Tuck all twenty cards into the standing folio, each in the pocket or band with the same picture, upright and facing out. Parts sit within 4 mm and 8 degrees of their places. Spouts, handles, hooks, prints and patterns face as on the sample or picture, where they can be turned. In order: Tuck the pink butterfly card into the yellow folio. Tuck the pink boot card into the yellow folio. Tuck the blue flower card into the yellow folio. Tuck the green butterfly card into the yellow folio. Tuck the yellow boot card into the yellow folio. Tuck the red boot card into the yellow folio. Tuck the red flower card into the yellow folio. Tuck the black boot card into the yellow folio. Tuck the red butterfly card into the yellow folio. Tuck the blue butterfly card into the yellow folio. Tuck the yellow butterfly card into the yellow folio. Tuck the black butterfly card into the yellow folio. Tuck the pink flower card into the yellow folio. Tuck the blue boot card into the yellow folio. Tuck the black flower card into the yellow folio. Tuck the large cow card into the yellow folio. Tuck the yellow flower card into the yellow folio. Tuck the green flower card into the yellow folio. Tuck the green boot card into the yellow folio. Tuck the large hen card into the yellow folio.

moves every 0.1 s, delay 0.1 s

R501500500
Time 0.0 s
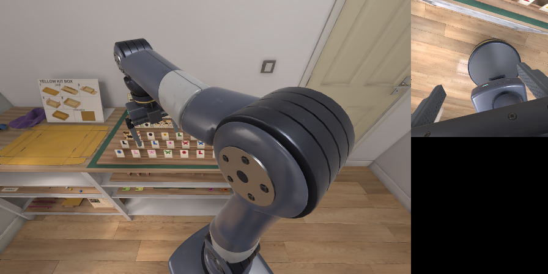C544 R462587340500600500586500551110e517529276

R501497500
R500491500e500492500
R500484500e500483500
R501478500e500478500
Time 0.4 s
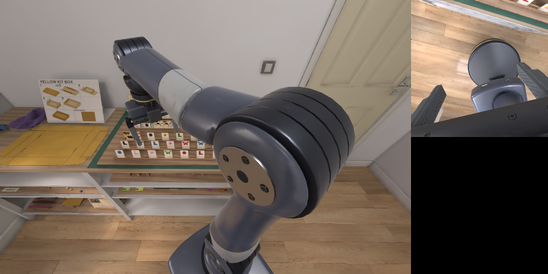C544 R462586340500600500586500551110e517529276

R501473500e500478500
R501475500e500479500
R500478500e500479500
R500480500e500479500
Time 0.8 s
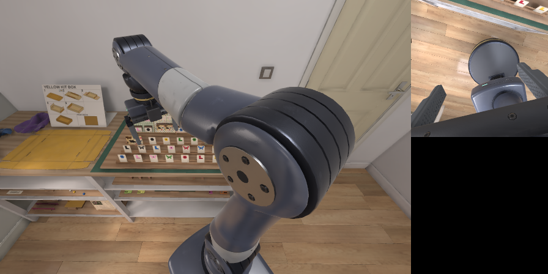C544 R462585340500600500586500551110e517529276

R501479500e500479500
R501480500e500479500
R501482500e500479500
R501488500e500481500
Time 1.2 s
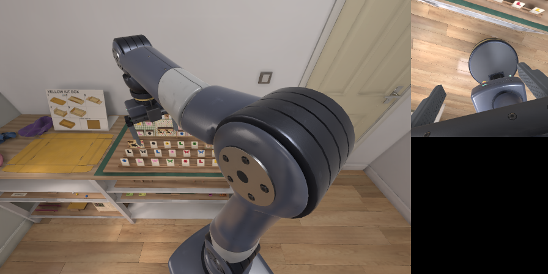C544 R462586340500600500586500551110e517529276

hold
hold
hold
hold
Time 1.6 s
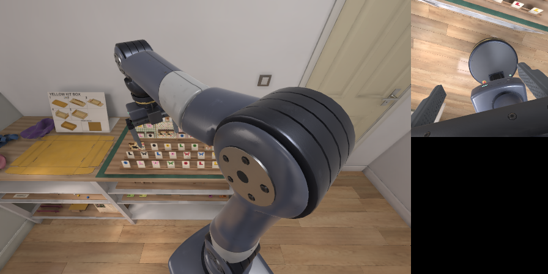C544 R462587340500600500586500551110e517529276

hold
R500499500 B501501499
B504506493
B510515483
B517524471
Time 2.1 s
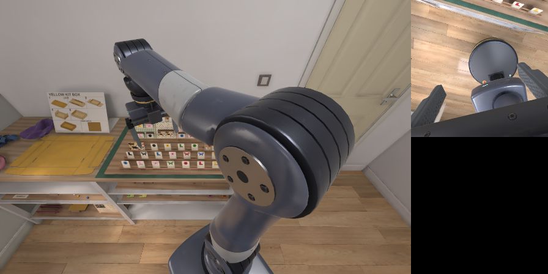C544 R462587340500600500586500551110e515529276

B523532461
B528539453
B533546446
B537550440
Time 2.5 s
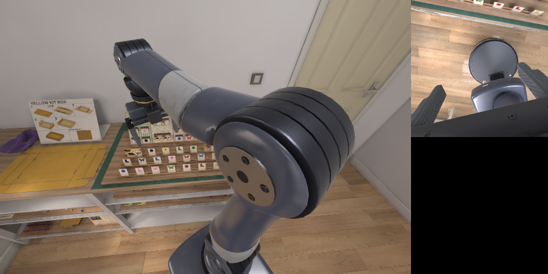C544 R462587340500600500586500551110e513529276

R499500501 B539552437
B540552435
B540552435
B539551437
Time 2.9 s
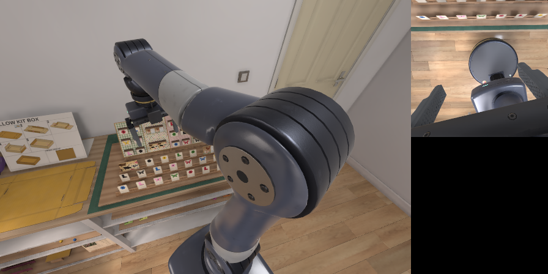C544 R462587340500600500586500551110e513529277

B536548442
B531543448
B526536455
B520529465
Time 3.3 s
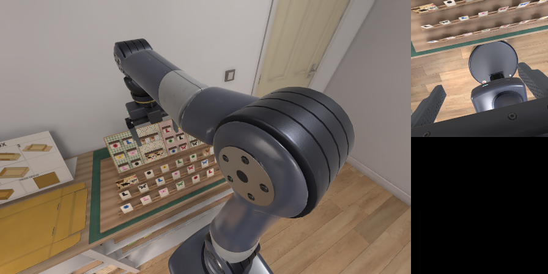C544 R462587340500600500586500551110e515529276

B515521476
B508511487
hold
hold
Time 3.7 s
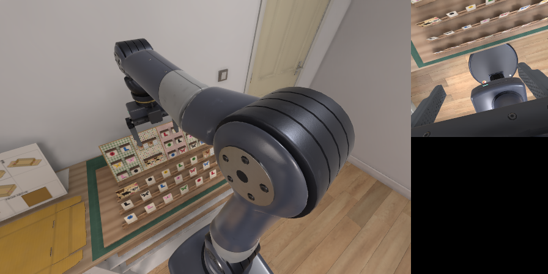C544 R463587340500600500586500551110e518529276

hold
hold
hold
hold
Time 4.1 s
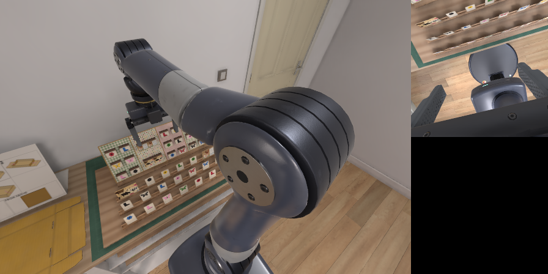C544 R462587340500600500586500551110e517529276

R500505500500497500460
R499512500499494500460
R498522499498489500460
R497530499498485501460
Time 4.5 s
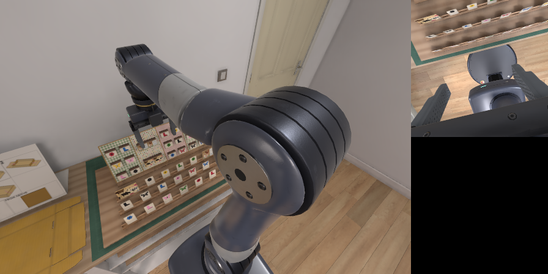C544 R461592340500600498581501559086e516529277

R496535499498483501460
R496536499498482501460
R496535499497482501460
R497534499497482501461
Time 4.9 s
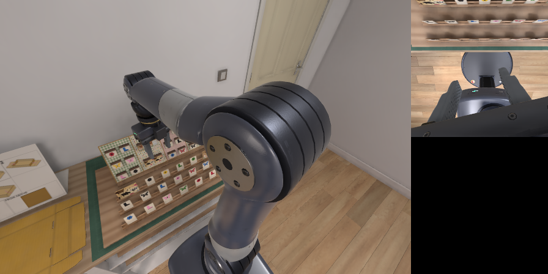C544 R459608340500600495563504578050e513529280

R497535499498482501500
R497535499498482501500
R496535499498482501500
R496535499498482500500
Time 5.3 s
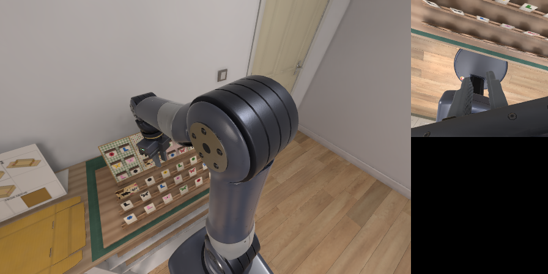C544 R458623339500600491539508592020e508530286

R497535499498483500500
R497535499498483501500
R497535499497482501500
R497535499497482501500
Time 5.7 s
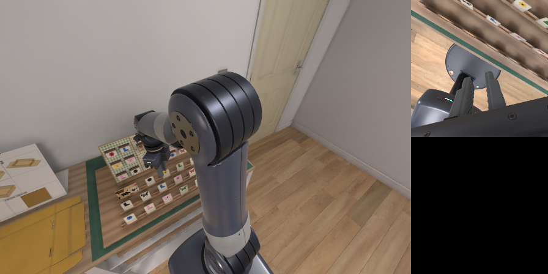C544 R456639339503599488513512598020e501532294

R497535499498483501500
R497534499498482501500
R497534499498482501500
R497535499498482501500
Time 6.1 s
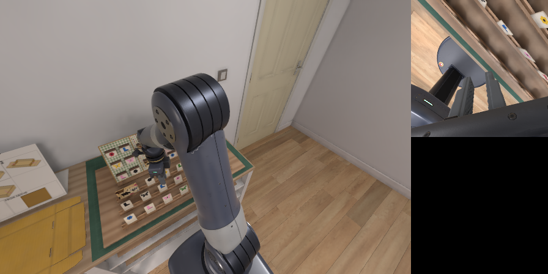C544 R454654339505599485487515598020e492537303

R498535499498483501500
R498535500498482501500
R498534500498482501500
R498532499498484501500
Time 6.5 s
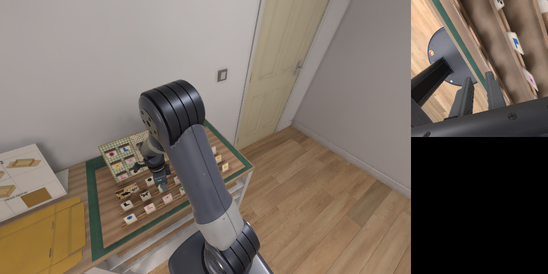C544 R453670338508598484461518590020e483544312

R499525499498488500500
R500516500499492500500
R500507500500496501500
hold
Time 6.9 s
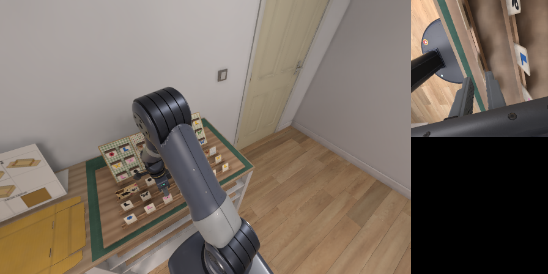C544 R452678338510598483449520584020e478548316

R501499499500500500500
hold
R501501500
R501507500
R500514499501501500500
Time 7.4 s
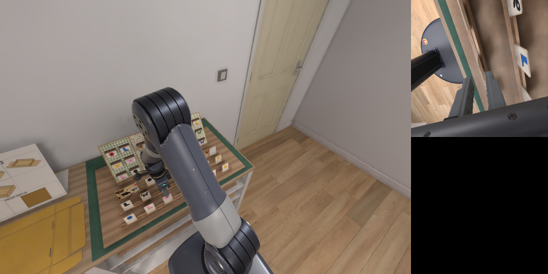C544 R452678338510598483449520584020e478548316

R500517498
R501517497
R501512498
R501506499
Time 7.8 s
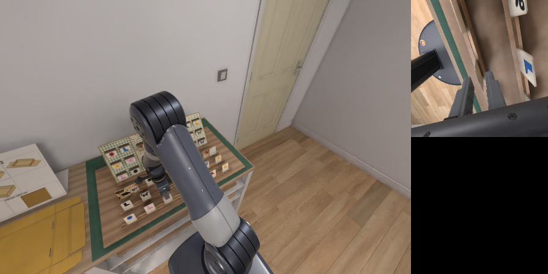C544 R452685338510598484450519584020e474552319

hold
hold
R501499499500500500480
hold
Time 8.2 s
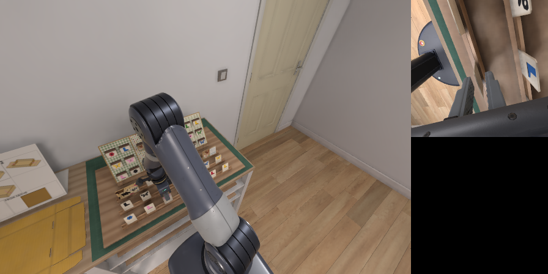C544 R452686337510598484450519584020e474553320

hold
hold
R501499500
R501494501
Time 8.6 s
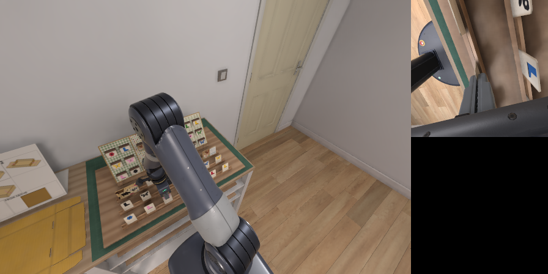C544 R452686337510598484450519584001e474553320

R499488503501500501500
R493478506503500502500
R486469511505500503500
R477466517506500504500
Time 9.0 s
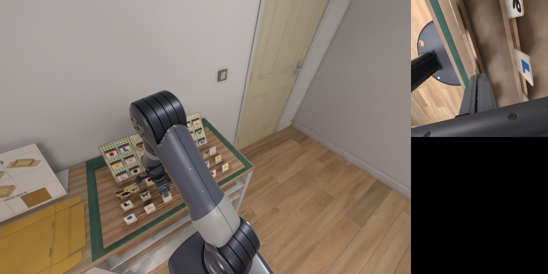C544 R450679339508599487450516585001e477548315

R470468523506500504500
R465471528506500504500
R463475530507500504500
R463479530507500504500
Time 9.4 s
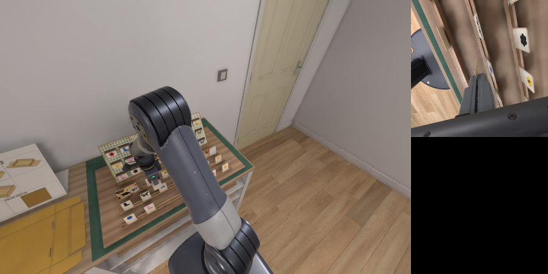C544 R437666350503600496449505586001e478547312

R462480531507500504500
R461481533507500504500
R461483533506500504500
R460485533506500505500
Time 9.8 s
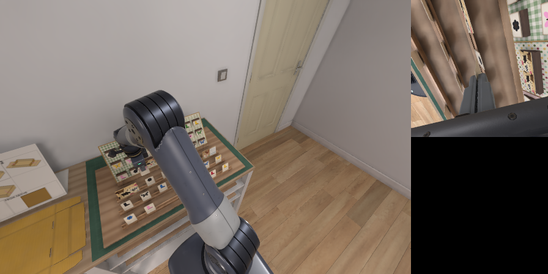C544 R420658364497600506449494586001e472551315

R461487532507499505500
R464489529507499504500
R469491525506500503500
R478495518504500503500
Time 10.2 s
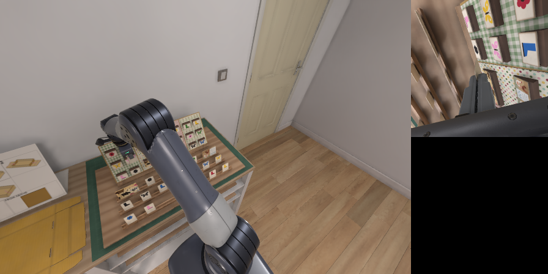C544 R403653377492599515449483584001e466559319

R487498511
R495499504501500501500
hold
hold
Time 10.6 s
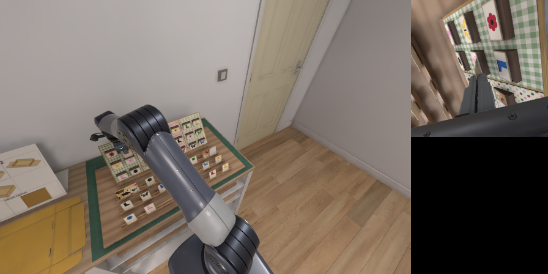C544 R398652381490598517449480584001e464561321

hold
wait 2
R503499500
R503498500
R503498499
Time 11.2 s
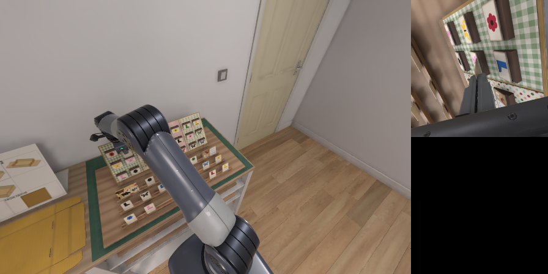C544 R398652381490598518449480584001e464561321

hold
hold
hold
R499505502
R496510503501500501500
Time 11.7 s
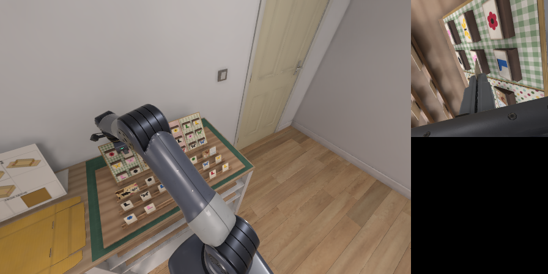C544 R398652381490598518449480584001e464562321

R496511504
R498507504
R499504504
R499505504
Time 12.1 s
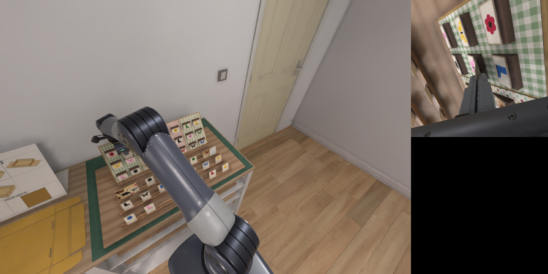C544 R396656383489598518450479584001e462565323

R499506503
R500508502
R501510501
R501510500
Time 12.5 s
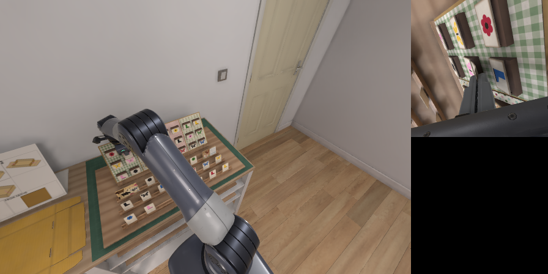C544 R396660384489598518450479584001e461567324

R501508499
R501505499
hold
hold
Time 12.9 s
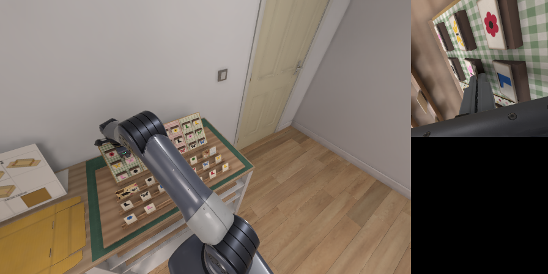C544 R396663384489598518450479584001e460568324

hold
R501500499500500500519
hold
hold
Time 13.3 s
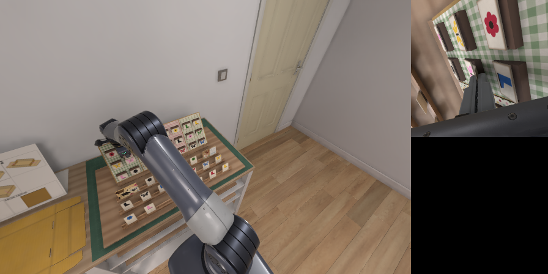C544 R396663384489598518450479584008e460568324

R502498500
hold
hold
R501496500
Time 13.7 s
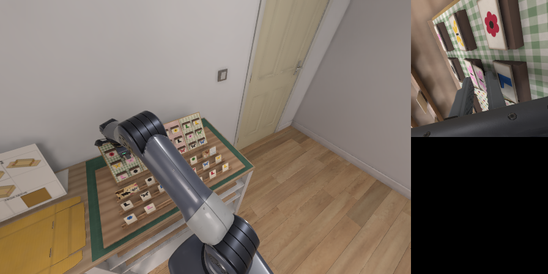C544 R396663384489598518450479584020e460568324

R500490501499500500500
R501485499498500499500
R505482495497500498500
R511485486496500498500
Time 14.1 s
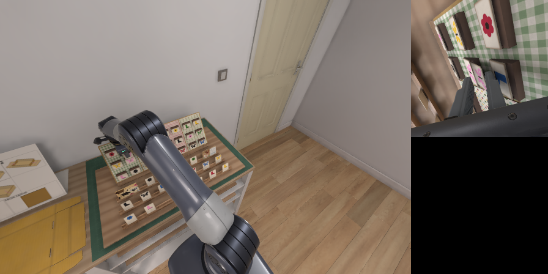C544 R396660384490598517449480584020e461568324

R519493473495501497500
R526503462494500496500
R530510456493500496500
R531515454493500496500
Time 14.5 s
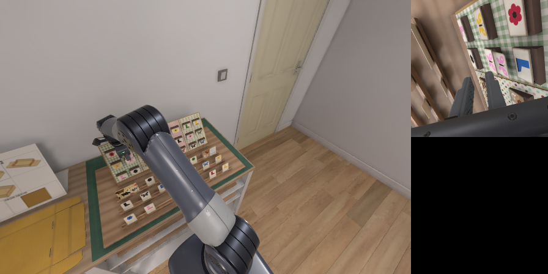C544 R404658371495600509449490585020e466558318

R531517454493500496500
R531518453493500496500
R531518454492500495500
R530519454492500495500
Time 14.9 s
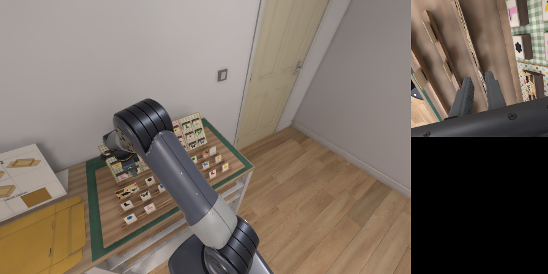C544 R417666351501600498449502586020e469552313

R529520455493500496500
R528520458493500496500
R526519462493500496500
R521515470495500497500
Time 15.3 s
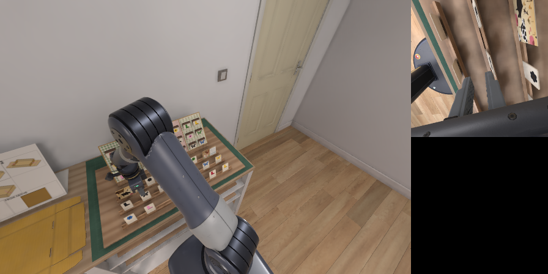C544 R429674333507599488449514585020e468551309

R514511481497500498500
R508506490498500499500
hold
R501500499
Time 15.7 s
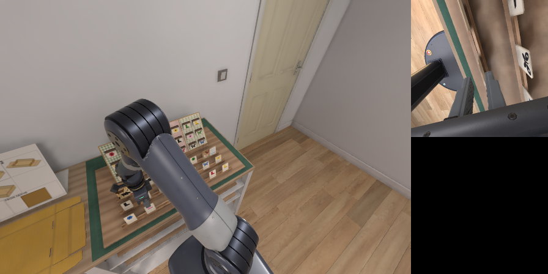C544 R434679325510598484450519584020e468551309

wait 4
R501500501
hold
hold
hold
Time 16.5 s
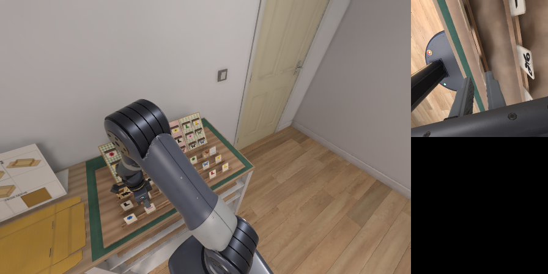C544 R434679326510598484450519584020e467551309

R500506500
R500512500
R500515500
R501513500
R501509499
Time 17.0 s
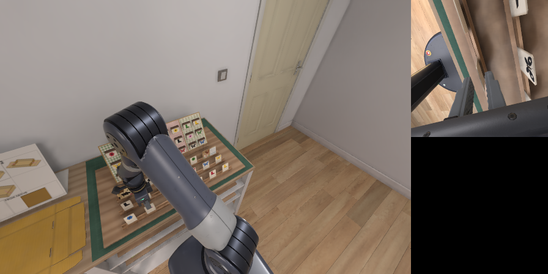C544 R433684326510598484450519584020e464555311

R502504499
hold
R501500500
R501500500500500500480
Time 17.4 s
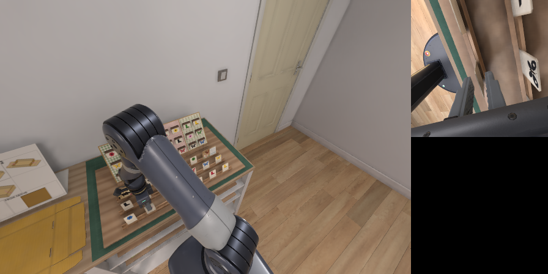C544 R433686325510598484450519584020e464556312

hold
hold
hold
hold
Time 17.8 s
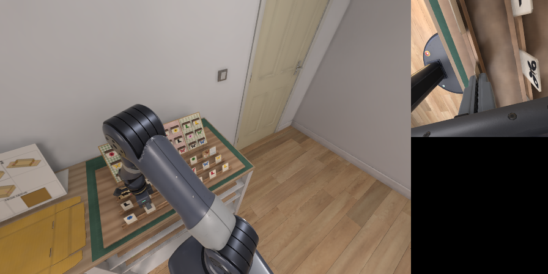C544 R434686325510598484450519584001e464556312

hold
R501498500
R500494501501500500500
R498487502502500501500
R494476505504500502500
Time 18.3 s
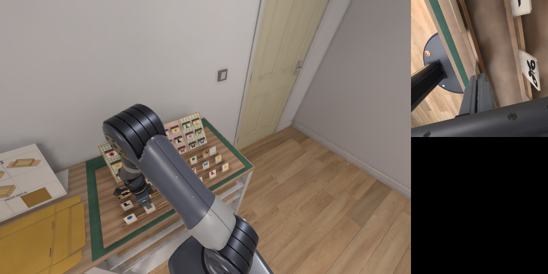C544 R433685326510598485450518584001e465554310

R489467510505500503500
R479465517506500504500
R470467523507500505500
R463475528508500505500
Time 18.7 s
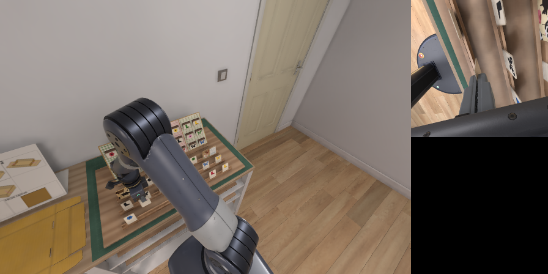C544 R426671331505600493449509586001e470548306

R460483531508500505500
R458490534508500505500
R458495535508500505500
R459500536508500505500
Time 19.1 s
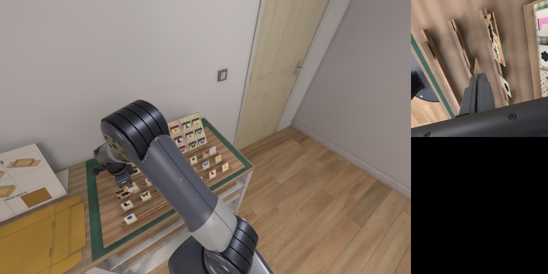C544 R408665345498600504449495586001e464554309

R461504535507500505500
R465506533507500505500
R471507530506500504500
R481506521505500503500
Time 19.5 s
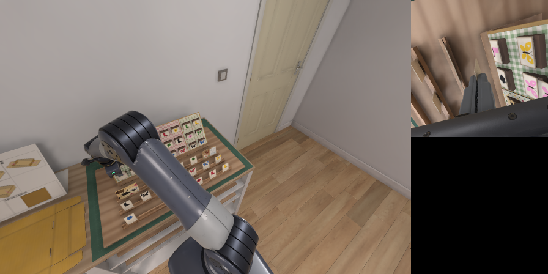C544 R392666360492599514449483585001e457564314

R489504513503499502500
R496501506502499502500
hold
hold
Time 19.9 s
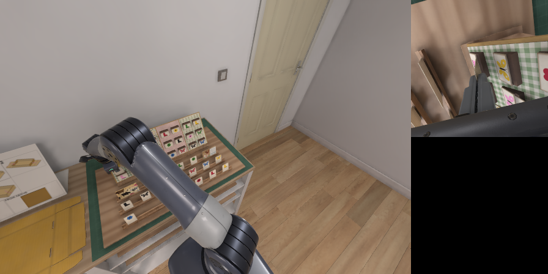C544 R387668365489598518449479584001e455567316

hold
hold
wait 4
R501502500
R501505502500501500500
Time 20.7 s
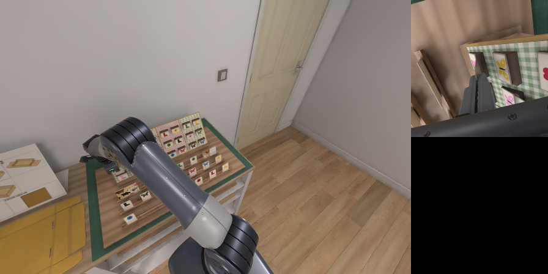C544 R387669365489598518449479584001e455567316

R500506503
R499505504
R498505504
R499505504
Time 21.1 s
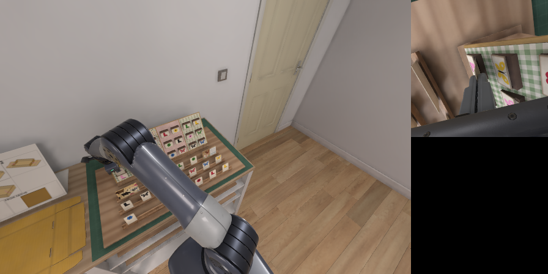C544 R386672367489598518450479584001e453570317

R499506504500500501500
R500508503
R501510501
R501510500
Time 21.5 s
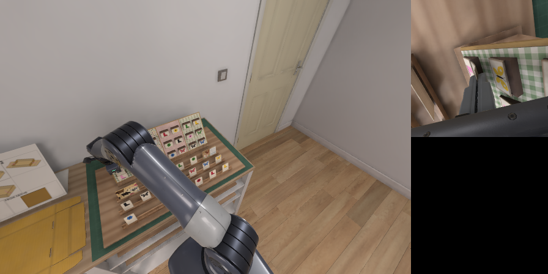C544 R386675368489598518450479584001e452573319

R501508499
R501505499
hold
hold
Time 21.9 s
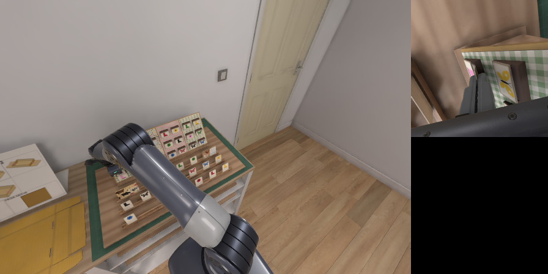C544 R386678368489598518450479584001e452574319

hold
R502499500500500500519
hold
hold
hold
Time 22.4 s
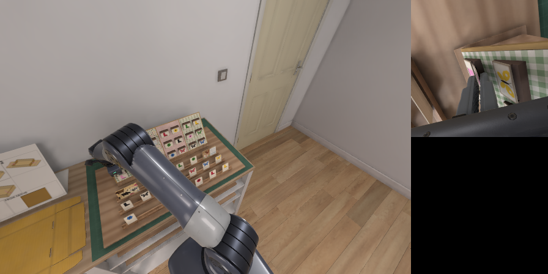C544 R386678368489598518450479584015e452574319

hold
R501499499
R501496500499500500500
R500490501498500499500
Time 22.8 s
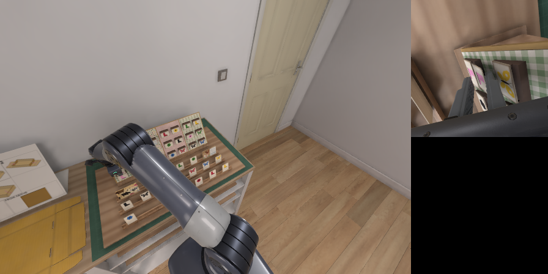C544 R386678368489598517450479584020e452574319

R501482500498500499500
R503476495497500498500
R510477484495500497500
R517484470494500496500
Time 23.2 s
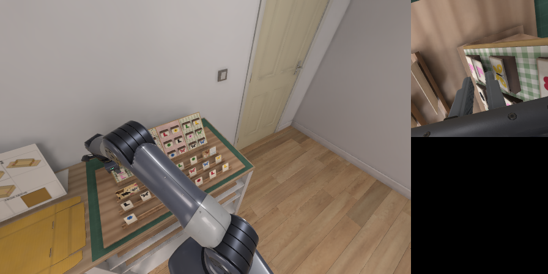C544 R387670365492599512450485585020e454570318

R524493458493500496500
R527499451492500495500
R528504450492500495500
R529508449492500495500
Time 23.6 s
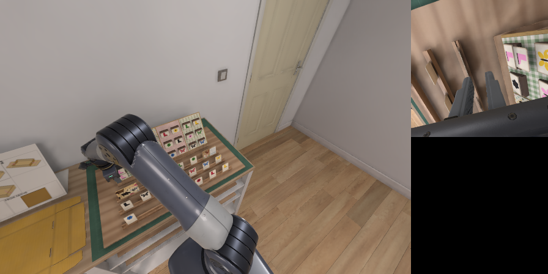C544 R396668348498600503449496586020e457562312

R529510450492500495500
R529512449491500495500
R527513452492500495500
R524514458493500495500
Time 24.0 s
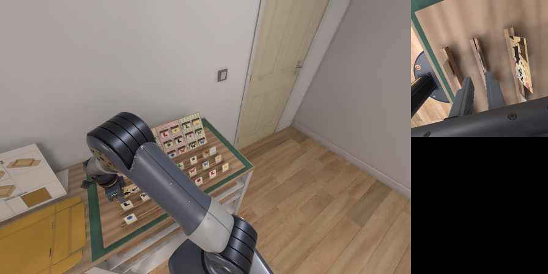C544 R409674324506599490449512585020e459556304

R519513467494500496500
R512510479495500498500
R507506489
R504502496499500499500
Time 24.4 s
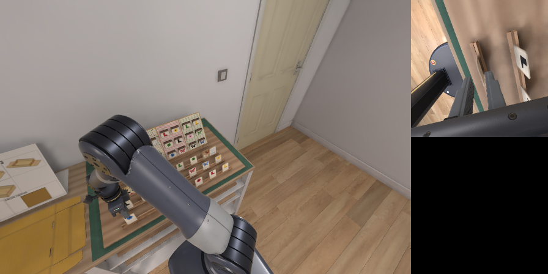C544 R414679314510598484450519584020e458556302

hold
hold
hold
hold
R500506501
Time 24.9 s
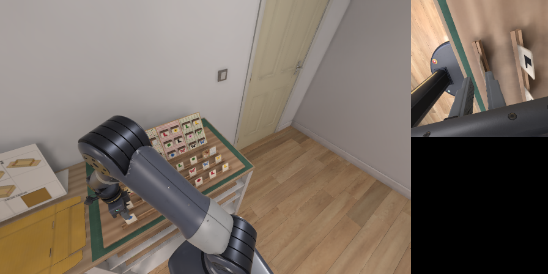C544 R415679314511598483450520584020e458556302

R500512501
R501514500
R501513500
R501509499
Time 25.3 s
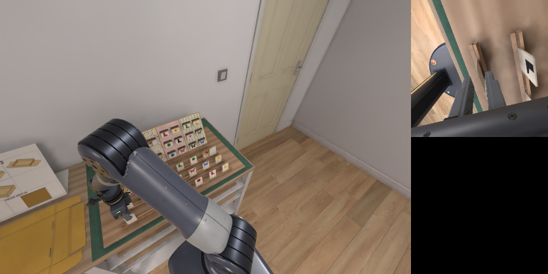C544 R414685314511598483450520584020e455560303

R502505499
hold
hold
R501499500500499500480
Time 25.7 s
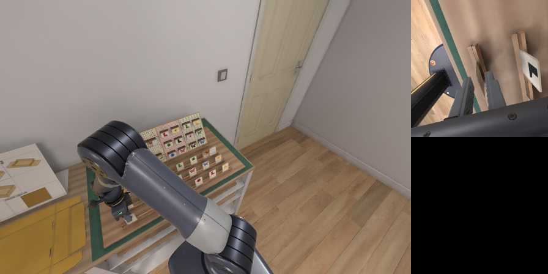C544 R415686313511598483450520584020e454560304

hold
hold
hold
R501498501
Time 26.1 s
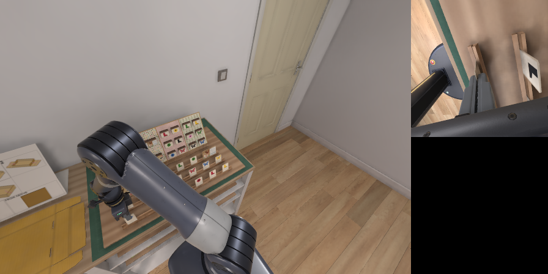C544 R414686313511598483449520584001e454560304

R501494502501500501500
R502487504
R505478510502501502500
R508471519504501502500
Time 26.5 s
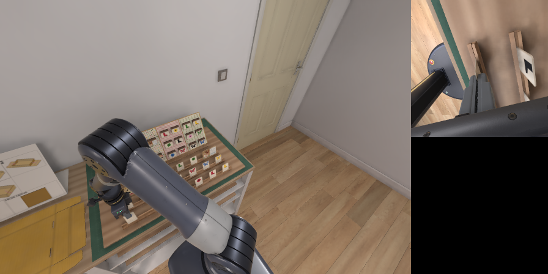C544 R415681316509598485449518584001e458557303

R514470530505500503500
R519473538505499503500
R521479544505500503500
R521484546505500503500
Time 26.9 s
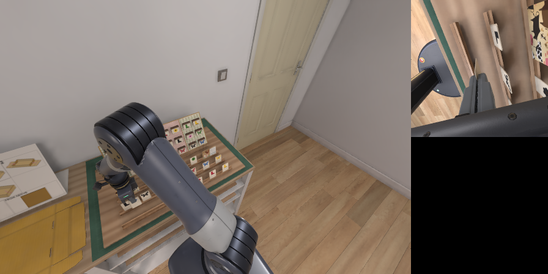C544 R422670331505600492449509585001e468549306

R522489547505500503500
R522491548505500503500
R522493549505500503500
R522495550506500503500
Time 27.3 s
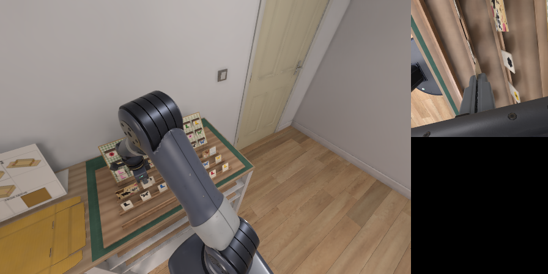C544 R431666352500600499448501586001e476548313

R521497549506500503500
R521498549505500503500
R521500549505500503500
R520501550506500503500
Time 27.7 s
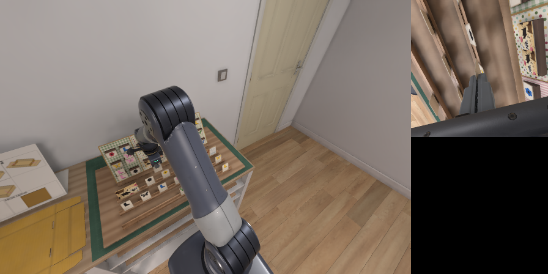C544 R440665374495600507449492585001e481549321

R519502550506500503500
R519503549506500503500
R517504544505500503500
R514504539504500503500
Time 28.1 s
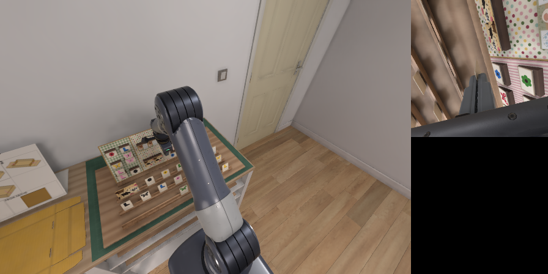C544 R447667394491599514449483584001e485554330

R509503527503500502500
R505502516
R502501506502500500500
R501500501
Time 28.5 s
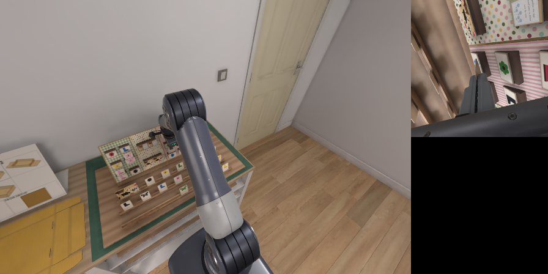C544 R450668403489598517449480584001e487557334

R501499499
hold
hold
R499503501
R497506502500501500500
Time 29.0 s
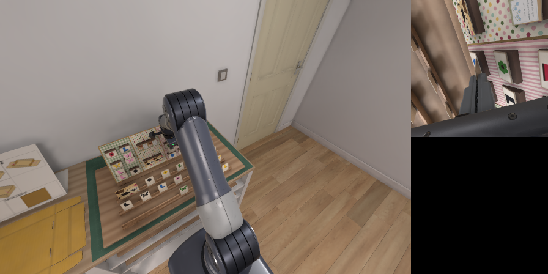C544 R450669403489598518449479584001e486558335

R497507503
R498506504
R498505504
R498505504
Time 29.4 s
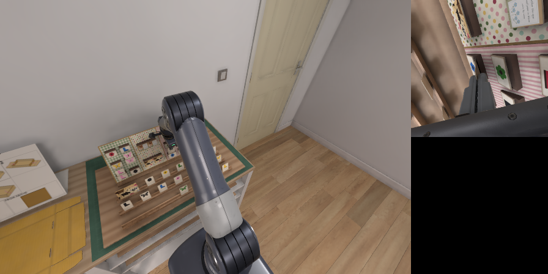C544 R448672405490598518450479584001e485561337

R499506503
R499508502
R500510501
R500510499
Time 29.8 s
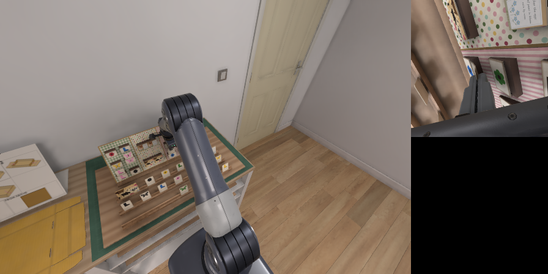C544 R448675406490598518450479584001e484563339

R501508499
R501506499
hold
R501500499
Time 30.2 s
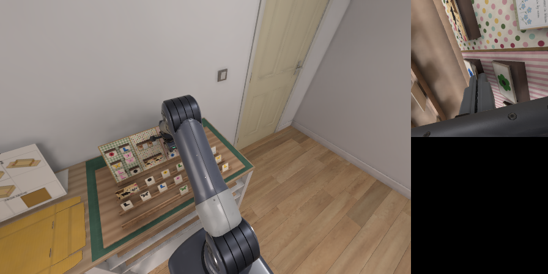C544 R448678406490598518450479584001e484565340

hold
hold
hold
R501499499500500501519
hold
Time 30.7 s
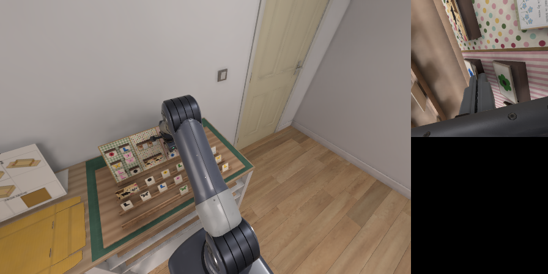C544 R448678406490598518450479584001e484565340

hold
hold
hold
R500494500500500499500
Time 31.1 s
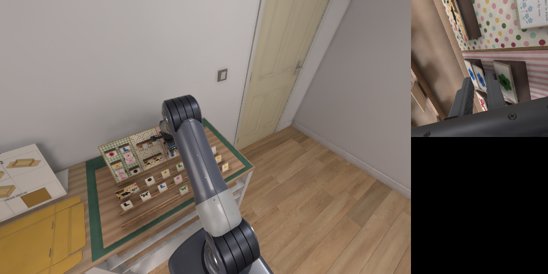C544 R448678406489598518450479584020e484565340

R500489501499500499500
R500482498498500499500
R503479492496500498500
R507481480495500497500
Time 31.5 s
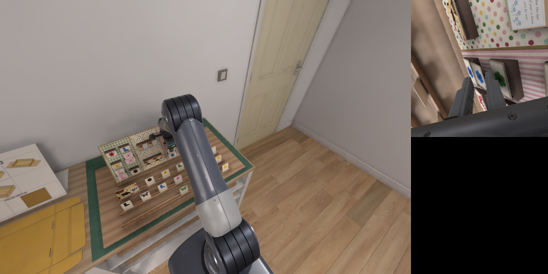C544 R448673406491598516450482585020e485562337

R512487468495500497500
R517492457494500496500
R520496453493500496500
R522499451492500496500
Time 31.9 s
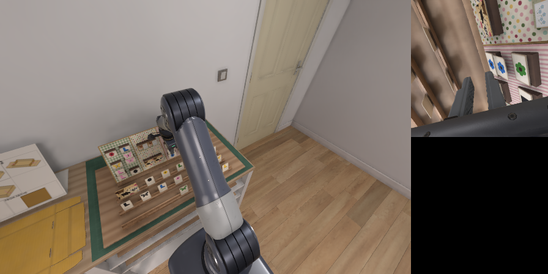C544 R453668391496600508449491586020e487553330

R522501451492500495500
R522502451492500495500
R522504451493500496500
R523508452493500496500
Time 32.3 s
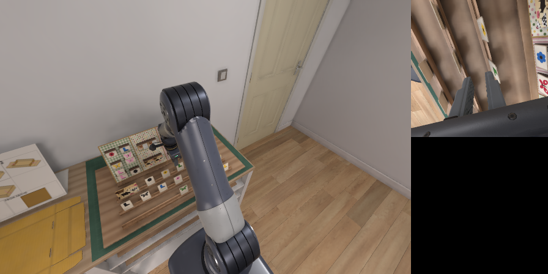C544 R461669373502600498449503586020e489548324

R522511454492500496500
R518515461493500496500
R513517469494500496500
R508515481496500497500
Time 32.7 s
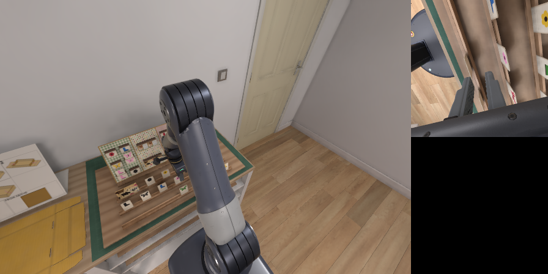C544 R470675352508599487450516585020e489546321

R504512491497500499500
hold
hold
hold
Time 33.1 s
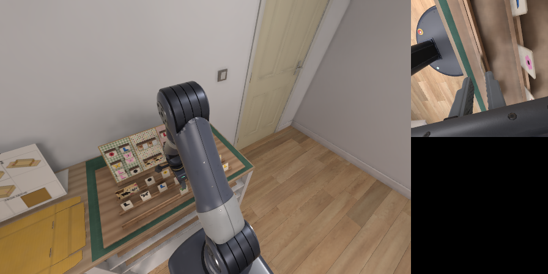C544 R472679349510598483450520584020e488548323

hold
hold
R500500500
R500501500
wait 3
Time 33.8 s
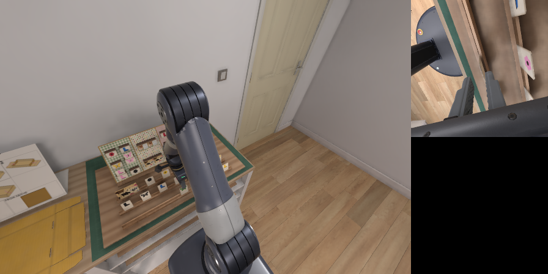C544 R471679349510598483450520584020e488548323

R500506500500499500500
R499512501501499500500
R500515501
R501513499
R501509499
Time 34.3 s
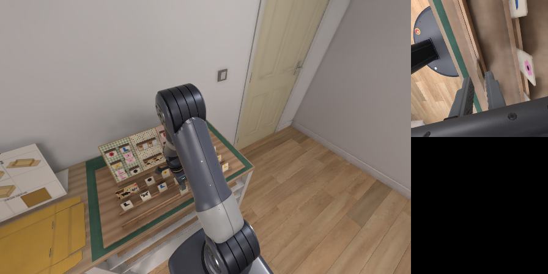C544 R471684349510598484449519584020e485552327

R501505499
hold
hold
R501499499500500500480
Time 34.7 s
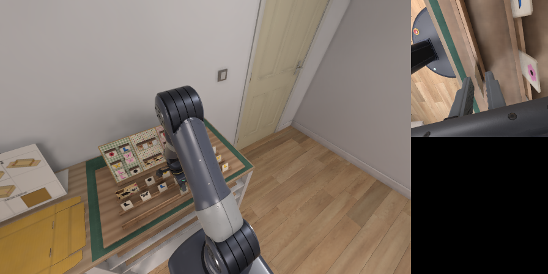C544 R471686349510598484449519584020e485552328

hold
hold
hold
R500499500
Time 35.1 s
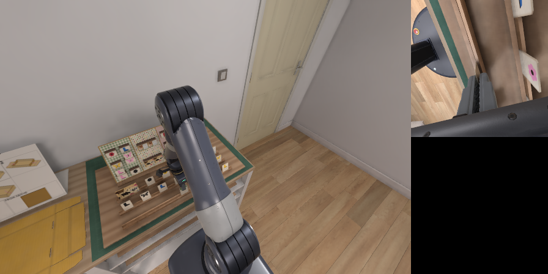C544 R471686349510598484449519584001e485552327

R500494501
R501488504501500501500
R503480511503500502500
R505473518504500502500
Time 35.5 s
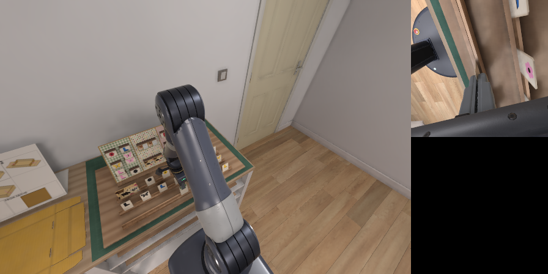C544 R471683350509598485449518584001e488549325

R508471529504500503500
R511472539504500503500
R512476545505500503500
R512479547506500503500
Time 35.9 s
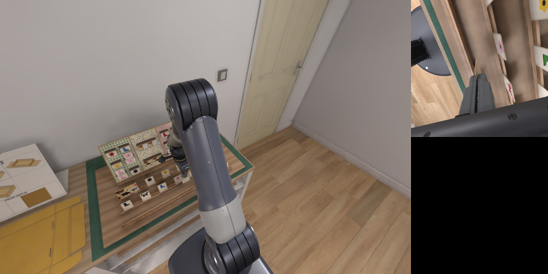C544 R475671364505599491449510585001e495545323

R512482547506500503500
R511484548505500503500
R510485549505500503500
R510486550505500503500
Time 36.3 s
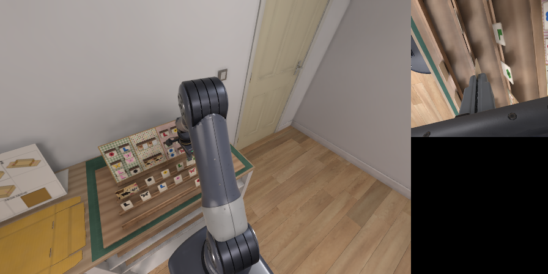C544 R480663385500600499448501586001e500547328

R510487550506500503500
R511488549506500503500
R511488549506500503500
R510489550506501503500
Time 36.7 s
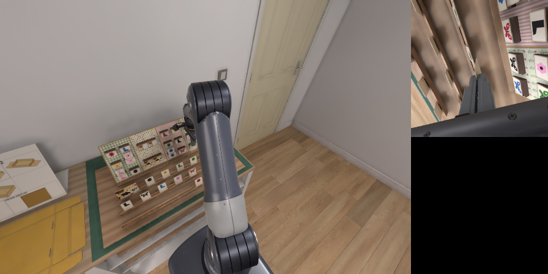C544 R484658406496600507448492585001e503553335

R510491550505501503500
R510492550505500503500
R510493545505500503500
R509495538505500502500
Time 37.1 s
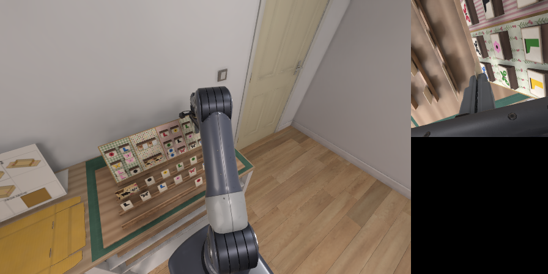C544 R488654428491599514449484585001e506562345

R507497526504500502500
R505499515
R503499506
R501500501501500500500
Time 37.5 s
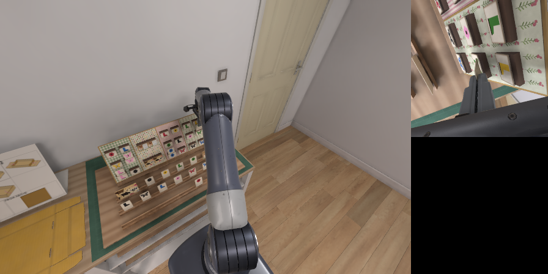C544 R491653438489598518450479584001e508567349

R500499499
hold
hold
hold
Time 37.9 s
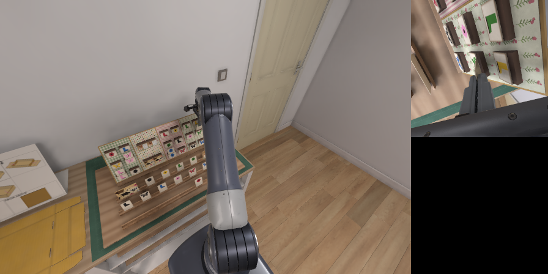C544 R491653439489598518450479584001e508567349

hold
hold
R500499498
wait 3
R499502501
R498505502
R497506503
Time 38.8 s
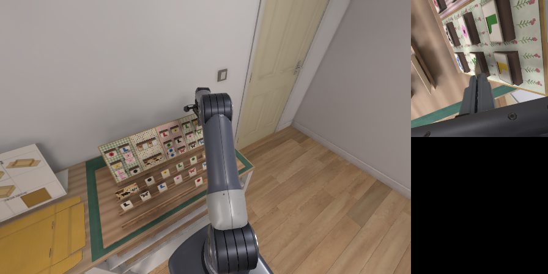C544 R490654439489598518450479584001e507568350

R498505503
R498505503
R498505503
R498507502
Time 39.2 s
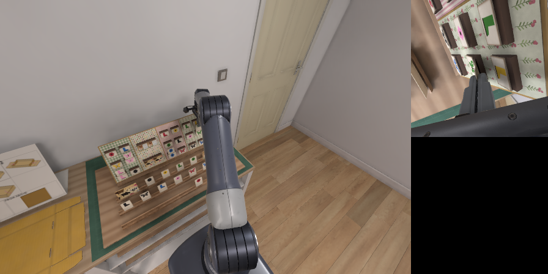C544 R489657441489598518450479584001e507571351

R498509502
R499510501
R500509500
R501508498
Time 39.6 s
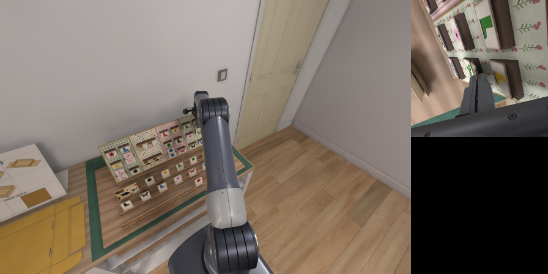C544 R488661442489598518450479584001e506573353

R501506498
hold
hold
hold
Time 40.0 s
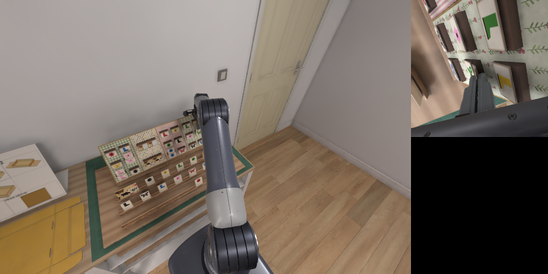C544 R489663441489598518450479584001e506574353

hold
hold
R500500499500500500519
hold
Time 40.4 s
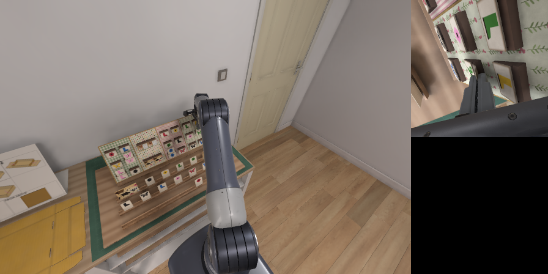C544 R489663441489598518450479584006e506574353

hold
hold
hold
hold
R500496500
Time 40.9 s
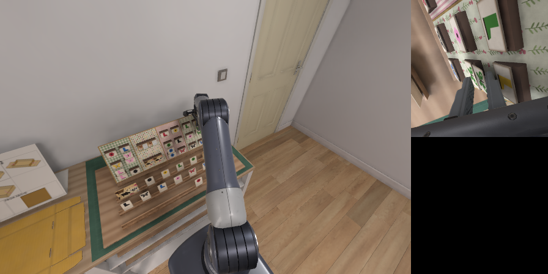C544 R488663441489598518450479584020e506574353

R500491501499500500500
R500485500498500499500
R502479498498500498500
R507479490497500498500
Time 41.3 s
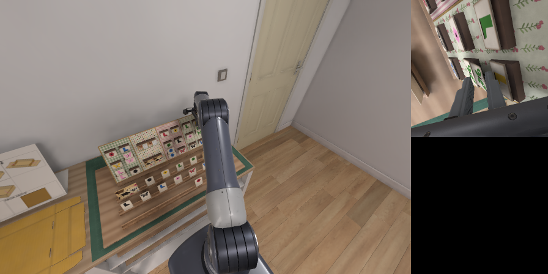C544 R488659442490598516450481584020e506573353

R514486479496500498500
R521495469495500497500
R526502462494500497500
R529509458494500496500
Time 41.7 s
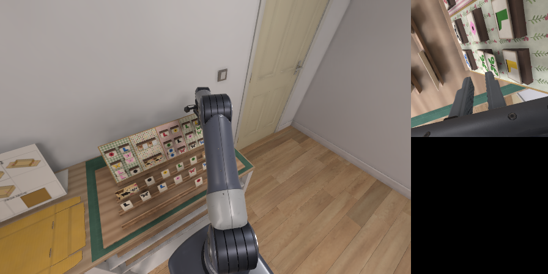C544 R494654434493599511449487585020e508567349

R530513457494500496500
R528515458493500496500
R528516458493500496500
R527518459494500496500
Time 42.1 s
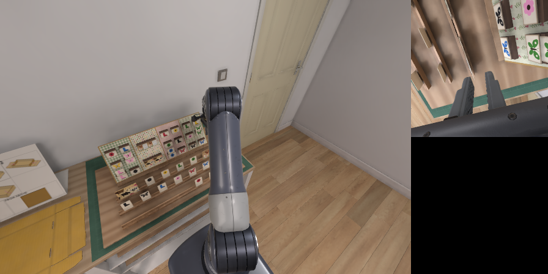C544 R507661414500600501449499586020e513557341

R527519459493500496500
R527520460493500496500
R527522460493500496500
R525522463494500496500
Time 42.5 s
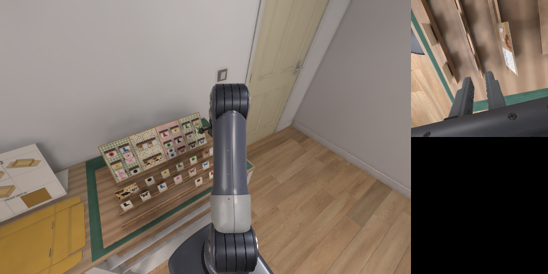C544 R519670397505599491449510585020e517555339

R521520468495500497500
R516516476496500498500
R511511484497500498500
R506506492
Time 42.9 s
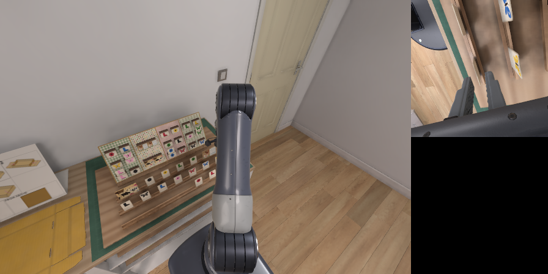C544 R527678385509598484449518584020e520555340

R502502497
hold
R500500499
hold
R500503500
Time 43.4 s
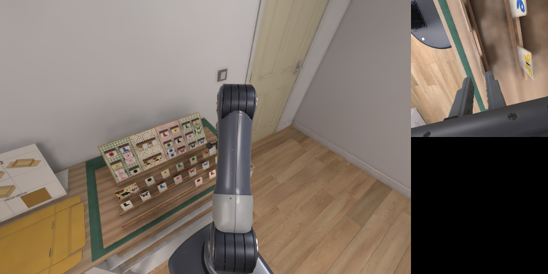C544 R528679383510598483450519584020e520556340

R499510501500499500500
R499515501
R500515501
R501512499
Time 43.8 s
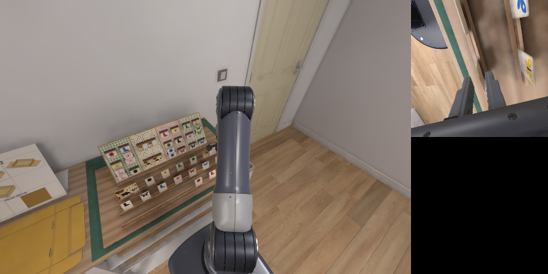C544 R528684384510598483449519584020e520559343

R501507499
R501503499
hold
R500499499500500500480
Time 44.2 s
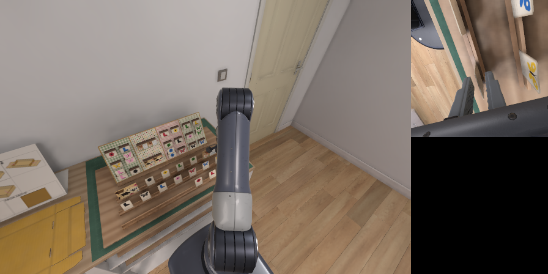C544 R528687384510598483449519584020e520560344

hold
hold
hold
hold
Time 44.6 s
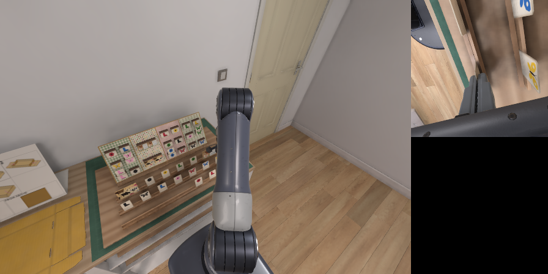C544 R528686384510598483449519584001e520560344

R500495500501500500500
R498488502502500501500
R494478508503500502500
R490470514504500502500
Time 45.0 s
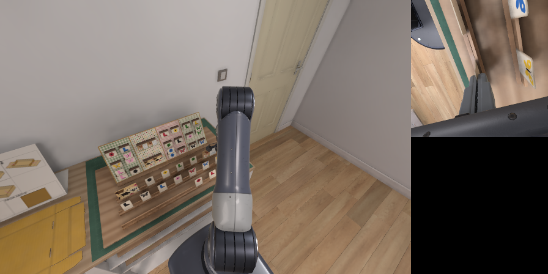C544 R527681385509599486449517584001e520557341

R484467523505500503500
R479466530505500503500
R476468534505500504500
R475471536506500504500
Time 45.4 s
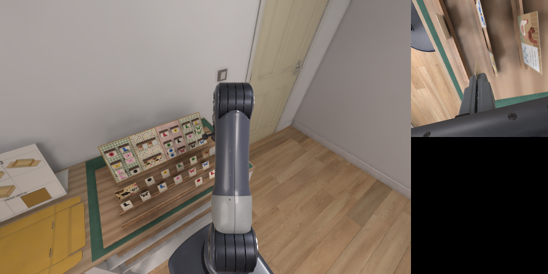C544 R519667398504600493448508585001e517553338

R475472537506500504500
R474473537506500504500
R474474537506501504500
R474475538506501503500
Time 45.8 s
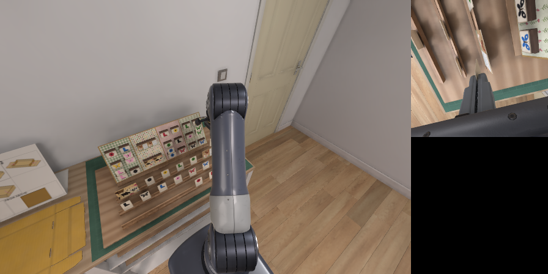C544 R507656414499600502448498586001e513555339

R474475539506500503500
R473475539506500504500
R474476539506500504500
R474477538506500504500
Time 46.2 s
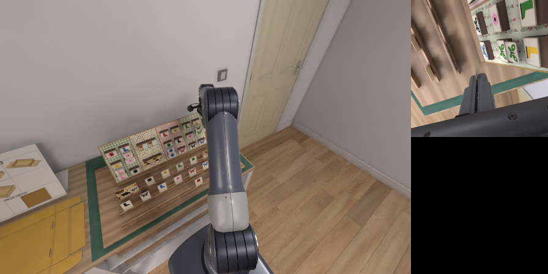C544 R496645431494599510449488585001e509562345

R476480535506500504500
R479483530505500503500
R485490522504500502500
R491495513
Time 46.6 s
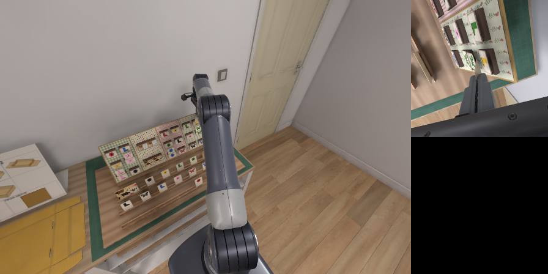C544 R487638444490598517449480584001e506571351

R497497505
R499499501
hold
hold
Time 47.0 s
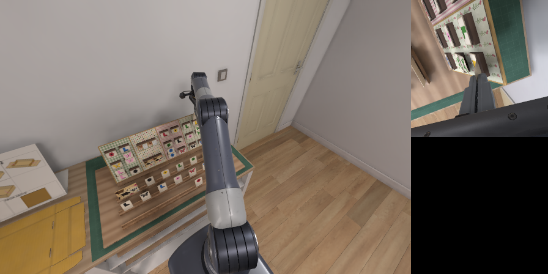C544 R486638446489598517450480584001e505573352

R500502500501500501500
R499505501
R498507502
R497506503
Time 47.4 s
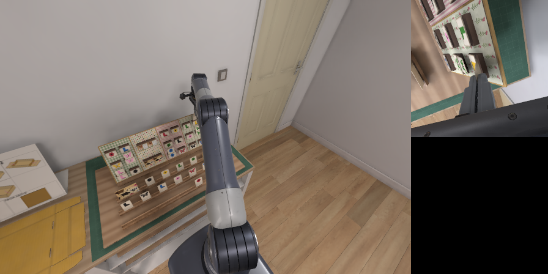C544 R485640447489598518450478584001e505574353

R498506503
R498505503
R498506503
R498509502
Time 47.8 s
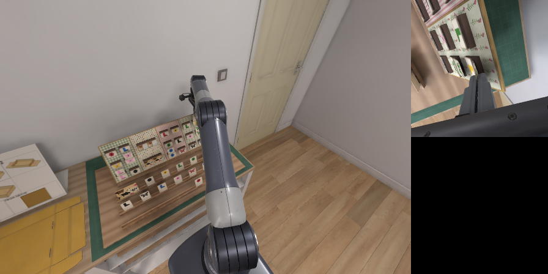C544 R484643448489598518450479584001e504577355

R499510501
R500509499
R501508498
R501506499
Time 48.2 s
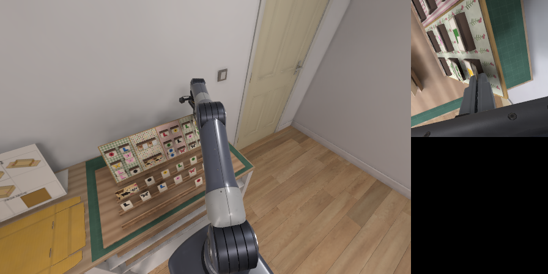C544 R484647449489598518450479584001e504578355

hold
hold
hold
R500499499500500500519
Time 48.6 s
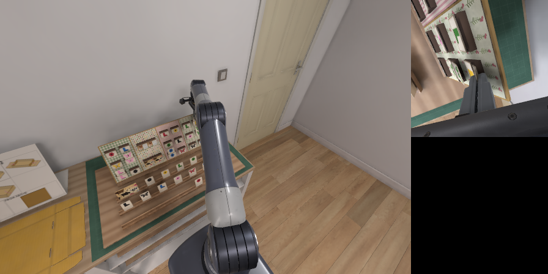C544 R484648449489598518450479584001e504578355

hold
hold
hold
hold
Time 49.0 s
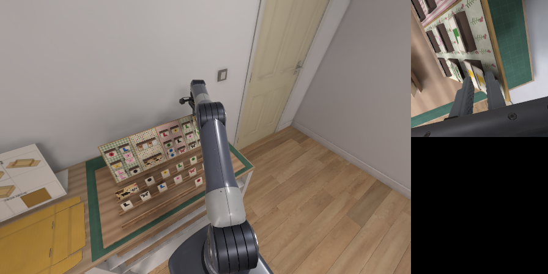C544 R484648449489598518450479584020e504578355

hold
R500496499
R499491500499500499500
R499485499
R500480496498500499500
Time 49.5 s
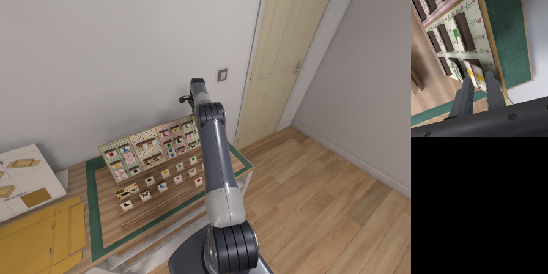C544 R484645449490598517450480584020e504579356

R503480487497500498500
R507489473496500498500
R511500461496500498500
R515508453495500497500
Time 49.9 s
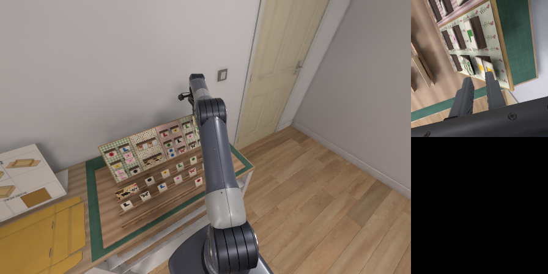C544 R486641439492599512449486585020e505568349

R516515451495500496500
R517519451494500496500
R517522452494500497500
R517523453494500497500
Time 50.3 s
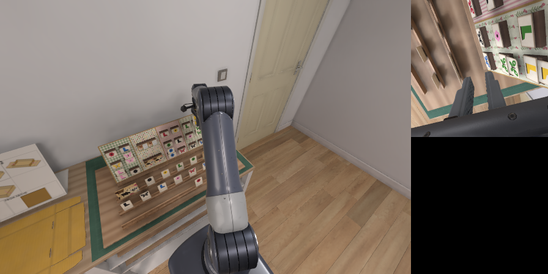C544 R493649418497600504449495586020e507556339

R517524454494500496500
R517525454494500496500
R517526455494500497500
R517526456494500497500
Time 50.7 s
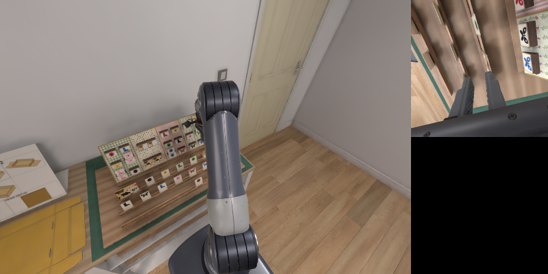C544 R500660399502600496449505586020e509551334

R517527456494500497500
R516528457495500496500
R515528460495500496500
R512526464495500497500
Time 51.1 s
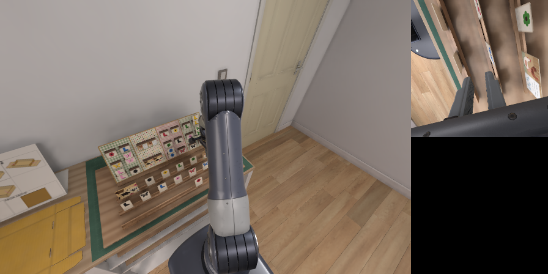C544 R507672381508599488449514585020e510550333

R509520472496500498500
R505513482497500499500
R502507490
hold
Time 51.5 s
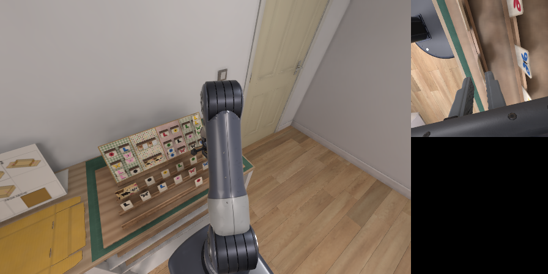C544 R509679372510598483450519584020e510551335

hold
R500500500
hold
R500503500
R500509501
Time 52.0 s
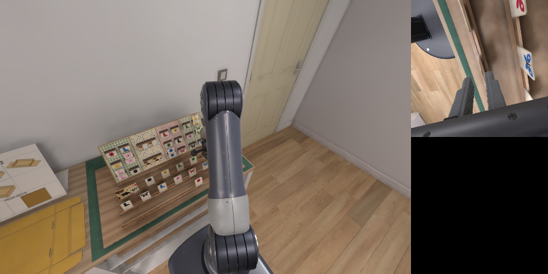C544 R509680372510598483450519584020e510552335

R500513501
R500514500
R500511499
R501507499
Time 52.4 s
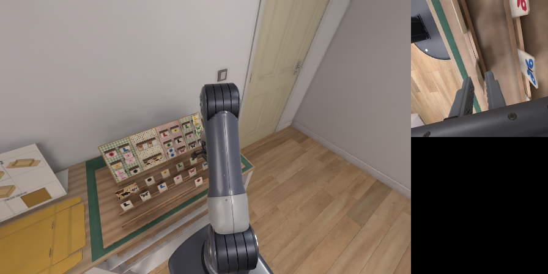C544 R509685372510598483450519584020e509555339

R501503499
hold
hold
R500499499500500500480
hold
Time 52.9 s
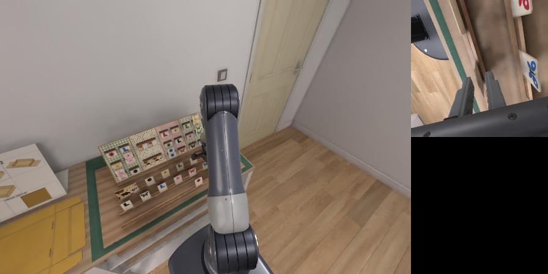C544 R509686372510598483450519584020e509556340

hold
hold
hold
hold
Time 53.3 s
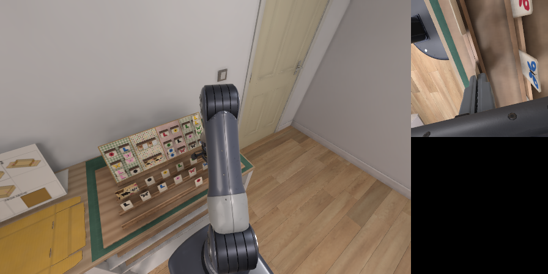C544 R509686372510598483450519584001e509556340

R500497500
R499491501501500501500
R493482504503500501500
R485472508504500502500
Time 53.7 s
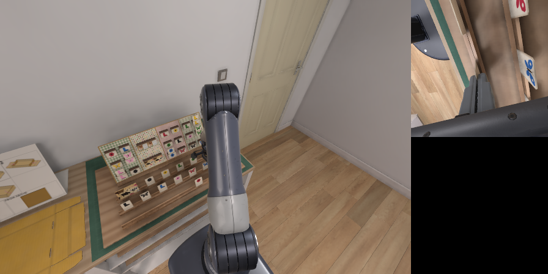C544 R509684373509598484449518584001e509555338

R476467514504500503500
R468467519505500503500
R462468523506500503500
R459470525506500503500
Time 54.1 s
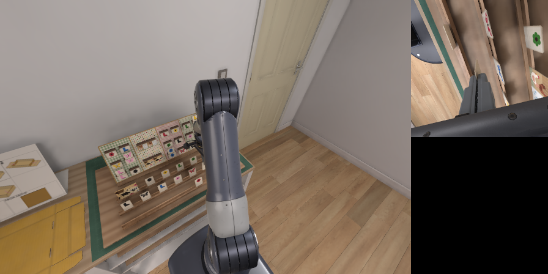C544 R495668381505600493449509585001e505548330

R459472526505500504500
R459473527506500504500
R459474528506500504500
R459475528506500504500
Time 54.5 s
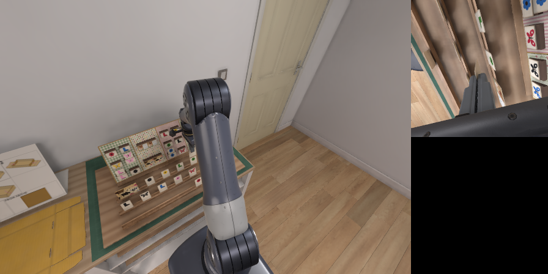C544 R477657393500600501449499586001e499548328

R459476528506500504500
R459476529506500504500
R458476529506500504500
R458477529506500503500
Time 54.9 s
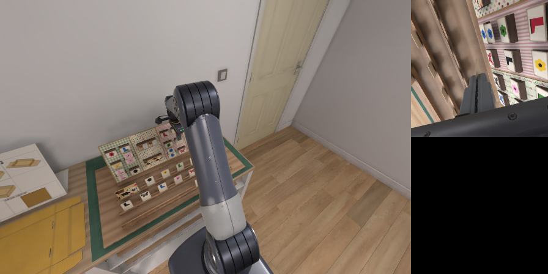C544 R459646405494599510449489585001e493551330

R460479527506500503500
R464482524505500503500
R471487519504500503500
R480493512503500502500
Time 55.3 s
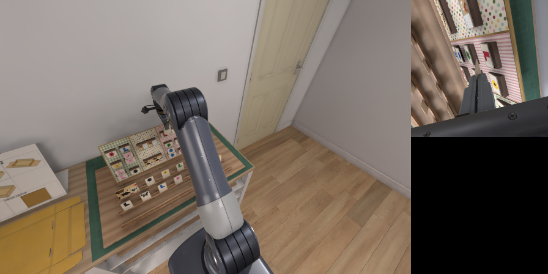C544 R443639416491598517449481584001e487558334

R489497506502500502500
R496498502
hold
hold
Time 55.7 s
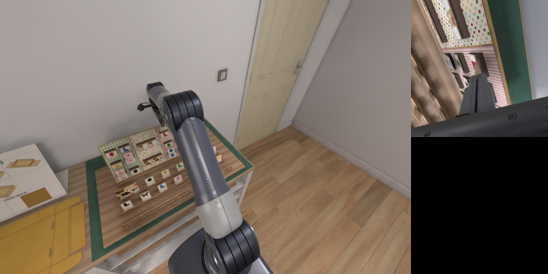C544 R440638418489598518450479584001e485559335

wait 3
R502500500
hold
R502499499
hold
hold
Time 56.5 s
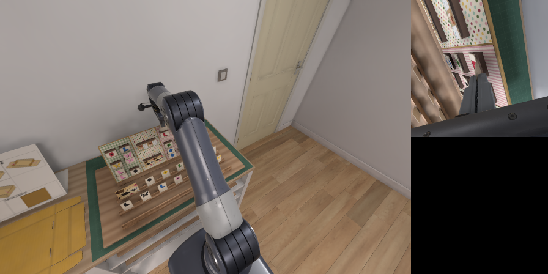C544 R440638418489598518450479584001e486559335

R500502500
R499505501
R498507502
R498506503
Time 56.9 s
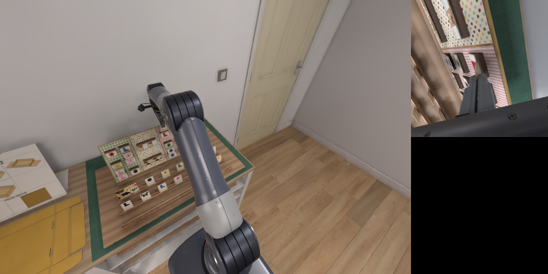C544 R440640418489598518450479584001e485560336

R498505503
R498504503
R498506503
R499509503
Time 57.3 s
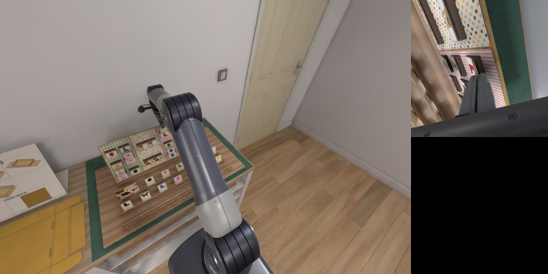C544 R439642420489598518450479584001e484563338

R500511501
R501510499
R501508499
R501505499
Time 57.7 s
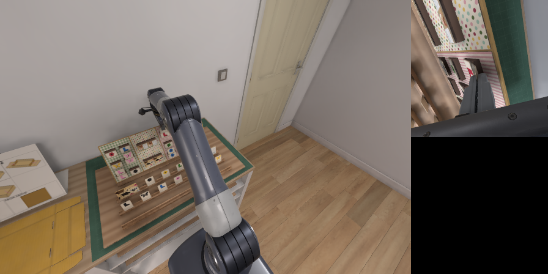C544 R438647421489598518450479584001e483564339

R501502499
hold
hold
R501500499500500500519
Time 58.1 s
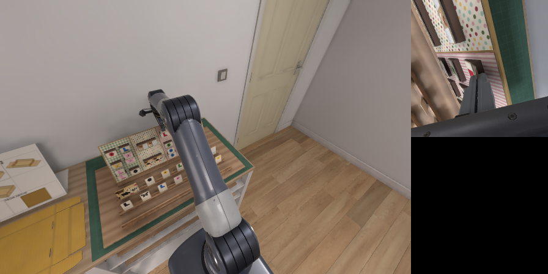C544 R438648421489598518450479584001e483564339

hold
hold
hold
R501498500
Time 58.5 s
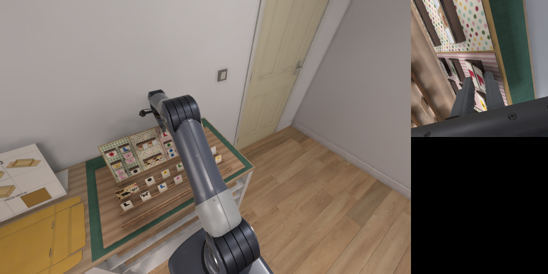C544 R438648420489598518450479584020e483564339

R500494501
R500488501499500500500
R502481499498500499500
R506479496497500498500
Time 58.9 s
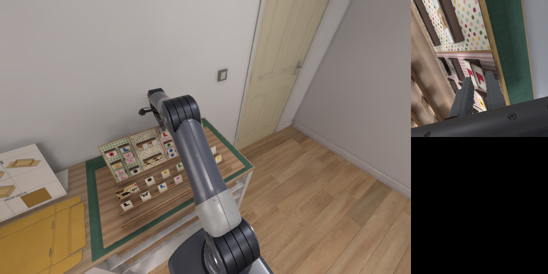C544 R438645421489598517450480584020e483564339

R515485486497500498500
R523495476496500498500
R530504468495500497500
R533512463495500497500
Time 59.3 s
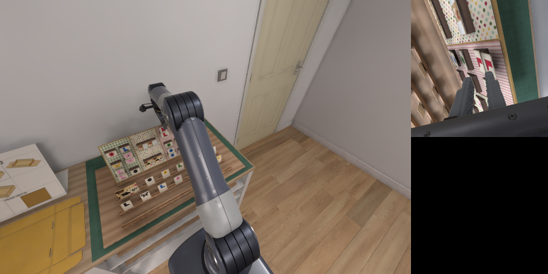C544 R445641414493599512449486585020e488557334

R534517461494500497500
R534520461494500496500
R532522462494500496500
R531524462494500497500
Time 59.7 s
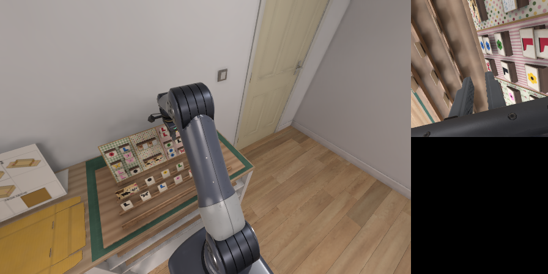C544 R459649398498600504449496586020e493549327

R531525463494500497500
R531526463494500496500
R530526463495500496500
R530527464495500496500
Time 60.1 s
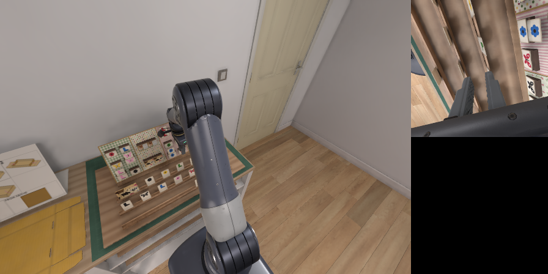C544 R472660382503600495449505586020e496546325

R530528464494500497500
R528529466494500497500
R526527469495500497500
R522523474496500497500
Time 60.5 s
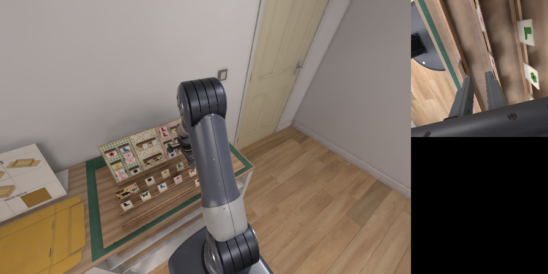C544 R485672367507599487449515585020e498547327

R516516483497500498500
R510511491498499499500
R505505496499499499500
hold
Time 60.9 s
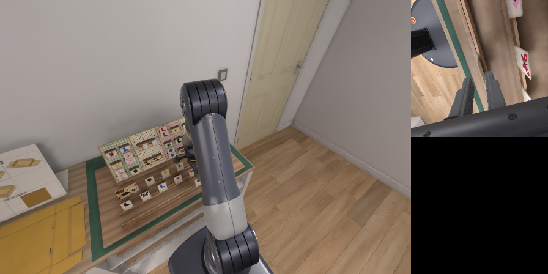C544 R490679361510598484449519584020e499549329

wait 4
R500500500
hold
hold
hold
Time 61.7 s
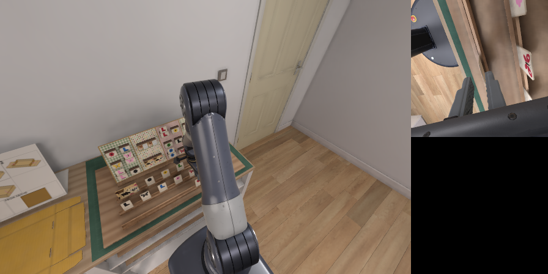C544 R490679361510598483449520584020e499549330

R500506500500501500500
R500513501
R500515500
R501513499
R501509498
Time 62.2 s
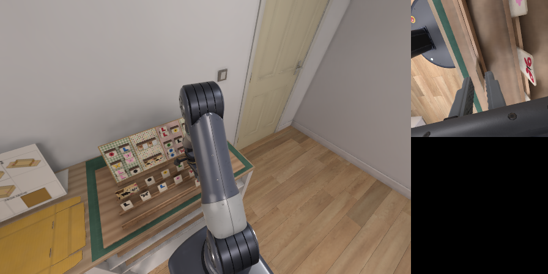C544 R490684361510598483450520584020e497553333

R501505499
hold
hold
R500500500500500500480
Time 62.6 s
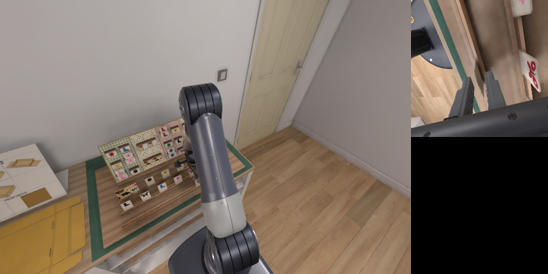C544 R490686361510598483450520584020e497553334

hold
hold
hold
R501498499
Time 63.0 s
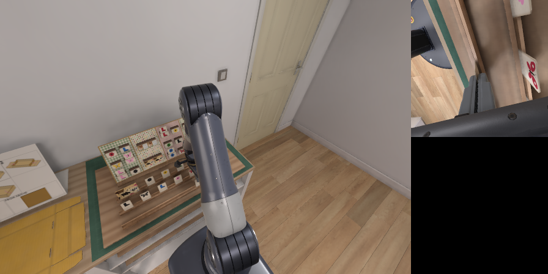C544 R490686361510598483450520584001e497554335

R500494500501500501500
R497488501
R487481501502500501500
R477475502503500502500
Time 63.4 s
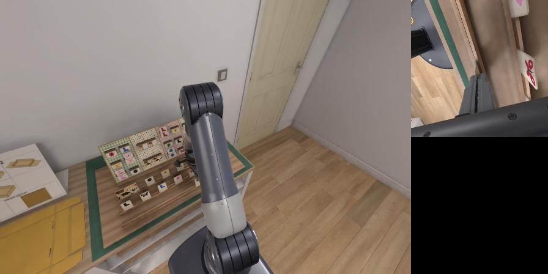C544 R489683361509598484450518584001e497550331

R466472503504500502500
R458473504504500503500
R454476505504500503500
R453478507504500503500
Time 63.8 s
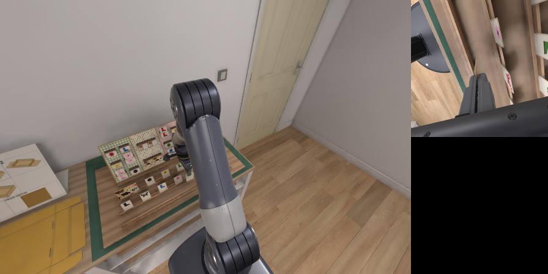C544 R473672363506599490449512585001e492546322

R452479507504500503500
R452479507504500503500
R452480508504500503500
R452481509504500503500
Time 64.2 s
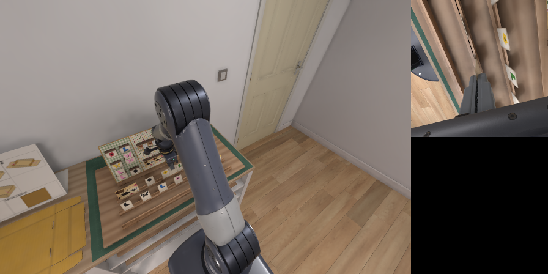C544 R452663366503600496449504586001e486546318

R452481509504500503500
R452481509504500503500
R452482509504500503500
R452482509504500503500
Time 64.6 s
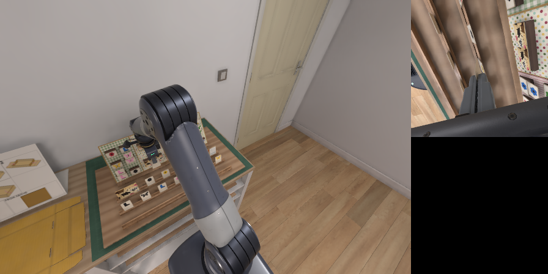C544 R431654370499600502449497586001e478549317

R452482510505500503500
R452482510505500503500
R452483509504500503500
R451483510504500503500
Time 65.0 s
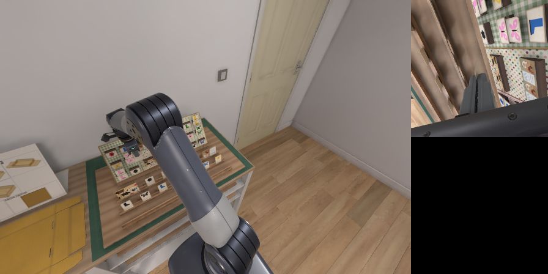C544 R410647374495600509449490585001e469555318

R451483510504500503500
R453484509504500503500
R456487507504499503500
R462490506504500503500
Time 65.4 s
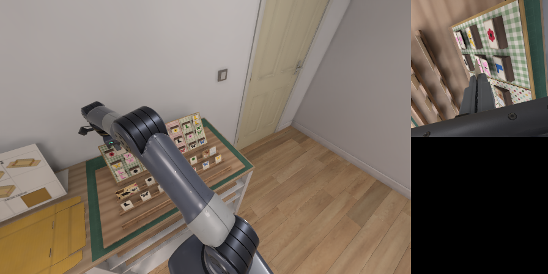C544 R389640378492599514449484585001e459566320

R473493503503500503500
R485497501
R494498500
hold
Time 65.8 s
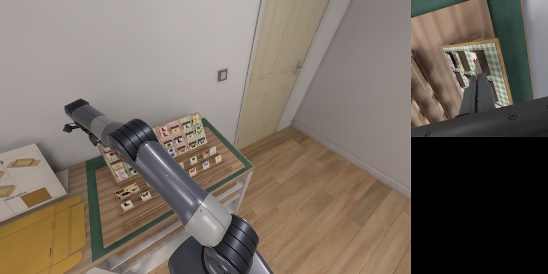C544 R378638380489598517450480584001e454573321

R501499500
hold
hold
R501502501
R501505502
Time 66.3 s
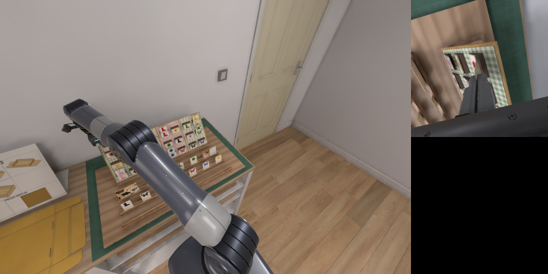C544 R378639380489598517450479584001e453574321

R500506503
R499505503
R499505504
R499505504501500500500
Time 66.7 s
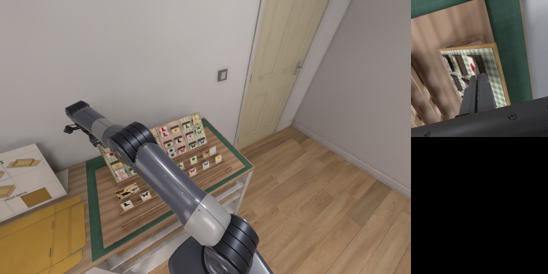C544 R377642381489598517450479584001e452576322

R499507504
R499508502
R501510501
R501510500
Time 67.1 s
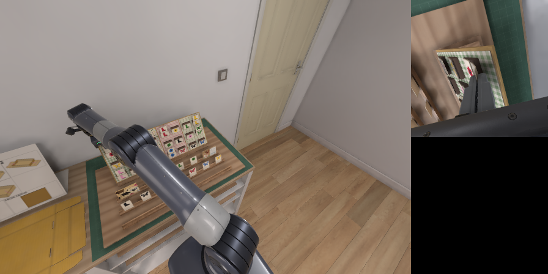C544 R376646383489598518450479584001e451579323

R502508500
R502505499
hold
hold
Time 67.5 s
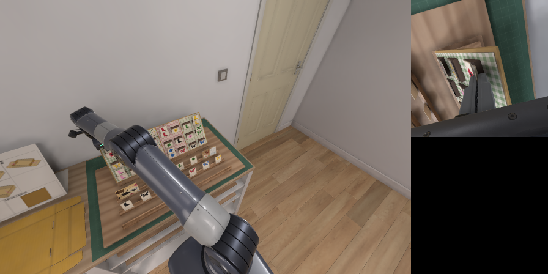C544 R376648383489598518450479584001e451579323

hold
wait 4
R502499499500500500519
hold
R501499500
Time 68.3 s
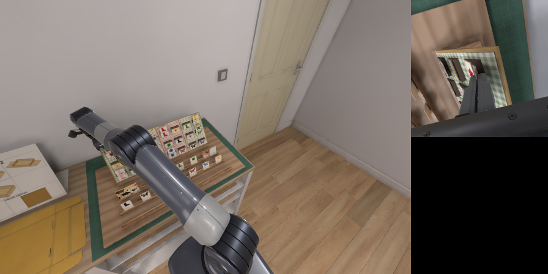C544 R376648382489598518450479584010e451579323

R501499500
hold
hold
R501496500
R501490502499500500500
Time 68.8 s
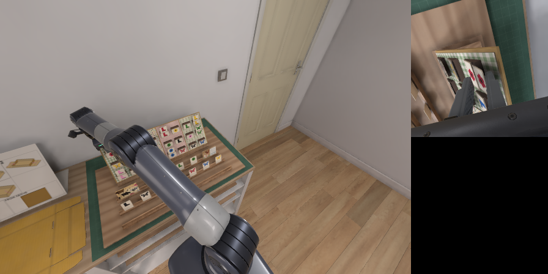C544 R376648382489598518450479584020e451579323

R501485500498500499500
R504482495497500498500
R508488486496500498500
R514499474495500498500
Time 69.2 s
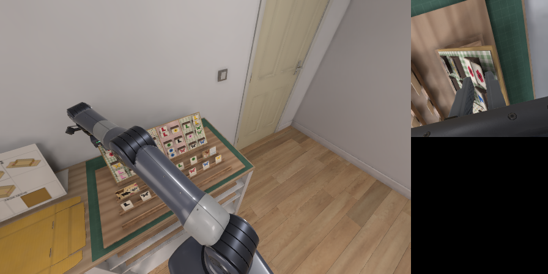C544 R377642381491598515449483584020e452578323

R520511464495500497500
R524520458494500496500
R526526456493500495500
R525528457492500495500
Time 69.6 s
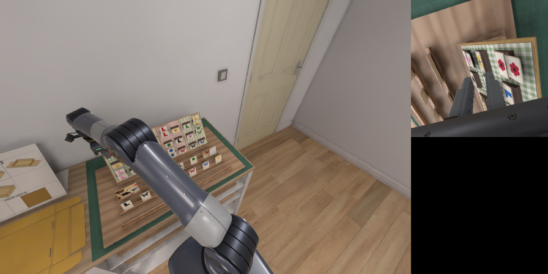C544 R385649366496600507449492585020e456566316

R524529457492500496500
R525531458493500496500
R525531459493500496500
R524532460493500495500
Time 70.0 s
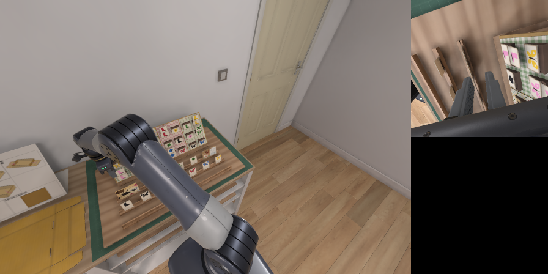C544 R395662348503600496448505586020e457562312

R522531462493500495500
R520530465493500496500
R515523474495500497500
R510516484496500498500
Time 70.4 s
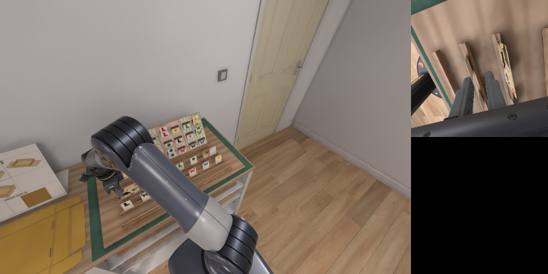C544 R404676332509599486449517585020e455563310

R506508491
R503503497
hold
R501499500
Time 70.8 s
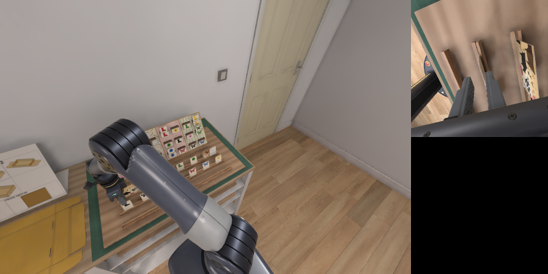C544 R405679329510598484450519584020e454564310

hold
R501502500
R501508501
R501513501501500500500
R501514500
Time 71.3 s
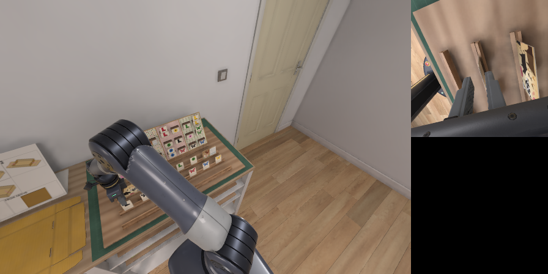C544 R405682329510598484450519584020e453566310

R502511499
R502506499
R502502499
hold
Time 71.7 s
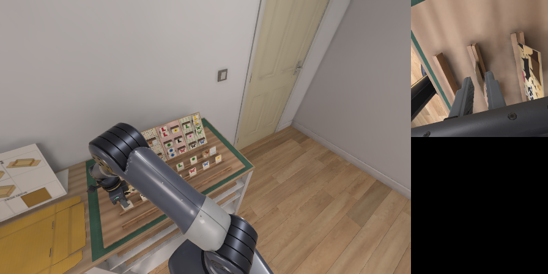C544 R405686329510598484450519584020e452567311

hold
R501499500500500500480
hold
hold
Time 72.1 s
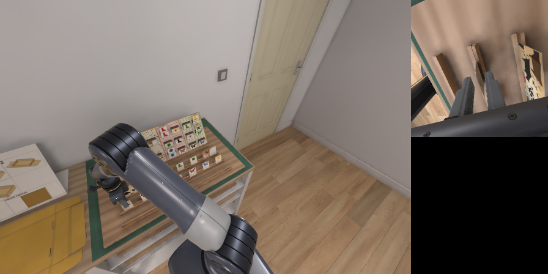C544 R405686329510598484450519584010e451568311

hold
hold
hold
R501498500
R501494501
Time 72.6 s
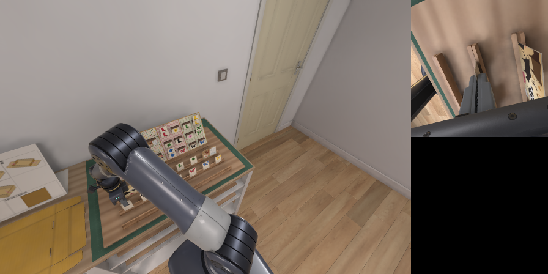C544 R405686329511598484450519584001e451568311

R502488504501500501500
R508480512502500502500
R514475520503500502500
R521475530504500502500
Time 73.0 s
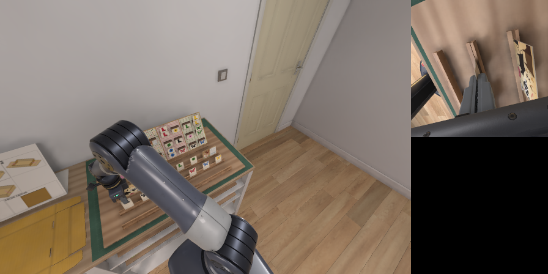C544 R407680332509599486449516585001e456562311

R525477537505500503500
R528480541504500503500
R528482542504500503500
R528484542505500502500
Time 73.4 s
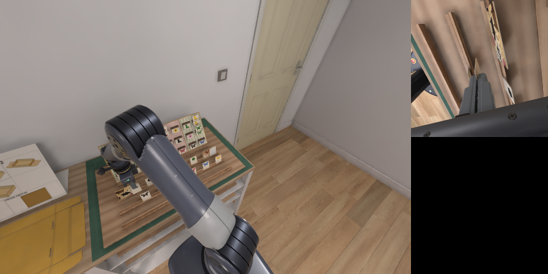C544 R417671348505600492449509585001e467556316

R528485543505500502500
R527486543505500503500
R527486544505500503500
R527486544505500503500
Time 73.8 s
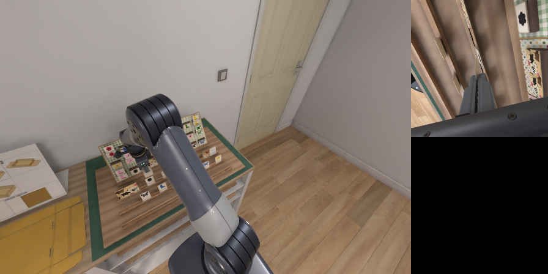C544 R429665367500600499449501586001e476553321

R527487544505500503500
R527487543505500503500
R526488544505500502500
R526488544505500502500
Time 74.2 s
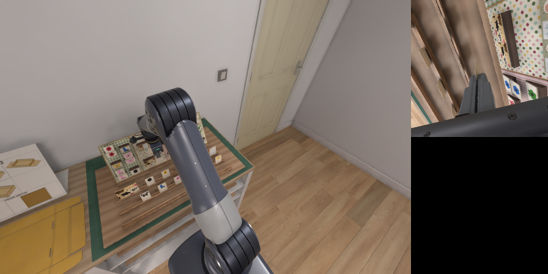C544 R439660384496600505449494586001e482552325

R526489544505500503500
R527489544505500503500
R526491543505500503500
R524492540505500502500
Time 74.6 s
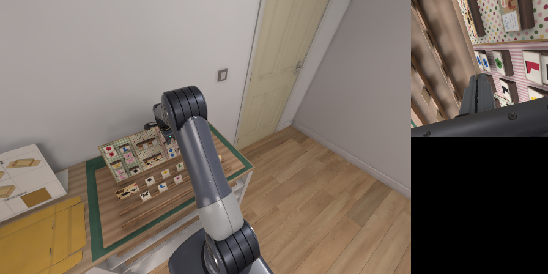C544 R451655406492599513449485585001e490555333

R521494534504500502500
R516497524
R510499514502500501500
hold
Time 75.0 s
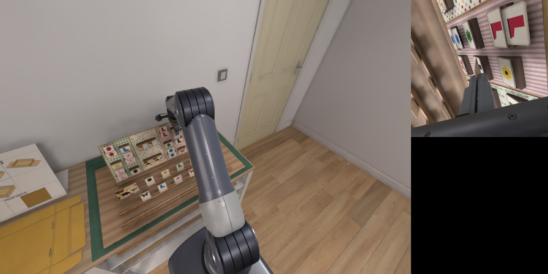C544 R459653419489598517449480584001e493558338

R502499500
R501499499
hold
hold
R500502500500501500500
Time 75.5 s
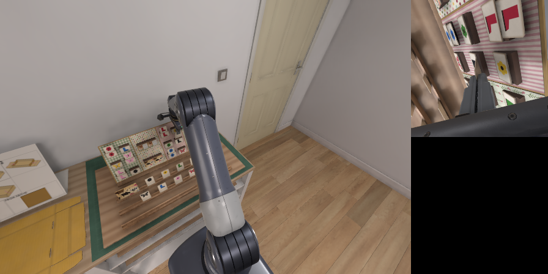C544 R460653420489598518449479584001e493558338

R499506502
R498507503
R498506503
R498505504
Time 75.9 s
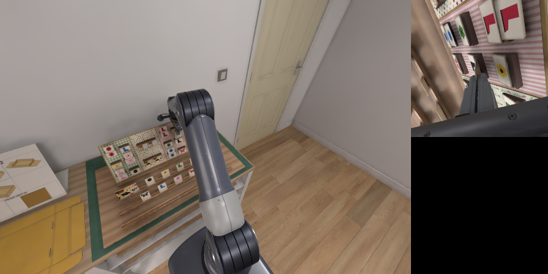C544 R459656421490598518450479584001e492560340

R498505504
R498506503
R499508502
R500510500
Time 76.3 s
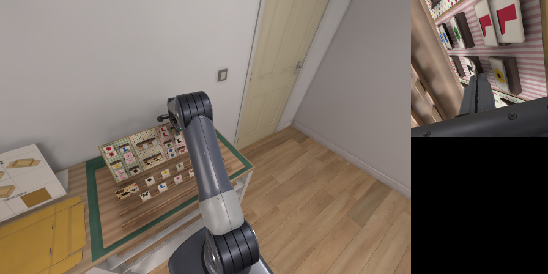C544 R458659423490598518450479584001e491563342

R501510499
R501508499
R501505499
R501502499
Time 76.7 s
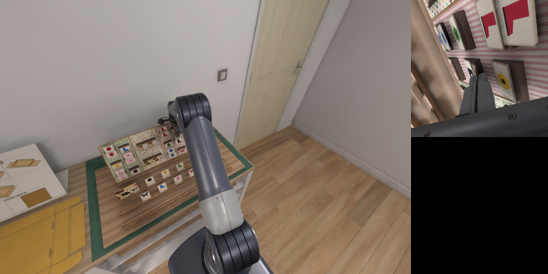C544 R458663423490598518450479584001e491565343

hold
hold
R501500499500500500519
hold
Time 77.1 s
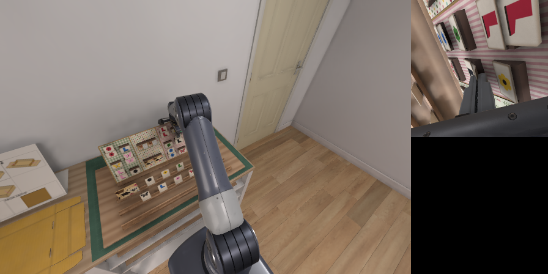C544 R458663423490598518450479584006e491565343

hold
hold
hold
hold
R500495500
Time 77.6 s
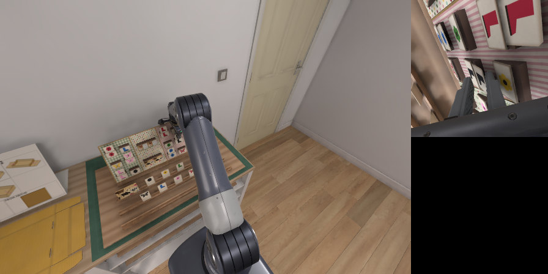C544 R458663422490598518450479584020e491565343

R499490501499500500500
R500485499498500499500
R502482495497500498500
R507485486496500497500
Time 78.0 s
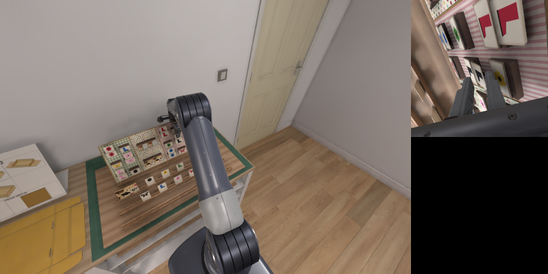C544 R458658422491598515450482585020e491563342

R513495474494500497500
R518505464493500496500
R522513457492500495500
R524519454492500495500
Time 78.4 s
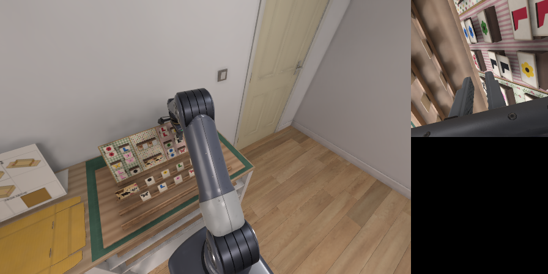C544 R465659408497600506449494586020e493557337

R524522455492500495500
R524523455491500495500
R524525455491500495500
R522525458491500495500
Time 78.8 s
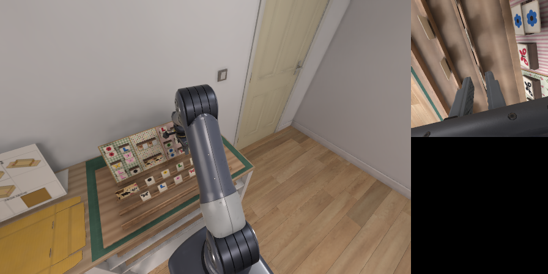C544 R475670389504600493449508586020e495554334

R519523463492500495500
R515519472494500496500
R509513481496500498500
R505507490
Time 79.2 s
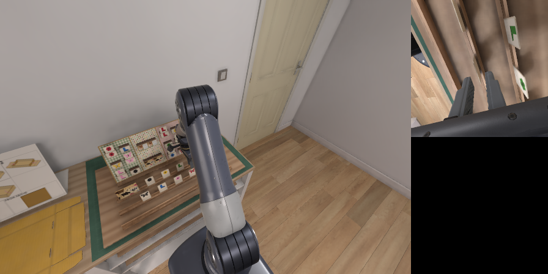C544 R481678377509598484450518585020e495555336

R502503496
hold
hold
hold
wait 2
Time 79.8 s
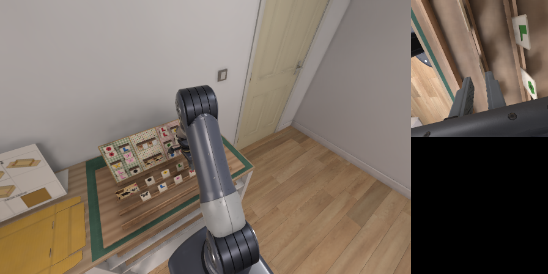C544 R481679376510598484450519584020e495555336

R500500500
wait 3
R500506500500499499500
R499512500
R500514499
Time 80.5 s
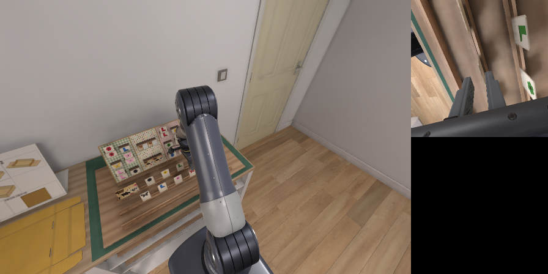C544 R481681376511598484449519584020e493557337

R501513499
R501509499
R501505499
hold
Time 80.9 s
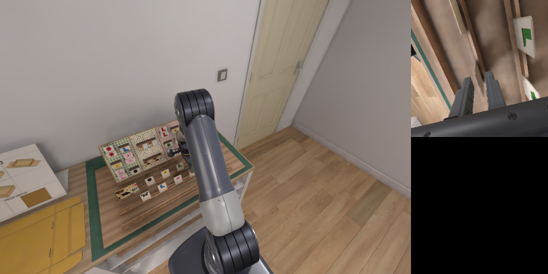C544 R481686376511598484449519584020e493560339

hold
R501499499500500500480
hold
hold
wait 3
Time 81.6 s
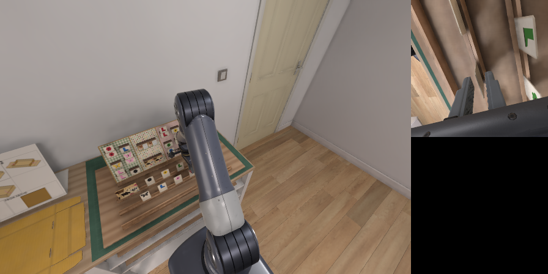C544 R481686376511598484449520584019e493560339

hold
hold
R500498500
R499493501502500501500
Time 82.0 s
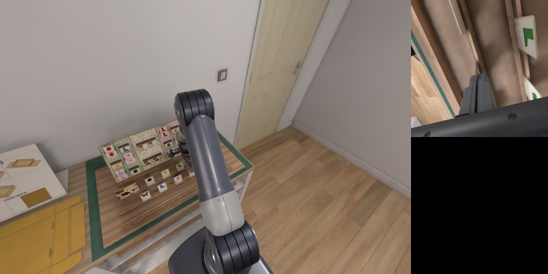C544 R481686376511598484449520584001e493560339

R498486503503500502500
R496475508505500503500
R493465515508500505500
R488463526510500506500
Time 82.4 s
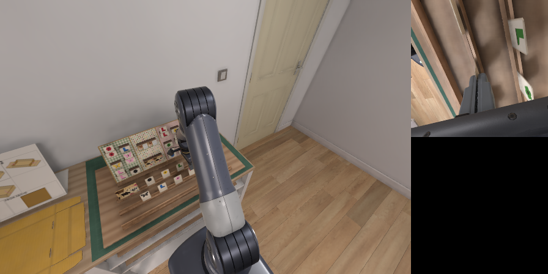C544 R479678378507599489449513585001e495553333

R483467537511500507500
R479477546511500507500
R478488549511500507500
R478498547510500507500
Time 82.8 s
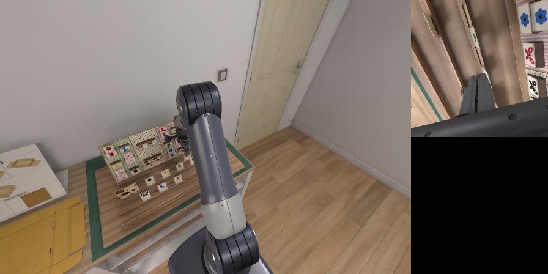C544 R472666395497600506448494585001e496553333

R481504541509500506500
R487506529507500504500
R492505518505500503500
R497503507
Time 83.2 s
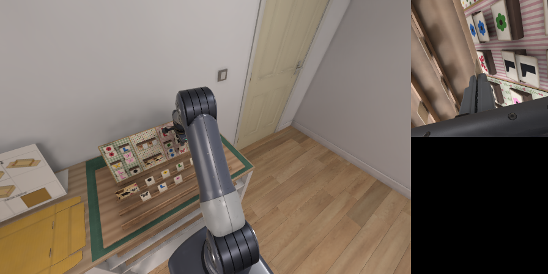C544 R464668411490598517449481584001e494559339

hold
R501499499
hold
hold
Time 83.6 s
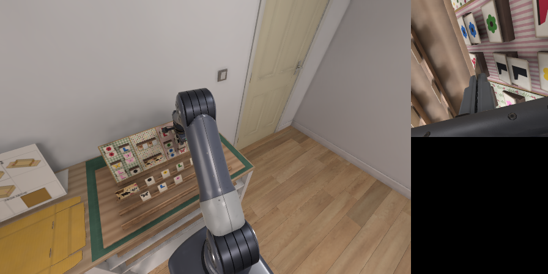C544 R464668412489598518450479584001e494559339

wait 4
R500502500
R499505501500501500500
R498507502
R498507503
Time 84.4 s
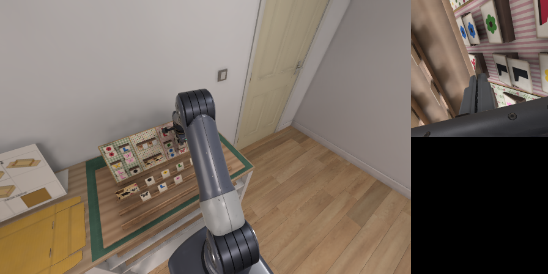C544 R463670413489598518450479584001e493560340

R498505504
R498504504
R499507502
R499509502
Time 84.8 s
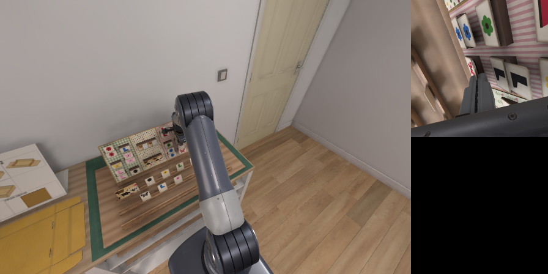C544 R462673415490598518450479584001e492563342

R500510501
R500510500
R501508499
R501505499
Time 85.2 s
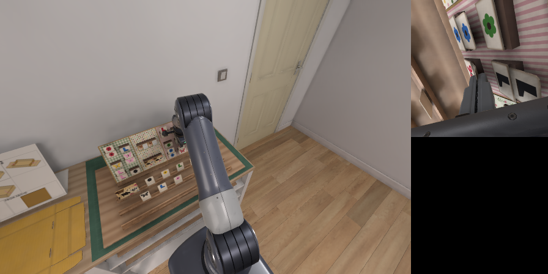C544 R462678415489598518450479584001e491566344

hold
hold
hold
R501500499500500500519
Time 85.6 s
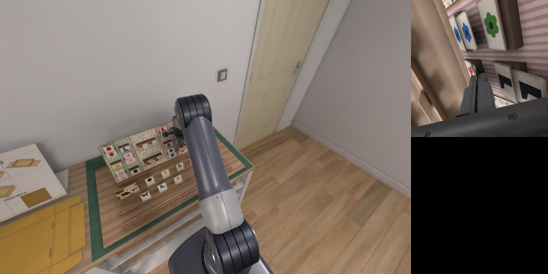C544 R462678415489598518450479584001e491566344

hold
hold
hold
R500496500
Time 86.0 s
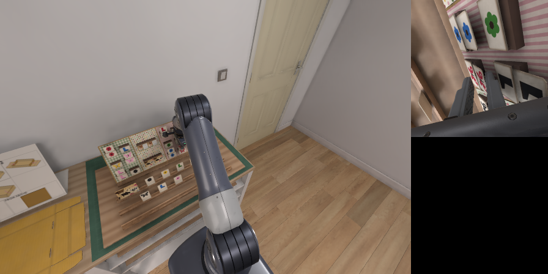C544 R462679415490598518450479584020e491566344

R499490501499500499500
R502484500497500498500
R507480498496500498500
R516482491495500497500
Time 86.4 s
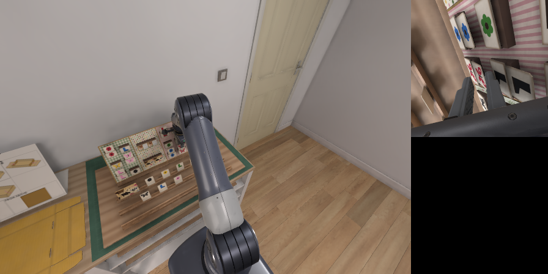C544 R463673415492599514450483585020e492564343

R528489481493500496500
R537497473491500495500
R543504468490500494500
R543508466490500494500
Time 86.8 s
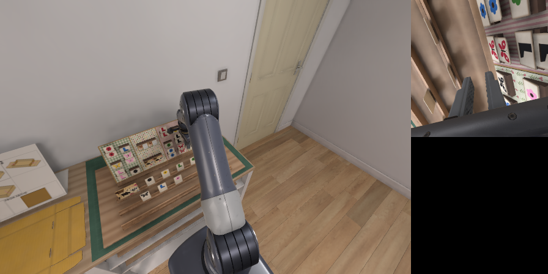C544 R478671405499600502449497586020e498559340

R543511464490500494500
R541512466490500494500
R537513470491500494500
R528511478493500496500
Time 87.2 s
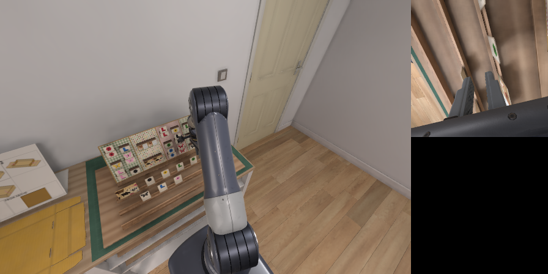C544 R495676391507599488450514585020e503557340

R519509486495500497500
R511506494
hold
R501499499
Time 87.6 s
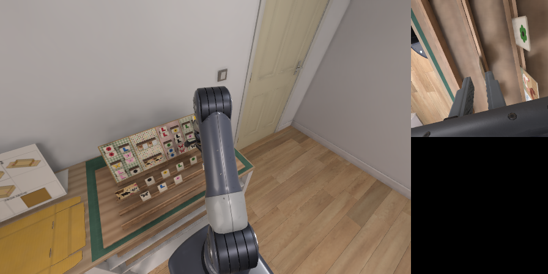C544 R500679387510598484450519584020e505558341

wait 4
R500500500
hold
hold
hold
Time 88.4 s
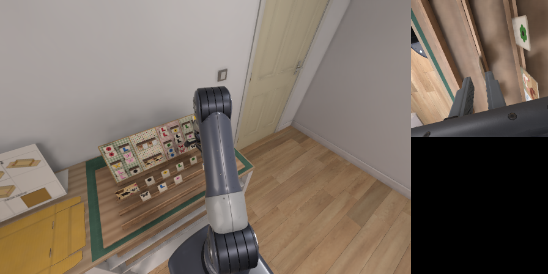C544 R500679387510598484450519584020e505558342

R500505500500499499500
R500512500
R500515500
R500513499
R500509499
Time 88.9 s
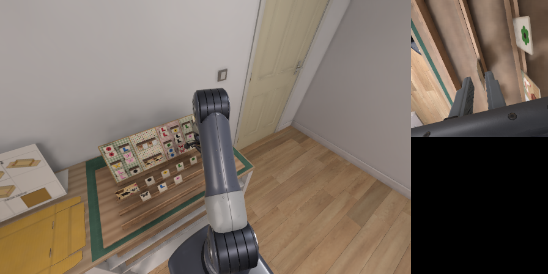C544 R500684387511598484449520584020e504562344

R501505498
hold
hold
R500499500500500500480
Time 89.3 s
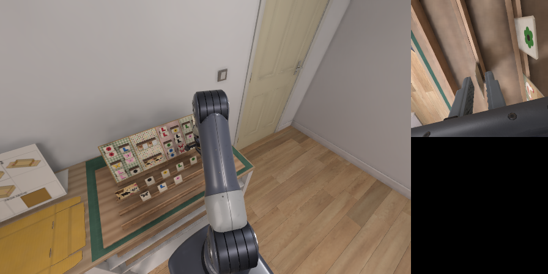C544 R500686387511598484449520584020e504563345

hold
hold
hold
hold
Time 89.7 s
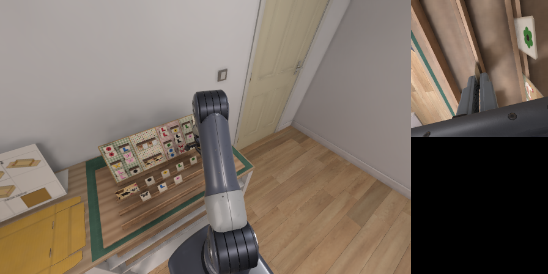C544 R500686387511598484449520584001e504563345

hold
hold
R500494500501500500500
R499488502502500501500
R499478506504500503500
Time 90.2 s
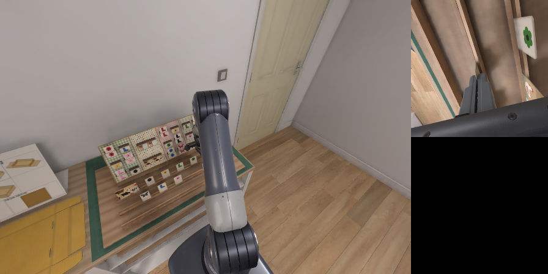C544 R500685388511598485449519584001e504561344

R499469512506500504500
R500464523508500505500
R501465534509500506500
R501471542509500506500
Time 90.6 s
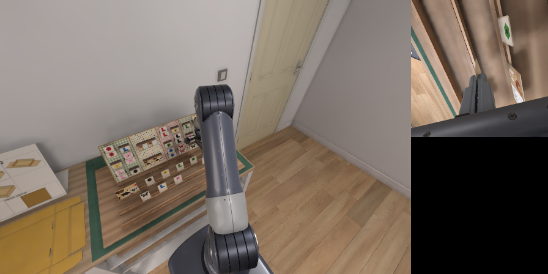C544 R499674393506600493449509585001e506555339

R499479547509500506500
R497489550510500506500
R495497550510500506500
R493505545509500505500
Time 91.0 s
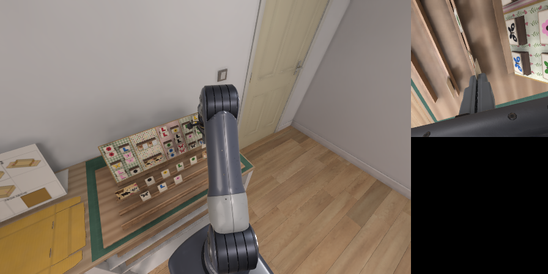C544 R498664416496600508449491585001e510559343

R492509537507500504500
R493509525505500503500
R495507514504500502500
hold
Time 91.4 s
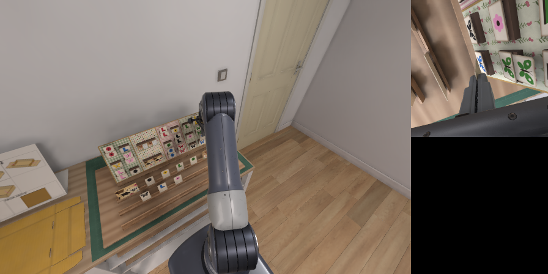C544 R496668430490598517449481584001e509566349

R499501500
hold
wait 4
R501499498
hold
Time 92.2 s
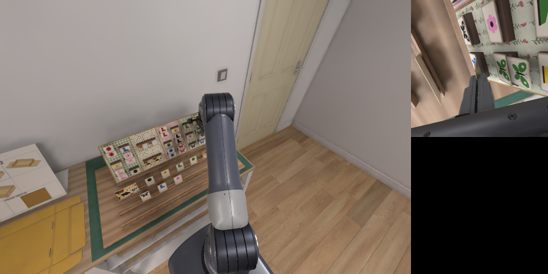C544 R495668431490598518449479584001e509567349

hold
hold
R499502500
R499505502501500501500
R498507503
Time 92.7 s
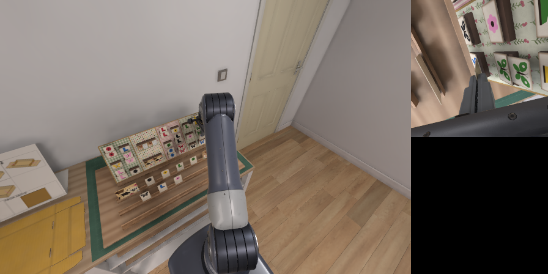C544 R495669431490598518449479584001e509567349

R498506503
R497505503
R498505504
R498506503
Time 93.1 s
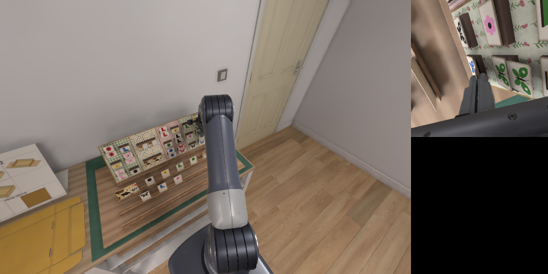C544 R494672433489598519450478584001e509570351

R499508502
R500510500
R500510499
R500507499
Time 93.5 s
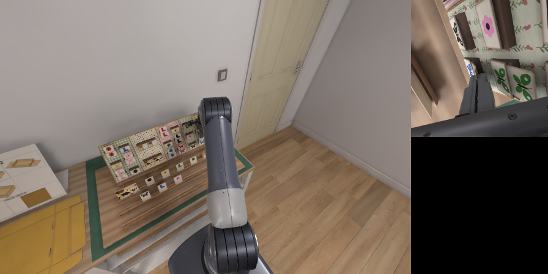C544 R493676434489598519450478584001e508573353

R501505499
hold
hold
hold
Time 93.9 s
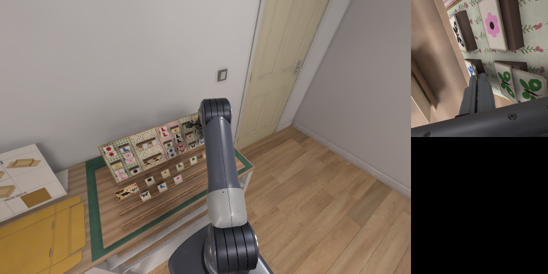C544 R493678434489598519450478584001e508573353

R500500499500500500519
hold
hold
hold
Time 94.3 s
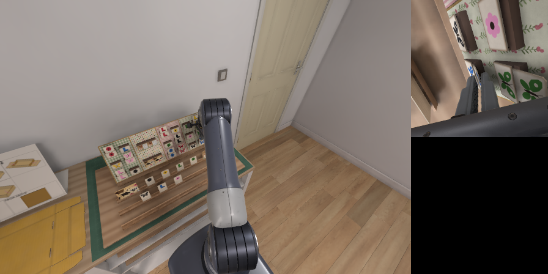C544 R493678434489598519450478584017e508574353

hold
hold
R500496500499500500500
R500490501498501499500
R500483500497500498500
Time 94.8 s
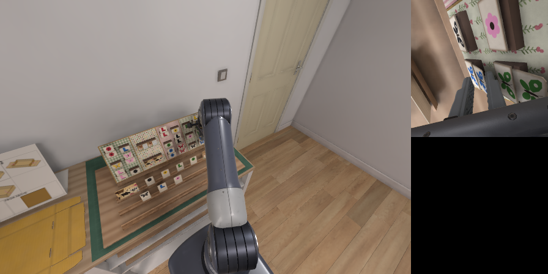C544 R493677434489598518450479584020e508574353

R501477498496500497500
R507478490495500496500
R516485479494500496500
R525495467492500496500
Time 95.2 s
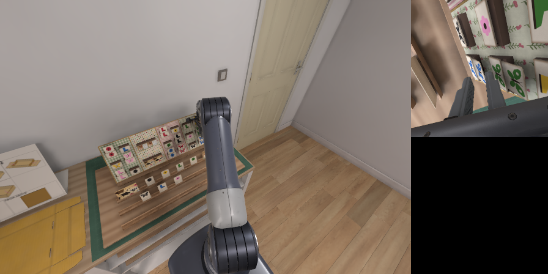C544 R495669432494599511449487585020e508569351

R530504459490500495500
R532510455489500494500
R532513455490500493500
R530515458490500494500
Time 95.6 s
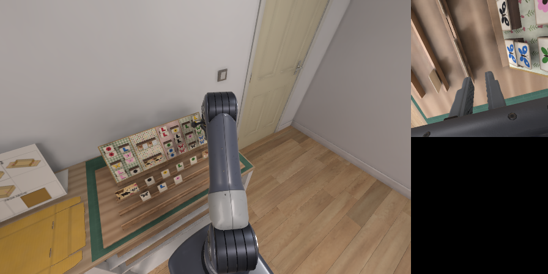C544 R508672415502600497449503586020e512564347

R527516461491500494500
R521513471493500495500
R513509481495500497500
R507506490497500499500
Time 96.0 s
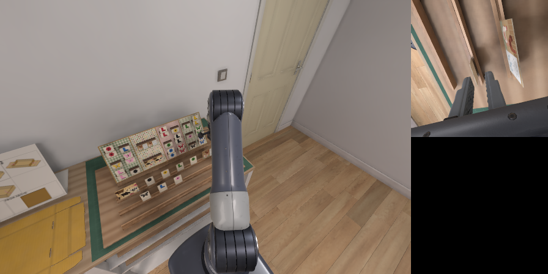C544 R518678400509599486450517585020e515563347

hold
hold
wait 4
R500500500
hold
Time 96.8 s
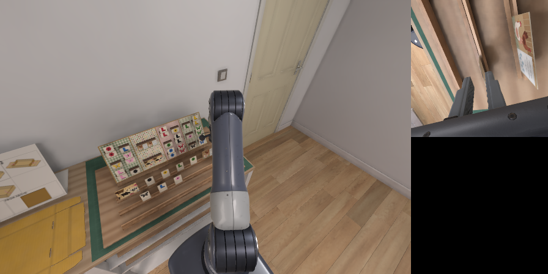C544 R519679399510598484450519584020e515564347

hold
hold
R500505499
R500511499501500500500
R501514499
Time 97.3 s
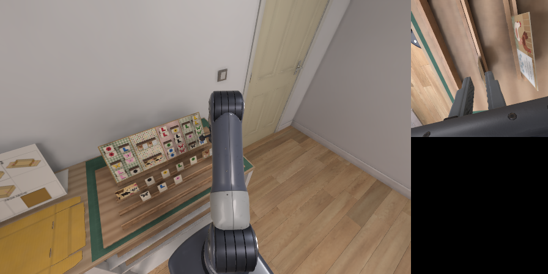C544 R519682399510598484450519584020e515565348

R501513499
R501509499
R501504499
hold
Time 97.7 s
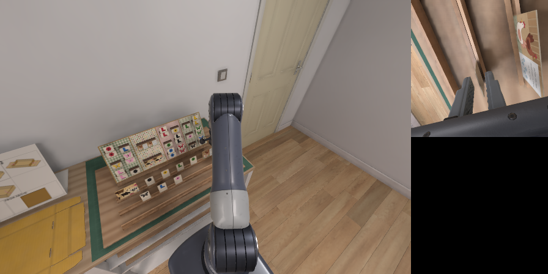C544 R519686399510598485450518584020e515567349

R500500499
R500500499500500500480
hold
hold
hold
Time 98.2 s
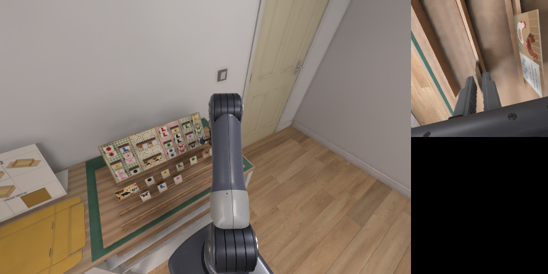C544 R519686399510598484450518584003e515567350

R500498499
R498493500501500500500
R494487499501500501500
R483481496502500501500
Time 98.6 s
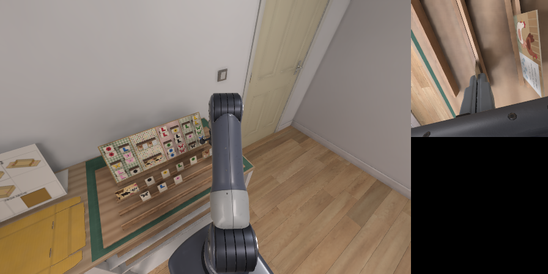C544 R519684399510598485450518585000e515565348

R471477493503500502500
R458476491504500502500
R452479488504500502500
R448483487503500503500
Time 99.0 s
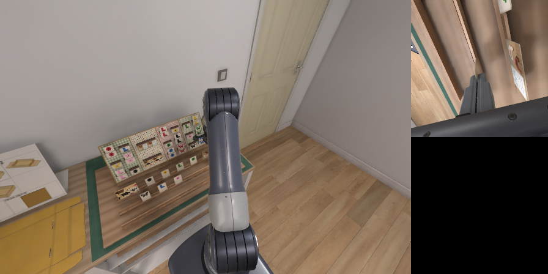C544 R505675396508599490449513585000e507557341

R447485487503500503500
R448487488504500503500
R448487488504500503500
R447488488503500503500
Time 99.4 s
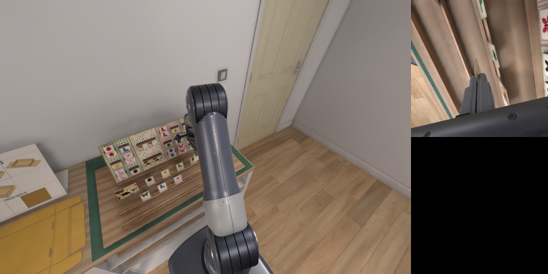C544 R482669391504600495449506586000e497553334

R447488489503500503500
R448488489504500502500
R447489489504500502500
R447490489503500503500
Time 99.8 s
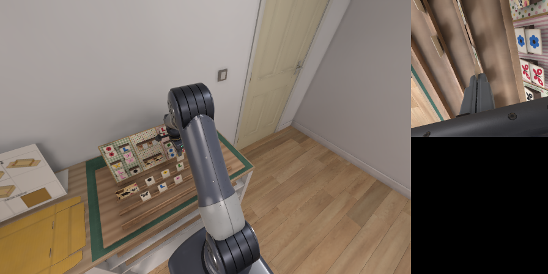C544 R459664386501600501449500586000e488551328

R447490489503500503500
R447490489504500503500
R446490489504500503500
R447490490504500503500
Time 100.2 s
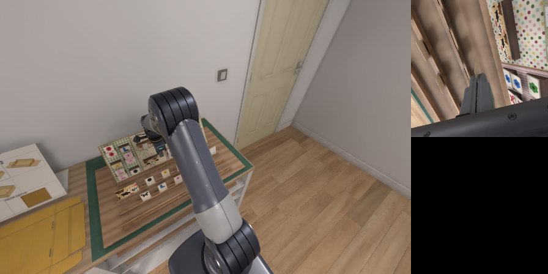C544 R435660382497600506449494586000e478553324

R446490490504500503500
R447491490503500503500
R447491490503499503500
R447492490504499503500
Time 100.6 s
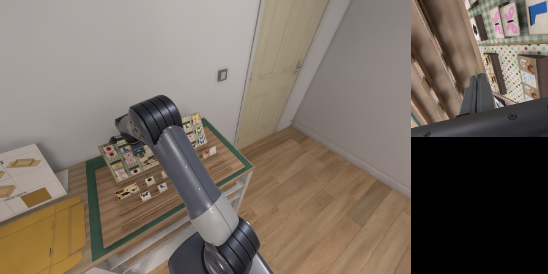C544 R412656378494599511449487585000e468557320

R447492490504500503500
R452493490503500503500
R458495491503500502500
R471498494
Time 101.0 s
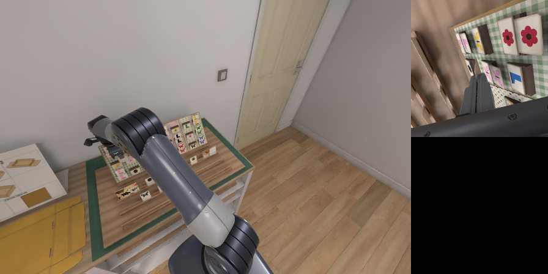C544 R390653373490598516449481584000e458565318

R483499496501500501500
R493499498501500501500
hold
R501499500500500501500
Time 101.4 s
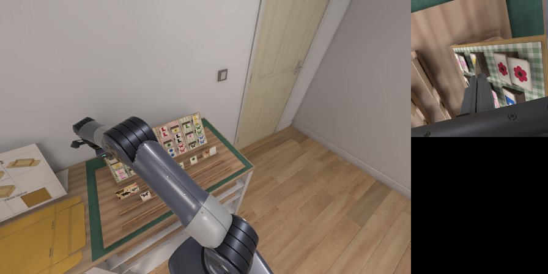C544 R382653372490598518450479584000e455568317

hold
hold
R501502501
R501505502
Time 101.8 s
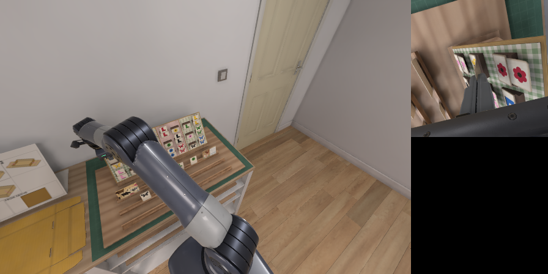C544 R382653372489598518450479584000e455568318

R501506502
R501504501
R501504500
R502503499
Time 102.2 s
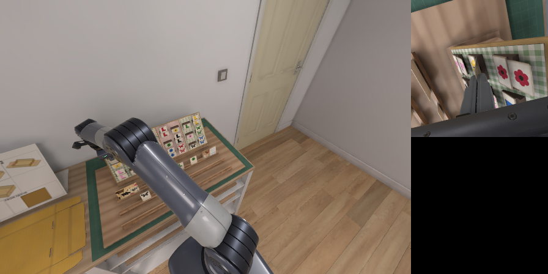C544 R382656373489598518450479584000e454570318

hold
R501500500
hold
hold
R501499500500500501510
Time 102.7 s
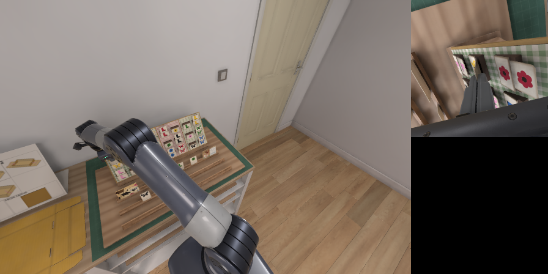C544 R382657373489598518450480584000e454570319

R501499500500500501508
hold
hold
R501499501
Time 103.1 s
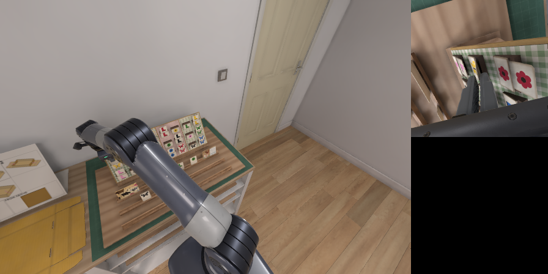C544 R382657373489598518450479584006e455570318

R499500504
R498500506
R498501506
R498503506
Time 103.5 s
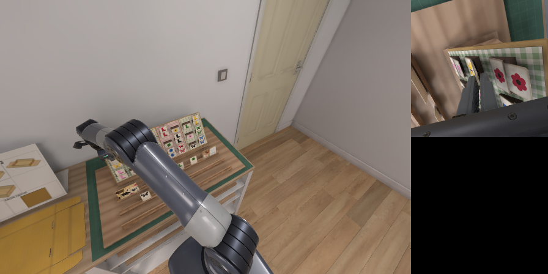C544 R381658375489598517450479584006e454572320

R499505504
R500506502
R501508501
R501507501
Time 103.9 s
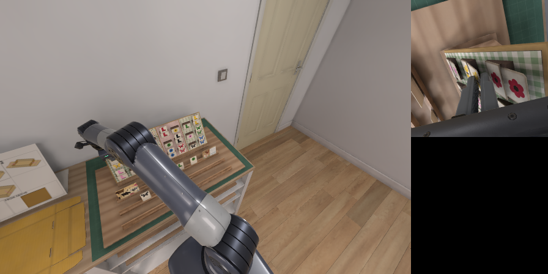C544 R380661376489598517450479584007e452575321

R501505500
R501503500
hold
hold
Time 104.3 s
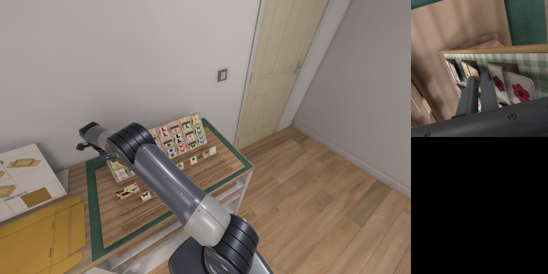C544 R380662377489598517450480584007e452576321

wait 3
R502499500
R503498500
hold
hold
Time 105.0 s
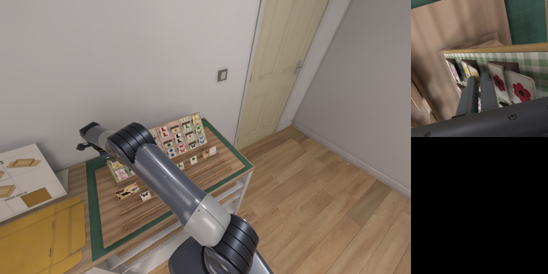C544 R380662377489598517450479584007e452575321

R501499500
R501499500501500500506
hold
hold
hold
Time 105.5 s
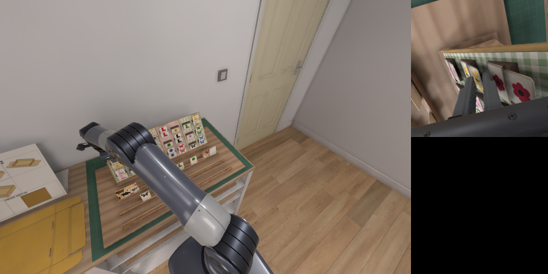C544 R380662377489598518450479584013e452575321

R501498499
R501493500499500500500
R503488499498500499500
R511486494497500498500
R519487487496500497507
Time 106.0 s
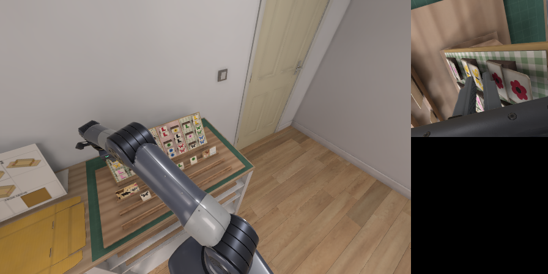C544 R381659376490598516450481584013e453573321

R530492477494500496500
R538499469493500496500
R542505465492500496500
R543509464492500495500
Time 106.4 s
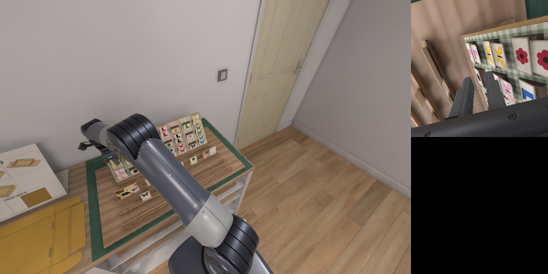C544 R394658366495600507449491585020e460562317

R542513465492500495500
R541516465492500495500
R539521466491500494500
R537525469492500494500
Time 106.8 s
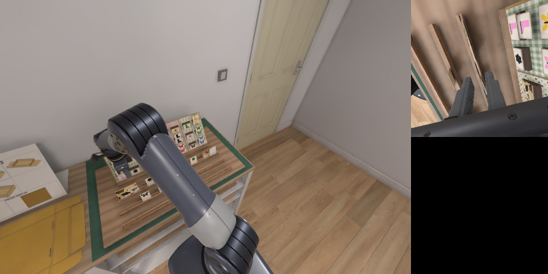C544 R411664351502600496449505586020e465555313

R532528475493500495500
R525527482494500496500
R516522490495500497500
R508515496497500499500
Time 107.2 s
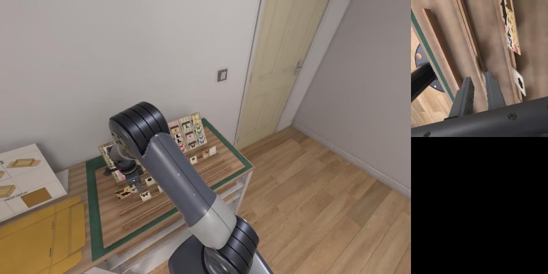C544 R423676341510598486449517584020e464557315

R504507499
hold
hold
R500506501500500499500
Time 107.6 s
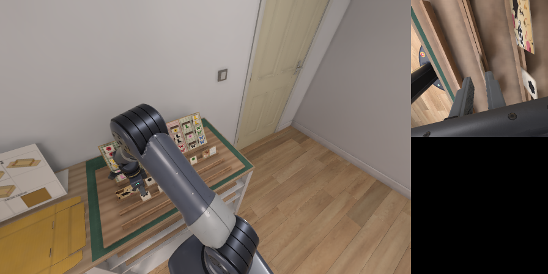C544 R424679340510598484450519584020e464558316

R499512501499500499500
R500515500
R501513500
R502509499
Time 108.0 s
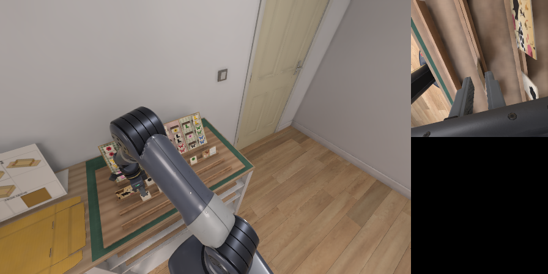C544 R424684341511598483450520584020e461562318

R501504499
R501501499
hold
R501499500500500500480
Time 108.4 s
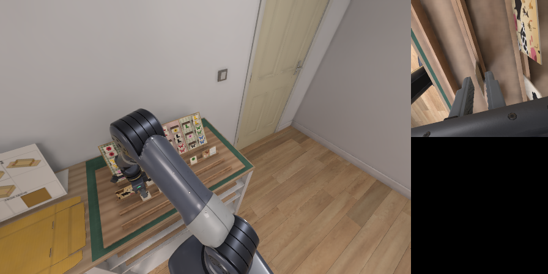C544 R424686340511598483450520584020e461563319

hold
hold
hold
hold
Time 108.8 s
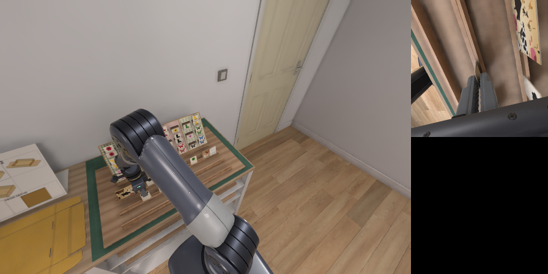C544 R424686341511598483450520584001e461563319

hold
hold
R502494501501500501500
R503487504502500501500
R507478512503500501500
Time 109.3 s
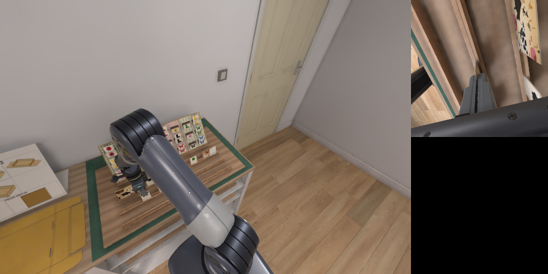C544 R424685341510598484450519584001e462561318

R514473521503500502500
R522473530504500503500
R528477537505500503500
R531481541505500503500
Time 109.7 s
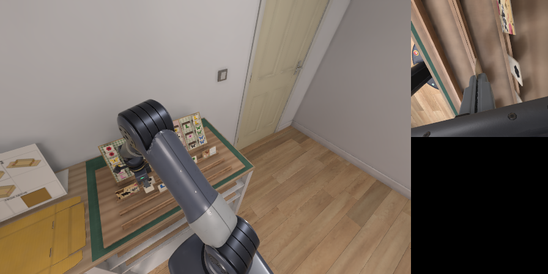C544 R431674351507599489449513585001e472554319

R532485542505500503500
R532488543505500503500
R532490544506500503500
R532492544506500503500
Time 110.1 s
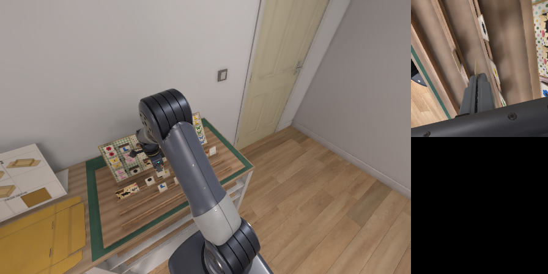C544 R444668370502600496449504586001e482551324

R532493544506500503500
R532494544505500503500
R532496543505500503500
R531497544506500503500
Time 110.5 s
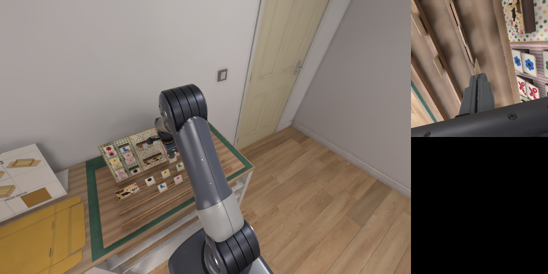C544 R458665389498600504449495586001e490552330

R531498544506500503500
R532500545506500503500
R531502543505500503500
R528503539505500503500
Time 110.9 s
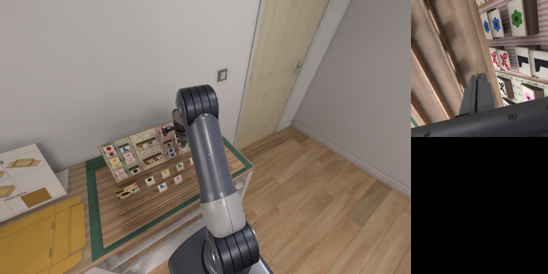C544 R471665409493599512449486585001e498557338

R524505534505500503500
R517505524
R511505514502500501500
R505502505
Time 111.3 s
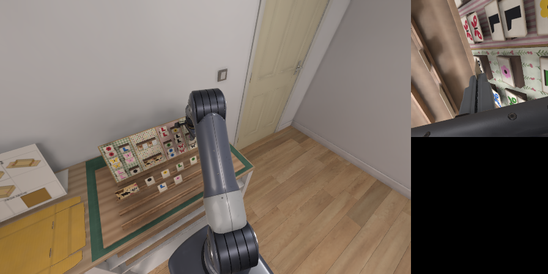C544 R480668421489598517450480584001e502562344

hold
R500499499
hold
hold
hold
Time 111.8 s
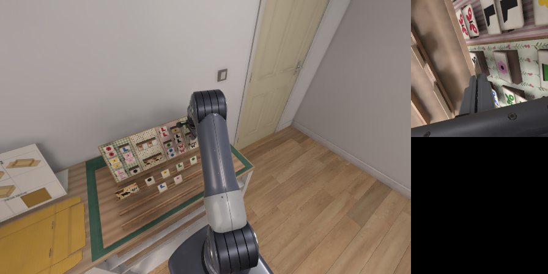C544 R481668422489598518450479584001e502562344

R500499498
hold
hold
R500499499
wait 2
R499503501
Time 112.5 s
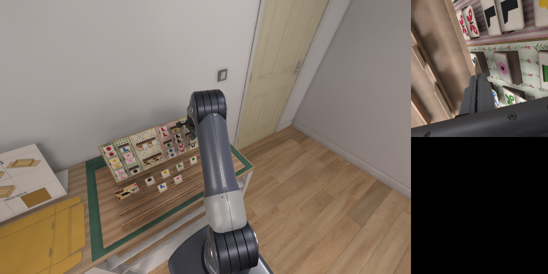C544 R481668422489598518450479584001e502562344

R499506502501501500500
R498507503
R498506503
R498505504
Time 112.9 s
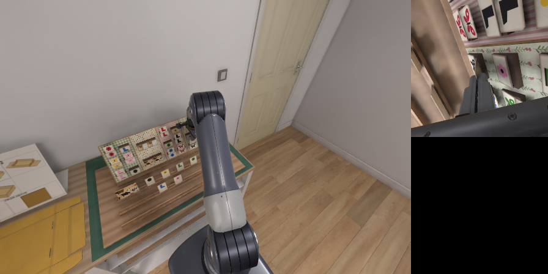C544 R480671424489598518450479584001e501564346

R498505504
R498506503
R498509502
R499510500
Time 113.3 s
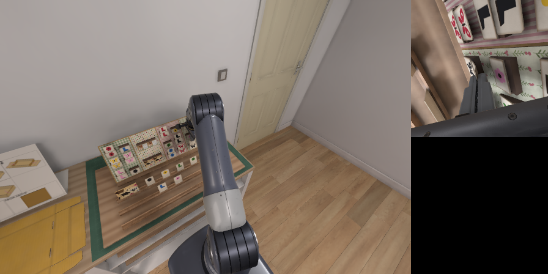C544 R479674425489598518450479584001e500567348

R500510499
R501508499
R501505499
R501502499
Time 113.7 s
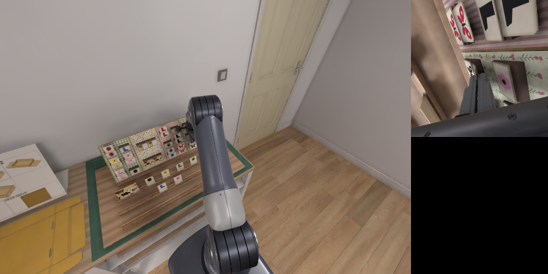C544 R479678425489598518450479584001e500569349

hold
hold
R500500499500500500519
hold
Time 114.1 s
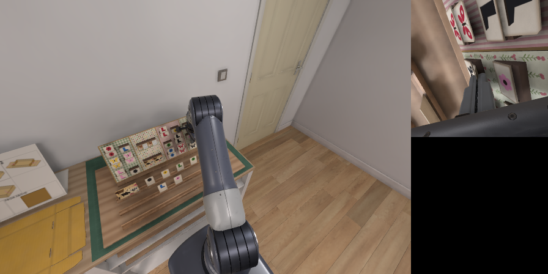C544 R479678425489598519450479584002e500569349

hold
hold
hold
hold
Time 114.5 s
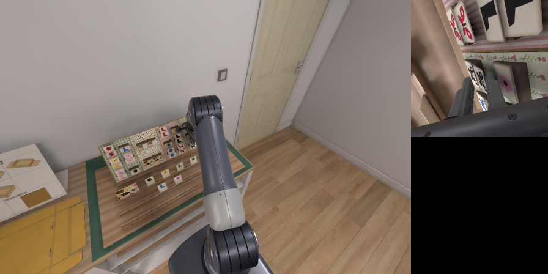C544 R479678425489598518450479584020e500569349

R501496500
R500491501499500500500
R498486499498500499500
R495481493497500498500
R491480483496500497500
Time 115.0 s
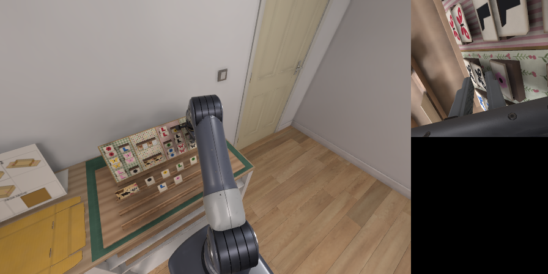C544 R478674425490598516450481584020e500567348

R488483470495500497500
R487490458493500496500
R488494452493500496500
R488497449493500496500
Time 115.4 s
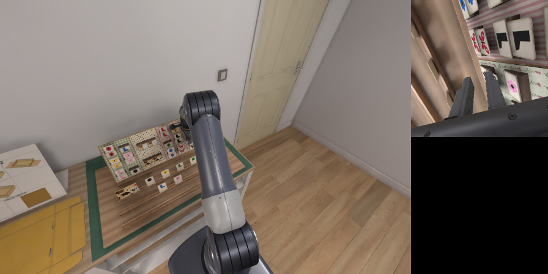C544 R473668411496600508449491586020e496559340

R490499448493500496500
R491501448492500496500
R492503448492499496500
R492506449492499496500
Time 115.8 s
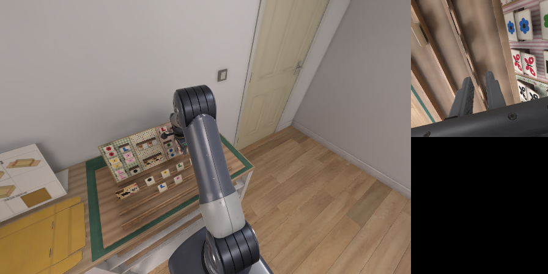C544 R468669389502600498449503586020e492553332

R492510449493500496500
R492514454493500496500
R492517463494500496500
R493517474495500497500
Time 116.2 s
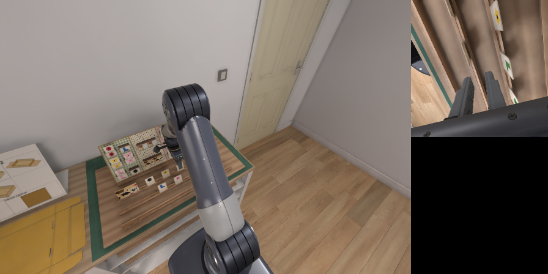C544 R464674369508599488449515585020e486552328

R495514485496500498500
R497508494
R499503498
hold
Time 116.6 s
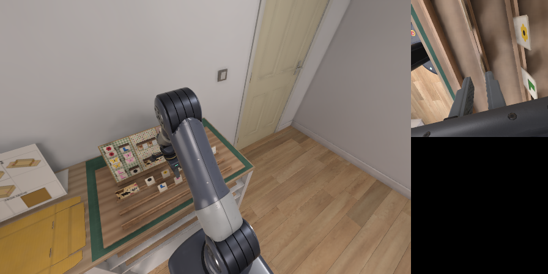C544 R462679364511598483450520584020e484555329

hold
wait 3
R501499501
hold
hold
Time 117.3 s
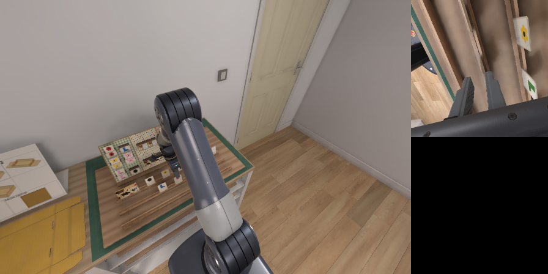C544 R462679364510598483450520584020e484555330

hold
R501506500
R500513501
R500516500
R501514499
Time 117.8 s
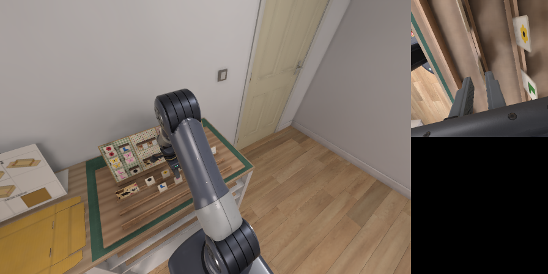C544 R462683364511598483450520584020e482557332

R501509499
R501504499
R501501499
hold
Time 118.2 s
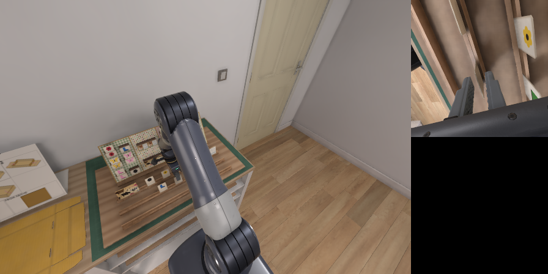C544 R462686364511598483450520584020e482559333

hold
R501499500501500499480
hold
R500500499500500500500
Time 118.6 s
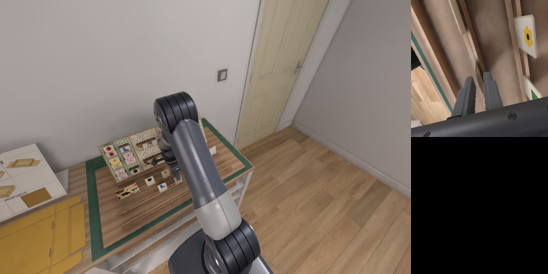C544 R462686364511598484450519584006e481559333

R501500499
R501499500
R501495501501500501500
R500489503
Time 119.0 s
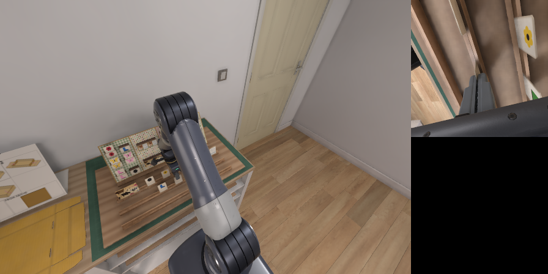C544 R462686364511598484450519584001e481559333

R502479509503500502500
R505473518504500503500
R508470529506500504500
R510472537506500504500
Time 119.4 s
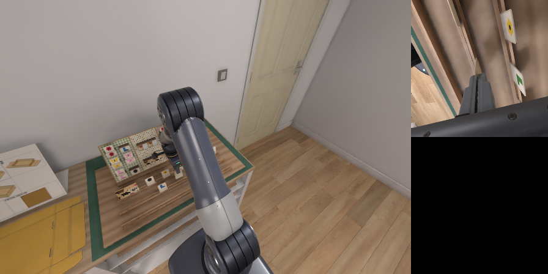C544 R464675372507599490449512585001e487553330

R511474543506500504500
R511476546507500504500
R511479546507500504500
R511480546507500504500
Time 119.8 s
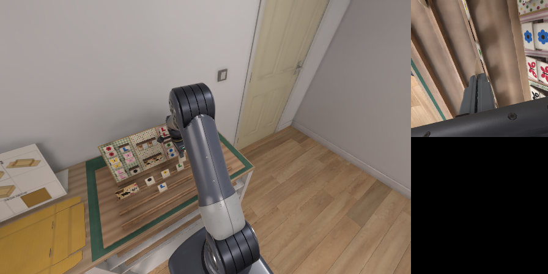C544 R468666389501600499449502586001e492552331

R511481547507500504500
R510482548507500505500
R510483548507500505500
R510484547507500504500
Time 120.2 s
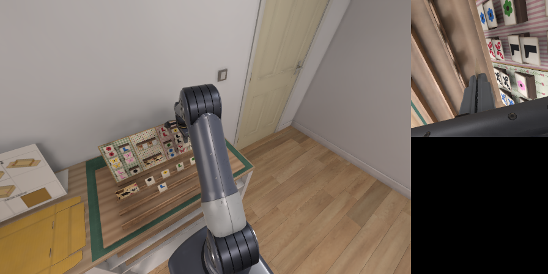C544 R472657412494599509449489585001e498556337

R509487543506500503500
R507490536506500503500
R506494526
R504498515503500502500
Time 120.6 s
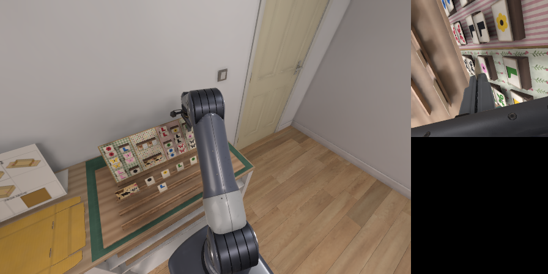C544 R475653428490598517449481584001e500561343

R502499507
R501499501
hold
hold
hold
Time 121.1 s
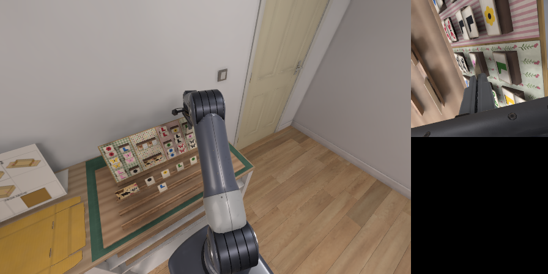C544 R476653430489598518450479584001e501562344

hold
R500499498
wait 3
R500503500500501500500
R500506502
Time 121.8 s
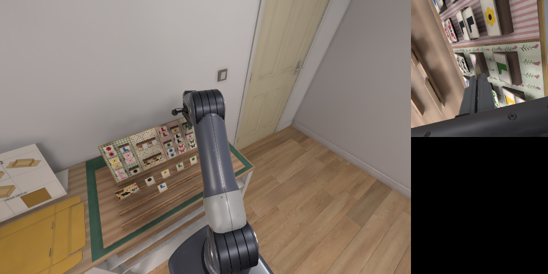C544 R476653430489598518450479584001e501562344

R499507503
R498505503
R498505503
R498505503
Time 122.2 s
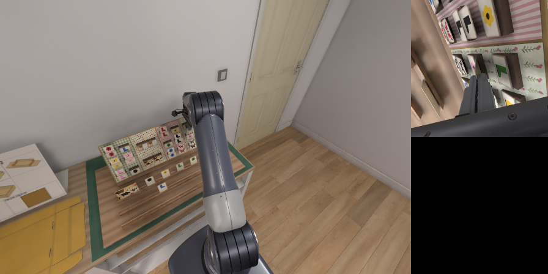C544 R475656431489598518450479584001e500565346

R498506503
R499508502
R500510500
R500510499
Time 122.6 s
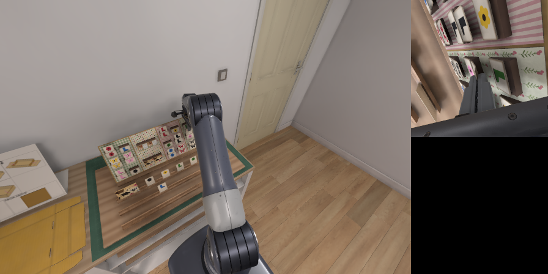C544 R474660433489598518450479584001e499567348

R500508499
R501505499
hold
R501500499
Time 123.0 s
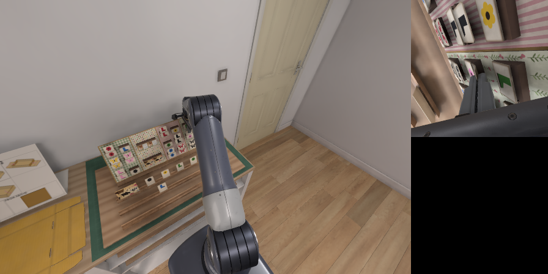C544 R474663432489598518450479584001e499568348

hold
hold
R501500499500500499519
hold
hold
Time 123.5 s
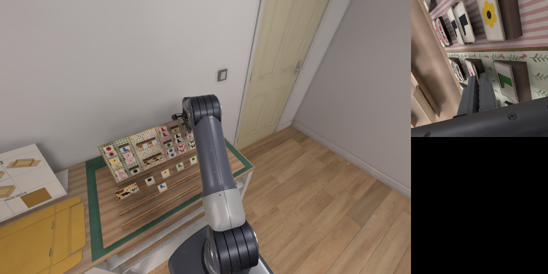C544 R474663432490598518450479584013e499568348

hold
hold
hold
R499496500
R499490501
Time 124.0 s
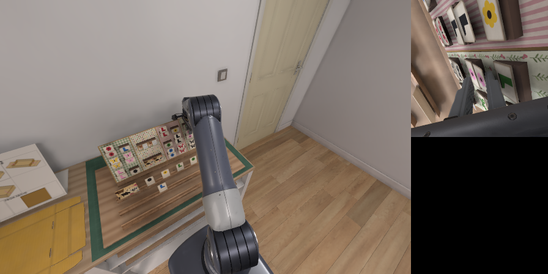C544 R474663432490598518450479584020e499568348

R496484497499500499500
R491481490497500498500
R485485477496500498500
R480493463495500497500
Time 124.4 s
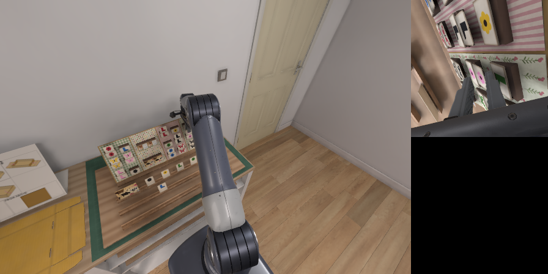C544 R471657430492598515450483585020e497565345

R479501452495500497500
R479506448494500497500
R481510447494500496500
R482513447493500496500
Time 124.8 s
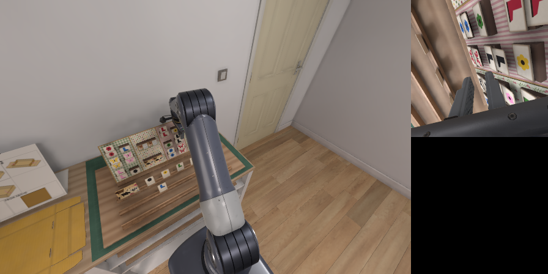C544 R462658410496600508449492586020e491557336

R484514446493500497500
R485515447494500497500
R486517447494499497500
R487518448494499497500
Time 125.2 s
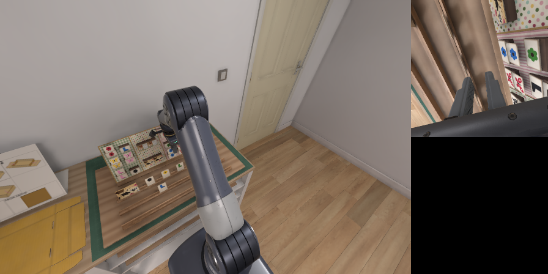C544 R455665387502600499449502586020e486554329

R487519447493500496500
R487519448493500496500
R487519451494500497500
R487518456495500497500
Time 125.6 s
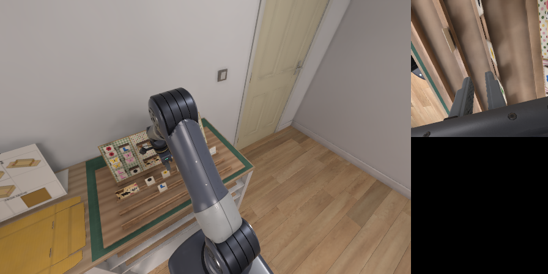C544 R449673365507599489449513585020e479554325

R488514466496500498500
R489509478497500499500
R493504489
R498501496499500500500
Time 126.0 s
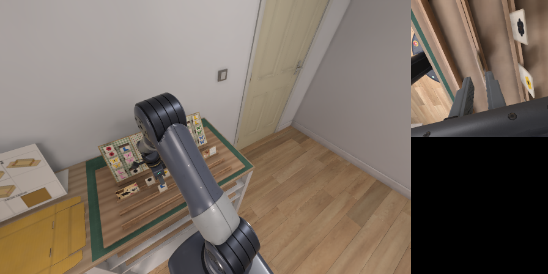C544 R443679352510598484450519584020e474555323

hold
hold
hold
hold
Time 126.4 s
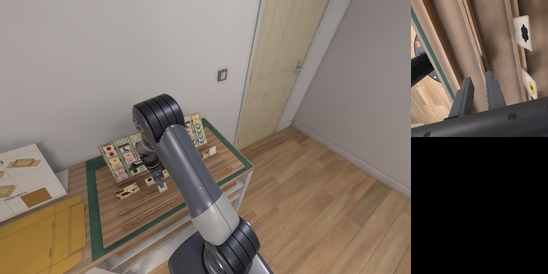C544 R443679352510598484450519584020e473555323

hold
R501500501
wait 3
R501505500
R500512501
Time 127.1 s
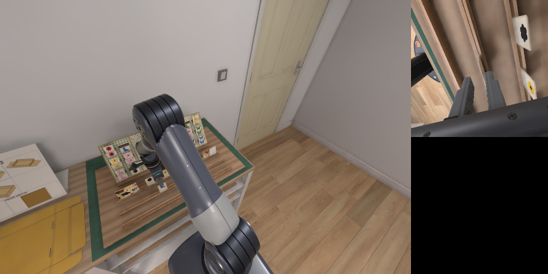C544 R443679352510598484450519584020e473556323

R500515501
R501513499
R502509499
R501505499
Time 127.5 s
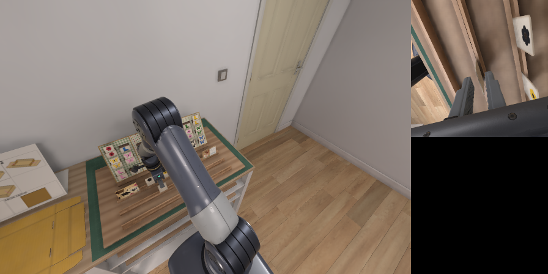C544 R443685352511598484450519584020e471560326

hold
hold
R501499499500500500480
hold
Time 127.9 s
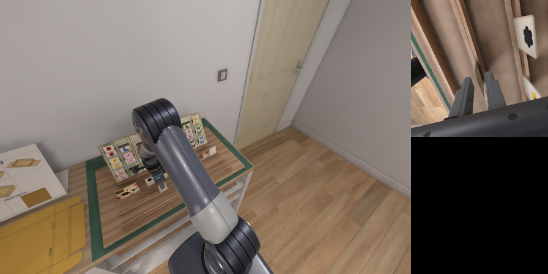C544 R443686352510598484450519584019e471560326

hold
hold
R501499500
R500494501500500501500
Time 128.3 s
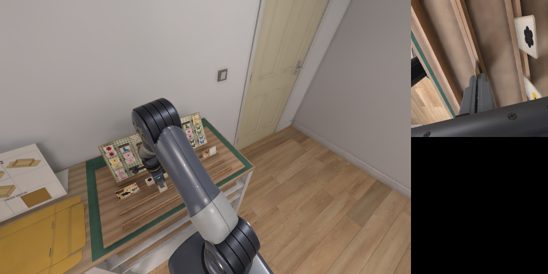C544 R443686352511598484450520584001e471560326

R499488503501500501500
R494478506503500502500
R487469509505500503500
R478464514506500504500
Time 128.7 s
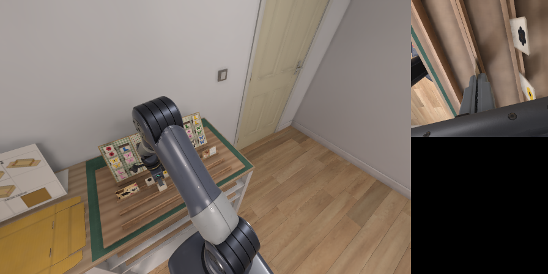C544 R442681354509599485449517585001e472557324

R471464519506500504500
R467465522506500504500
R467467524507500504500
R466467525507500504500
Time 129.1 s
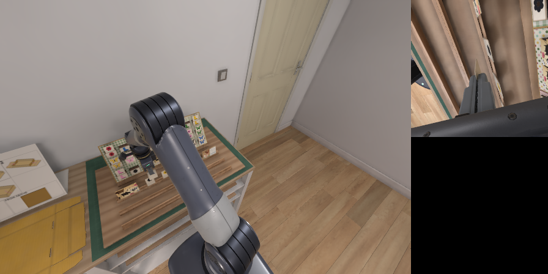C544 R430666361503600494449507586001e474553319

R465469525507500504500
R465470526507500505500
R465471526506500505500
R465471527507500505500
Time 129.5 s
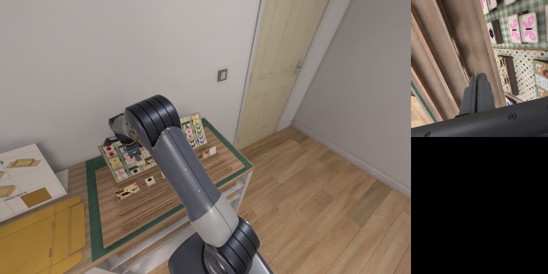C544 R413651374497600506449493586001e470556319

R465472527507500504500
R468476524506500504500
R472482521505500503500
R480488515504500503500
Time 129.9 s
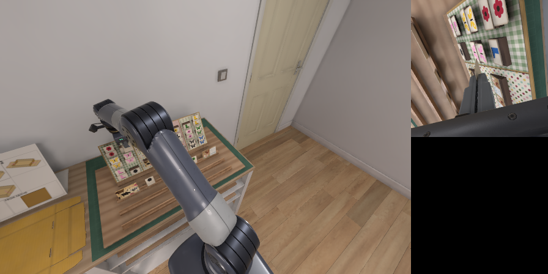C544 R398640385491599515449483585001e464563323

R488494508
R495497503501500501500
R499499501
hold
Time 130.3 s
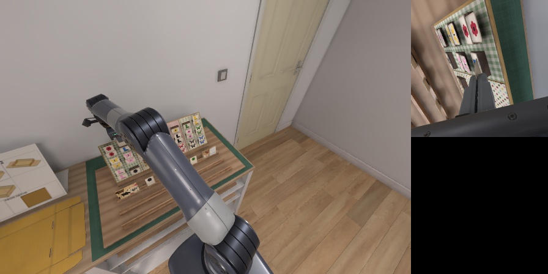C544 R393638388489598517450480584001e462566324

hold
R500502501501500501500
R499505503
R499507503
R499506504
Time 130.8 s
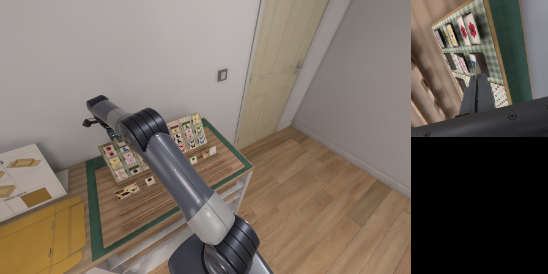C544 R392640389489598518450479584001e462567324

R499505504
R499505504
R499507503
R499508502
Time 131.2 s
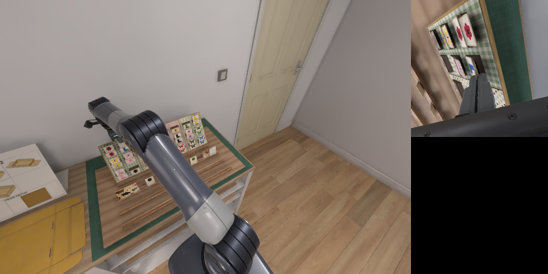C544 R391643391489598518450479584001e460570326

R500509501
R501510500
R502508500
R502505500
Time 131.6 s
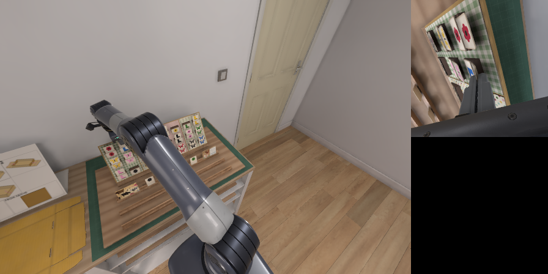C544 R391647392489598518450479584001e460571327

R502502499
hold
hold
hold
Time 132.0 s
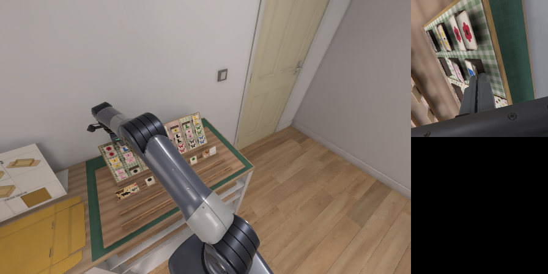C544 R391648391489598518450479584001e460571327

R501499500500500500519
hold
hold
hold
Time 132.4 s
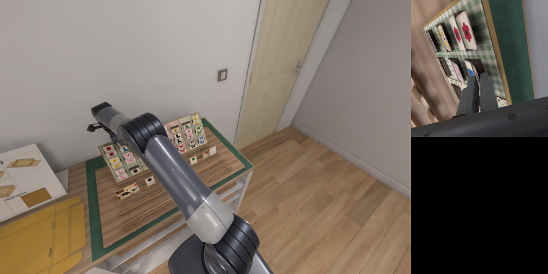C544 R391648392489598518450479584015e460571327

hold
hold
R501497500
R500492501499500499500
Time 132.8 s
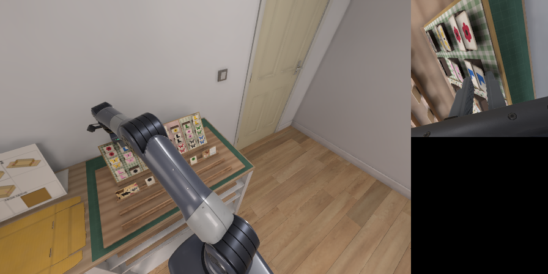C544 R391648392489598518450479584020e460571327

R501485501498500499500
R503479500497500498500
R510480494496500498500
R517490486496500498500
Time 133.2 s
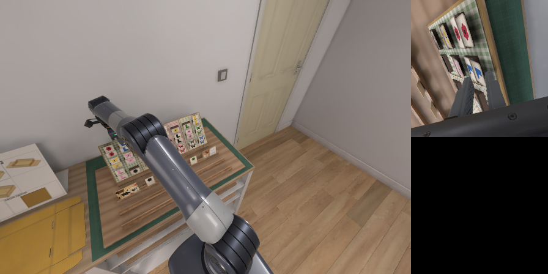C544 R392641391492599514449484585020e460571327

R524502479495500497500
R530514473494500496500
R532524471493500496500
R531529471492500496500
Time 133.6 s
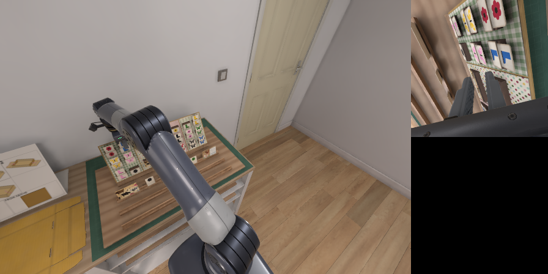C544 R402645382496600507449492586020e464564324

R530533472492500495500
R528536474493500495500
R526537476493500495500
R525539477492500495500
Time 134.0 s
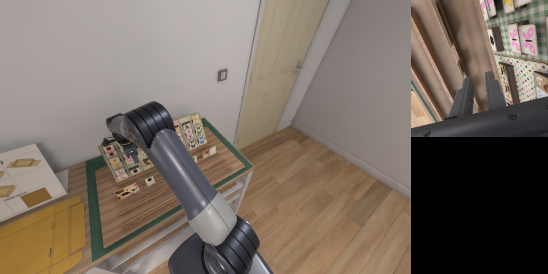C544 R414660371503600496449505586020e467560323

R523537480493500496500
R520533483494500497500
R515526488495500497500
R511517494497500498500
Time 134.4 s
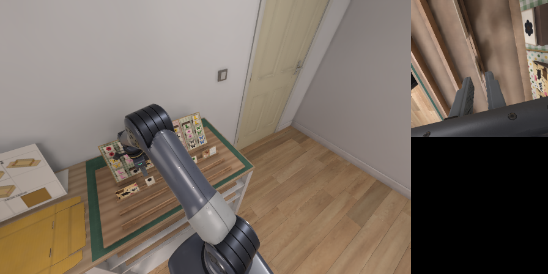C544 R423677362509598485449518585020e465565326

R507509498
R503503499
hold
hold
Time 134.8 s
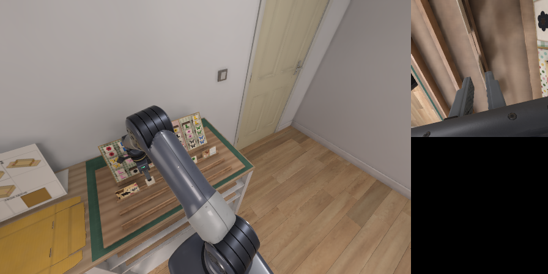C544 R424679362510598484450519584020e465566327

hold
R500505500499500499500
R500512501
R500515500
R501513499
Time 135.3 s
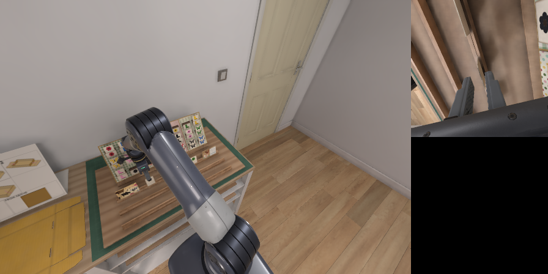C544 R424683362511598483450520584020e463569328

R502509498
R502504499
hold
hold
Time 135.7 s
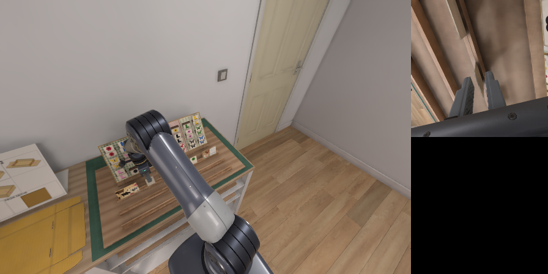C544 R424686362511598483450520584020e462571329

R501500499500500500480
hold
hold
hold
hold
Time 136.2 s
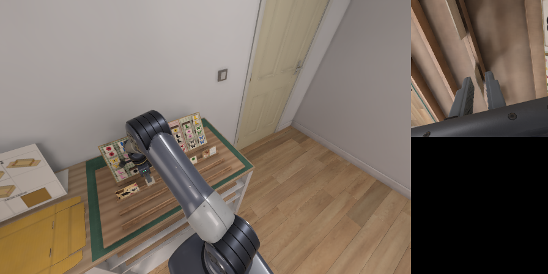C544 R424687361511598483450520584015e462571329

hold
hold
hold
R501496501501500501500
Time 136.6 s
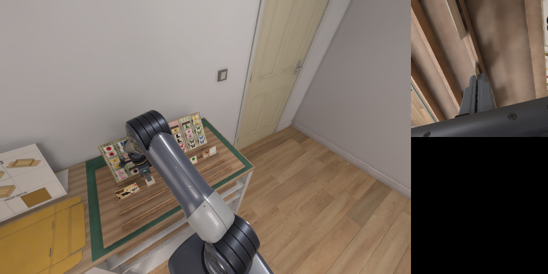C544 R424687361511598483450520584001e462571329

R500491502503500502500
R496482504506500503500
R491472506509499505500
R482467510511500508500
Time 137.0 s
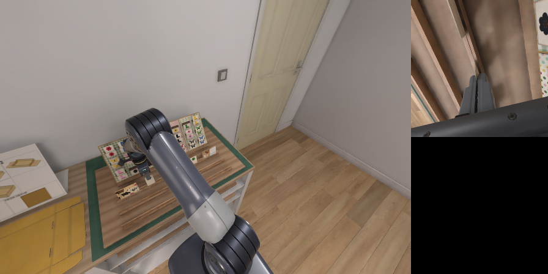C544 R423681363508599489449513585001e465565325

R471468514514500509500
R464475517514500509500
R463483518513500508500
R470491516510500507500
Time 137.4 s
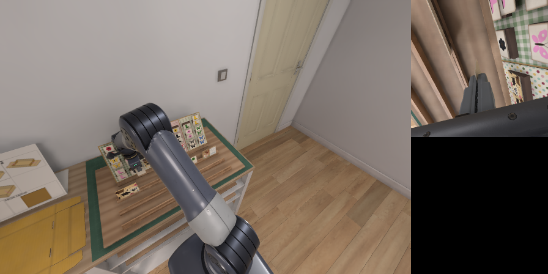C544 R410669370495599509449490585001e464561320

R480497511507500505500
R490499506504500503500
R497500502
hold
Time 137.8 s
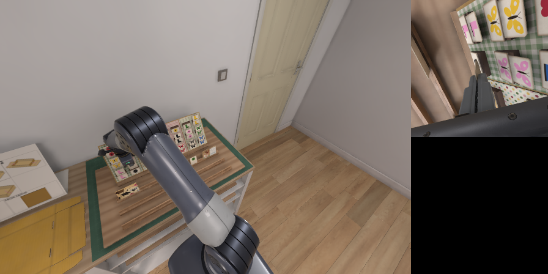C544 R402668374489598518450479584001e462562320

hold
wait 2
R501502501
R500505502
R499507503
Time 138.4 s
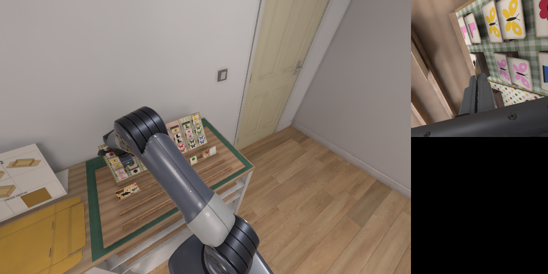C544 R402669374489598518450479584001e462563321

R499506503
R499505504
R498505504
R499506503
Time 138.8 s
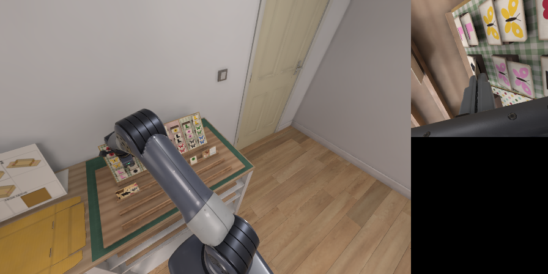C544 R400672376489598518450479584001e460566322

R500508502
R501510501
R501510500
R501508500
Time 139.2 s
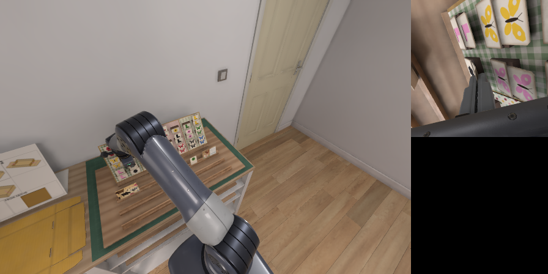C544 R400676377489598518450479584001e459569324

R501505499
R501502499
hold
hold
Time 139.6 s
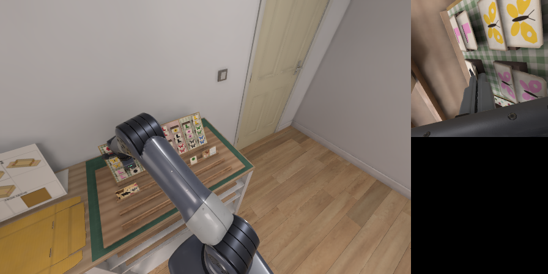C544 R400678377489598518450479584001e459570324

hold
R501499500501500500519
hold
hold
hold
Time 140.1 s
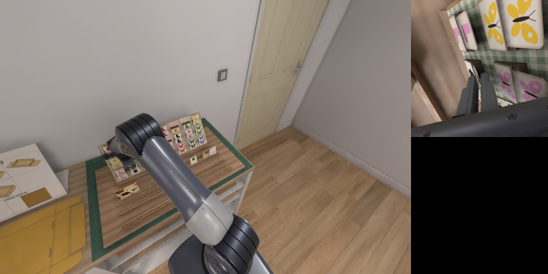C544 R400678377489598518450479584016e459570324

hold
hold
R501496500499500500500
R501492501498500499500
R500485501498500497500
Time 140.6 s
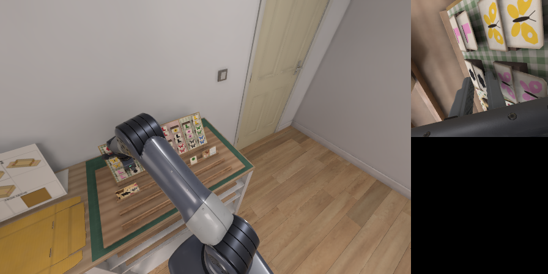C544 R400678377490598517450480584020e459569324

R499476501496500495500
R499472495495500494500
R501476486495500494500
R502483473494500493500
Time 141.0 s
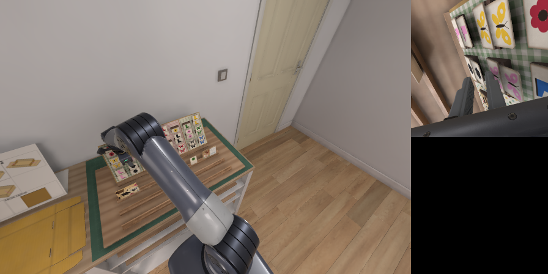C544 R399668376497599512448488585020e459568322

R503492461493500492500
R504501454492500491500
R505510452492500490500
R504517459492500490500
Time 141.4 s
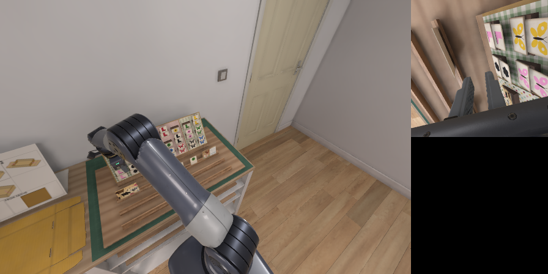C544 R400666359509600501448504585020e455567316

R502523469493500491500
R501522481495500494500
R500516491496500496500
R501509497
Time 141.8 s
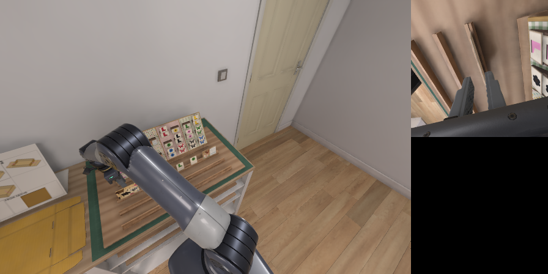C544 R400675347521598492449517584020e450574316

hold
hold
hold
R501506500
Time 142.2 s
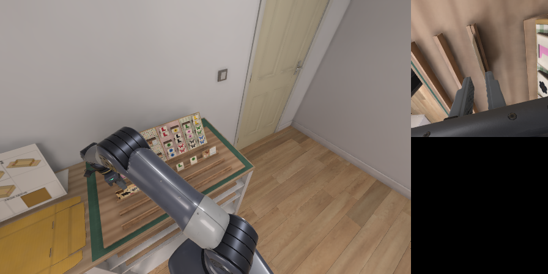C544 R400677347522597491449519584020e449575316

R501512501499500500500
R501515501
R502514500
R502509499
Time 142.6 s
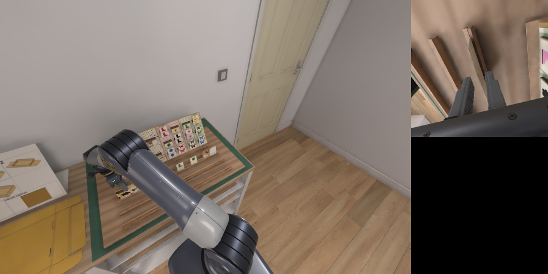C544 R400683347522597490449520584020e448579317

R502505499
hold
hold
R501498500500500500480
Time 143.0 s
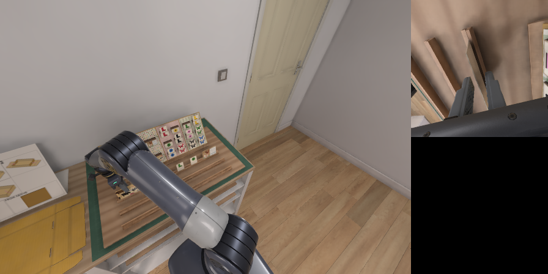C544 R400685347522597490449520584020e447579318

hold
R502499499
hold
R501498500
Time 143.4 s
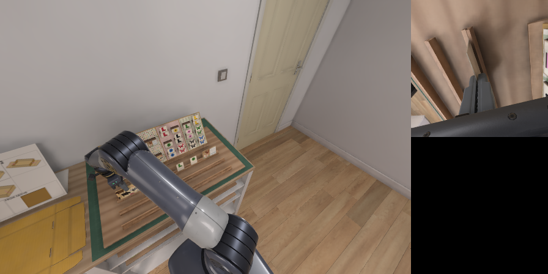C544 R400685347522597490449520584001e447579318

R501494502501500501500
R501488504503500501500
R505478510505500503500
R510471517506500504500
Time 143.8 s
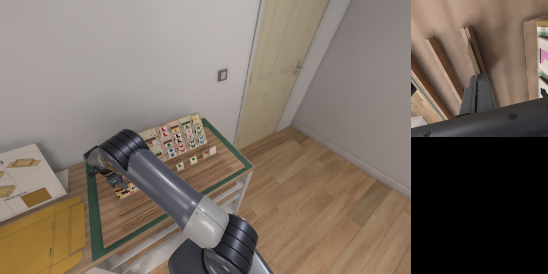C544 R401680349520598494449516585001e450575317

R518470528508500505500
R524474536509500505500
R528478541509500506500
R529481542509500506500
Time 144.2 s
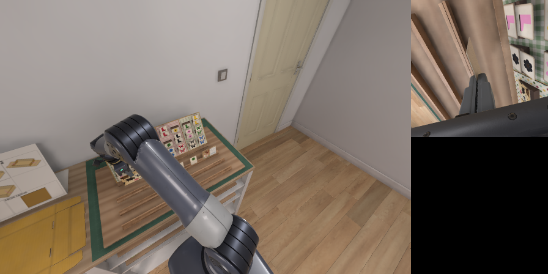C544 R410669364512599506449501586001e460564318

R528484542510500505500
R528486543510500505500
R525490540508500505500
R521493535507500505500
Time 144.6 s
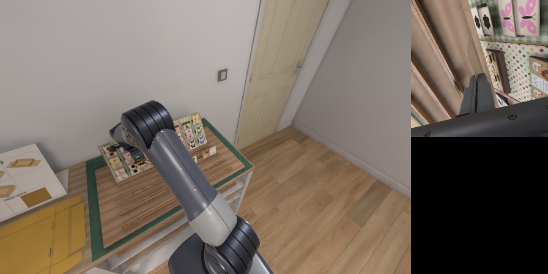C544 R421663382505598519449486585001e469558322

R515496525506500503500
R509499515504500502500
R504500507
hold
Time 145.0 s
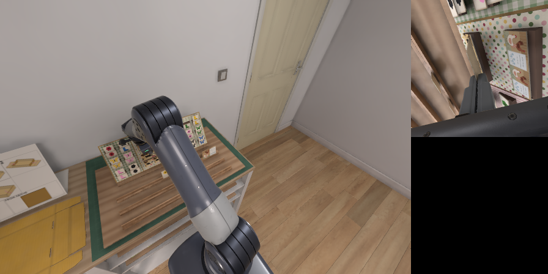C544 R425662390501597525450479584001e472557324

hold
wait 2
R501502501499500502500
R501504502498499504500
R502505503498499505500
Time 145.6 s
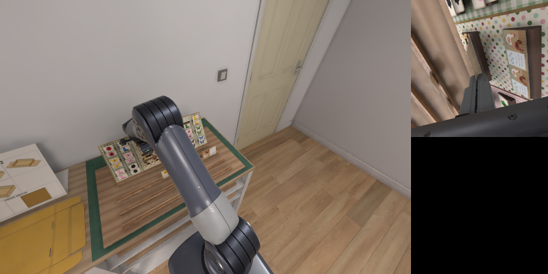C544 R425663390499597524450479584001e473558325

R502504503498500504500
R502504503
R501504503
R500504502501500499500
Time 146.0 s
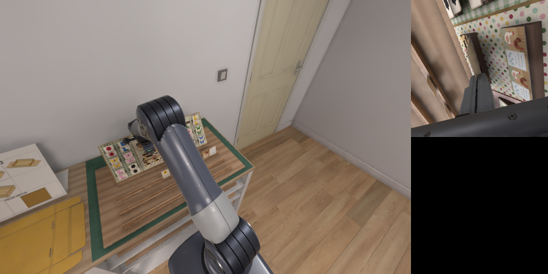C544 R425665392495597522451479584001e473559327

R498504502502500498500
R497506502502500497500
R496509502502501497500
R497512501501501497500
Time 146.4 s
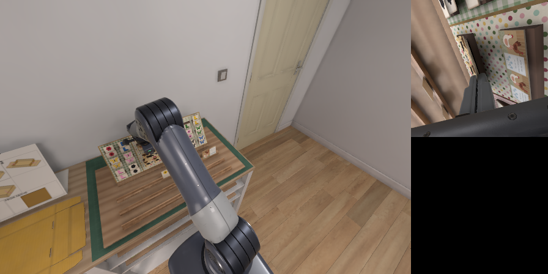C544 R424668393498597524450478584001e470562328

R499512500
R500509499
R501506499
R501505499
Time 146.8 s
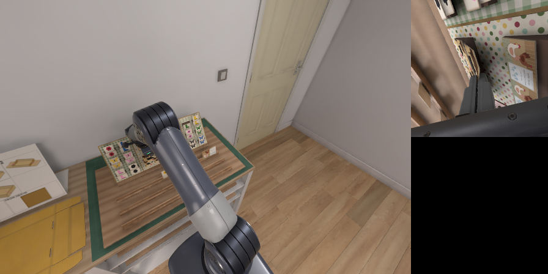C544 R423672393501597525450479584001e469564329

R502503499
hold
R501499500
hold
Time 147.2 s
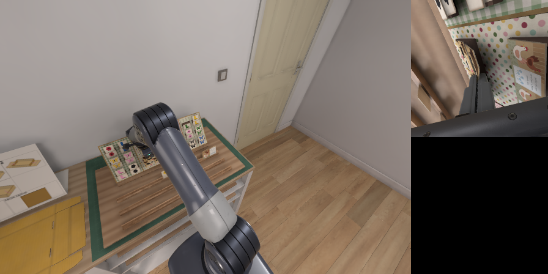C544 R423674393501597525450479584001e468565329

hold
R501499499501500500519
hold
R501499499500500500500
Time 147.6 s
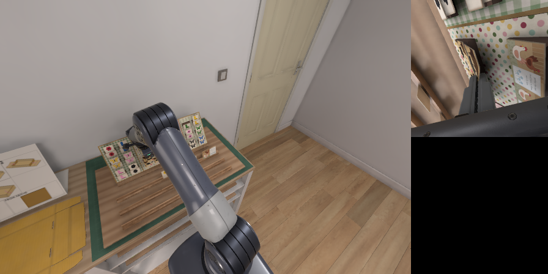C544 R423674393501597525450478584010e468565329

hold
R501498500
R501494501498500500500
R500487501496500499500
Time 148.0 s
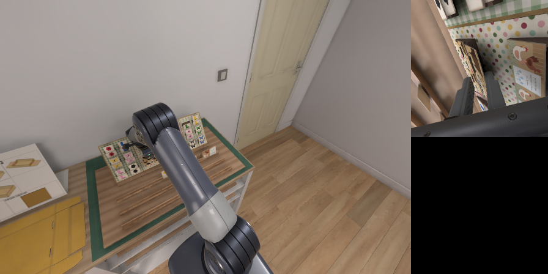C544 R423673393501597525450479584020e468565329

R502480500494500498500
R505476496492500498500
R514483488491500498500
R522496479490500498500
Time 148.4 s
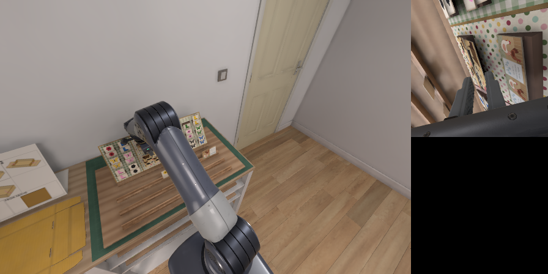C544 R424665392503599515450489586020e471563329

R530510470487500497500
R534521466485500497500
R531526468486500497500
R526525473487500497500
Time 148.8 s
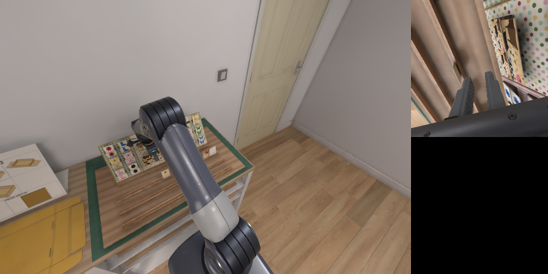C544 R437671380507600496449507586020e474561330

R518520482490500498500
R512513491494500499500
R506506496
hold
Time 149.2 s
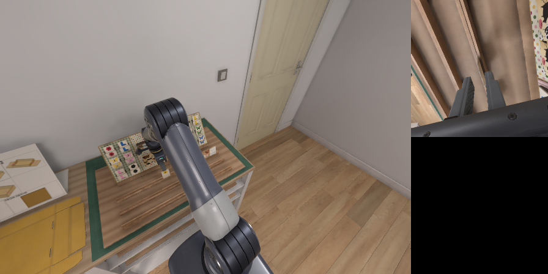C544 R443679373510598484450519584020e475564333

hold
hold
R500506500
R500512500
R501514500
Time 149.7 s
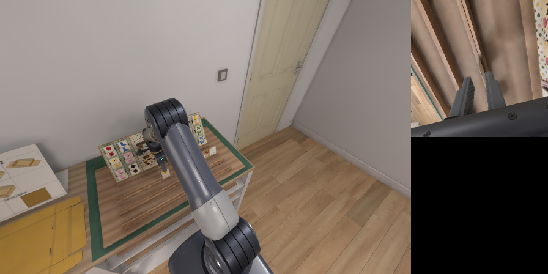C544 R443681373510598484450519584020e474565334

R501512499
R501509499
R501505499
hold
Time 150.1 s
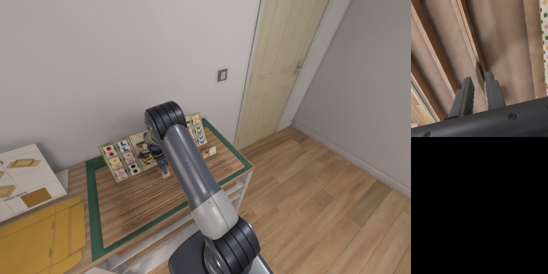C544 R443686373510598484450519584020e473568336

hold
R501499499501499500480
hold
R501499499500500500500
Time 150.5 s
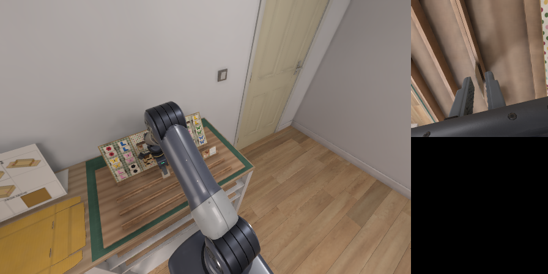C544 R443686373510598484449519584019e473568335

hold
hold
hold
R501498500
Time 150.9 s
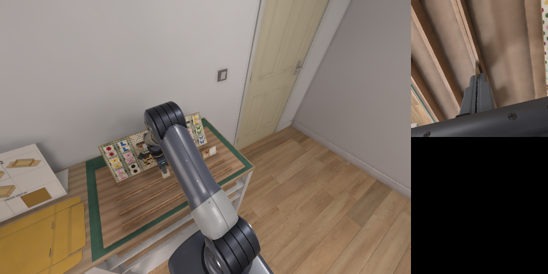C544 R443686373510598484449519584000e473568335

R501493501501500501500
R500486504502500502500
R502475511504500502500
R505466520506500503500
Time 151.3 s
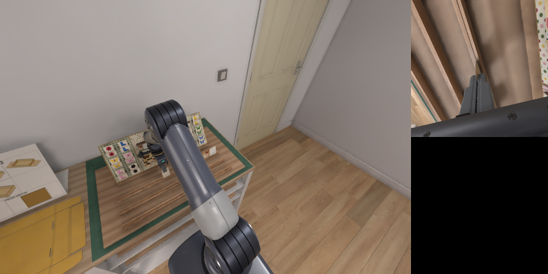C544 R444681375509599487449516585000e475564334

R508460529507500505500
R510460535507500505500
R510461539507500504500
R511462541507500504500
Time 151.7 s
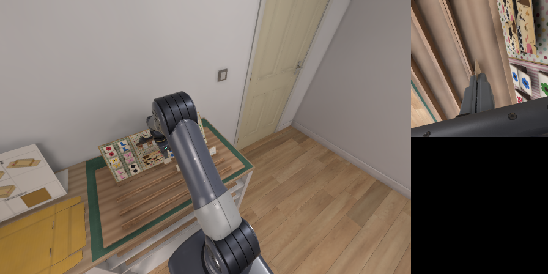C544 R447664390502600497448504586000e483557332

R511463543508500505500
R511465543508500505500
R510465544508500504500
R510467544507500504500
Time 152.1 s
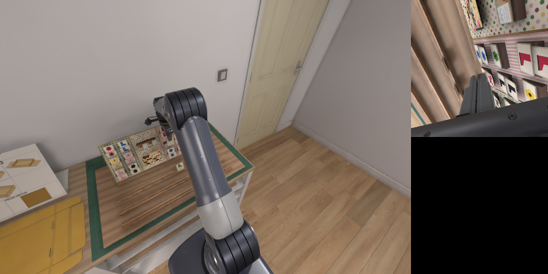C544 R451648409495600508449491585000e488556334

R509471542507500504500
R508476538506500504500
R506485527505500503500
R505493517
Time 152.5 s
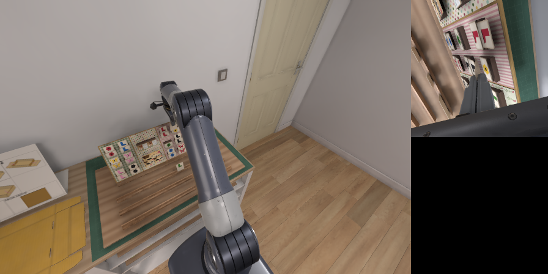C544 R454638424490598516449481584000e491560339

R502497508502500501500
R501499502
hold
hold
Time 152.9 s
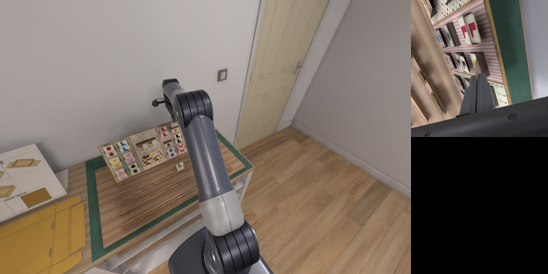C544 R455638427489598518450479584000e492561340

hold
hold
hold
R500499498
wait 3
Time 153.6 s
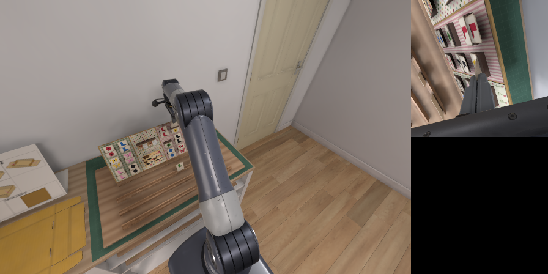C544 R455638426489598518450479584000e492560340

R500503501
R499506502500501500500
R499506502
R500504501
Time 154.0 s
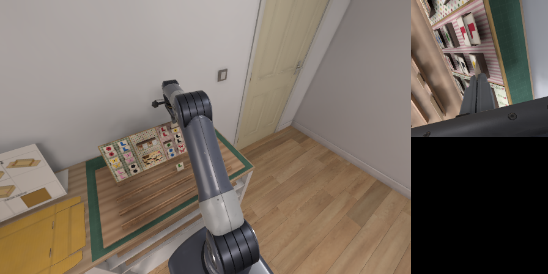C544 R454640427489598518450479584000e491562341

R501504499
R501504498
hold
hold
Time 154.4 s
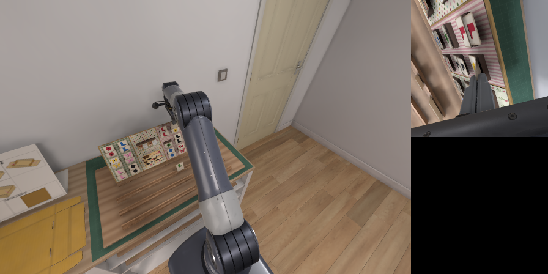C544 R454642427489598518450479584000e491562341

hold
R501500499500500500510
R501500499500500500508
hold
hold
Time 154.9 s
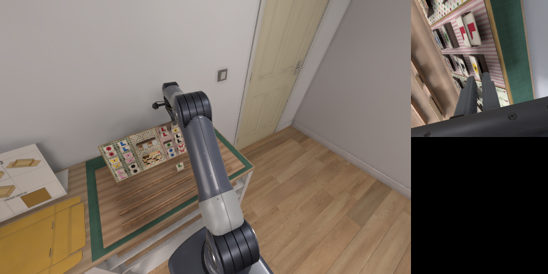C544 R454642427489598518450479584010e491562341

R500499501
R498499503
R497500505
R496502506
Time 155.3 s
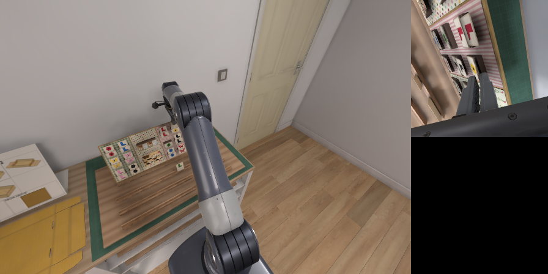C544 R453642429489598518450479584006e491563342

R497503505
R498505504
R499506502
R500508500
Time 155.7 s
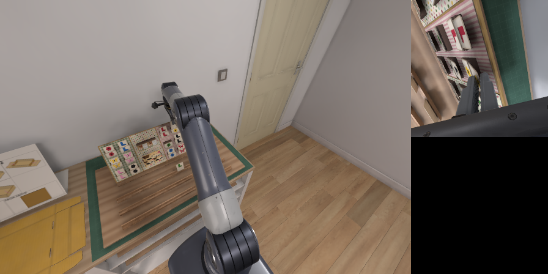C544 R452644431489598518450479584007e489567344

R500508500
R501509499
R501508499
hold
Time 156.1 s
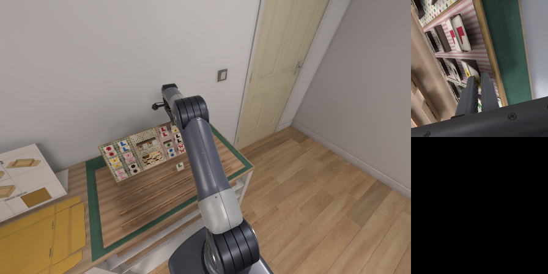C544 R452646431489598518450479584008e489567345

hold
hold
hold
R501499499
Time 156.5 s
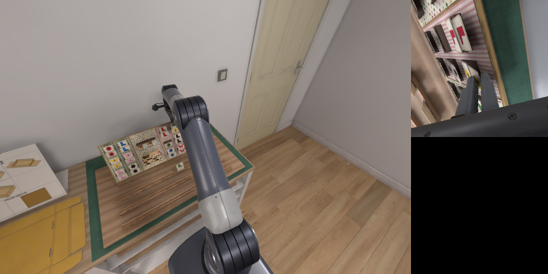C544 R452647431490598518450479584008e489568345

hold
hold
hold
R501499499500500500505
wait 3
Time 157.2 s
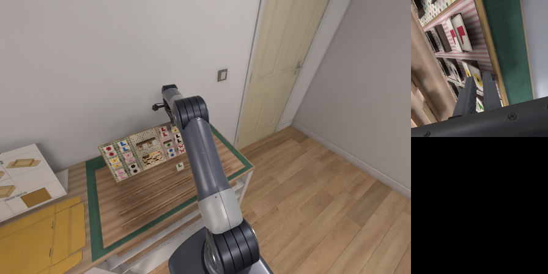C544 R452647431490598518450479584013e489568345

R500497500
R500493500499500500500
R502489498498500499500
R507487493497500498500
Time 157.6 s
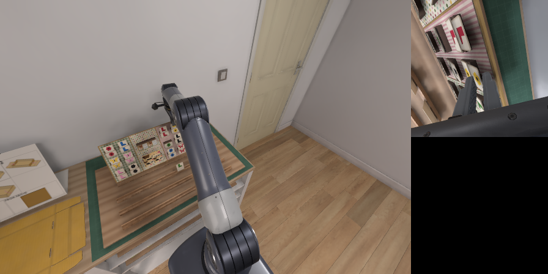C544 R452644431490598516450481584013e489568345

R513491486496500498508
R521501476495500497500
R527514468493500496500
R530523464492500495500
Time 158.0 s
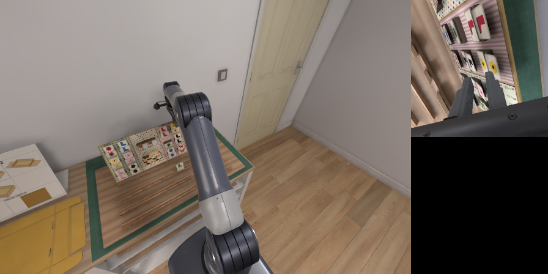C544 R460645422495599509449490586021e492562341

R529530465492500495500
R527534467492500495500
R526538468491500494500
R524539471491500494500
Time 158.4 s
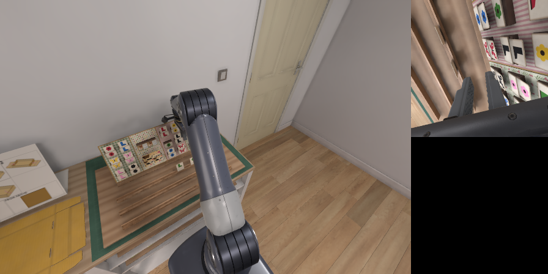C544 R472660408502600496449504586021e495560340

R522539473492500495500
R520537477493500496500
R516530482494500497500
R511521489496499497500
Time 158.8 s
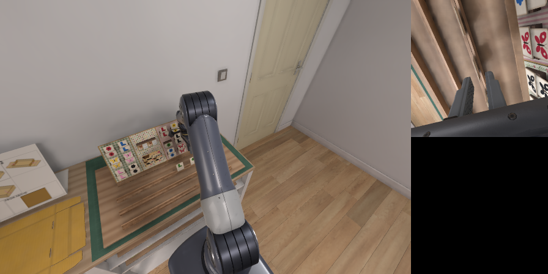C544 R480676398509599486450517585021e495564344

R506512494498499498500
hold
R501500499
hold
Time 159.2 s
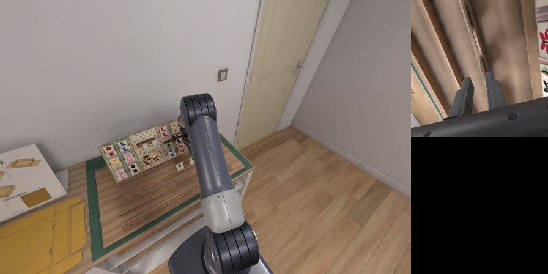C544 R481679397511598484449519584021e495566345

hold
R500506500
R499513501
R500516500499501500500
R501513499
R501509499500500500500
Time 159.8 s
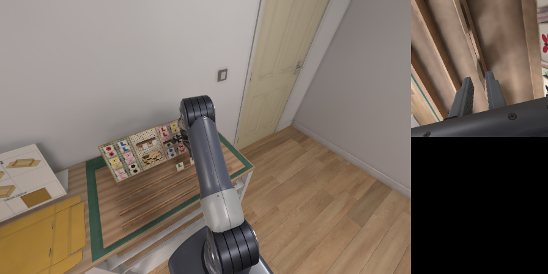C544 R481684397511598483450520584021e494570348

R501505499
hold
hold
R501499499500500500479
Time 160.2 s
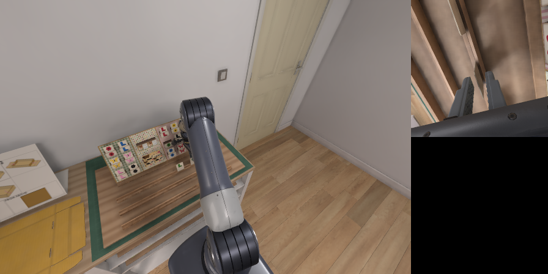C544 R481687397511598483450520584021e494571348

hold
hold
R500499499
R500498499
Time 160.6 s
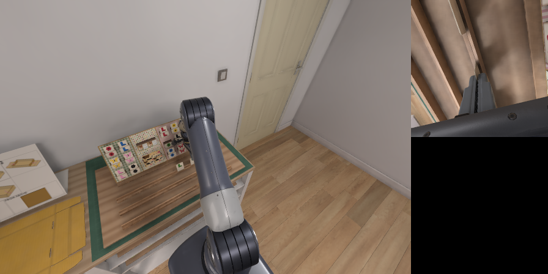C544 R481686397511598483450520584001e494571348

R500494500501500501500
R498489501503500502500
R494480503505500503500
R488471505506500503500
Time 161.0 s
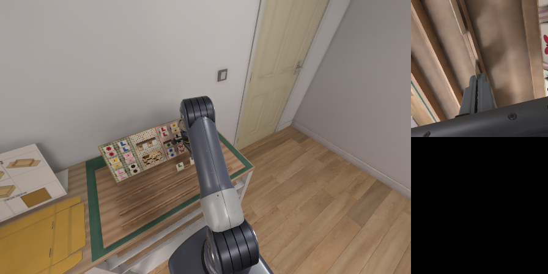C544 R480683397509599486450517585001e495567346

R479466507507500504500
R471464509509500506500
R465465511510500506500
R463467512510500506500
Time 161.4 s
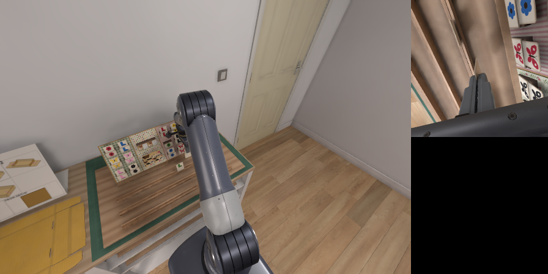C544 R470669401502600497449503586001e493559338

R461470513509500506500
R461473514509500506500
R464477513508500506500
R470482511507500505500
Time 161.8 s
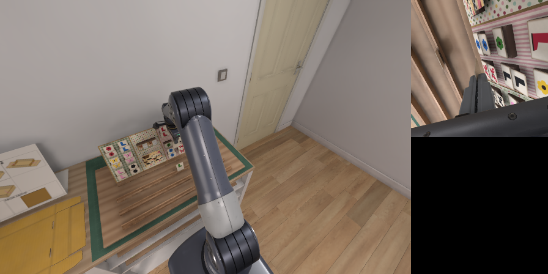C544 R453657407494599511449487585001e489556334

R479490508505500504500
R487496505503500502500
R494499503502500501500
hold
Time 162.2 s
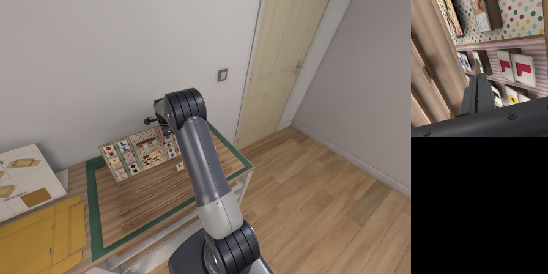C544 R445653410489598517450480584001e487557334

hold
hold
R501502500
R500505502
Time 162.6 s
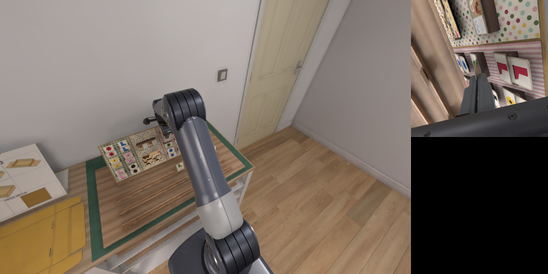C544 R445654411489598518450479584001e486557334

R499507503
R499507503
R498505504
R498504504
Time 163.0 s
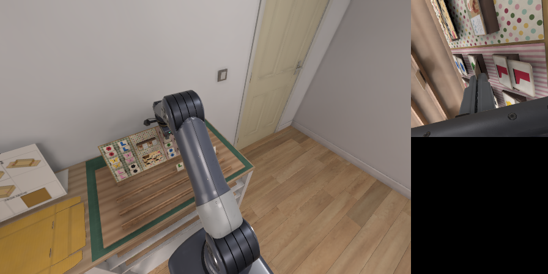C544 R444657412489598518450479584001e485560336

R499507503
R499509502
R500509501
R500509500
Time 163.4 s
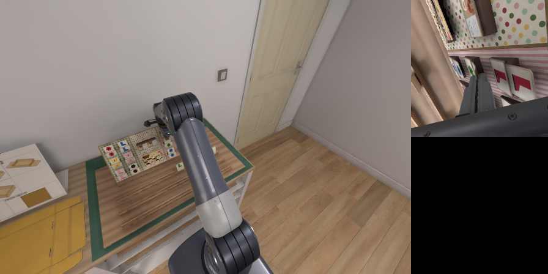C544 R443660414489598518450479584001e484562338

R501508499
R501506498
hold
hold
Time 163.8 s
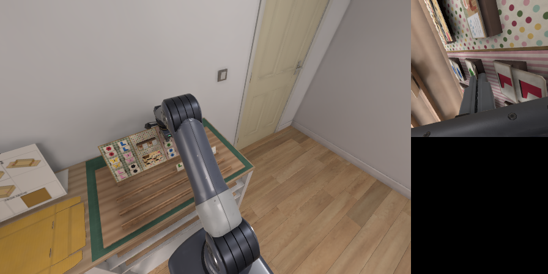C544 R443663413489598518450479584001e484563338

hold
R501499500500500500519
hold
hold
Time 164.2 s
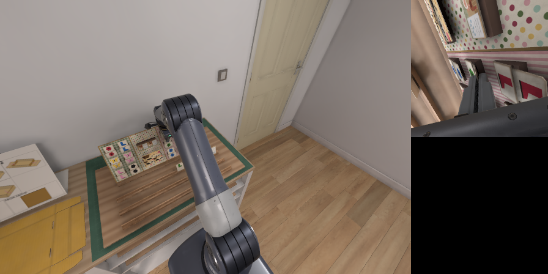C544 R443663414489598518450479584012e484563339

hold
hold
hold
R500497500
R500492500499500500500
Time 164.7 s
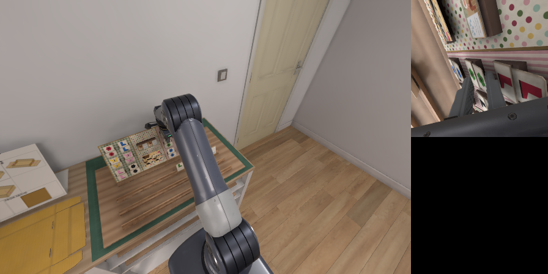C544 R443663414489598518450479584020e484563339

R500484501498500499500
R501476501496500497500
R504475495495500496500
R509480487495500497500
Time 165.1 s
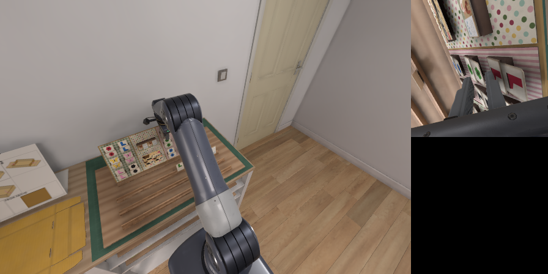C544 R443655413493599513449486585020e484562338

R515492477494500497500
R521504468493500496500
R524515464492500495500
R524524464491500495500
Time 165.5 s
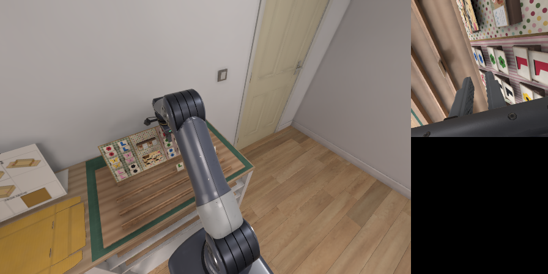C544 R451655401499600503449497586020e487557334

R523531466491500495500
R521535469491500494500
R518535474492500494500
R513533481493500496500
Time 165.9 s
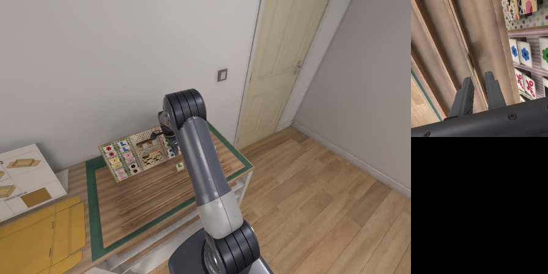C544 R460670388507599490449512585020e486559336

R509526488494500497500
R506519493496500498500
R503510497498500499500
hold
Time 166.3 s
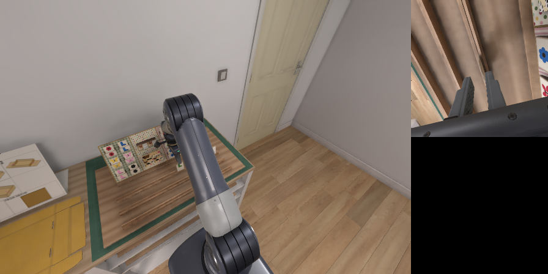C544 R462679385510598484450519584020e485564339

R501500499
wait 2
R500505500500499499500
R499512501
R499515500
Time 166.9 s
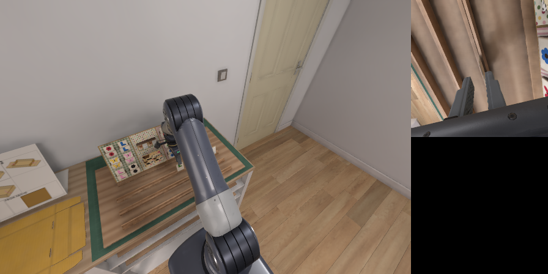C544 R462681385511598483449520584020e484566341

R500514499
R501509498
R501504499
R501501499
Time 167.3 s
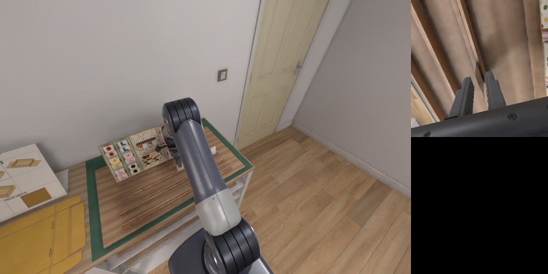C544 R462686385511598483449520584020e483568342

hold
R501500499500500500480
hold
R501499499
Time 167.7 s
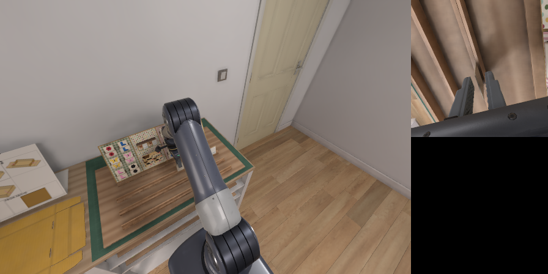C544 R462687385511598483449520584014e483568342

hold
R501498500
R500493501501500501500
R500486503502500502500
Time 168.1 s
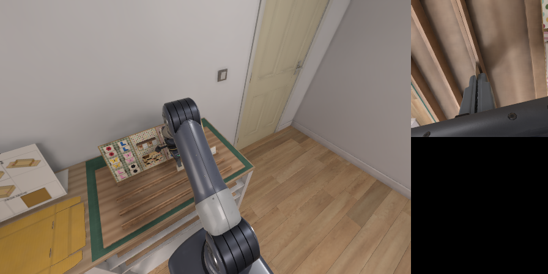C544 R462686385511598483449520584001e483568342

R502475510504500502500
R504467518506500503500
R506461527507500504500
R508460534507500505500
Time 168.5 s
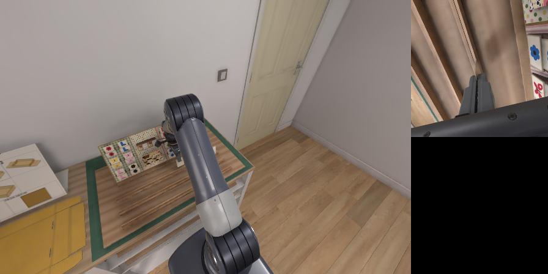C544 R463675391507599490449512585001e488561338

R509461538507500505500
R510463539507500505500
R509463541508500505500
R508464542508500505500
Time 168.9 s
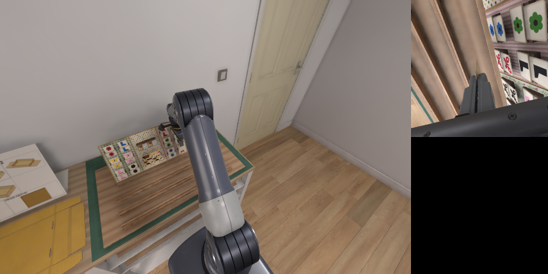C544 R466660405500600499448501586001e493558338

R508465543508500504500
R509467543508501504500
R508471540507500504500
R507476536506500504500
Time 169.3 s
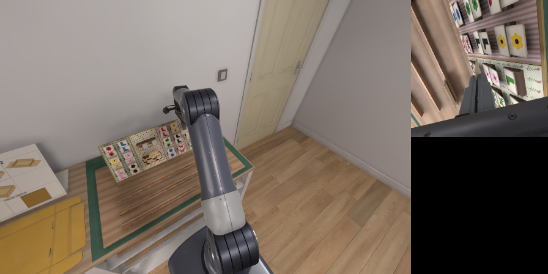C544 R470643426493599512449486585001e498561342

R504484527505500503500
R503493516503500502500
R502497507
hold
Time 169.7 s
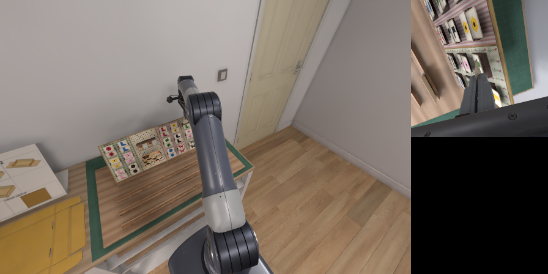C544 R471638437489598517449480584001e499565346

hold
hold
R499503500501501500500
R498506502
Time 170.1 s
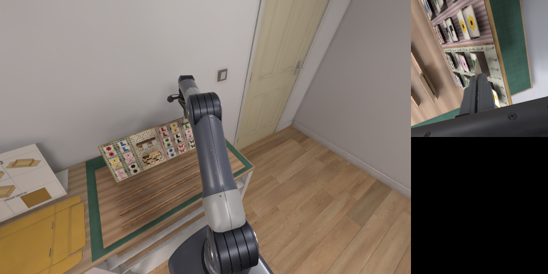C544 R471638437489598518450479584001e499565346

R497507503
R498506503
R498505503
R498505503
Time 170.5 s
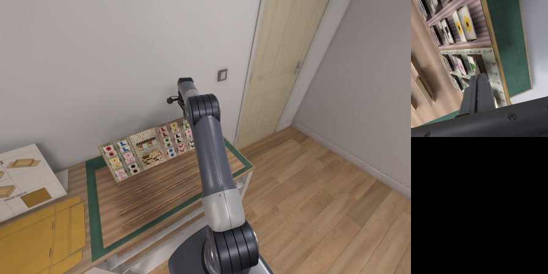C544 R470641439489598518450479584001e498568348

R498507503
R499509502
R499510501
R500509499
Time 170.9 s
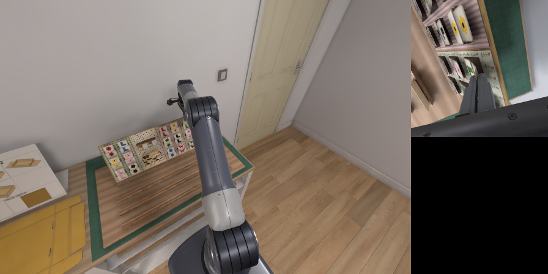C544 R469645440489598518450479584001e497570349

R501508499
R501505499
R501503499
hold
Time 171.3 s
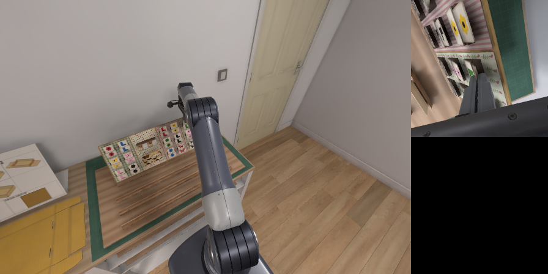C544 R469648440489598518450479584001e497571350

hold
hold
R500499499500500500519
hold
hold
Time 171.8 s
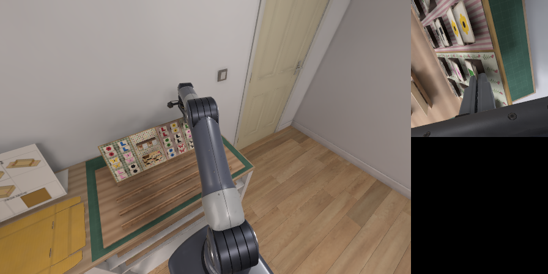C544 R469648440490598518450479584008e497571350

hold
hold
hold
R500496500
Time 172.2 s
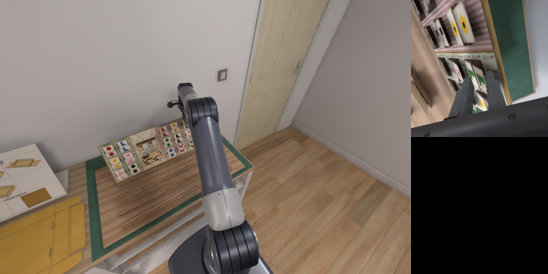C544 R469648440490598518450479584020e497571350

R500492500499500499500
R501486500498500498500
R503479500498500497500
R509480495498500497500
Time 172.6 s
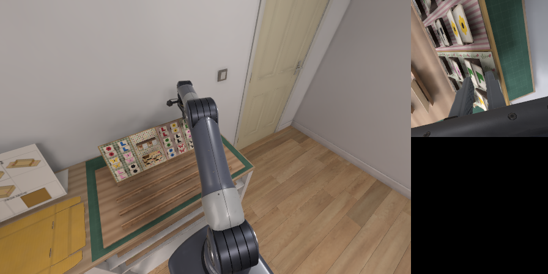C544 R469645440491598517450481584020e497572350

R517488486497500496500
R527500478496500495500
R533511473495500494500
R535521471494500494500
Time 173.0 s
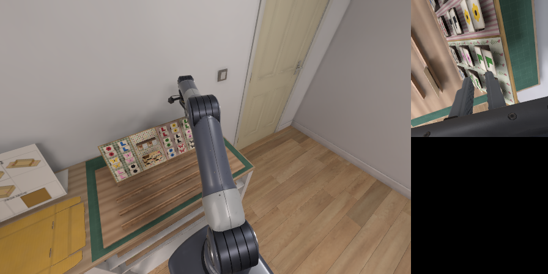C544 R478641434498599512449489585020e500565346

R534527472494500493500
R532531473494500493500
R530533474494500493500
R529536476494500493500
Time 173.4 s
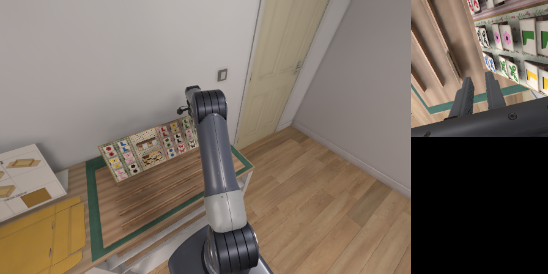C544 R492654422508600503448502586020e504562344

R526538478494500493500
R524537481495500493500
R520534485496500494500
R515527490496500495500
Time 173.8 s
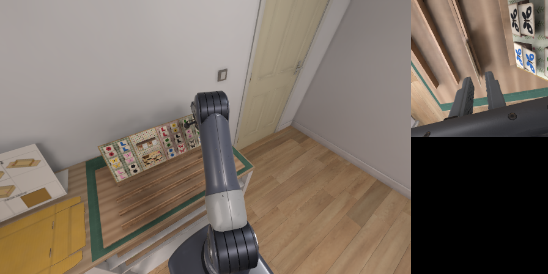C544 R503670414518598495449514585020e505566348

R509518495
R504509498499500498500
R501503499
R500500499
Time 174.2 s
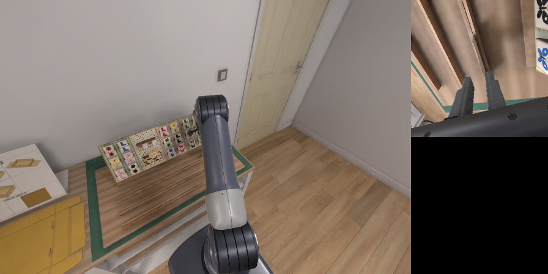C544 R506677412522597491450519584020e505569350

hold
hold
R499506500
R498513501
R499516500
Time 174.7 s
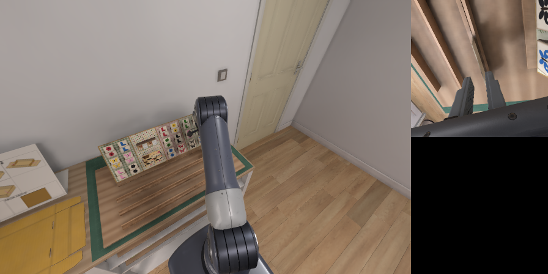C544 R506680412522597491450519584020e504571351

R500514499
R501509498
R501505499
hold
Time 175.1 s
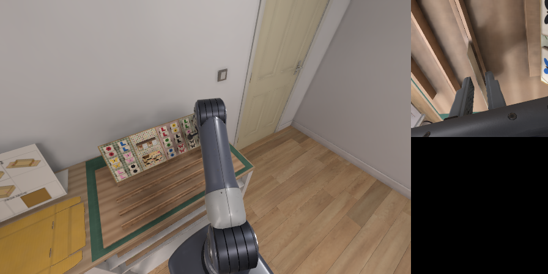C544 R506685412522597491450519584020e504574353

R500500499
R500499499500500500480
hold
hold
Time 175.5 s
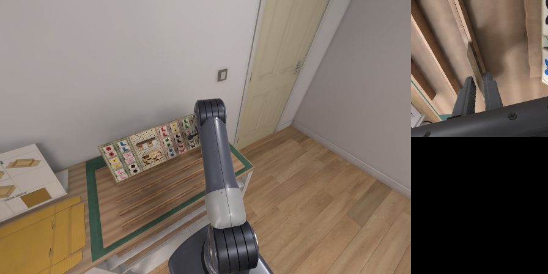C544 R506685412522597491450519584006e504574353

hold
R500498499
R499494500
R497488500501500501500
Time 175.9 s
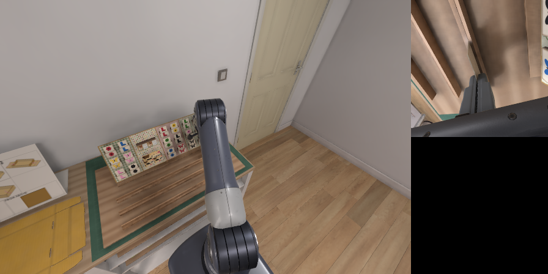C544 R505684412522597491450519584001e504574353

R489480499503500501500
R479473497504500502500
R468471494504500503500
R461472492504500503500
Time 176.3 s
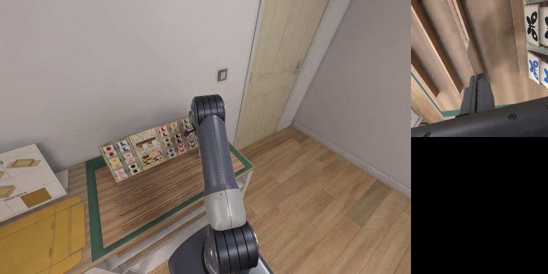C544 R497674411519598496449513585001e501566347

R457473492505500503500
R455474492505500504500
R455476492505500504500
R455478492505500503500
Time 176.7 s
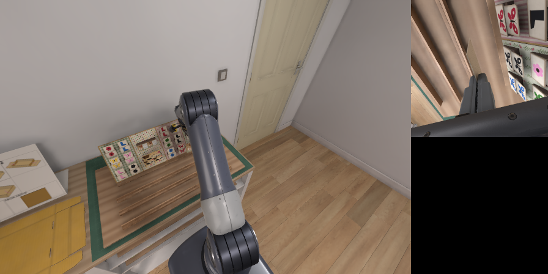C544 R477663408514599504449504586001e494559339

R454478492505500503500
R453478492505500504500
R454479492505500504500
R453479493505500504500
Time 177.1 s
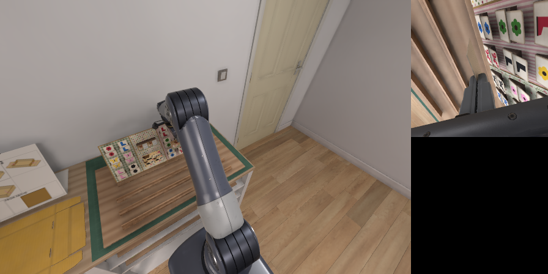C544 R457654405510599511449495586001e487556333

R453479493505500503500
R453480493505500503500
R453481493505500504500
R454482494505500504500
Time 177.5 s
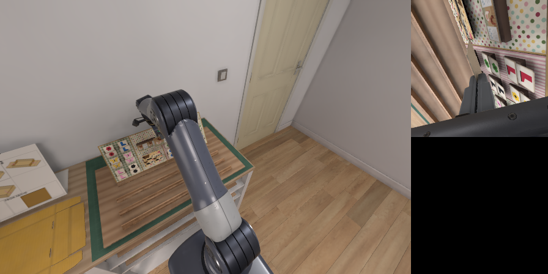C544 R436645403505598519449487585001e479556328

R458485494505499503500
R464488495504499503500
R474493497503500502500
R484497498
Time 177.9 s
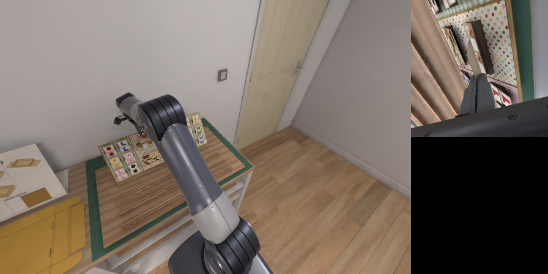C544 R420640401502597524450480584001e473558326

R494499498501500501500
R499499499
hold
hold
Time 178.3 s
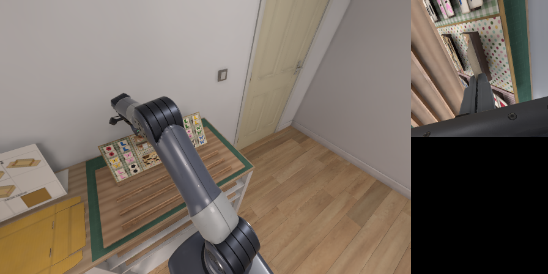C544 R418641400501597525450479584001e472559326

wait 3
R502498500
hold
R502499499
hold
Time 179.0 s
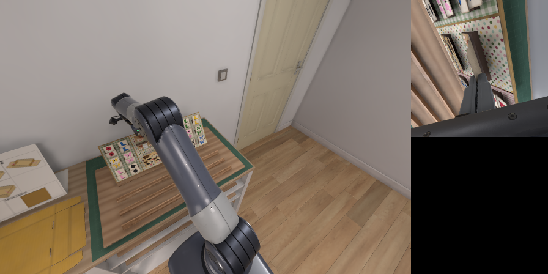C544 R418640401501597525450479584001e472559326

hold
R501501501499500502500
R501503502498500504500
R501505503497499504500
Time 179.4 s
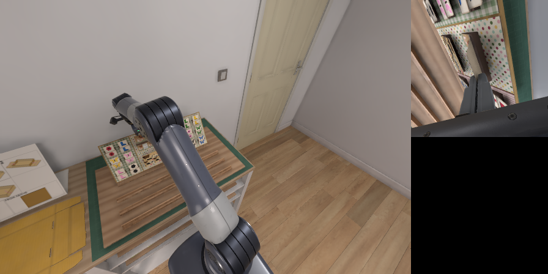C544 R418641401498597524450478584001e473559326

R502505502498499503500
R502505503
R502504502500500501500
R500504502501500500500
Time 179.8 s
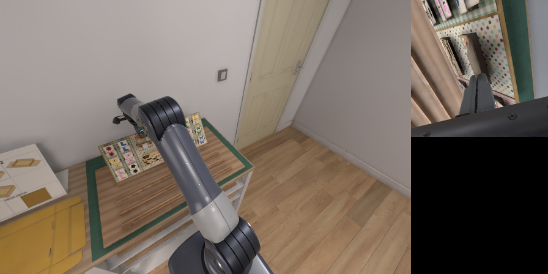C544 R418644402495597522450479584001e473560328

R498504502501500498500
R497507502502501497500
R497508502502501497500
R498511501502501497500
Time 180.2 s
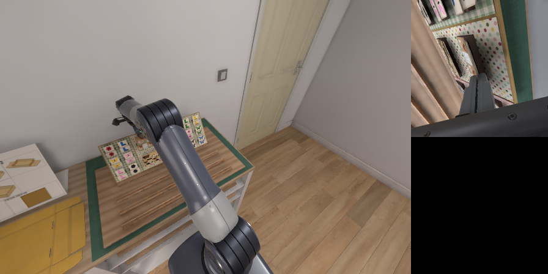C544 R417646404499597524450478584001e471563329

R499512500
R500510499
R501506499
R501504499
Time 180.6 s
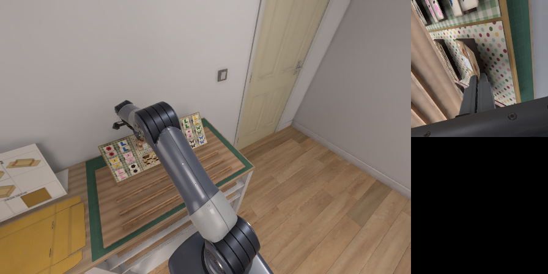C544 R416651404501597525450478584001e469565330

R501503499
hold
hold
hold
R501499500500500500519
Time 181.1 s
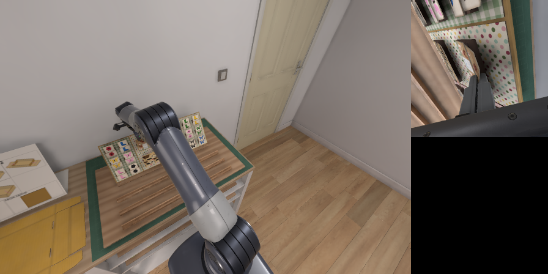C544 R416652404501597525450478584001e469565330

hold
hold
hold
hold
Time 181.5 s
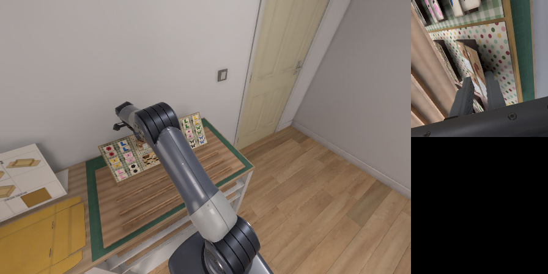C544 R416652404501597525450478584020e469565330

hold
R501496500
R500491501
R503485502
R509481502
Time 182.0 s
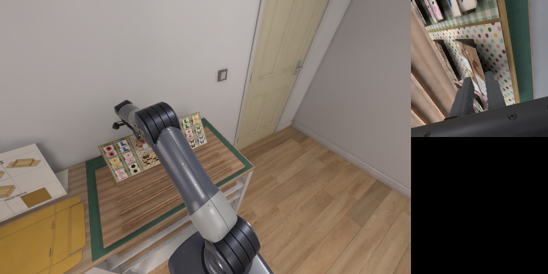C544 R416649404501597525450478584020e470564330

R520481499
R533486495
R544490493
R549495492
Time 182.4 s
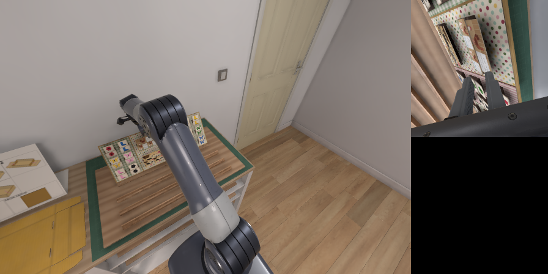C544 R429642403501597525450478584020e478555326

R552498491500500500540
R553500491500500499540
R553500491500500499540
R552501491499500500540
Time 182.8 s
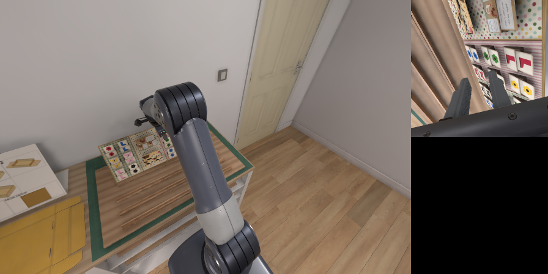C544 R451642399501597526450478584037e490546321

R552501491499500500540
R553502492500500500540
R552502492500500500540
R551502492500500499540
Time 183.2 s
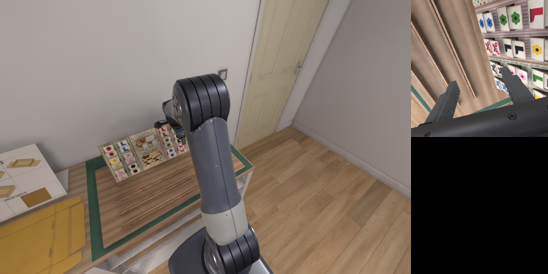C544 R473643396500597525450478584073e500540316

R552502493500500499537
R552503493
R552503493
R552502494
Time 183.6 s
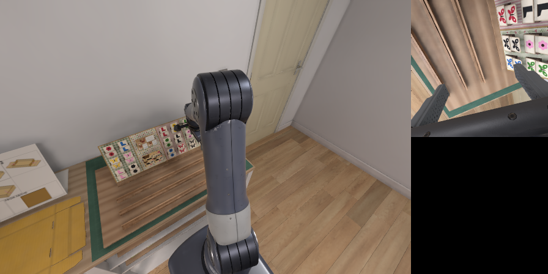C544 R495645393501597525450479584109e509537312

R549502495
R544503496
R534502497
R523501498
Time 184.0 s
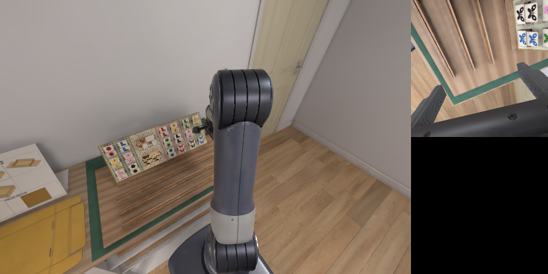C544 R514646392501597525450478584110e516536311

R512500498
R505500499
hold
hold
hold
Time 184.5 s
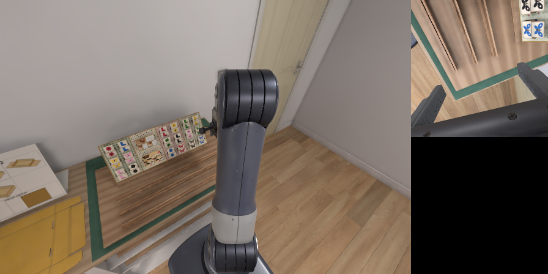C544 R517646391501597525450479584110e517536311

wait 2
R499500500
hold
R499500500
hold
R500500499
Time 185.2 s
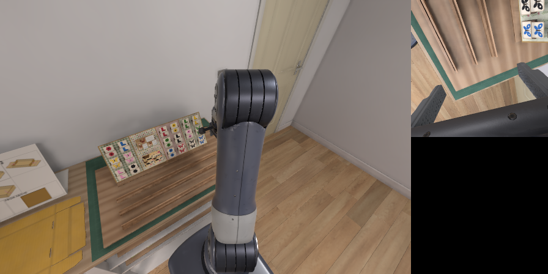C544 R516646391501597525450479584110e517536311

hold
hold
hold
hold
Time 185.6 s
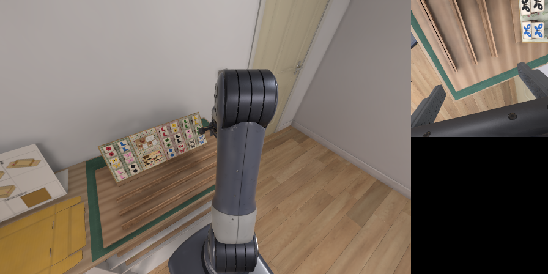C544 R516646391501597525450479584110e517536311

hold
hold
hold
hold
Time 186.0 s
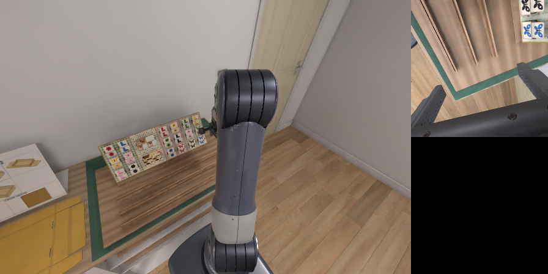C544 R516646391501597525450479584110e517536311

done
